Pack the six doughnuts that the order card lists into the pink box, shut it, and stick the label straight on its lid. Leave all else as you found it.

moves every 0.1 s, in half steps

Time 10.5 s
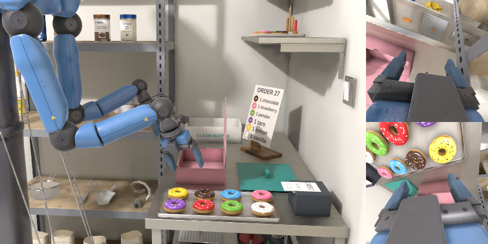C513 R508618562537591517412529538094e409584541 L476618677538592488500513599094e388587646

R500500500500500500491
R497498499497496499500 L500498500502504499500
R493496498495490498500 L501494497504510499500
R487492494492484496500 L500490496507518495500
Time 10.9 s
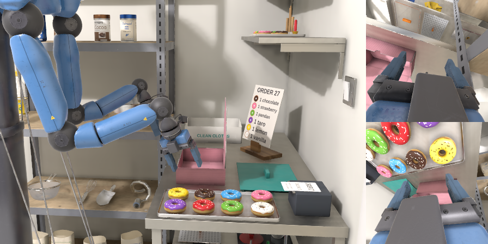C513 R507617562537591517411530534085e409584541 L476617677538592488503512599094e388587646

R484488491488476496500 L502488493512528493500
R477484489483464494500 L503484490516538492500
R472480487478456491500 L504478488520546491500
R467476485474448488500 L503474486526556488500
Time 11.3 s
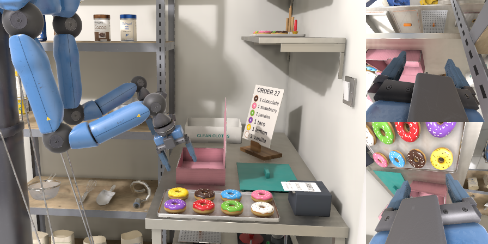C513 R502613559538591514408539501085e405585540 L477613675541591488536496593094e388587646

R461472482469438486500 L505472483529566487500
R456470480467432485500 L505468483529570487500
R456470480465430485500 L506466483531572485500
R456470480465430485500 L506466483532572484500
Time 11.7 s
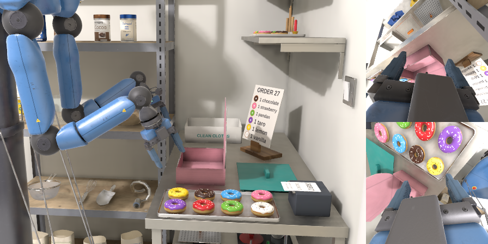C513 R492607555542590512426542447085e396586539 L478606671544589487576472559094e388587646

R456470480465430487500 L506468481533572486500
R456470480465430487500 L506468481535572485500
R456470480465430485500 L505468483534572483500
R457470482465432485500 L505468483534572483500
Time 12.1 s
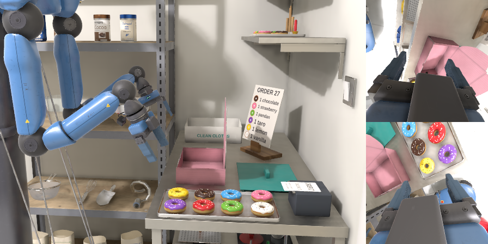C513 R484601551545588512464530412085e387587538 L479600668546588486589455510094e389587646

R460470483467436486500 L506468483534572483500
R464474483470442488500 L506468481536570482500
R469478486475448490500 L506468483536570482500
R475482490480458492500 L506468483537570484500
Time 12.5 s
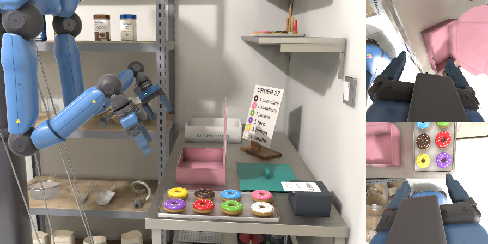C513 R475594547549586514513509401085e380587538 L481592663549585483567450445094e391587647

R480486492485468493500 L506468483539570484500
R485492495488478496500 L506468481538570482500
R490494497492486496500 L506468481538568482500
R495496498 L505468483538566482500
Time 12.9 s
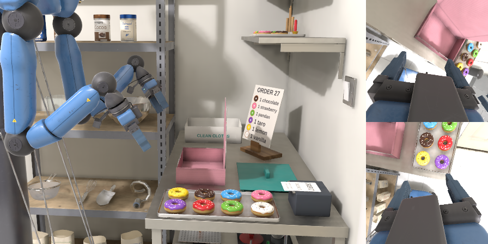C513 R472592546550586515528500404085e377586538 L482585659551584482522467408094e394587648

R499498498500498500500 L505470483536566482500
L505472485532560484500
L506476487529550485500
L504482488524540489500
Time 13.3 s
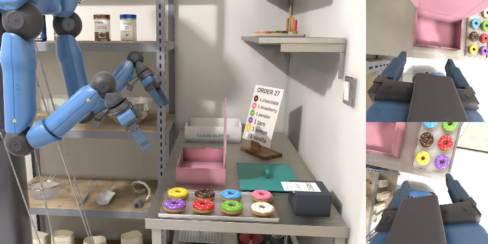C513 R472592546549586515528501404085e377587538 L483579656553582480478490403094e397586649

L501484491518532491500
L500488496512522493500
L501494497507514495500
L501496497504508499500
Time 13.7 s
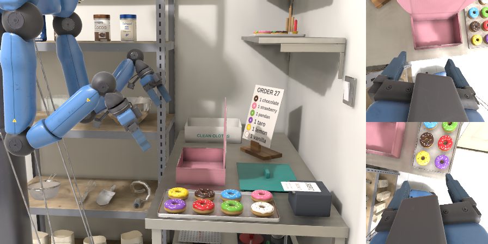C513 R472592546549586515528501404085e377587538 L484577655553582478463499407094e399586649

hold
hold
hold
B502497506
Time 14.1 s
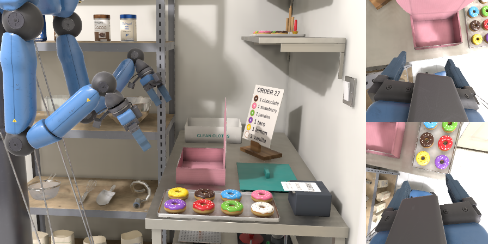C513 R472592546549586515528501404085e377587538 L484577655553582479463500407094e400586650

B506490521
B511483537
B513480543
R504504494500500500500 B512483536
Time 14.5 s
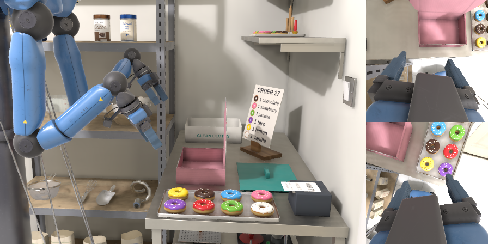C513 R481592551548586520538500408085e386587533 L481577660555582484473500404094e398586646

B506491519
L497500503
hold
hold
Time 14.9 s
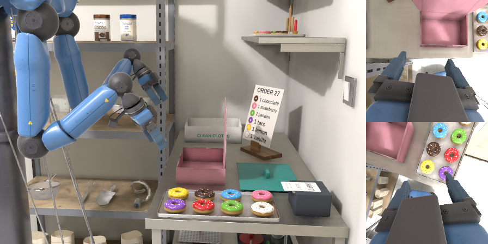C513 R483592552547586521540500408085e389586531 L480577661555582485475500403094e398586645

hold
hold
hold
hold
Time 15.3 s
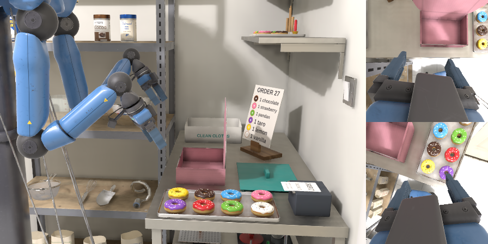C513 R483593551547586521540500408085e389586531 L481577661555582486475500403094e397586645

hold
hold
hold
R500506500e500506500 L500506500e500506500
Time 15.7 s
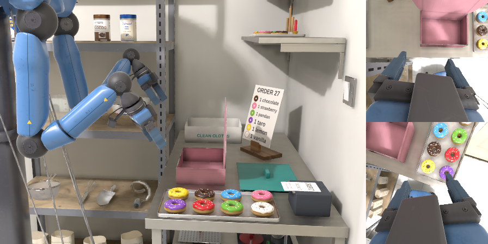C513 R482592552547586521540500408085e389586531 L480577661556582485475500403094e398586645

R501522497e500522500 L501520497e500522500
R501538497e500536500 L501536497e500536500
R500548500e496542500 L500548500e495542498
R501550502e493540498 L501552502e492542496
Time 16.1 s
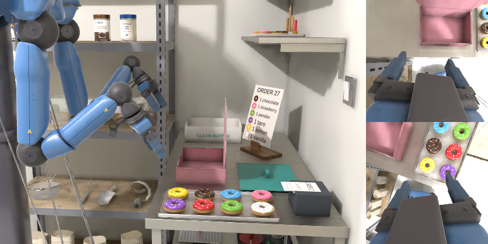C513 R483600552547586521540500408085e388593531 L480585661555582486475500403094e397593645

R498544501e496540500 L498546501e495540498
R498538501e500540500 L498538501e500540500
R500538500e500540500 L500536500e503540501
R500536500e503540501 L502534499e505540502
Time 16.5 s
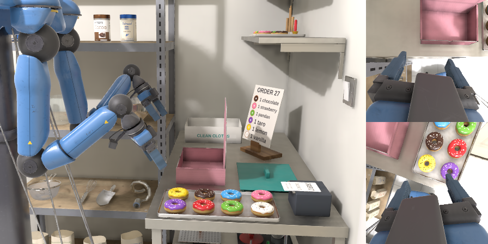C513 R483611552547586521540500408085e388602531 L480595661555582485475500403094e396602644

R500526500e509540501 L502524499e510536505
hold
hold
L498500501
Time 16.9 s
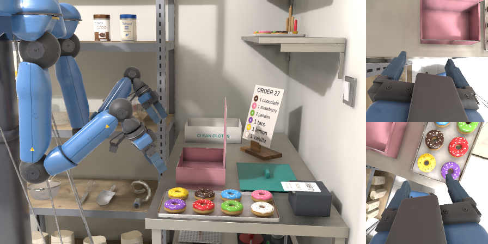C513 R483613552547586521540500408085e389607531 L481597661556582485475500403094e398606645

hold
R499500498
R502502495500498500497
R514508486500490500500
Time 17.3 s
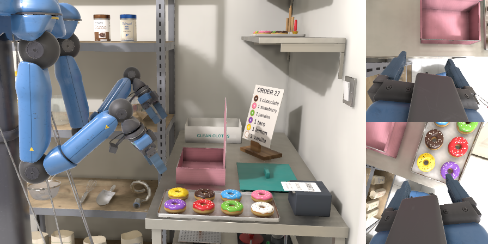C513 R483613551547586522541500409084e389607531 L480597661555582485475500403094e397606645

R527516475500482500500
R541524460500470500500
R548530450500462500500
R551532447500462500500
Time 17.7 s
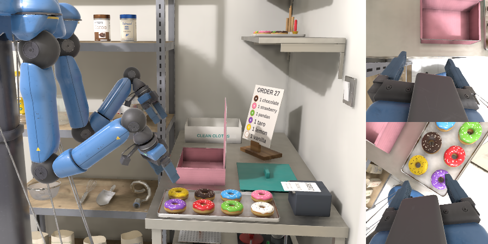C513 R491618543542586531559500419082e397607533 L480597661555582485475500403094e397606645

R544532452500466500500
R529534468498478501500
R512532485497490499500
R503518497
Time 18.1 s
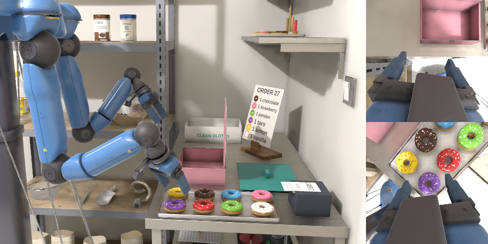C513 R498626536535586538573500431082e406607531 L480597661555582486475500403094e397606645

hold
hold
R500500500
R500506500
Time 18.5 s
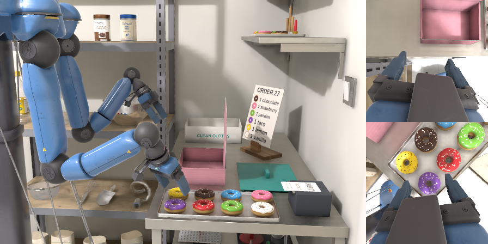C513 R498626536536586537572500431082e405607531 L480597661555582485475500403094e397606645

R500524500
R501542502
R499550503
R501548502
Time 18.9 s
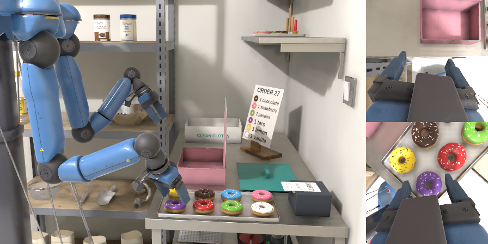C513 R498635537536586537573500431082e403607531 L480597661555582485475500403094e397606645

R500542500
R499532498
R499516498
hold
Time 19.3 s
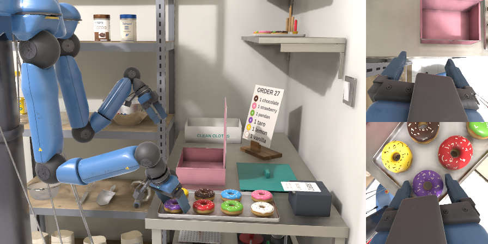C513 R498641536536586537572500431082e401607532 L480597661555582486475500403094e397606645

hold
R500500500500500500493
hold
R500500500
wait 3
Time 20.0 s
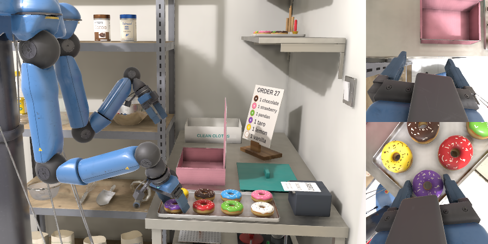C513 R498641536536586537572500431075e401607532 L480597661555582485475500403094e397606645

R500500500500500500496
hold
R500500500500500500495
hold
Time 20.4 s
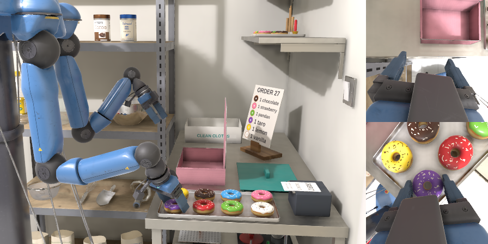C513 R498641536536586537572500431070e401607532 L480597661555582485475500403094e397606645

R500500500500500500492
hold
hold
hold
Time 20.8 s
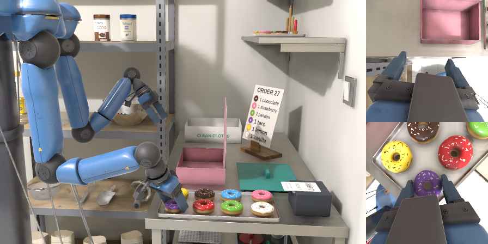C513 R498641536536586537572500431064e401607532 L480597661555582485475500403094e397606645

hold
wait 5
R498496501
R498474501
R502448506500502500500
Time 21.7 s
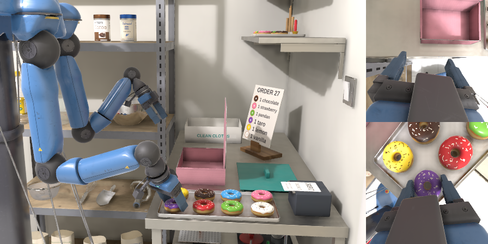C513 R498640536536586537572500431063e401607532 L480597661555582486475500403094e397606645

R517438528500512500500
R531442555500522500500
R543458578500530500500 L500500500
R549474588500536500500
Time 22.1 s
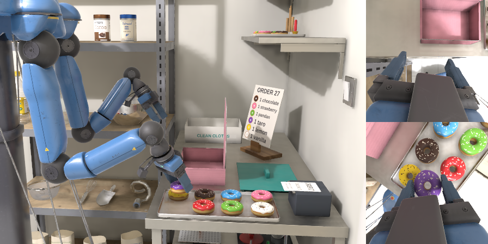C513 R504627547541586531561500421063e406607532 L480597661555582486475500403094e397606645

R551484592502538499500
R551484592502538499500
R551484592502538499500
R551484592502538499500
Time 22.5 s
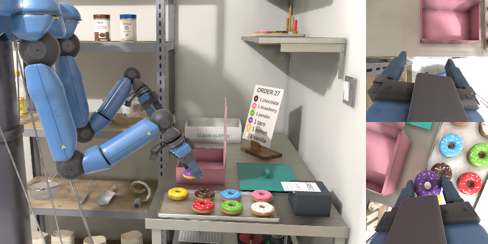C513 R515624568548586518536500407063e416605537 L480597661555582486475500403094e397606645

R551484592500540500500
R551484592500540500500
R549484593502538499500
R546484592502538499500
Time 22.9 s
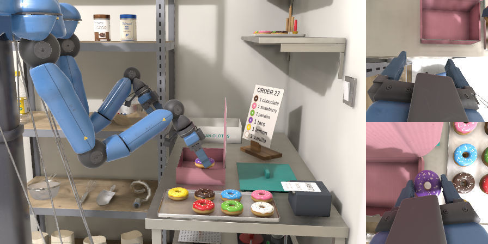C513 R525621585551586505510500401063e431599550 L480597661555582486475500403094e397606645

R546486590500536500500
R542492580500534500500
R528514552502522499500
R509534520502508499500
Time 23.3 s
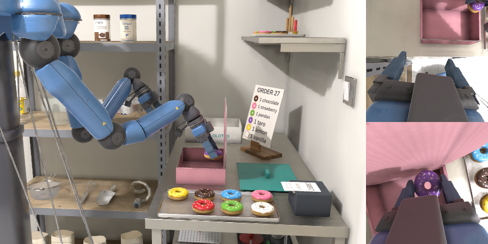C513 R535619604551586491484500401063e442589564 L480597661555582486475500403094e397606645

R501528502
hold
R499500498500500500500
hold
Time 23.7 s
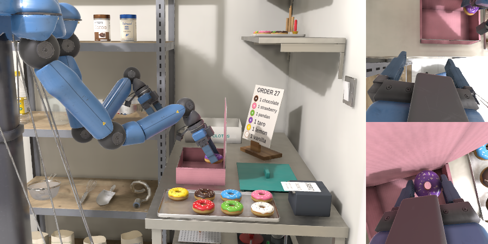C513 R535624605551586491482500402063e442589564 L480597661555582486475500403094e397606645

hold
R500518500
R499538498
R499550498
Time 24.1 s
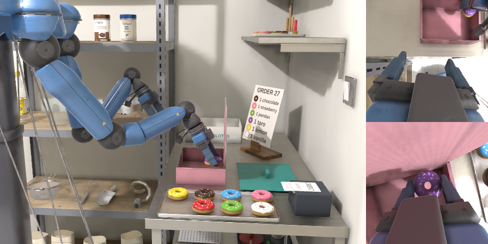C513 R535628605551586491482500402063e442590564 L480597661555582485475500403094e397606645

R499552498
R498546501
R498536501
R498526501
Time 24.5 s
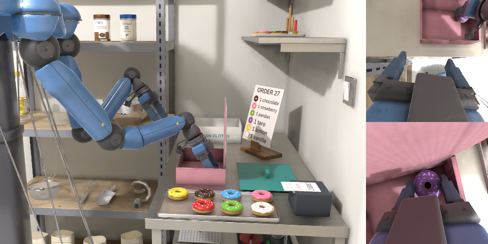C513 R535637605551586491482500402063e441590564 L480597661555582486475500403094e397606645

R500520500500500500512
R500512500
R500504500
hold
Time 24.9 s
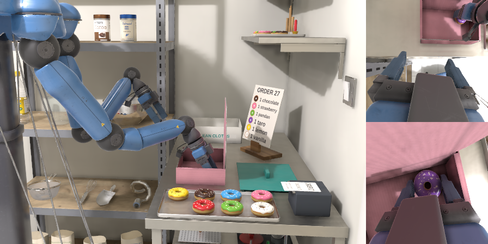C513 R535641605551586491482500402068e441590564 L480597661555582486475500403094e397606645

hold
R500500500
hold
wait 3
R500474500
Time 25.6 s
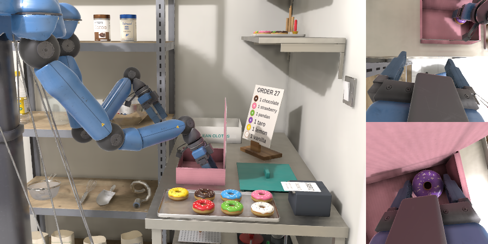C513 R535641605551586491482500402075e441590564 L480597661555582485475500403094e397606645

R498446501
R490422502
R478412498500498500506
R468424478500492504500
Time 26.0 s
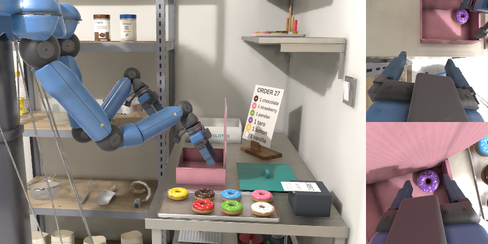C513 R532624605551586492484500401075e440591563 L480597661555582485475500403094e397606645

R466448453497482510500
R483482425496474512500
R503506405497468514500
R515514396499464513500
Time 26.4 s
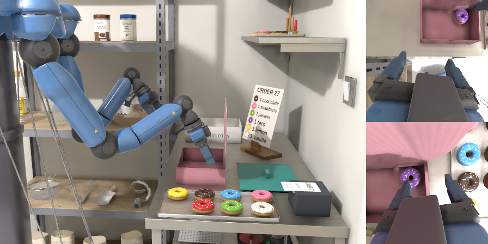C513 R530620588544590500505497400081e438595555 L480597661555582485475500403094e397606645

R522510398500462511500
R530506402501462508500
R538500407502464506500
R546498411504468500500
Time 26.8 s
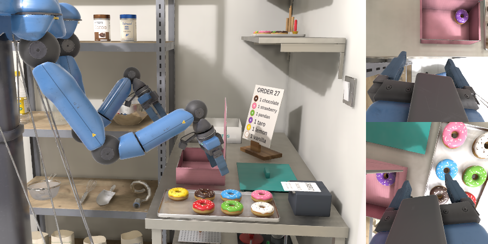C513 R536622569537592511529499404081e442595544 L480597661555582485475500403094e397606645

R551498413505470496500
R560498414504474494500
R565500416504478492500
R568502419503482490500
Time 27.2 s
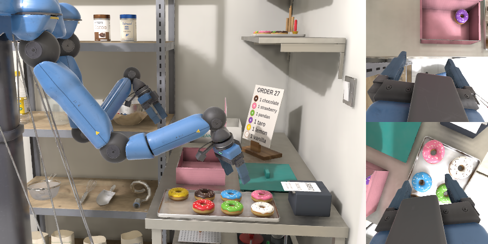C513 R551622548538590523550501413081e450591534 L480597661555582485475500403094e397606645

R569504421503484490500
R568502424505484490500
R564504430505484490500
R544514452502488493500
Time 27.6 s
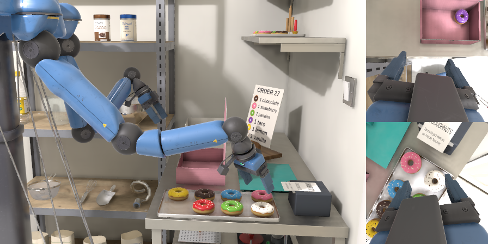C513 R564623533540586530559501419081e461581525 L480597661555582485475500403094e397606645

R523524475
R508520493
hold
hold
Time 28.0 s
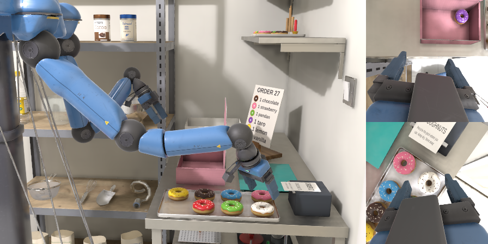C513 R567626530541586531561500421081e464578523 L480597661555582485475500403094e397606645

R498500501500500500500
R498502501
R503520501
R506538504
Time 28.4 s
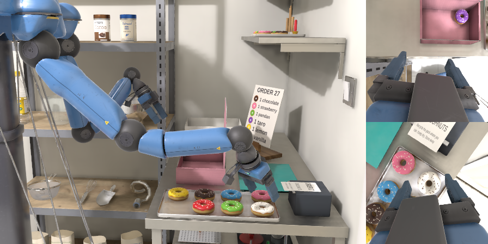C513 R567628530541586531561500421081e464578523 L480597661555582486475500403094e397606645

R504548505
R501548502
R500542500
R500534500
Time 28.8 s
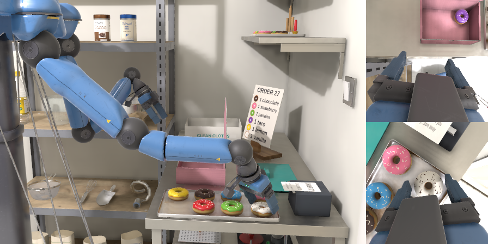C513 R568639531541586531561500421081e465577523 L480597661555582485475500403094e397606645

R500518500
hold
hold
R500500500500500500494
hold
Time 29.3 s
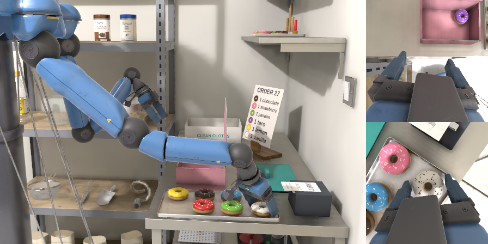C513 R568641531541586531561500421081e466576523 L480597661555582485475500403094e397606645

R500500500
hold
R500500500500500500496
hold
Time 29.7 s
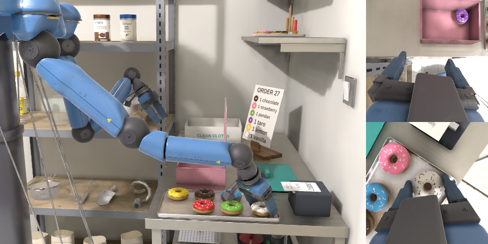C513 R568641531541586531561500421072e466576523 L480597661555582485475500403094e397606645

R500500500500500500497
R500500500500500500495
hold
R498500501500500500493
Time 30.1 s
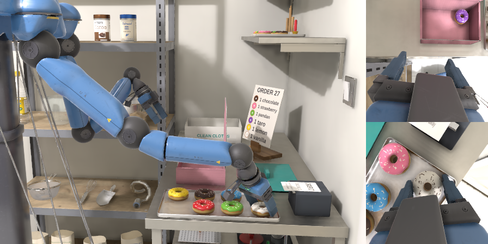C513 R568641531541586531561500421068e466576523 L480597661555582485475500403094e397606645

hold
hold
R500500500
hold
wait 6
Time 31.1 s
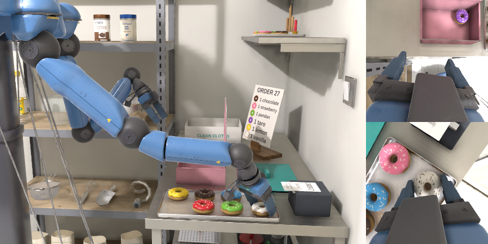C513 R568641531541586531561500421064e466576523 L480597661555582485475500403094e397606645

R500474500
R496450501
R473446514500506500500
R447458530500514500500
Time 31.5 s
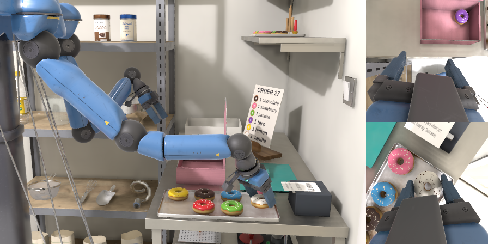C513 R566633532541586531560500420064e462581524 L481597661555582486475500403094e397606645

R429478543500518500500
R417496552500522500500
R415504563500524500500
R422498571502522499500
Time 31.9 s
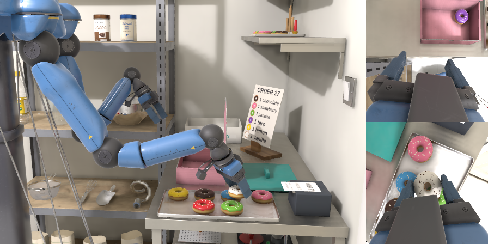C513 R551630541545586524548500412064e443595531 L480597661555582485475500403094e397606645

R431486579502520499500
R442478585500520500500
R450472591500518500500
R457470592501518502500
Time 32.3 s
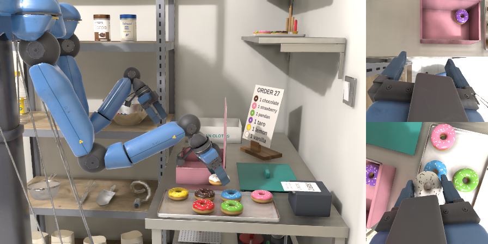C513 R535626561549585516532500405064e432601538 L480597661555582486475500403094e397606645

R467474595501518502500
R475476601500516500500
R487478603500514500500
R496484604500514500500
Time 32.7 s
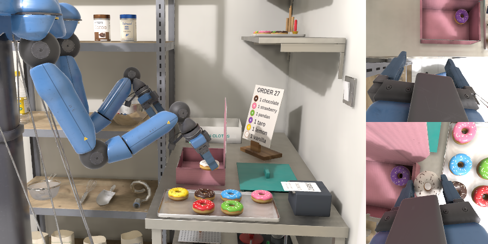C513 R530621583551586510520500402064e432600547 L480597661555582486475500403094e397606645

R507488606500514500500
R513492606502514499500
R517492605502514499500
R519494604500514500500
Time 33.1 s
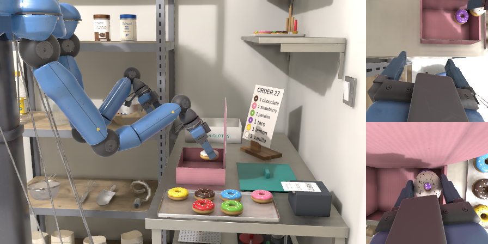C513 R532619606552586504508500400064e439593560 L480597661555582486475500403094e397606645

R520494601500512500500
R516500596500512500500
R511516566
R504534528503502501500
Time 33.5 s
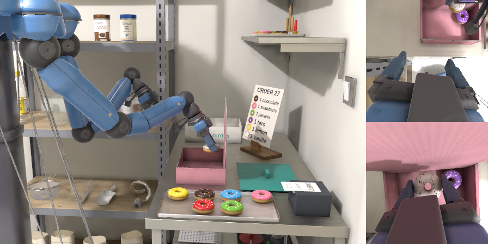C513 R536620626552586499500499400064e446582574 L480597661555582486475500403094e397606645

R501530504
R501512497
hold
hold
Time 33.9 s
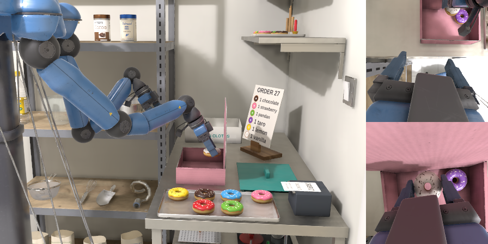C513 R536624626551586500500500400064e446582574 L480597661555582486475500403094e397606645

R498518501
R500538500
R499552498
R499552498
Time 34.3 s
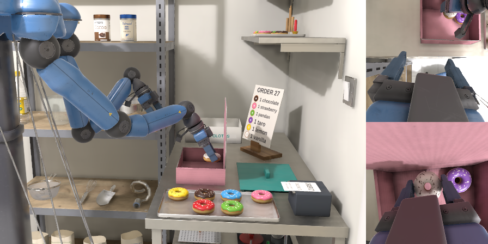C513 R536631627551586500500500400064e446582574 L480597661555582485475500403094e397606645

R499546498
R500536500
R498526501
R498520501499500498511
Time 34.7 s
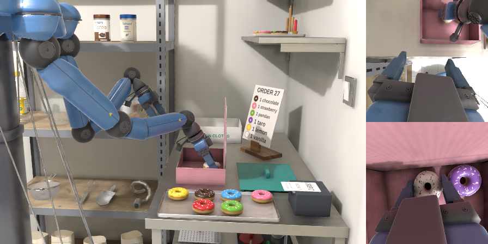C513 R536640626551586500500500400064e446582574 L480597661555582486475500403094e397606645

R500512500
R500506500
hold
hold
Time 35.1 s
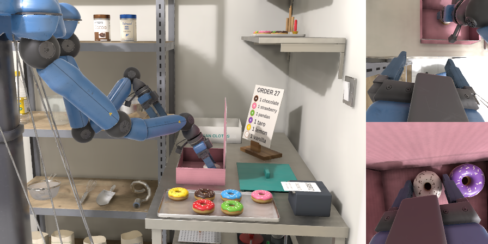C513 R536641627552585500500500400075e446582574 L480597661555582486475500403094e397606645

hold
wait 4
R499498498
hold
hold
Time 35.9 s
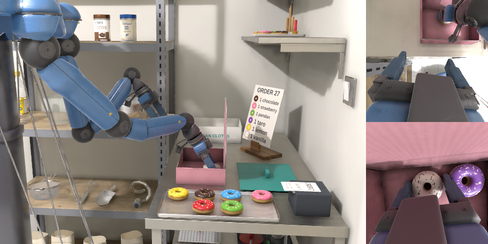C513 R536641626552585500500500400075e446582574 L480597661555582485475500403094e397606645

hold
R500474500
R498444501
R487420500
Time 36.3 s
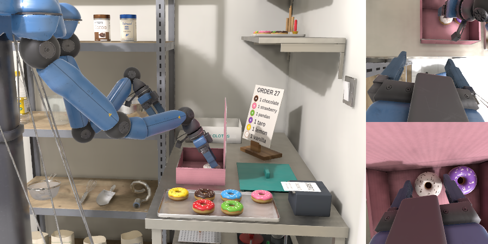C513 R536635626552585500500500400075e445582574 L480597661555582485475500403094e397606645

R475410496501500502503
R468422476500498500500
R464448449500494500500
R477480419498490501500
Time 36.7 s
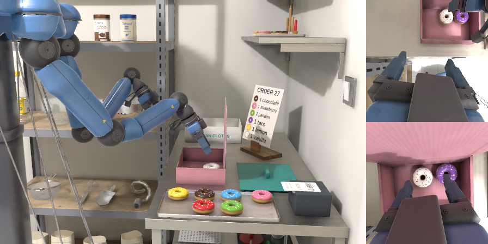C513 R529619619552586502503501400077e440588569 L480597661555582485475500403094e397606645

R495502400498488501500
R502514390500486500500
R502514390500486500500
R499510394500486500500
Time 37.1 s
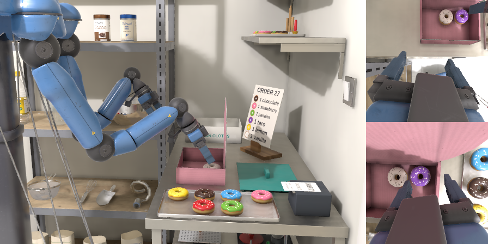C513 R529621595551586508514501401078e434597555 L480597661555582485475500403094e397606645

R500506396500486500500
R502498395498482501500
R506492395498478501500
R526492403500476500500
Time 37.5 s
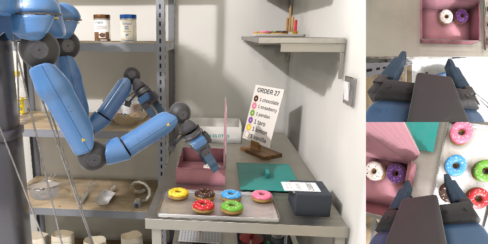C513 R530621573549586515529500404078e430601543 L480597661555582485475500403094e397606645

R547494414500476500500
R575498438500480500500
R594502459498484501500
R602504471497486499500
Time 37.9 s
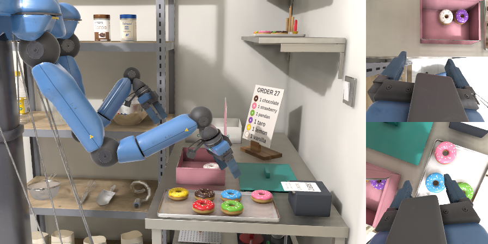C513 R547621560546586522543500410078e442596538 L480597661555582486475500403094e397606645

R604506477499488498500
R602506477500488500500
R596506477500488500500
R567516484
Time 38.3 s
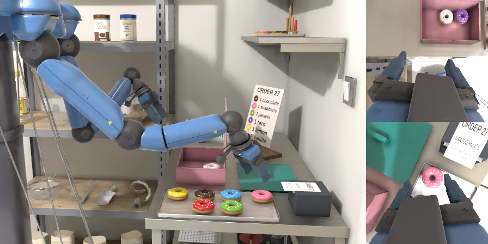C513 R569622555544586526551500414078e462581536 L480597661555582486475500403094e397606645

R533526492499498498500
R511520500499498498500
hold
hold
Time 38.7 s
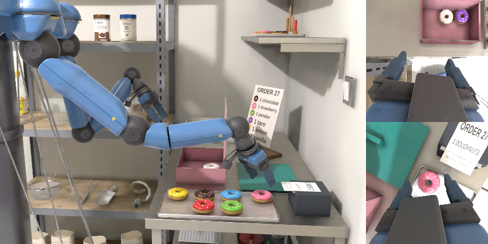C513 R571626554544586527552500414078e465578535 L480597661555582485475500403094e397606645

R501500502
hold
R500500500
R500502500
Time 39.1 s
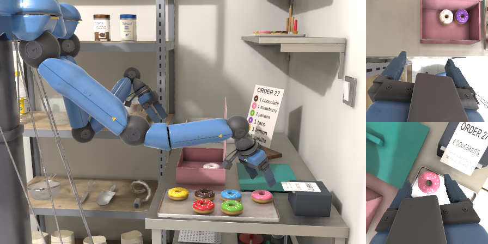C513 R572626554544586527552500414078e465578535 L480597661555582485475500403094e397606645

R500520500
R503538501
R503548501
R503548501
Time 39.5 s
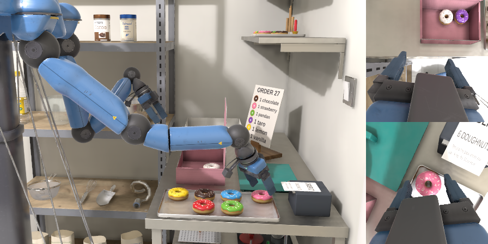C513 R572633555544586527552500414078e466577535 L480597661555582485475500403094e397606645

R500542500
R498534501
R498518501
hold
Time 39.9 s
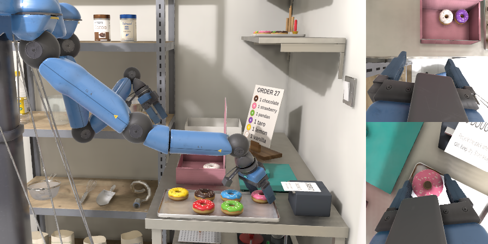C513 R572641555544586527552500414078e467575535 L480597661555582486475500403094e397606645

R500500500
R500500500500500500497
R500500500
R500500500500500500493
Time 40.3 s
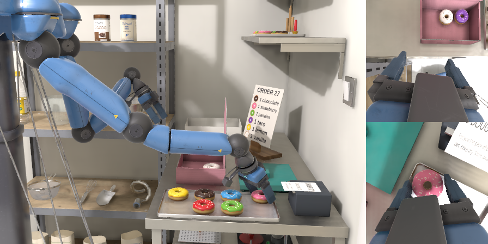C513 R572641555544586527552500414078e467575536 L480597661555582485475500403094e397606645

hold
hold
R500500500
R500500500500500500495
hold
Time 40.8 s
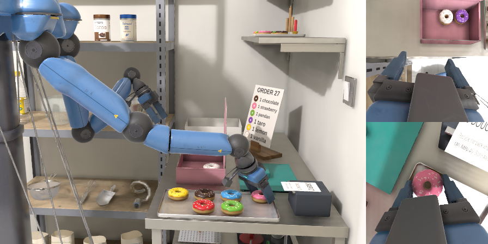C513 R572641555544586527552500414070e468575536 L480597661555582485475500403094e397606645

R500498500500500500492
hold
R500500500
hold
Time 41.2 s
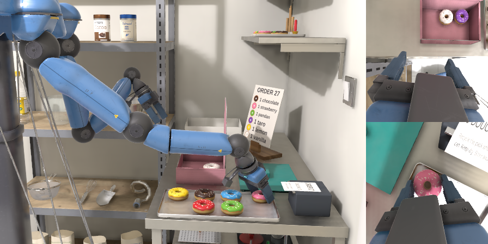C513 R572641555544586527552500414064e468575536 L480597661555582485475500403094e397606645

hold
hold
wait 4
R499476498
R496450500
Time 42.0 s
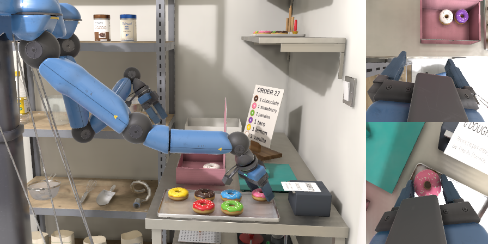C513 R572637555544586527552500414063e467576535 L480597661555582485475500403094e397606645

R473438508500498500500
R445440518500496500500
R422458525500496500500
R407478530500494500500
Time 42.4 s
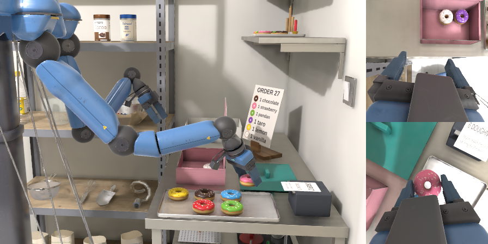C513 R559627558544586528554500416063e456586536 L480597661555582485475500403094e397606645

R401488532501492502500
R402488534501492502500
R404488541500492500500
R411486554500492500500
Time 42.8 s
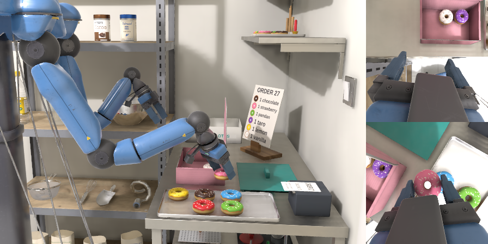C513 R538624567542586530558499419063e439597538 L480597661555582485475500403094e397606645

R428484571501490502500
R446484586501490502500
R468484597500490500500
R484484602500490500500
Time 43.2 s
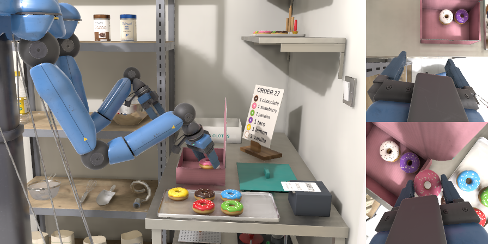C513 R528620586540586533564499423063e433600543 L480597661555582486475500403094e397606645

R496484604500490500500
R500486604502492499500
R506490602502492499500
R510492603501492502500
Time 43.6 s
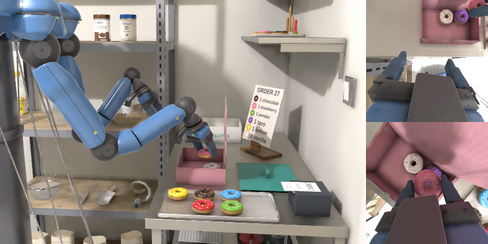C513 R528618609538586535569500427063e438596552 L480597661555582486475500403094e397606645

R516494603500492500500
R518496602500492500500
R520498601502492499500
R520498601502494499500
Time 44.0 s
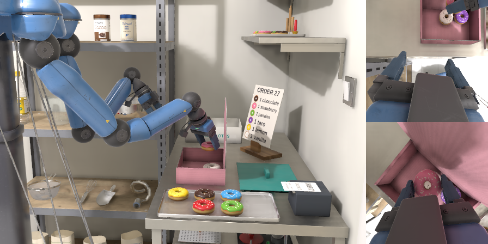C513 R532617629535586537572500431063e446587564 L480597661555582486475500403094e397606645

R519504598500494500500
R518510585500494500500
R510524552
R505534519
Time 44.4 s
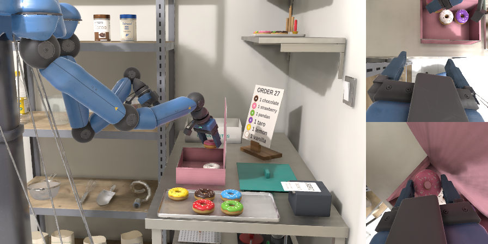C513 R535622647534586538575500434063e452576575 L480598661555582485475500403094e397606645

R502526499
hold
R499500498
hold
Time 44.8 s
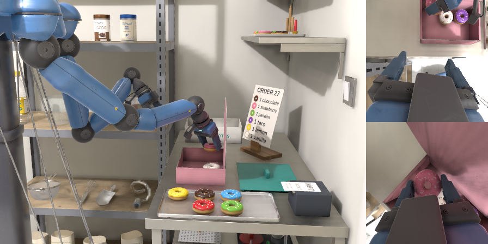C513 R535624646534586539575500434063e452576575 L480597661555582486475500403094e397606645

R500502500
R500518500
R499538498
R499550498
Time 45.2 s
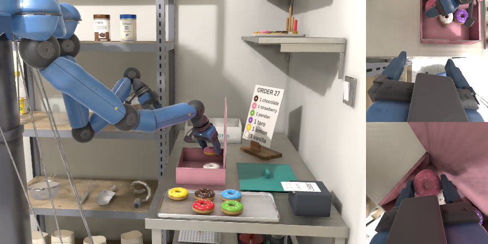C513 R535629647534586539575500434063e452576575 L480597661555582485475500403094e397606645

R499552498
R498544501
R498534501
R500526500
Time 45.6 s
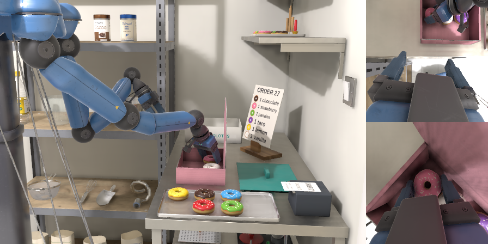C513 R535639647534586539575500434063e453575575 L480597661555582485475500403094e397606645

R500520500500500500512
R500512500
hold
R500500500
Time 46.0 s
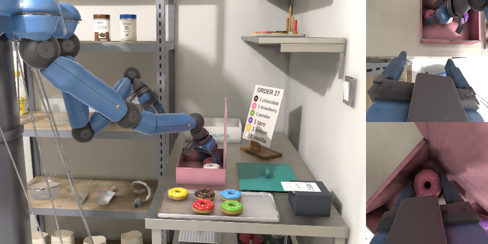C513 R535641647534586539575500434071e454574576 L480597661555582485475500403094e397606645

hold
hold
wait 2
R499474498
R497446499
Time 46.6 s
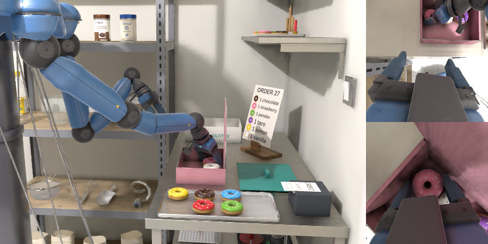C513 R535639647534586539575500434075e453575575 L480597661555582485475500403094e397606645

R487422500
R476412498500500500510
R459422481
R449442459
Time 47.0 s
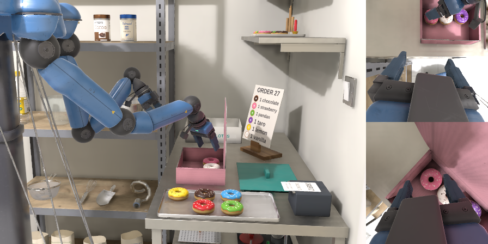C513 R530622645534586539575500434075e448581572 L480597661555582485475500403094e397606645

R451472431498502501500
R462494408499504503500
R467506397499504503500
R468508395497504503500
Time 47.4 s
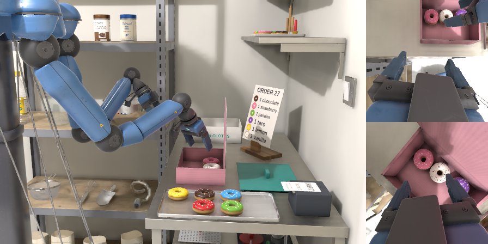C513 R521618627534586537573500432085e439593561 L480597661555582485475500403094e397606645

R468510395497504503500
R467508397498504501500
R467508397498504501500
R466508395497504503500
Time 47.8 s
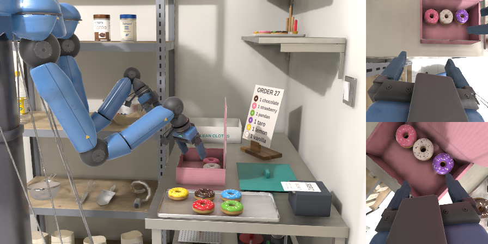C513 R515620607535587535571500430085e429600549 L480597661555582485475500403094e397606645

R468508395497504503500
R468508397499504503500
R468508397499504503500
R467508397497504503500
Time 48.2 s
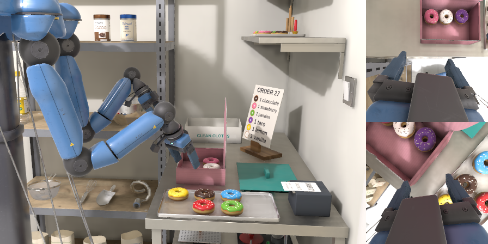C513 R507621581534588533569501428085e419605539 L480597661555582485475500403094e397606645

R467508397496506501500
R469510405
R480520435499502503500
R489528466499502503500
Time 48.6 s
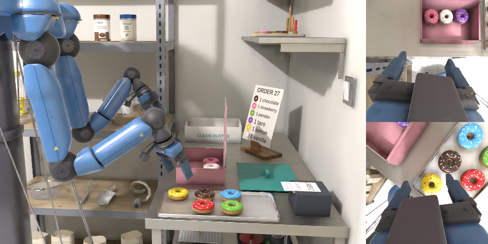C513 R501623563534589531567500426085e410606534 L480597661555582485475500403094e397606645

R497520486
hold
hold
hold
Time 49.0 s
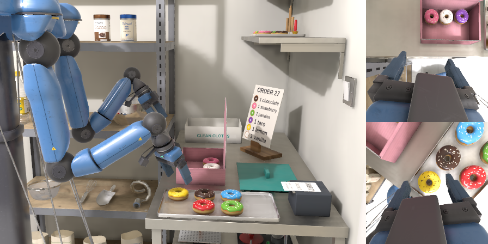C513 R500626560534589531567500425085e408607534 L480597661555582485475500403094e397606645

R500522500
R500542500
R500550500
R502548499
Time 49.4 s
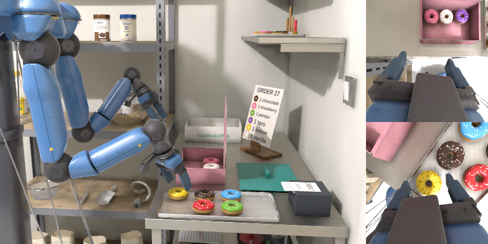C513 R500634560534589531567500425085e405607533 L480597661555582486475500403094e397606645

R500542500
R500534500
R500520500
hold
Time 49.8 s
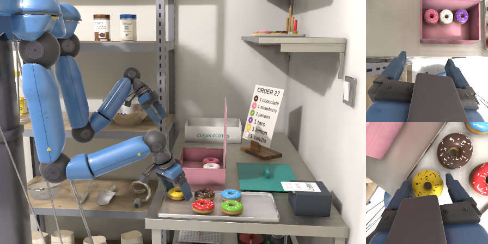C513 R501641560534589531567500425085e404607533 L480597661555582485475500403094e397606645

hold
R500498500500500500489
hold
R500500500
hold
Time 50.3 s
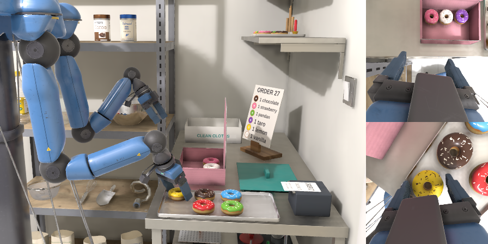C513 R501641560534589531567500425084e404607533 L480597661555582485475500403094e397606645

hold
hold
R498500501500500500496
hold
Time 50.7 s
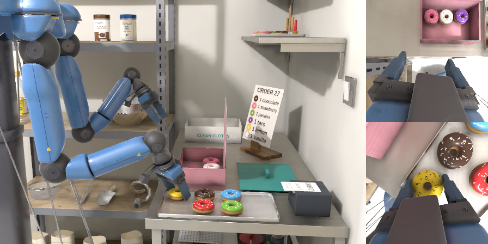C513 R501641560534589531567500425070e403607533 L480597661555582485475500403094e397606645

R500500500
R500500500500500500496
hold
R500498500500500500493
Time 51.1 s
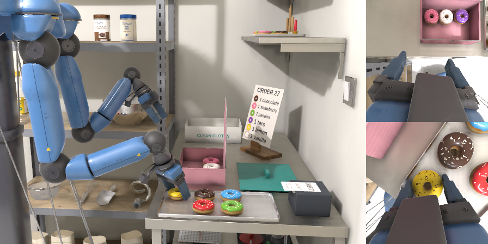C513 R500641561534589530567500425068e403607533 L480597661555582485475500403094e397606645

hold
R500500500
hold
hold
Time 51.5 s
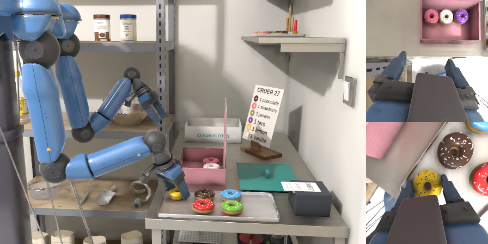C513 R501641561534589531567500425064e403607533 L480597661555582485475500403094e397606645

hold
hold
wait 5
R500476500
R501450504500502500500
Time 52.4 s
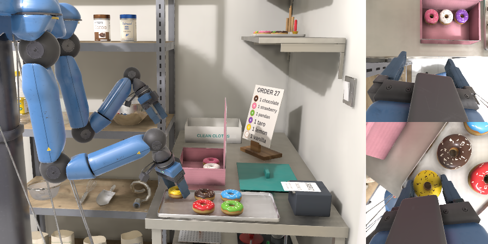C513 R501638561534589530566500425063e404607533 L480597661555582485475500403094e397606645

R507438519497512503500
R512440538496524508500
R519456557495532510500
R521474569495538510500
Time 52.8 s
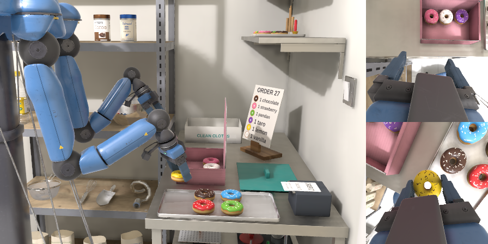C513 R504627570534592521551501414063e412606536 L480597661555582486475500403094e397606645

R525476578496540508500
R525470587497538503500
R527468590498536501500
R526472593497532499500
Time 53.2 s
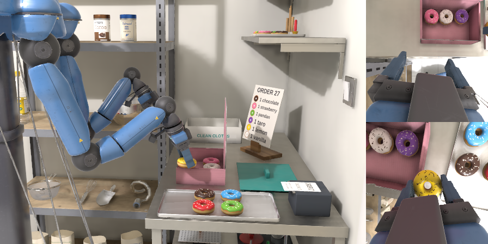C513 R509621589536593509524500403063e425602547 L480597661555582486475500403094e397606645

R523478596499530496500
R521484599502528493500
R519490599501526491500
R519494598501524491500
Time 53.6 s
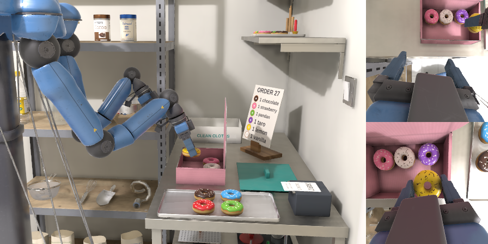C513 R514618611541591500503498400063e433596561 L480597661555582486475500403094e397606645

R516500596503522490500
R515508586504520492500
R509524554502512495500
R505534519
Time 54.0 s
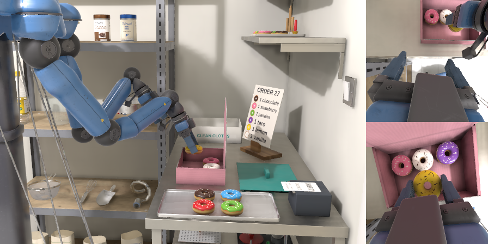C513 R516622626545589495491500400063e436588572 L480598661555582485475500403094e397606645

R501526502
hold
hold
hold
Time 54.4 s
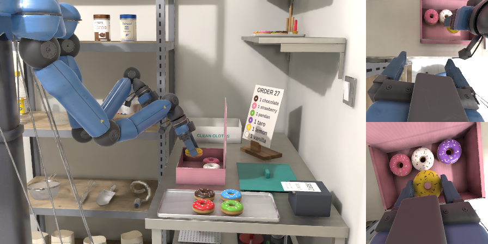C513 R517624626545589496491500400063e436589572 L480597661555582486475500403094e397606645

R500518500
R501538497
R501550497
R499554498
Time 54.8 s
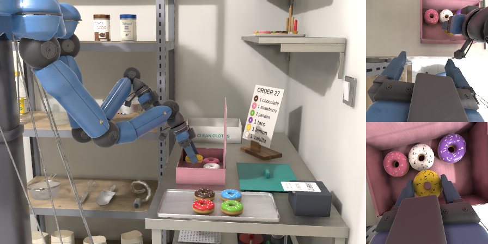C513 R517631626545589496491500400063e435590571 L480597661555582485475500403094e397606645

R497546499
R498534501
R500526500
R500520500500500500512
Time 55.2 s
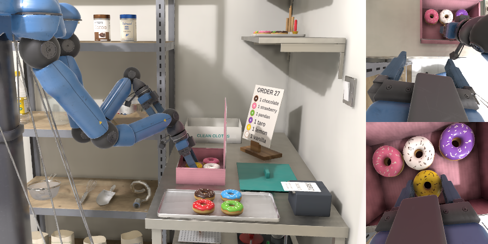C513 R517640626545589496491500400063e435590571 L480597661555582485475500403094e397606645

R500512500
R501504502
hold
hold
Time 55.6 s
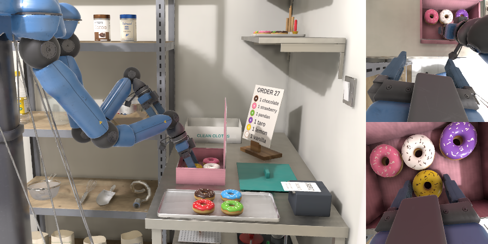C513 R517642626545589496491500400075e435590571 L480597661555582485475500403094e397606645

hold
hold
R499500498
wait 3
R500472500
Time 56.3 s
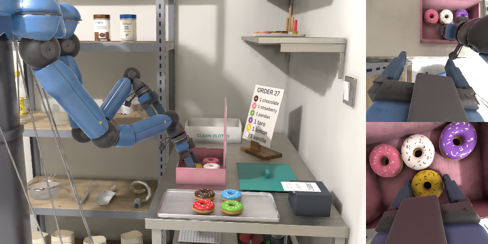C513 R517642626545589496491500400075e435590571 L480597661555582485475500403094e397606645

R500444500
R500418500
R500406494500498500510
R503420469499488503500
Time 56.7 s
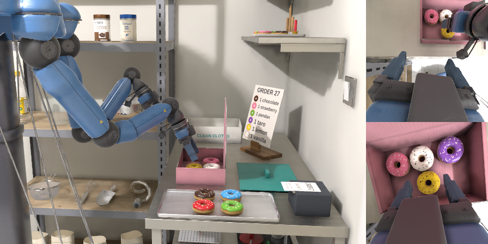C513 R517628626545589496491500400075e436590571 L480597661555582485475500403094e397606645

R506450436498476505500
R507482410496466508500
R507502397495462510500
R508508395495460510500
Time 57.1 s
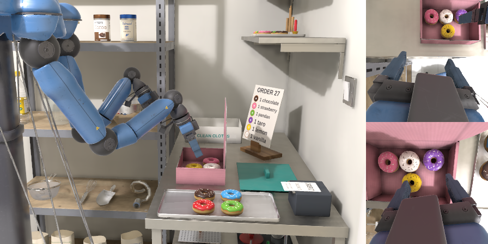C513 R518619611541591503512499401085e435595560 L480597661555582485475500403094e397606645

R508508395497460510500
R508508395496460508500
R508510395495460508500
R508510395495460508500
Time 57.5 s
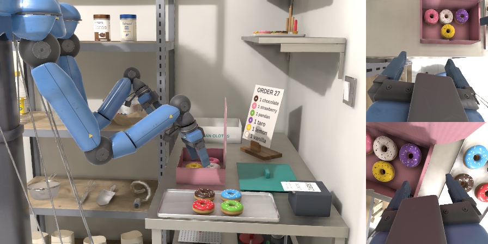C513 R520621585531594513545498411085e435598548 L480597661555582485475500403094e397606645

R506508394495460510500
R506508395497460510500
R506508406496464508500
R504518435498474505500
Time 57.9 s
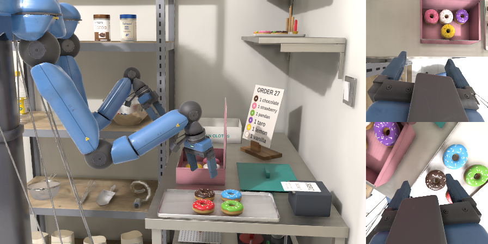C513 R522623562520596519569500428085e437598539 L480597661555582485475500403094e397606645

R503528467497486503500
R500520489
R499506498
hold
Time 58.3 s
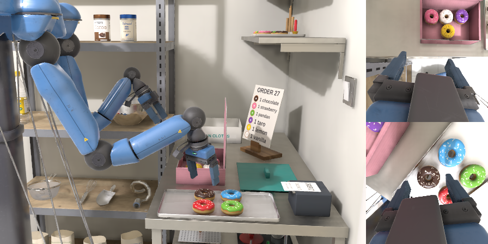C513 R522627558517597519573500432085e437598537 L480597661555582485475500403094e397606645

hold
R502520499
R504540500
R503550503
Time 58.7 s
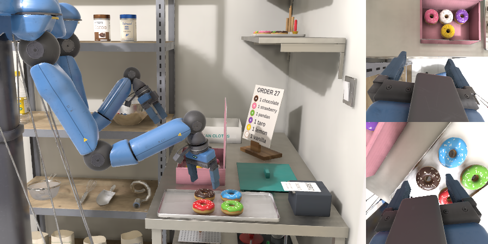C513 R522631558517597519573500432085e437599537 L480597661555582486475500403094e397606645

R503548503
R502542499
R500532500
R498518501
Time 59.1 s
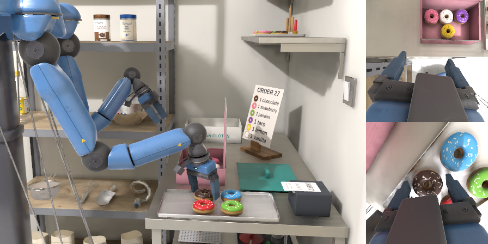C513 R523641558517597519573500432085e435599537 L480597661555582485475500403094e397606645

hold
R500500500
R500500500500500500490
hold
hold
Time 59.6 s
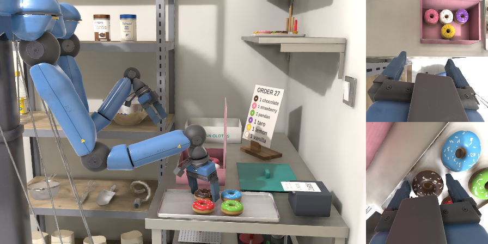C513 R523642558517597519573500432085e435600537 L480597661555582485475500403094e397606645

hold
R500500500500500500496
hold
R500502500500500500495
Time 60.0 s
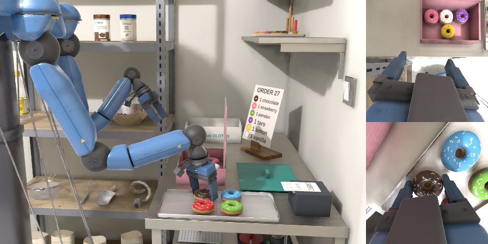C513 R523642558517597519573500432071e435600537 L480597661555582485475500403094e397606645

R500500500
R500500500500500500492
hold
hold
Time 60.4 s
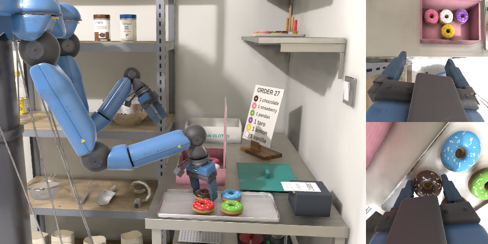C513 R523642558517597519573500432066e435600537 L480597661555582485475500403094e397606645

hold
hold
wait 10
R500476500
R498452505
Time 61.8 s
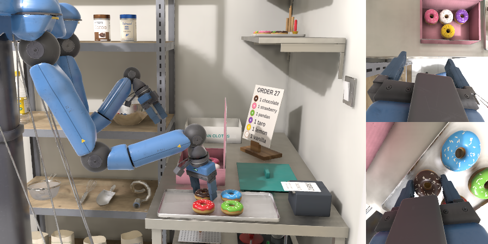C513 R523640558517597519573500432063e435599537 L480597661555582485475500403094e397606645

R490456531
R482472562500502500500
R475470577500504500500
R473458582500504500500
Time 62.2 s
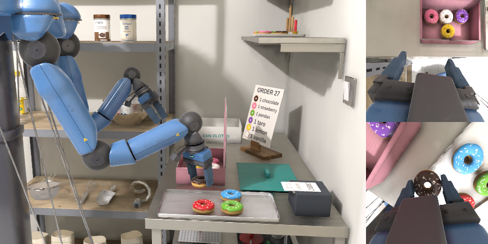C513 R520633567518597519573500431063e435599541 L480597661555582486475500403094e397606645

R478450585500504500500
R484448589500504500500
R488460594
R492474601501502502500
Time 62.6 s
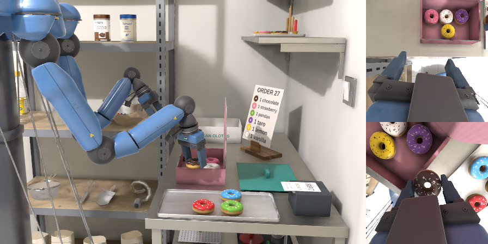C513 R516622586519597517570499429063e437597549 L480597661555582486475500403094e397606645

R493484603503502501500
R495492596502502499500
R495514562
R498532524
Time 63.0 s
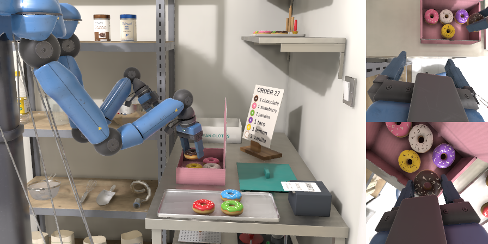C513 R514621608519597518569500428063e440593558 L480597661555582485475500403094e397606645

R499528503
hold
hold
hold
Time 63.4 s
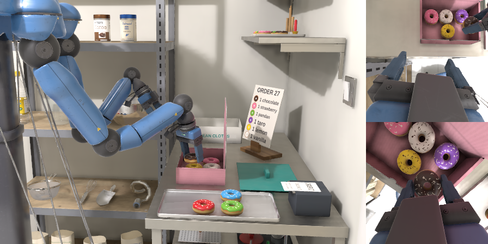C513 R514625609519597518569500428063e439594558 L480597661555582486475500403094e397606645

R500518500
R500538500
R499550498
R499552498
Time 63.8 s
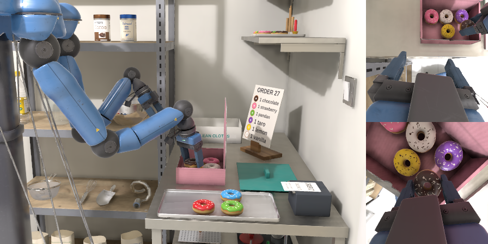C513 R514632609518597518569500428063e438595557 L480597661555582485475500403094e397606645

R498546501
R498536501
R500526500
R500520500500500500512
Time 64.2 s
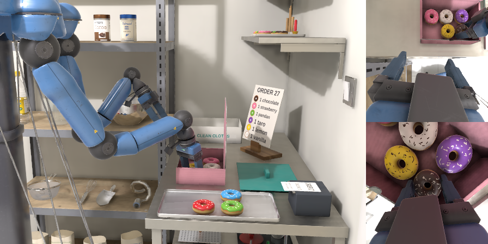C513 R514640609519597518569500428063e436595556 L480597661555582486475500403094e397606645

R499512498
R500504500
hold
R498500501
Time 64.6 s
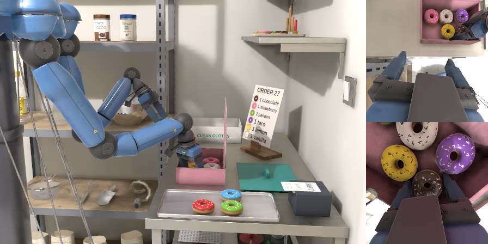C513 R514642609518597518569500428075e436596556 L480597661555582486475500403094e397606645

hold
hold
hold
hold
R500474500
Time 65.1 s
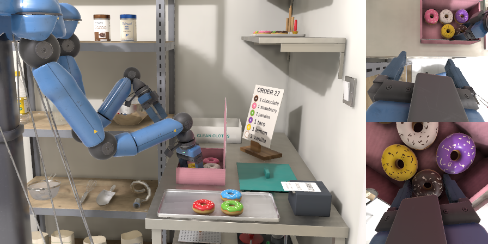C513 R514642609518597518569500428075e436596556 L480597661555582485475500403094e397606645

R500444500
R500418500
R502408495500500500510
R512420470
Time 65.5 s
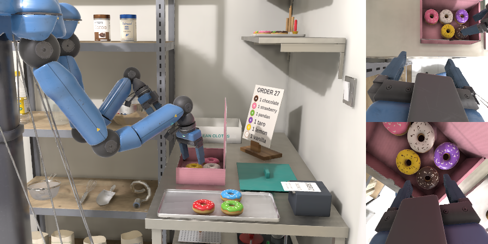C513 R514626608519597518569500428075e438594557 L480597661555582485475500403094e397606645

R521446441500502500500
R531476416
R535498404
R537506399
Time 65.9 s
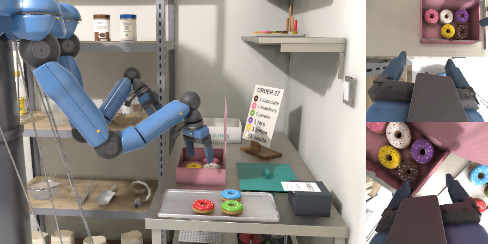C513 R521620589519596518569500427085e442594551 L480597661555582485475500403094e397606645

R537506399500502500500
R537506399
R536506400
R536506400498502501500
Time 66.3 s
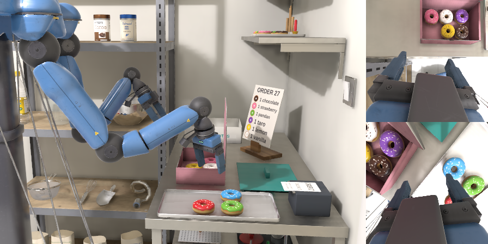C513 R530621567519597518568501427085e445594543 L480597661555582485475500403094e397606645

R537506399
R537506399499502498500
R537506399
R536504401500502500500
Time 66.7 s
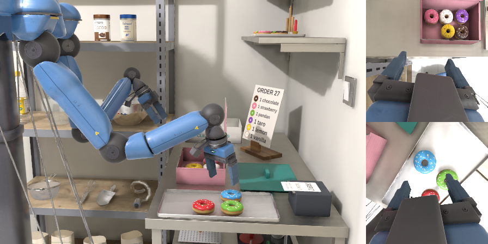C513 R538622544519596518567500426085e450591534 L480597661555582485475500403094e397606645

R533506409
R524518438
R512528468
R504518488
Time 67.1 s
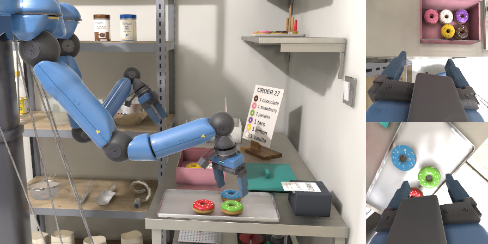C513 R542627533519597518567501426085e454588528 L480597661555582486475500403094e397606645

hold
hold
hold
hold
R500500500
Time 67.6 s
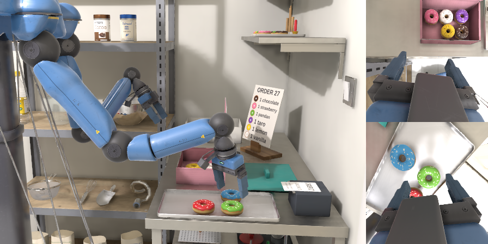C513 R542627533519597518567500426085e454588528 L480597661555582485475500403094e397606645

R500512500
R503530501
R504544500
R503550501
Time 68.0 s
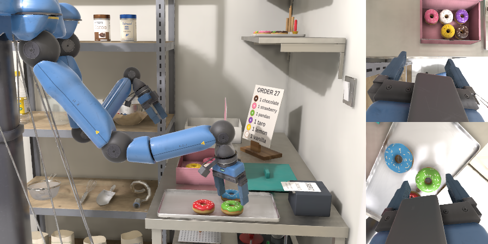C513 R543634533519597518567500426085e453589528 L480597661555582485475500403094e397606645

R503548501
R500540500
R500526500
hold
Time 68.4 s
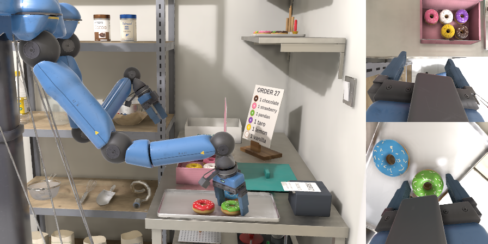C513 R543642533519597518567500426085e452589528 L480597661555582486475500403094e397606645

hold
R498498501500500500489
R498500501
R500502500
hold
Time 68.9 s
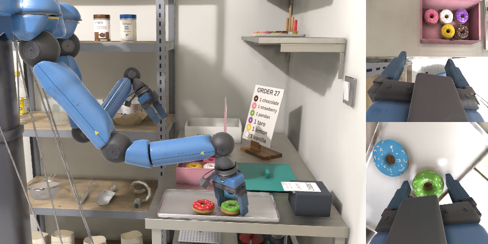C513 R543642533519597518567500426085e452589528 L480597661555582485475500403094e397606645

hold
hold
R500498500499500498496
hold
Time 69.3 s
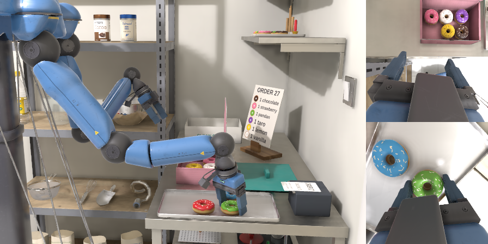C513 R543642533520596518567500426072e452589528 L480597661555582485475500403094e397606645

R498500501
hold
R500500500501500502496
hold
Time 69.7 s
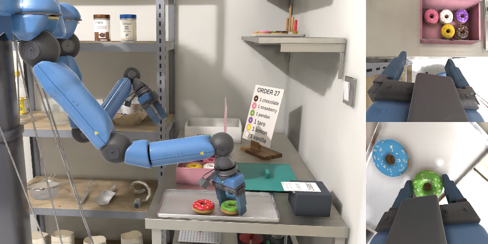C513 R543642533519597518567500426070e452589528 L480597661555582485475500403094e397606645

hold
hold
R500500500500500500494
hold
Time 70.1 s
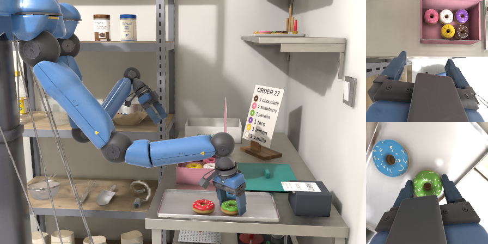C513 R543642533519597518567500426066e452589528 L480597661555582485475500403094e397606645

hold
hold
hold
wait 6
R500474500
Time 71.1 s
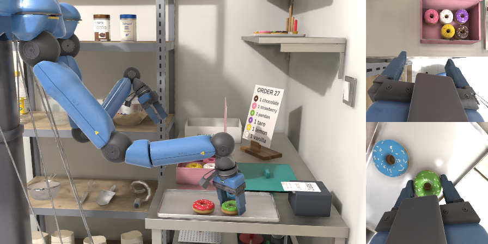C513 R543642533519597518567500426063e453589528 L480597661555582485475500403094e397606645

R498448505
R488438530499502498500
R476446562
R468466586500504500500
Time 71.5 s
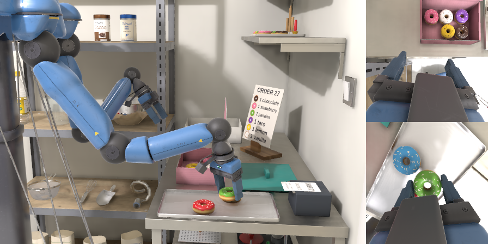C513 R542632537520596517566500425063e451591531 L480597661555582486475500403094e397606645

R464484599
R463492603501504502500
R465490602
R467486602500502500500
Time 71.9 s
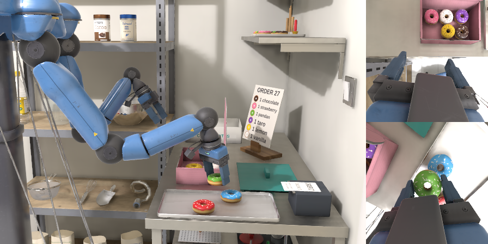C513 R533628562520597517564500423063e445594540 L480597661555582486475500403094e397606645

R470482603500504500500
R472478604
R475474605500502500500
R477474604500502500500
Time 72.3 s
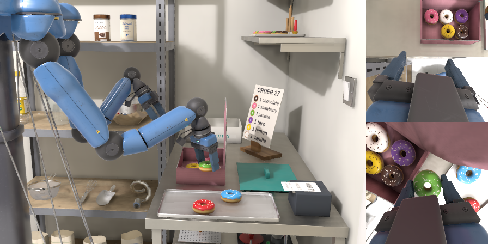C513 R527624582521597516562500422063e444593549 L480597661555582486475500403094e397606645

R477478604500504500500
R479482606
R482484607503502501500
R482490607503502501500
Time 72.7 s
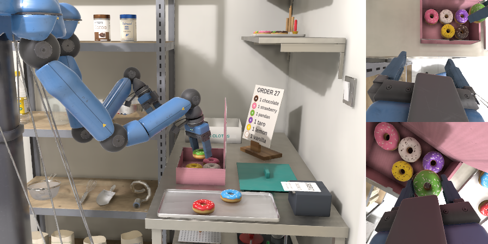C513 R522619608521597515560500420063e445589560 L480597661555582486475500403094e397606645

R484494608500504500500
R487496609
R489498609502502499500
R489502604502502499500
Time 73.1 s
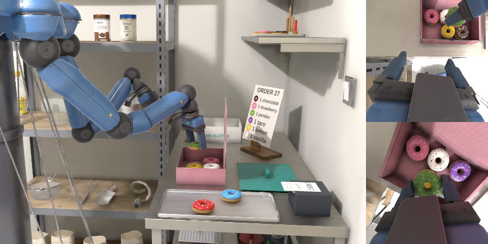C513 R519618629521597515558500419063e447581573 L480597661555582486475500403094e397606645

R490508595500502500500
R492524560500502500500
R498538522
R499528503502500499500
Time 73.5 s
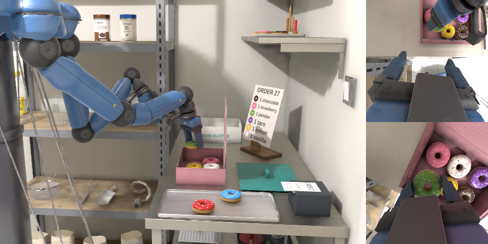C513 R517624646521597514557499418063e448574582 L480598661555582485475500403094e397606645

R501508497
hold
hold
R500518500
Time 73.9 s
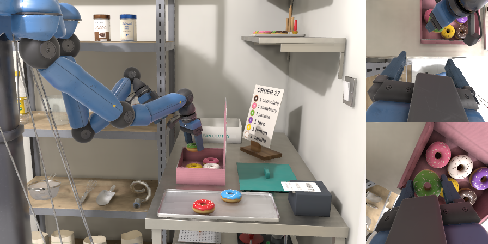C513 R517625646521597515557500418063e448575581 L480597661555582486475500403094e397606645

R500538500
R500550500
R500552500
R499544498
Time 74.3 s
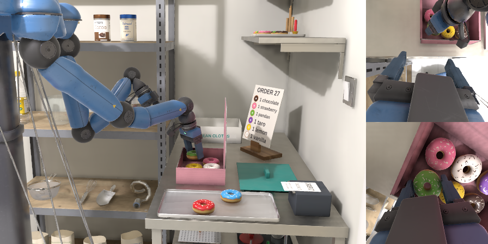C513 R517635646521597515557500418063e448575581 L480597661555582486475500403094e397606645

R499534498
R500526500
R498520501500500500511
R500512500
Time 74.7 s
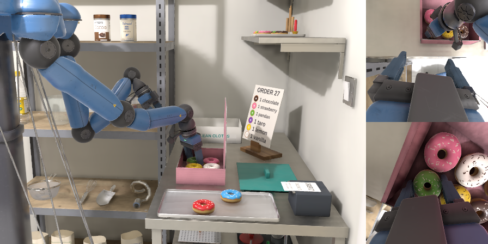C513 R517641646521597515557500418063e448574582 L480597661555582485475500403094e397606645

hold
R500500500
hold
hold
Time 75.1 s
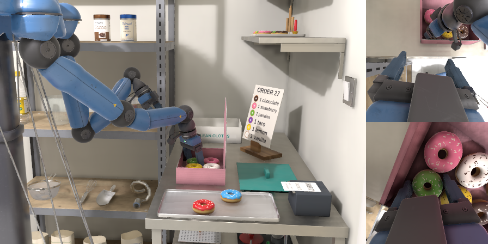C513 R517642646521597515557500418074e448574582 L480597661555582485475500403094e397606645

hold
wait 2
R499476498 L517498500502508499460
R499448498 L539498501506518500460
R500422500 L564498500509528501460
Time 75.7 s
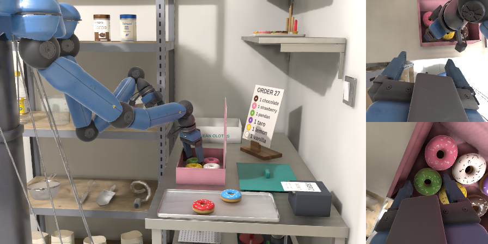C513 R517637646521597515557500418074e448575581 L484597661555582484469502405094e401606647

R502408499501502502460 L584498501511538500500
R503412490504510505460 L594496502515546499460
R503422480510520511460 L594494502515550499470
R503440467515530518500 L584492501514552497500
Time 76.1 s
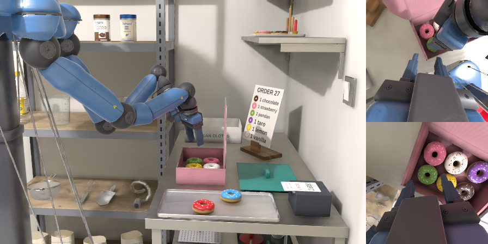C513 R518616643518597518548508412056e449575580 L506597662546585473436511424039e420599653

R506454457519538523466 L570490504513554495500
R505462456522542524500 L564486506512554493500
R505462456522542524500 L564480511510554492500
R505462456522542524500 L566472518509554490500
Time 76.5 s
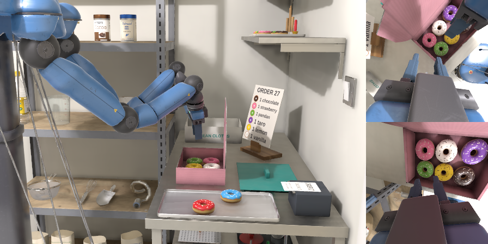C513 R519607633508595530515528405030e452577573 L521593663536585463411519458039e436590660

R508462457521542522500 L573466524507552491500
R506466459521538522500 L576466521506544498500
R506466459518536521500 L578466516505536507500
R506468464518534519500 L568474505505524513500
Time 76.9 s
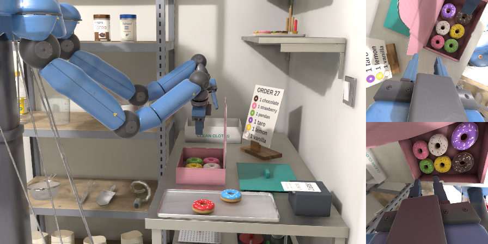C513 R520601625504591541486541410030e455580565 L535587668524587456403520486039e454570666

R505470466517532517500 L553482493503510520500
R505472468515530518500 L545488490505502524500
R507468466518532519500 L537488491504500522500
R509464460520538520500 L526492490502500516500
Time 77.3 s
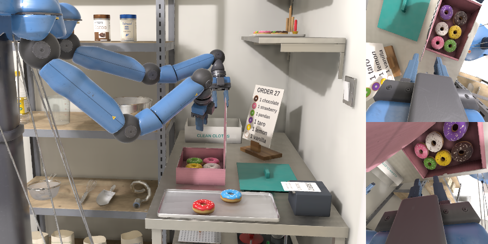C513 R522593617503585553455549425030e456582558 L547584666506590457400503492039e467547666

R509460456521542522500 L513498495502498510500
R509460454522542524500 L504500499
R509460454522542524500 L500500500
R511458455522542524500
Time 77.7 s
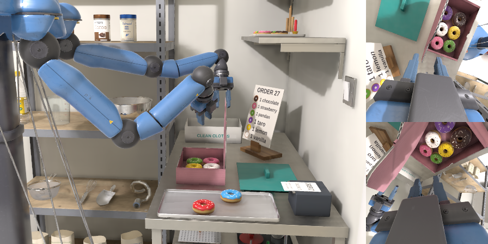C513 R524584607508576565426548453030e456584551 L548584665503591458400500491039e470539666

R511460455522542524500
R513460455522542524500
R513460455522542524500
R516460456522542524500
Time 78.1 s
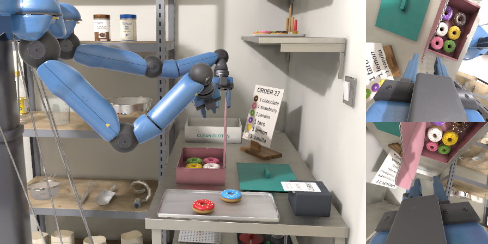C513 R527575597517567572408537488030e456586544 L548584665503591458400500491039e470539666

R526462461519536529500
R540464468515530535500
R553472483509520537500
R558482496507508536500
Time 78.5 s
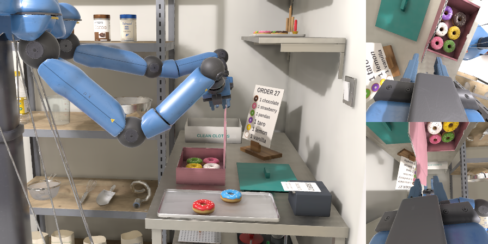C513 R535569591516564575402515508030e463580540 L548584665504591458400500491039e470539666

R546490504503502526500
R531492503502500516500
R515494501501500508500
hold
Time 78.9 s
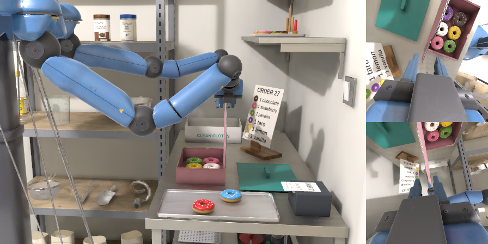C513 R543567592507564577400500509030e471571540 L548584665503591458400500491039e470539666

hold
hold
R500510513 L500514500
R503522525 L501530502
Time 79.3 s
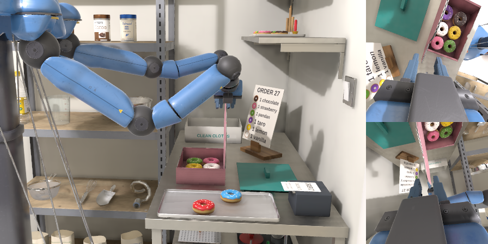C513 R543568592507564577400500509030e470571540 L548585665504591458400500491039e470540666

R503526531 L501538502
R501526532 L501536502
R501526532 L498532501
R500524530 L498526501500502500461
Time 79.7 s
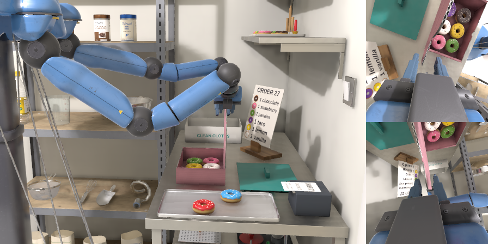C513 R544575600507564576400500509030e469572543 L548594665503591458400500492039e470541666

R501520525 L500516500
R501518521500502500479 L500506500
R500510513
R500502506
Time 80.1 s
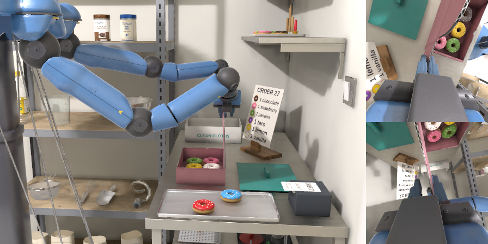C513 R544578604507564576400500509030e468573546 L548595666503591458400500492007e470539666

hold
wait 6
L499496498
hold
R497500499
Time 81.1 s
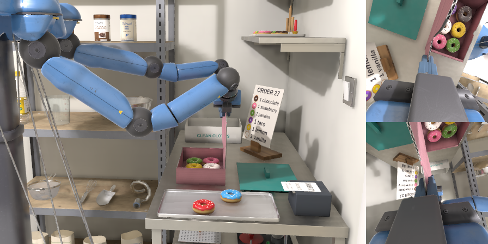C513 R544578604508564576400500510008e468573546 L548595665503591458400500493002e470540666

hold
hold
R498500501498500494500 L497498499500498500500
R496500500499500485500
R494500500497500475500 L498498501
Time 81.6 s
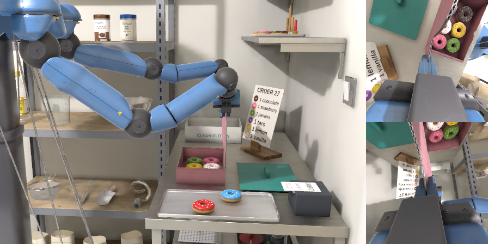C513 R544578604511564576401505510008e467575546 L548595665503591458400500492002e469541666

R492500501496500467500
R488500502497500456500
R485502501495500446500
R485504501494498443500
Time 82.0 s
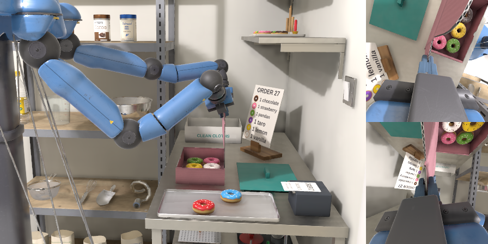C513 R542578604531560574407537509010e457585546 L548595665504590458400501493002e469542666

R488508502494498443500
R490510502494500443500
R492512501494500443500
R494514500494500443500
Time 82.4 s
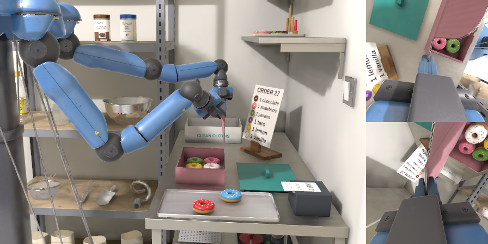C513 R540579604553544572431572506010e442595544 L548595665504590458400501492002e469542666

R494516500495500440500
R494516500495500440500
R496518500494500443500
R498518501494500443500
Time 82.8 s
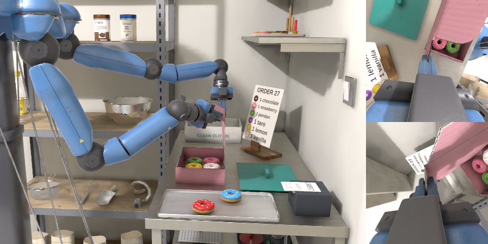C513 R538581605568520571469595503009e428602542 L548595665504591458400501492002e469541666

R499518503494500443500
R501516502496500448500
R500514500496500455500
R500514500496500459500
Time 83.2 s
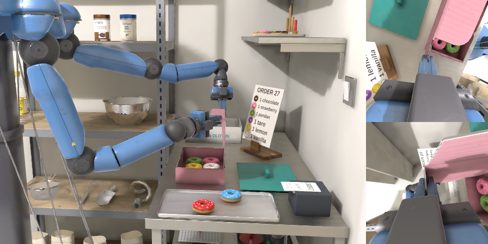C513 R538584605570495571508600500009e422604540 L548595665504591458400500492002e470541666

R503514501496500461500
R504514500496502461500
R504512499497502463500
R504510500496500467500
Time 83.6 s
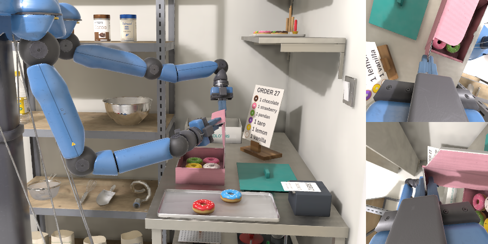C513 R538586605567477571536593497008e423604540 L548595665504591458400500492002e470541666

R504508499497500474500
R504506499498502482500
hold
R502502499501500504500
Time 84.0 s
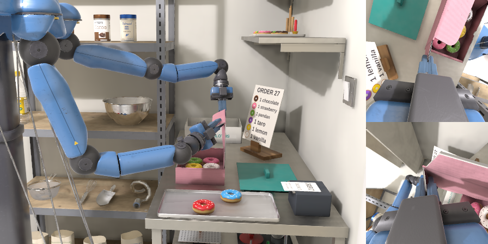C513 R539586605563469571549587495008e425603540 L548595665503591458400500492002e470541666

R500500500502498518500
R498498501502498529500
R498496501504500533526
R498494501504500535500
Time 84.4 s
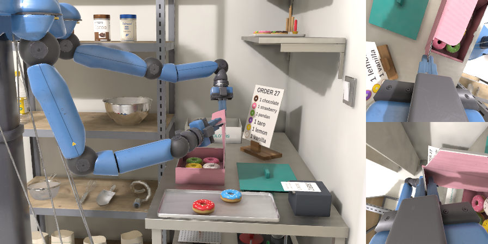C513 R538586605567479571532595497008e422604540 L548595665503591458400500492002e470541666

R498492501503500537500
R500492500504500541500
R500492500505500543500
R500490500505500543500
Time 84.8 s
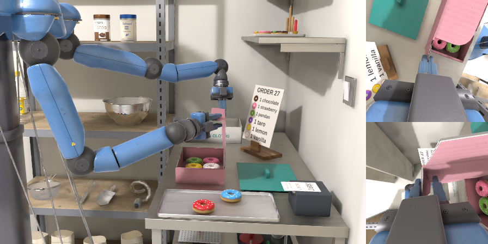C513 R538584605570498571503600500034e422604540 L548595665503591458400500492002e470541666

R501490497504502545500
R501492497504502545500
R501492497504502539500
R502494499504500533500
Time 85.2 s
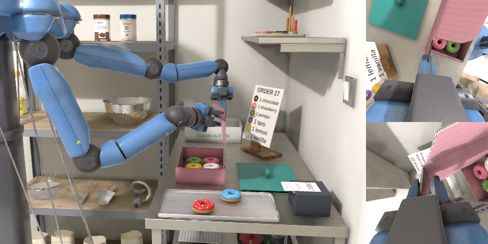C513 R538582605569517570474597502034e427602541 L548595665503591458400500492002e470541666

R502494499502500523500
R500496500500500513500
R497498499500500506500
R497498499
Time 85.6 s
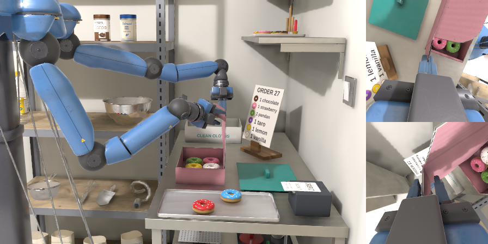C513 R539582605566526570460592504034e431601542 L548595665503591458400500492002e470541666

hold
hold
R483492483
R465486464
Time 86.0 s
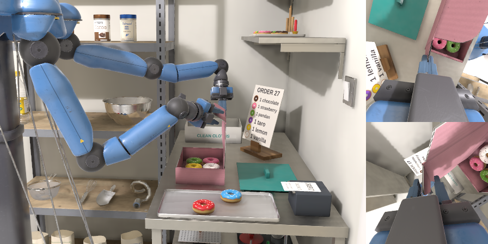C513 R536581602566526570459591504034e430601542 L548595666503591458400500492002e470541666

R448480445499498498500
R442478436495496498504
R461488451482490492500
R483504470469482484500
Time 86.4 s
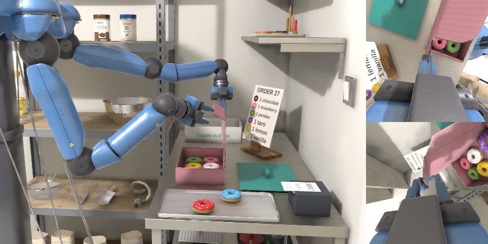C513 R526578591563530571464593493038e423604537 L548595665503591458400500492002e470541666

R500512483458476479500
R505516485453474477500
R507518485453472477500
R505518483453470477500
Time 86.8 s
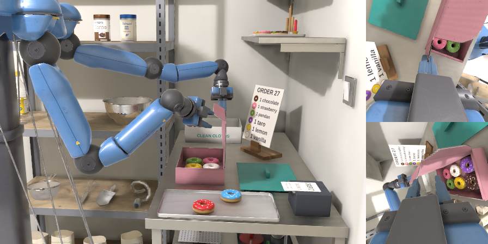C513 R528581588556542571483590460038e429602537 L548595666503591458400500492002e470541666

R504514482453468477500
R506514481453468477500
R508516482456466478500
R508516482458462479500
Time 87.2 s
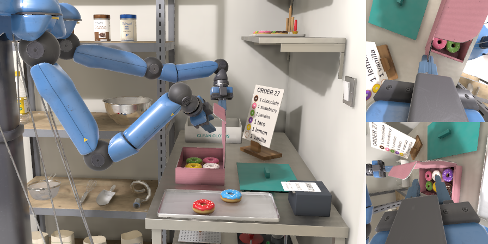C513 R529585583547559566515568429038e437598537 L548595665503591458400500492002e470541666

R508514480459460481500
R508514480459460481500
R510514481461458480500
R510514481464454483500
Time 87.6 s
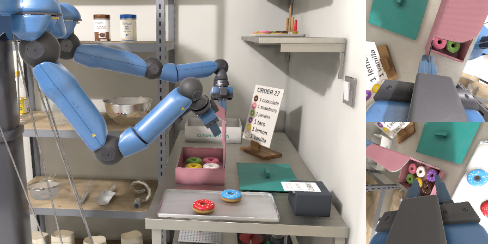C513 R531588580538570560544544422038e445594537 L548595665503591458400500492002e470541666

R510512481467452485500
R511512483467452485500
R511512483469450486500
R513512483472450487500
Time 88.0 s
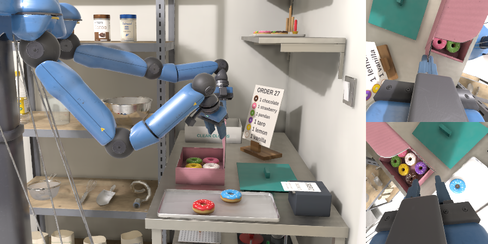C513 R534591576523582552578517440038e453588538 L548595665503591458400500492002e470541666

R513512483472450489500
R512512485475452490500
R510510492478458493500
R511508500483468494500
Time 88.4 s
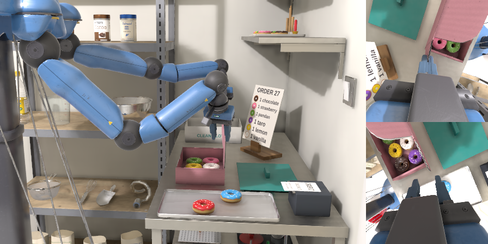C513 R537594573512589543594503467038e460582539 L548595665503591458400500492002e470541666

R511506517490480495500
R512504532495492498500
R511502536497498499500
R509502535500500500462
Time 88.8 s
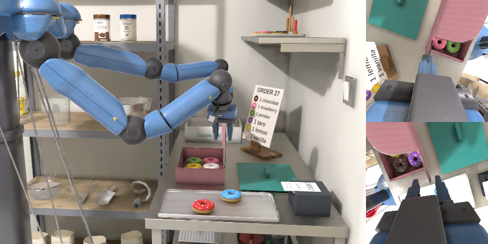C513 R540595580511591541596500474038e463579543 L548595665503591458400500492002e470541666

R506500521
R501500508
hold
hold
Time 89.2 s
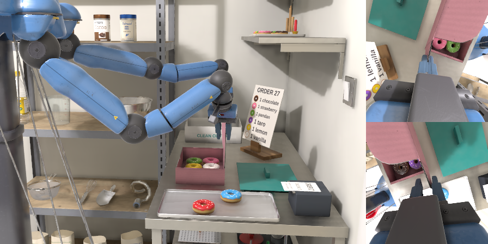C513 R540595582511591541596500473017e464578545 L548595665503591458400500492002e470541666

hold
hold
hold
hold
R496498501500512500500 L496498500500488500500
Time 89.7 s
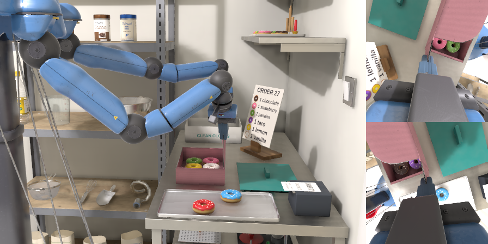C513 R540595582511591541596500474002e464578545 L548595665503591458400500492002e470541666

R491498503500524500500 L491498499500476500500
R485498506499536498500 L486498497500464500500
R484498508500546500500 L481498494500454500500
R481498511500556500500 L478498491500444500500
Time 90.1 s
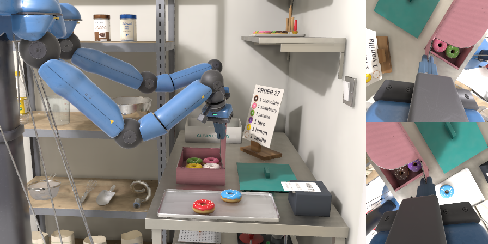C513 R538595583521591537587500450002e458583546 L545595665514591460406500467002e463559664

R480498514500562500500 L479498489500438500500
R481500518500566500500 L479498484501434502500
R484500521500568500500 L480498482501432502500
R487500522500568500500 L484498480500432500500
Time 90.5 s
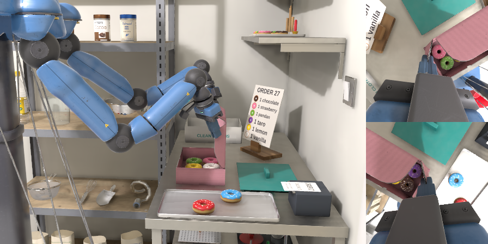C513 R534595586536591522552500415002e451588551 L541595662532591472433500426002e453575659

R489500523500566500500 L485500478500434500500
R490500525501564497500 L485500478499436498500
R486502524501560491500 L484502478497440492500
R480506522501552485500 L478504480495448487500
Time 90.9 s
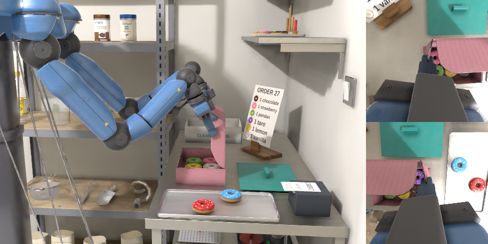C513 R531596591545589502505499400002e447589559 L538595658544589490476500403002e445585651

R475508520502542478500 L471508485495458481500
R467516514500524470500 L466514493494478472500
R459522509497506463500 L460522500495494463500
R453530506495498457500 L456530501495500457500
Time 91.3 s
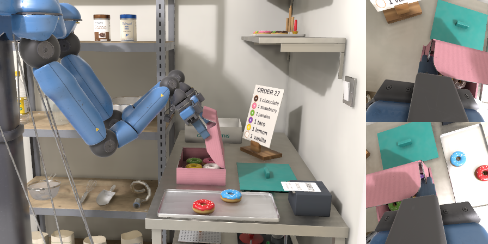C513 R525599594563577491485501401002e433596558 L530599656564577497496499400002e427597647

R453536505494498455500 L456534501496502455500
R457540505496500455500 L458540503496502455500
R462544506496500455500 L462544501496502455500
R465548504494498455500 L467546502494500455500
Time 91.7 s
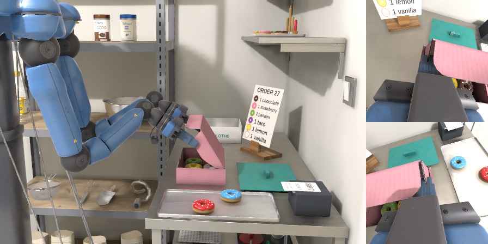C513 R515607595586550489485504401002e413605547 L521607657587550494495497400002e398606642

R470548505495498457500 L472548500495502457500
R476548505494500460500 L478546499496502461500
R482544504496498465500 L483542500498502465516
R487538505496498472500 L487536500499500473500
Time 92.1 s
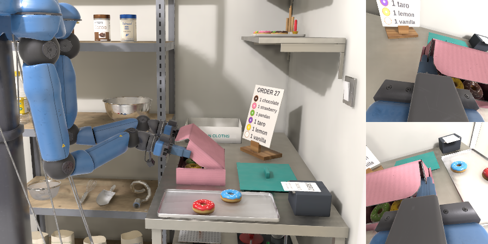C513 R510616595597520488487505401002e404607539 L516616657598520493493496400002e382607638

R491530505497498480500 L492530501499500479500
R495520504498498490500 L496518501
hold
R499504503499500503500
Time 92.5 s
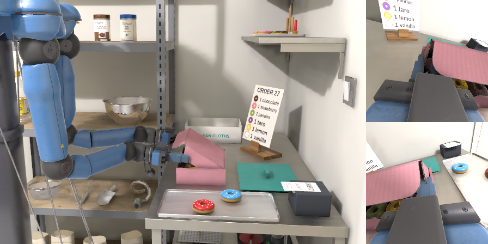C513 R509620595599509488488505401002e403607539 L515620657599510493493496400018e380607638

L501502502500500500500
hold
hold
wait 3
L502502499
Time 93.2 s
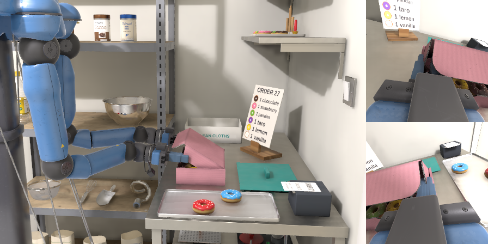C513 R509620595599509488487505401002e403607539 L515620657599510493493496400018e380607638

hold
L501500502
hold
hold
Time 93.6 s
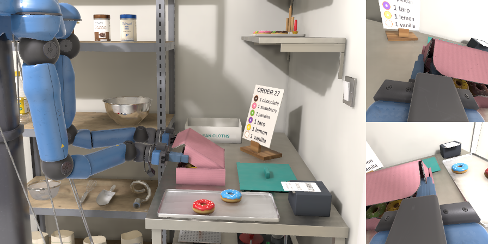C513 R509620595599509488487505401002e403607539 L515620658599510493493496400018e381607638

L475498501
L446494503500500500522
L420492504503502501500
L410490499507506502500
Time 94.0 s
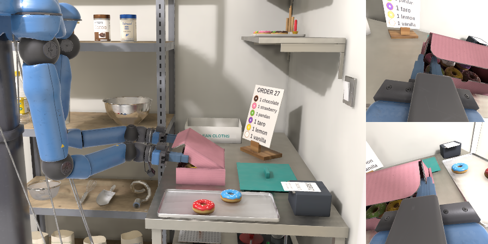C513 R509620595599509488487505401002e403607539 L504619658599511492493496400018e372606634

L427492476519512506500
L449492448535520513500
L463492433544526516500
L468492431549530516500
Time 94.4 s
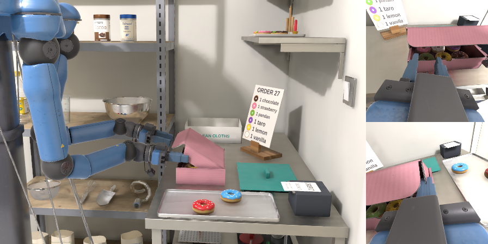C513 R509620596599509488488505401002e403607539 L490617647595524481476522405040e360603630

L477486438549530518500
L488476449549530518500
L501466463549530518500
L514460474549528518500
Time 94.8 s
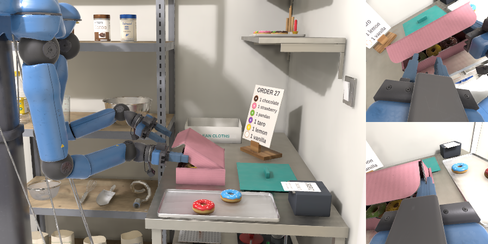C513 R509620596599509488488505401002e403607539 L488611636585546474451549428040e362604634

L525458480549528518500
L531460485547530519500
L535468485547530519500
L539478484549528518500
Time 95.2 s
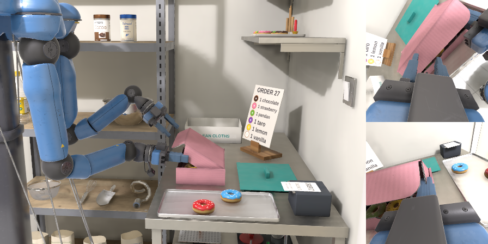C513 R509620596599509488487505401002e403607539 L495603633572566478431562462040e383607639

L542488480549528518500
L544496480547528519500
L542500482545528518500
L539504484539524518500
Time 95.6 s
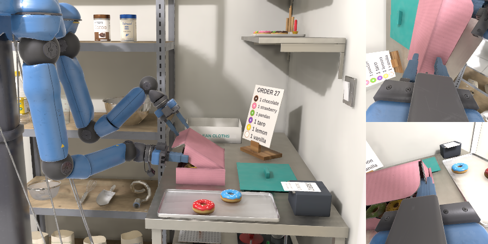C513 R509620596599509488487505401002e403607539 L505602629558581490419559499040e406605639

L524514489526516525500
R502504499501498502516 L509524497515508529500
L501524502506502523500
L498520501502500516500
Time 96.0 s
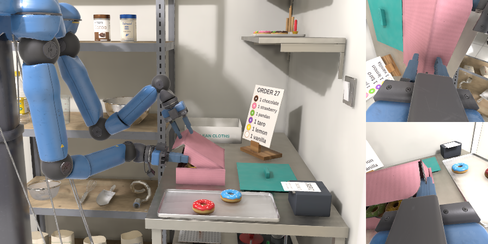C513 R509620595599509488488504401002e403607539 L507607628542590496410543509040e418601636

L498514501500500511500
R503500501
hold
R500500500501500502500
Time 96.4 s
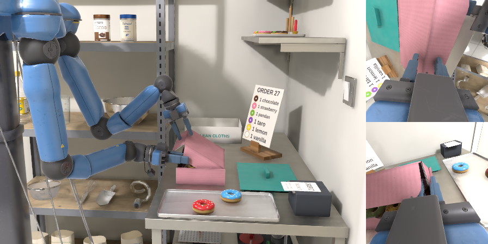C513 R509621596599510489488505401018e403607539 L507608628539592496409539509040e419601636

R500500500
hold
hold
R475498501
R451494495500502500500
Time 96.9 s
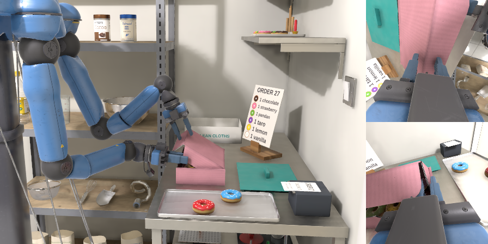C513 R507620596599511489488505401018e402607538 L507608628539592496409539509040e419601636

R446486464
R461478440499498503482
R508476446493488511500
R557478469489478521500
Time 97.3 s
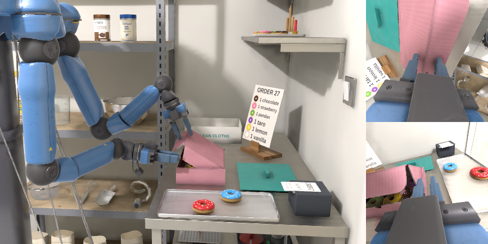C513 R500616586599514492491502400017e394607527 L507608628539592496409540509040e419601636

R582480487487474528500
R590480501487472528500
R590482514487468528500
R587488523484466531500
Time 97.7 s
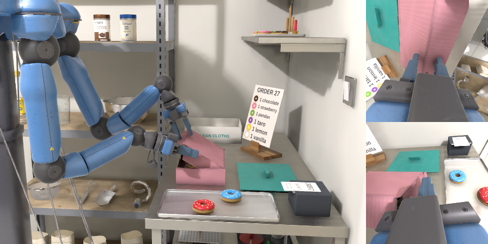C513 R519612586593535510513493401000e401607534 L507608628539592496409540509040e419601636

R585496539483464534500
R580504560482460539500
R574512573482458539500
R568518580482458539500
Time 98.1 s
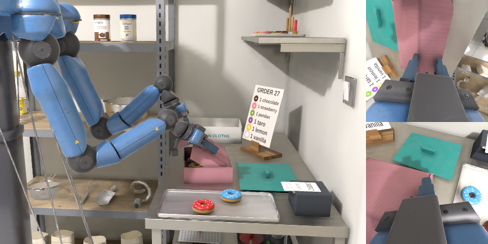C513 R537613597575560528544488411000e425602546 L507608628540592496409540509040e419601636

R558522577480460539500
R552526572482462539500
R543530565483466536500
R535528555485470529500
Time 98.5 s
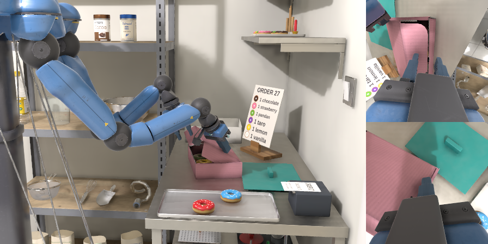C513 R547617611548580536568492427000e452585558 L507608628540592496409540509040e419601636

R528532547487474524500
R519540540492480518500
R511550534494488513500
R501558527
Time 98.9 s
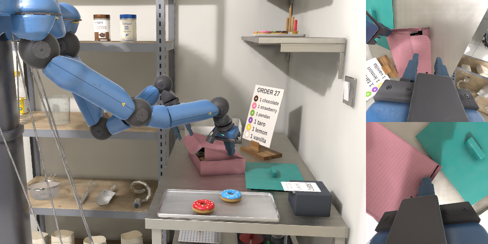C513 R553624621527589536581499441000e466567565 L507608628540592496409540509040e419601636

R496558523499500503500
R487544516
R477544508
R479546506
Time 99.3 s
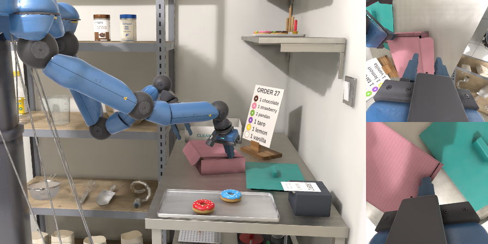C513 R553627624528589536581499441000e467565567 L506607627540592496409540509040e419601636

R484546502
hold
hold
R488536502 L509504514497492499460
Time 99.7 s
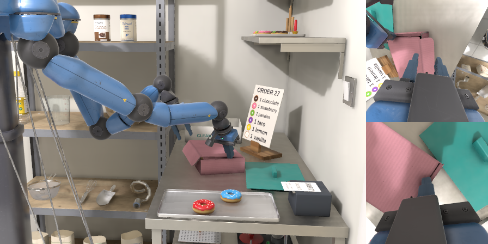C513 R553627624528589536581498441000e466566567 L506608627540592496409540509040e419601636

R492524501 L516506526494484500500
R496516501 L521508541489474500500
R498508501 L526508554484464497500
R499506503 L528508564480456497500
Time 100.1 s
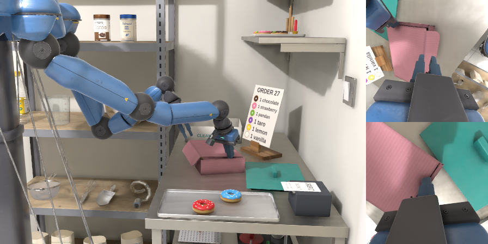C513 R553627624526590536581500442000e467565568 L510609636541591496409541488008e420601639

R499506503 L529510573480450497500
L529512574480448497500
L531512574478448498500
L532510576478448498500
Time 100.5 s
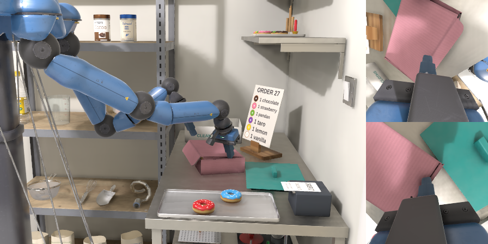C513 R553627625526590536581500442000e467564568 L516611650544590498420538453000e423599644

L532510576480448497500
R499506498 L532510576480448497500
L531510574480448497500
L529510574478448498500
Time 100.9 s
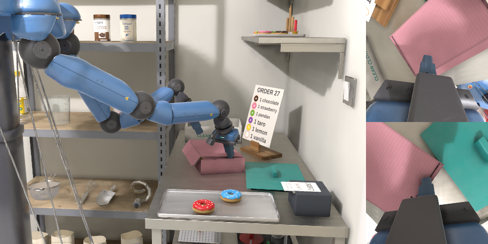C513 R553627625525590536581500442000e467564568 L523614666546589501446529421000e427597650

L529510574478448498500
L531510574480450497500
L531512574480450497500
L529512573480450497500
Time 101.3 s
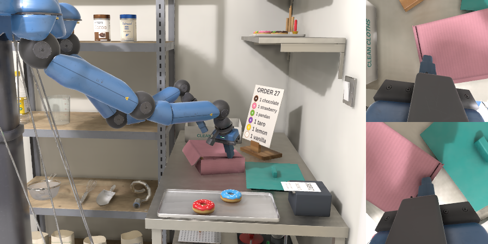C513 R553627625525590536581500442000e467564568 L531616685547588505487512402000e433592656

L527514567482452498500
L520526550485462499500
L515544531489474498500
L510560509495486498500
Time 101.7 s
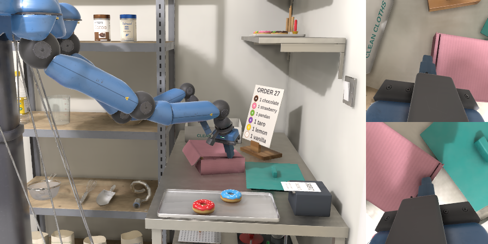C513 R553627625525590536581500442000e467564568 L535621695546589507514501401000e437589661

L504564494
L501556487
L500544489
L500524494
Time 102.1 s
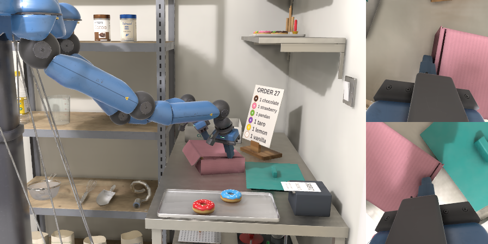C513 R553627625525590536581500442000e467564568 L536635694546588508518500402000e435590660

hold
hold
L500500496
R499506496 L501500491
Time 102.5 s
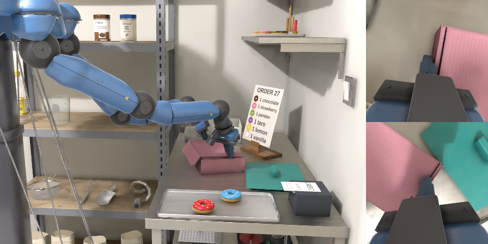C513 R553627625525590536581500442000e467564568 L536636694546588508518500402000e435590659

R495506491500502500500 L501500487500502500500
R487506483500504500500 L499500481500504500500
R479506472500508500500 L498500471500508500500
R471506462500510500500 L496500461500510500500
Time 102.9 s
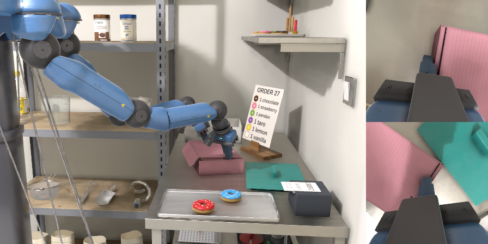C513 R550627620527590535579500439000e464571565 L536636690547588506513500401000e434591658

R464506454500512500500 L494500455500510500500
R461506451500512500500 L493500451500512500500
R459506447500514500500 L494500449500514500500
R459506447500514500500 L493500447500514500500
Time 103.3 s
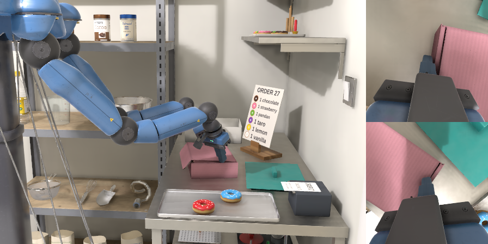C513 R542627609530590532573500432000e454584558 L534636680547588502504500400000e432593654

R458508445500514500500 L493500445500512500500
R458508445501514502500 L493500445498512501500
R460506449499512503500 L493500447498514501500
R464506454498512501500 L495500453500512500500
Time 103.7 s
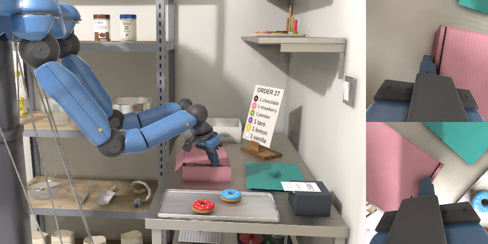C513 R535627599533590530567500426000e444592552 L533636670547588498496500400000e429595651

R470506464500510500500 L496500461500510500500
R474508471501508502500 L495500468500508500500
R482506479501506502500 L495500476
R486506486498506501500 L498496484500504500500
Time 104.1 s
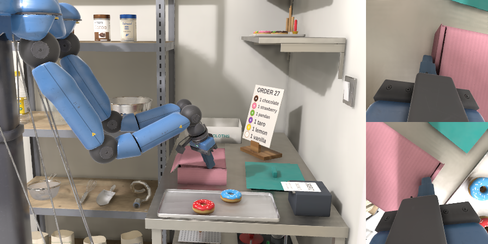C513 R530627593534590528563500423000e439596548 L532636664547588496491500400000e428597649

R493506492 L496480500
L493456515
L489430517500502500500
L488418509503506501540
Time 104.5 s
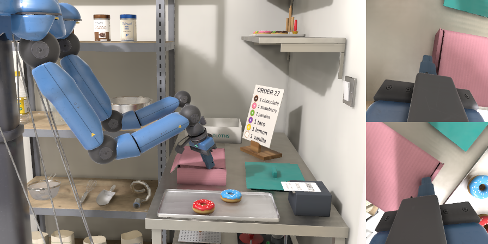C513 R530627592535590527562500422000e438597548 L531627665547588495489500401000e428596650

L489438500511520500500
L489468493519536499500
L490488489523546500500
L491494486525550499500
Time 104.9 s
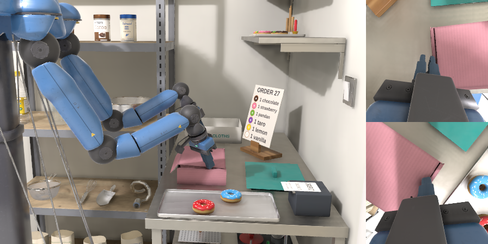C513 R530627592535590527562500422000e438597548 L528618664546589495466513407010e429596650

L492496484526550497500
L491496482526550497500
L490494478527550499500
L490492474525550499500
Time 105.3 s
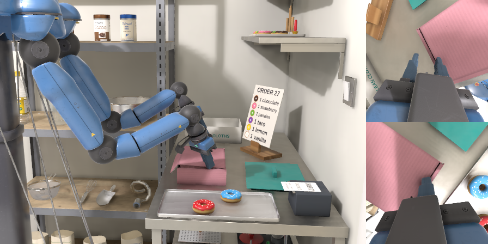C513 R530627592535590527562500422000e438597548 L526616659546589496431532435040e428597648

L485490465525552499500
L477486455525552497500
L465480440525548497500
L456474427523544498500
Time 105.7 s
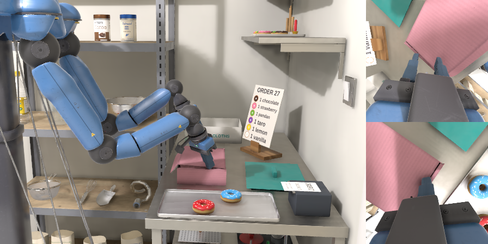C513 R530627592535590527562500422000e438597548 L519613648545589496414542472040e424599644

L451472420521540499500
L451472418519538499500
L453476424517536500500
L459482436515530501500
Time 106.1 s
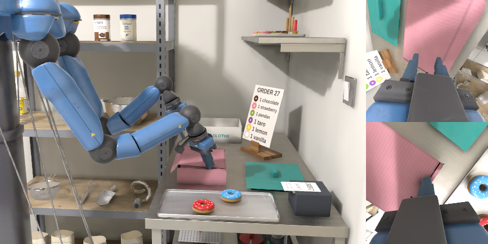C513 R530627592535590527562500422000e438597548 L510607633545589496411545500040e419601638

L475496462508518505500
L491510486502506512500
hold
hold
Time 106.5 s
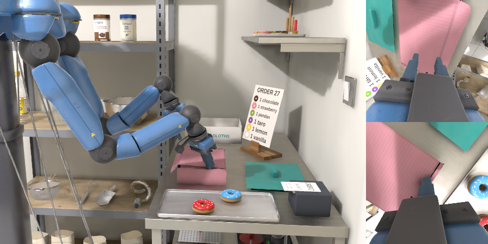C513 R530627592535590527562500422000e438597548 L507608628540592496409540509040e419601636

L500500500500500500500
L500500500
hold
R499498496 L502500499
R501488497 L504500499500498500500
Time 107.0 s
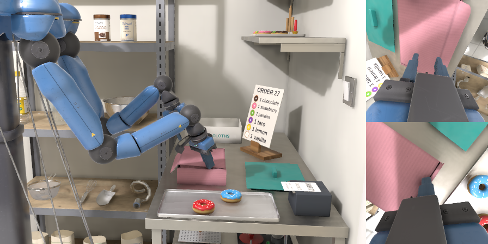C513 R530626592534590527562500422000e438597548 L507608628540592496409540509040e419601636

R508478497
R511474496
R514474493
R519476493
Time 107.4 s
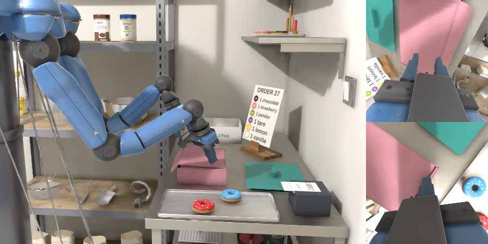C513 R532622591535590527562500421000e441595549 L507608627540592496409540508040e419601636

R526474495
R532472495
R537472495
R535476496
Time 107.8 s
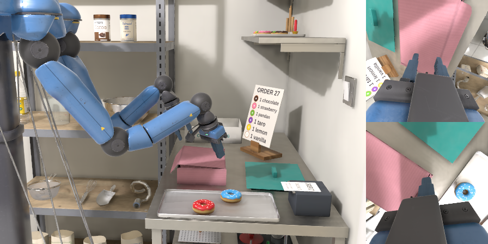C513 R540615590534590527562500421000e448591550 L507608627540592496409540508040e419601636

R520484497
hold
R500500500
hold
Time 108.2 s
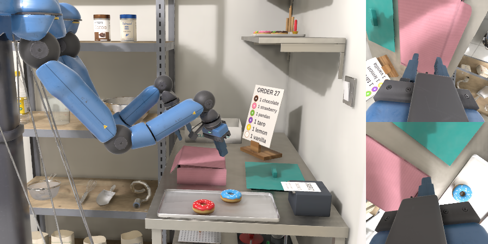C513 R542614590534590527562500421000e450589550 L507608627540592496409540508040e419601636

R501500504500498500500 L500502500500500500540
R508506523500494500500 L496508501500500494540
R519512546500488500500 L491514503499500485540
R529516573500480500500 L484522508498500477540
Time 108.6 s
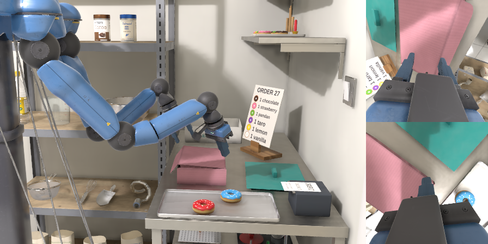C513 R544616595533590528566500425000e453586552 L506610628544590496411545508058e415602637

R535518589502476499500 L478530510496500472532
R534520594502476499500 L474538512495500463500
R535522589500476500500 L471542513495500457500
R525530574500480500500 L468542512496500455500
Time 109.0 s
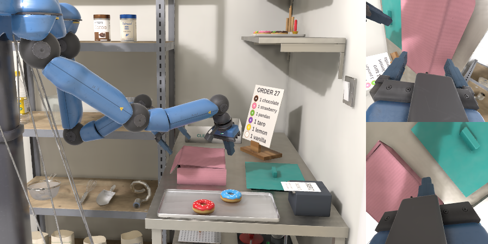C513 R552621614527590534578500438000e463573562 L501618630566575494425566507090e390607639

R516538554499488498500 L468538512496500455500
R505546537501494497500 L474534510496500461500
R499548526 L484528508498500471500
R491538516 L503522503499500481500
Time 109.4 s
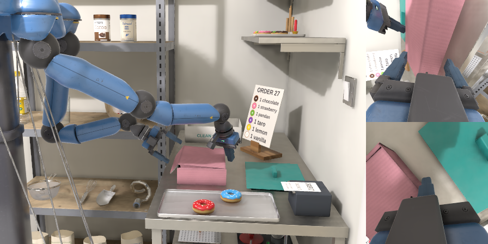C513 R553630624525590536582500443000e468563567 L495626632584553492447585505090e367605640

R486522507 L522518501
R488510502 L529516498
L526512497
L516492498
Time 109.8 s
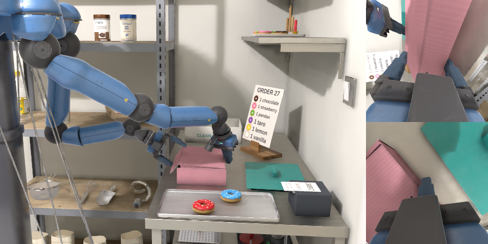C513 R551633625526590536582500443000e466566567 L501629632586550492450586505090e370606640

L506468500
L500454500
L500450500
L502450499
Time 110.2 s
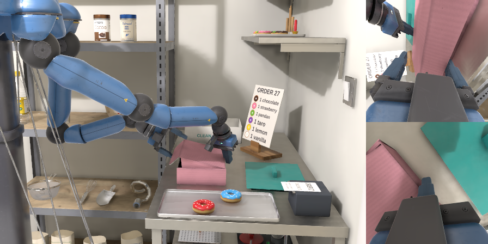C513 R551633625526590536582500443000e466566567 L501619632586550492450586505090e372606640

L502452499
L504452500
L508450499
L510452498
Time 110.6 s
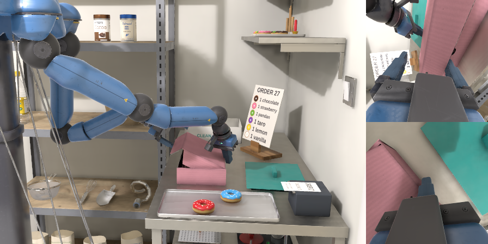C513 R551633625526590536582500443000e466566567 L503609632586550492450586505090e376607640

L513454500
L515456499
L513462500
L508476499
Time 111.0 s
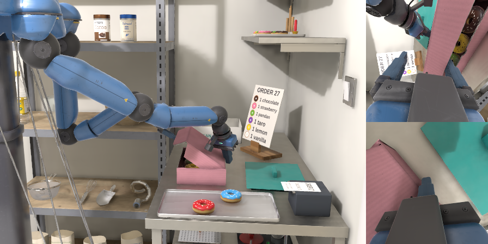C513 R551633625526590536582500443000e466566568 L505600632586550492450586505090e383607640

hold
hold
hold
L482496502
L465494502500500500460
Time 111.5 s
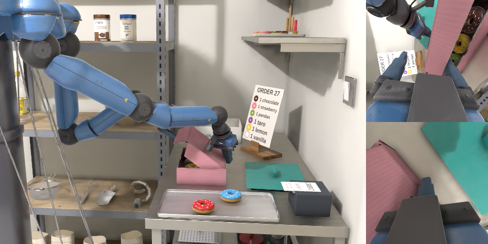C513 R551633625526590536582500443000e466566568 L504599632586550492450586505090e383607640

L463492503499500503460
L473492501501500508460
L497496497503500520500
L518498491503500531460
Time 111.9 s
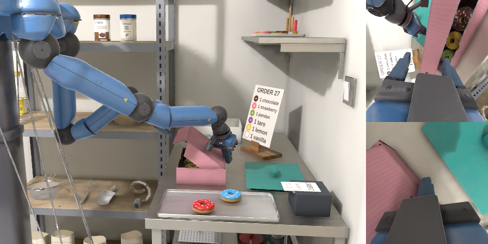C513 R551632625526590536582500443000e466566568 L499598632582557493444582506068e383607640

L527498488502500535472
L529498487503500537500
L527500488503500537500
L522504490503500537500
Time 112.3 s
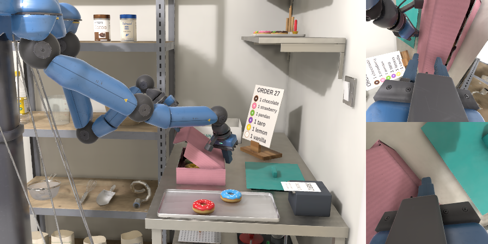C513 R551633625526590536582500443000e466566568 L505598629564577494424564507040e407605638

L516514492504500533500
L512524491503500526500
L506532493501500521500
L500532496502500516500
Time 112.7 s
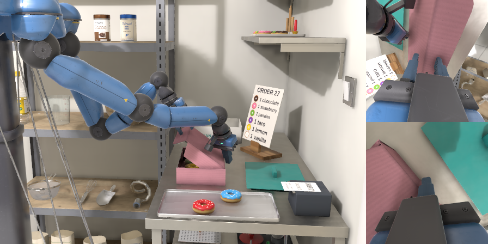C513 R551633625526590536582500443000e466566568 L508603628546589496412546508040e419601636

L497530497502500512500
L495526498501500508500
L496516500500500504500
L500506500
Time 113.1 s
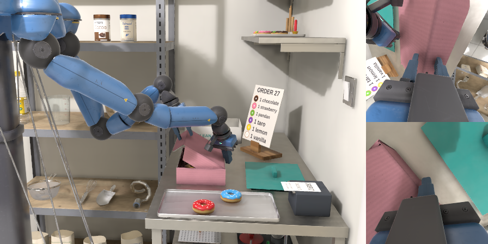C513 R551633625526590536582500443000e466566568 L507608627540592497409540508040e419601636

hold
hold
R498502501 L503502501500500494500
R496502501 L504502500499500485500
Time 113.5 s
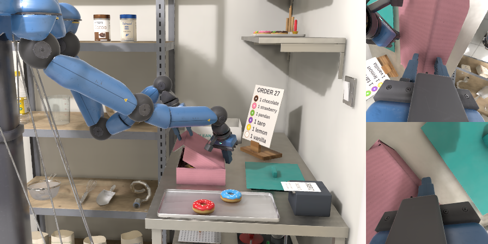C513 R551633625526590536582500443000e466566568 L507608627540592496409540508040e418601636

L508504499497500475500
L508508499497500469500
L506516500496500467500
L504524500497500469500
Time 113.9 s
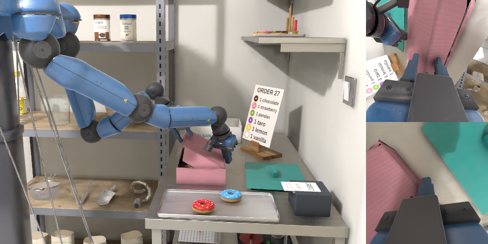C513 R551633625526590536582499442000e466566567 L508610627558581495419558507041e407605637

L502530499497500474500
L502536499497500475500
L500538500497500475500
L496536501497500475500
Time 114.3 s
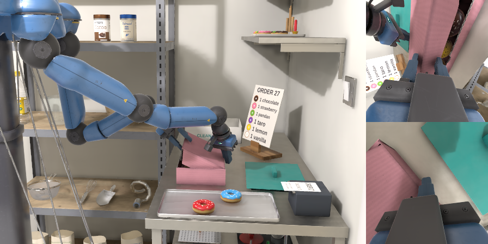C513 R551633625526590536582500442000e466566567 L507617627572569493431572506041e392607639

L496530501499500479500
L496524501498500484500
L498514501
hold
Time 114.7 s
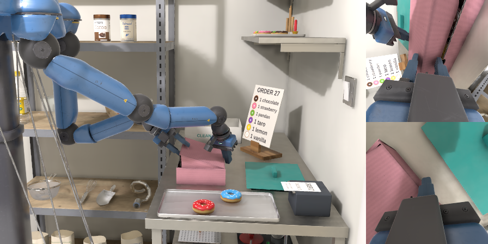C513 R551633625526590536582500442000e466566567 L506622627579561492440579505041e383607640

hold
L500502500501500504500
L498504501502500512500
L496506501503500520500
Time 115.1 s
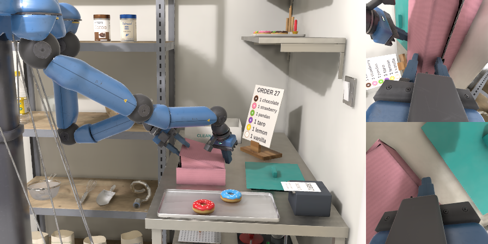C513 R551633625526590536582500442000e466566567 L506622627577564493436577506041e384607640

L494506500503500526500
L494506500503500531500
L494506500504500533500
L492510501504500533500
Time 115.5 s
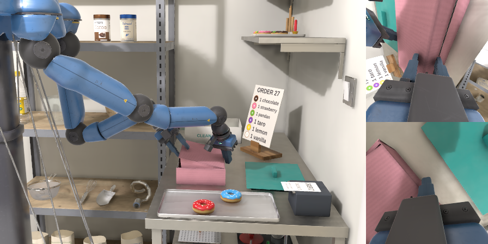C513 R551633625526590536582500442000e466566567 L504624628561579495421561507040e395607639

L490512502503500531500
L490520502502500529500
L492526501503500526500
L492530501503500520500
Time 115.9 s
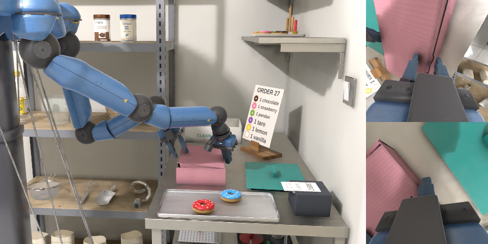C513 R551633625526590536582500442000e466566567 L502628628543590496410543508040e404605638

L494530502500500513500
L496520501500500506500
hold
hold
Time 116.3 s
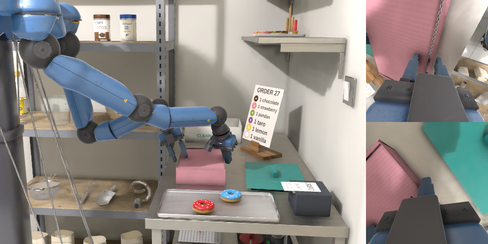C513 R551633625526590536582500443000e466566567 L502632628538593497408538508040e405605638

R507478491 L496480500
R513454478500500500530 L494458502499500503460
R516430462499498496500 L505436507493498505500
R514426446497496492500 L517432513486498507500
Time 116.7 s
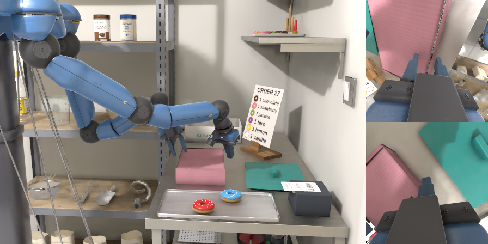C513 R553624620526590536582499443000e465569565 L501624629536593495407536507035e409604638

R520448422495490481500 L544450522477498513500
R526480403491486469500 L567476533469496520500
R532500395488484466500 L580486537466496523500
R534504396487482464500 L580486537465496521500
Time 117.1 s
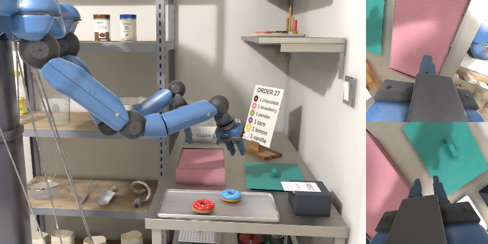C513 R557617604538586534585482450030e460579554 L512617634526594478404526499000e429596643

R532502397488482462500 L578486538465494521500
R530500395488482462500 L577486536465494519500
R530500395489484464500 L569484532468496518500
R530502395489484464500 L557486528474496516500
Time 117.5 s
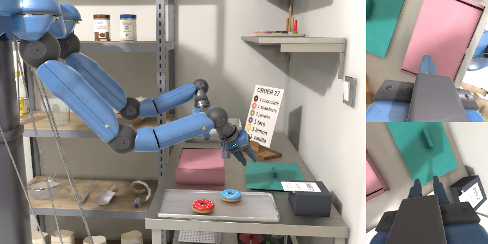C513 R565618578558574533581452466030e454588543 L531613643511587452401507491000e449580654

R530502397489482464500 L544492520481496511500
R530500397488482462500 L528496513488496507500
R528500396488482462500 L513496506494498502500
R526498397489482464500 L503498501
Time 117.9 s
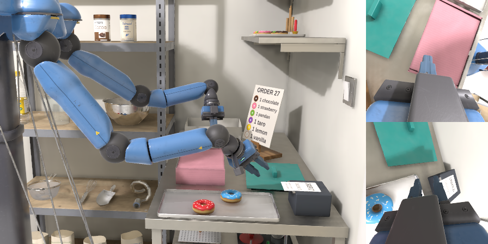C513 R571618558571561536569431480030e450591533 L538612646506582443401499488000e457570659

R525498401489484466500
R524498410490486467500
R518500432492488473500
R511498455494492483500
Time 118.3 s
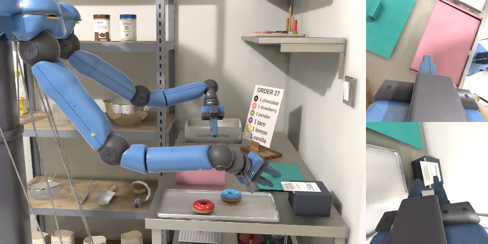C513 R577618536580543542550414493030e451590524 L538612646507582443401500488000e457570659

R507498478497496491500
hold
hold
hold
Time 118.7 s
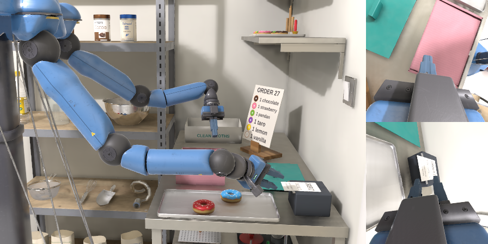C513 R578618533581540543546412495030e452589523 L538612646507582443401500488000e457570659

hold
hold
R512514509
R524528514
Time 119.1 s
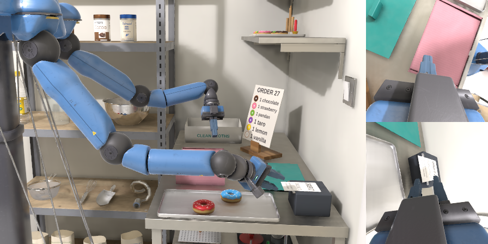C513 R579619534581540542546412495030e453588523 L538612646507582443401500488000e457570659

R531528516
R529522515
R526518514
R524512513
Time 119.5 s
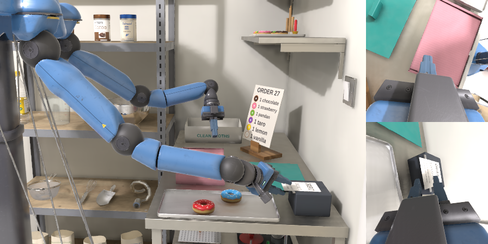C513 R586625538581540543546412495030e461581523 L538612646507582443401500488000e457570659

R515498507
R507486502498500501470
R503486501
R501492502
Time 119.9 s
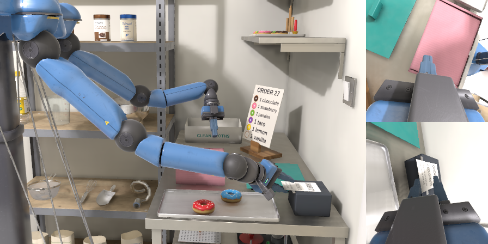C513 R588623538581541542547412496030e464579524 L538612646507582443401500488000e457570659

hold
hold
hold
hold
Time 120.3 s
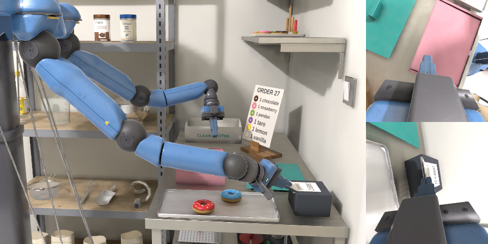C513 R588623538581541542547412496000e464579524 L538612646507582443401500488000e457570659

hold
hold
R502476499
R504452499
R508436497
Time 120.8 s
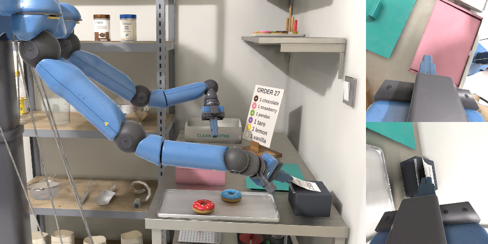C513 R589617538581541542547412496000e463580524 L538612646507582443401500488000e457570659

R506432500
R502430506
R495436517
R474458539501498502500
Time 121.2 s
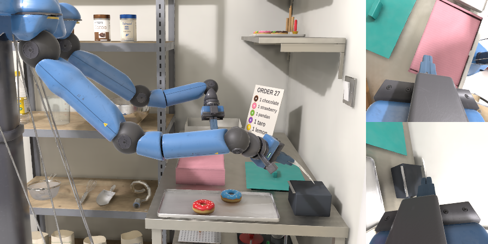C513 R589604540581541542547412496000e462581525 L538612646507582443401500488000e457570659

R451480563
R437494577501500502500
R432500581501500504500
R430502581501500504500
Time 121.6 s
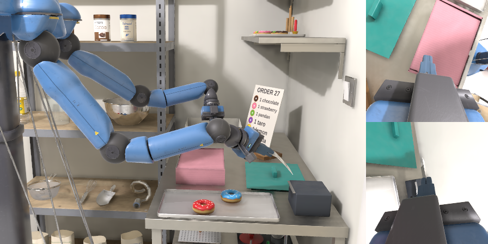C513 R575601557580543543549413496000e451590531 L538612646507582443401500488000e457570659

R432504581
R432506581501500504500
R432506581
R432504581501498504500
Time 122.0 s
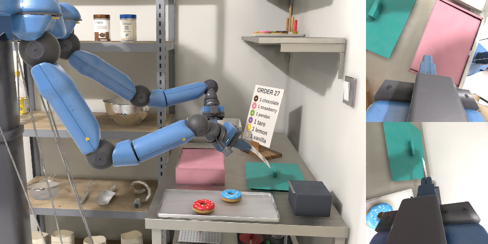C513 R561602573579544542551414495000e438598538 L538612646507582443401500488000e457570659

R432504581
R432504581501500502500
R432504581500500504500
R432504581
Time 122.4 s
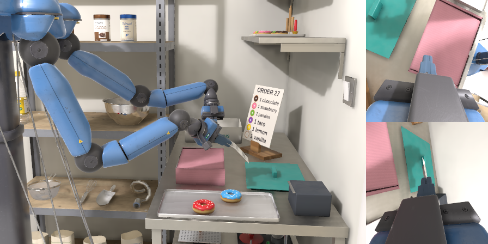C513 R544603593578547542553416495000e428602542 L538612646507582443401500488000e457570659

R432504581501498504500
R433504580
R433504580501500504500
R433504580
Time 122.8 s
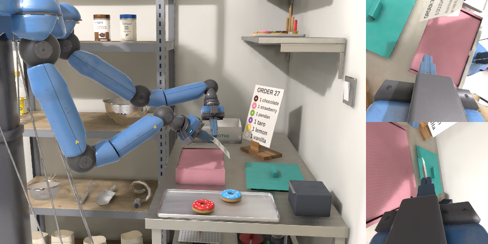C513 R529604610576548543555417494000e421603545 L538612646507582443401500488000e457570659

R436504575500500504500
R449502559
R466500540
R483502519
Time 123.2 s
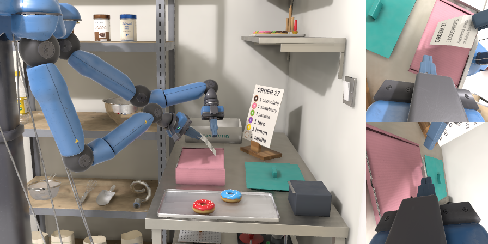C513 R520605621576549543557418495000e417604548 L538612646507582443401500488000e457570659

hold
R500500500
hold
R498502501
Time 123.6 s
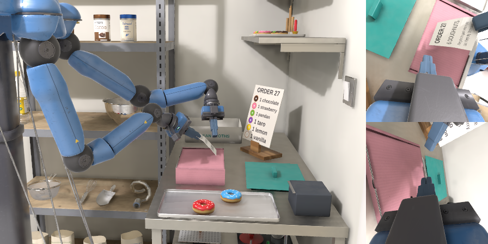C513 R519605622576549543557418495000e417604548 L538612646507582443401500488000e457570659

R498514501
R497528499
R493534498500500496500
R489536500498500490500 L499500496
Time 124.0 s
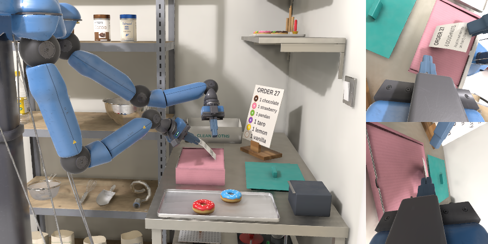C513 R518612622577548543555417495000e415604547 L538612646507582443401500488000e457570659

R485532501499500485500 L497508480
R482528502499500481500 L494516462
R481530501499500479500 L493520447
R483530500497500480500 L491522441
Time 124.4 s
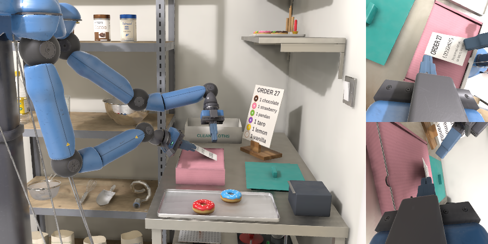C513 R515618622583537542543410496000e409606543 L537616637507582443401500488000e455573655

R487530499497500480500 L491522441
R487530500499500479500 L492522443
R490526502499500481500 L493524445
R492520503499500485500 L495526451
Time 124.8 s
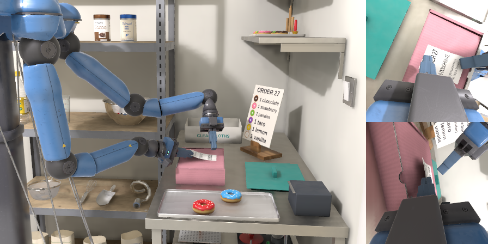C513 R512624622587525542529404497000e406607540 L535621625507582443401500488000e452578649

R496510501 L496524467
R498502501499500498514 L498524484
R500494500 L499524496
R500488500 L498522501
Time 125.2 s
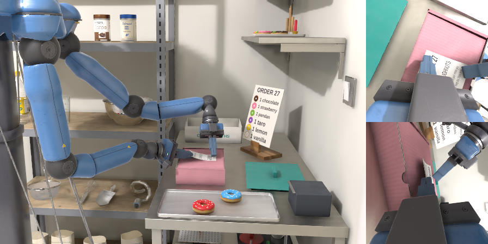C513 R512624622588524542527404497002e405607540 L535626621507582443401500488000e451579646

L498512501
R497496499
hold
hold
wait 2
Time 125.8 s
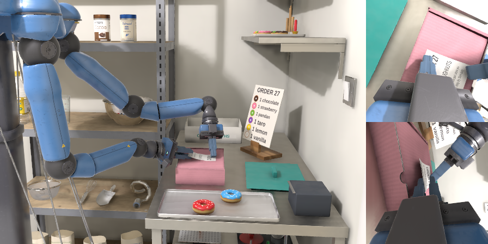C513 R512624622588524542527404497014e405607540 L535627622507582443401500488000e451579646

R480494503
R458488507501500502500
R446490516500500513500
R442496523502500523500
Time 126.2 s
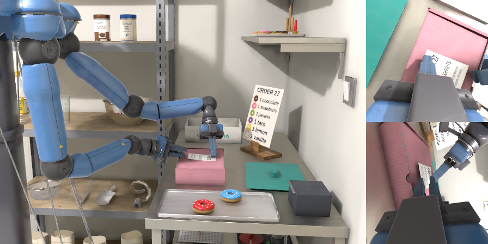C513 R504622624587527542531405497014e403607538 L535627622507582443401500488000e451579646

R441508530503500531500
R448522532503500531500
R472546521501498521500
R496564506 L496504500
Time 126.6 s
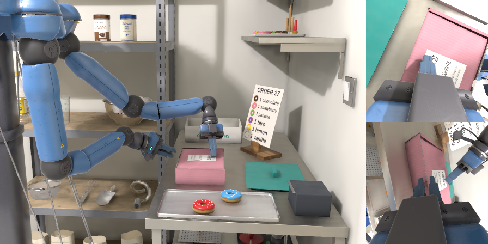C513 R494627630580543543549413496014e402607538 L535627622507582443401500488000e451579646

R510556498 L479504501
R512536498 L461506504
R508516499 L451506505
L446506505
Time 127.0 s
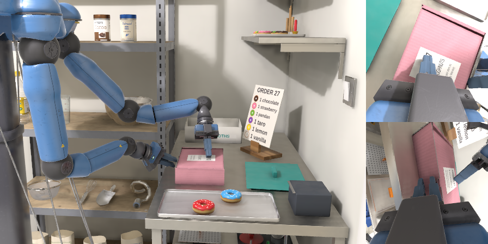C513 R495635629579543543550413496014e403607539 L530627622508582443401501488000e445585646

L446506505
L448506504
L448506504
L448506504
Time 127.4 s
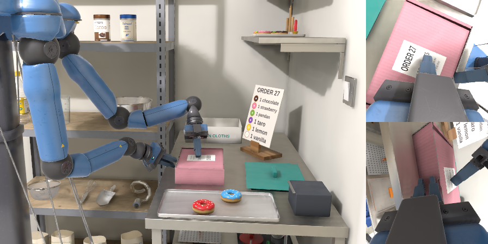C513 R495636629579543543550413496014e403607539 L518627623508582443401501488000e435593646

L451506505
L455506504
L471504502
L487504500
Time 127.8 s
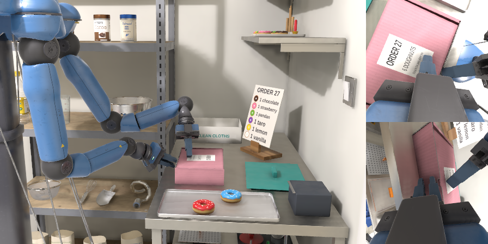C513 R495636629579543543550413496014e403607539 L510627624508582443401501488000e428597646

hold
hold
R485488495 L500478504501500502540
R470470488501500502540 L499450515501494502540
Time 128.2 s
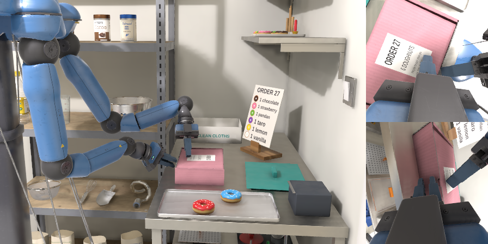C513 R494635629579543543550413496014e402607538 L509626624507582443401500488000e428597646

R476448475502500506540 L506434545503478501540
R489432459502500510540 L514434572503464501540
R503424450501500515540 L535436579502460499540
R515424448502500516540 L555440574500462500540
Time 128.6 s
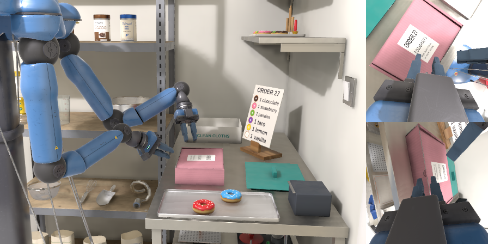C513 R491621621576549543556417495026e399607533 L513612637520583447406500465036e431595651

R519428448502502516540 L562444565500462500534
R519432453501502515529 L559452555500462500500
R514444463500500513500 L535468538500462500500
R509460473501500508500 L509482524497466499500
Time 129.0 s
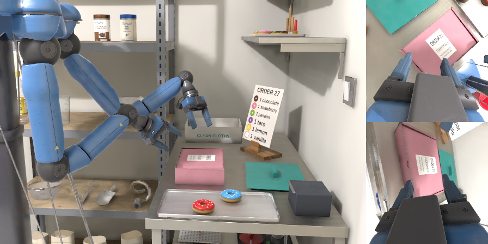C513 R495608612571556544564424494070e401607535 L524602649532583454418500443070e437590655

R503480486500500504500 L499492513497474499500
L496496508499484498500
hold
L500500500500498500500
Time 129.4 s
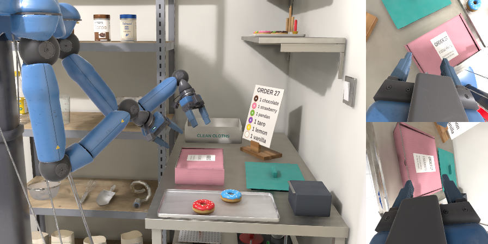C513 R495604609569558544567426494070e402607536 L524600652540582459429500430070e434592655

L502500499
hold
hold
hold
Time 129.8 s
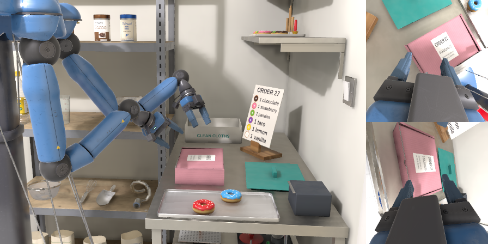C513 R496605609569558544567426494070e402607536 L524601651540582459429500430070e435592655

hold
hold
hold
hold
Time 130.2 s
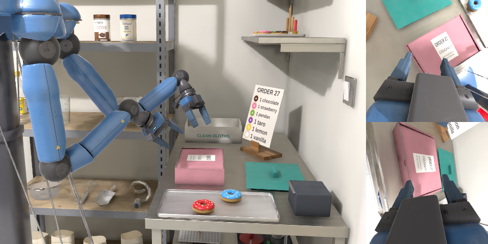C513 R496605609569558544567426494070e402607536 L524601651540582459429500430070e435592655

hold
hold
hold
hold
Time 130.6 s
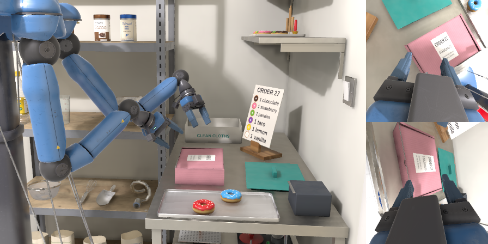C513 R496605609569558544567426494070e402607536 L524601651540582459429500430070e435592655

done
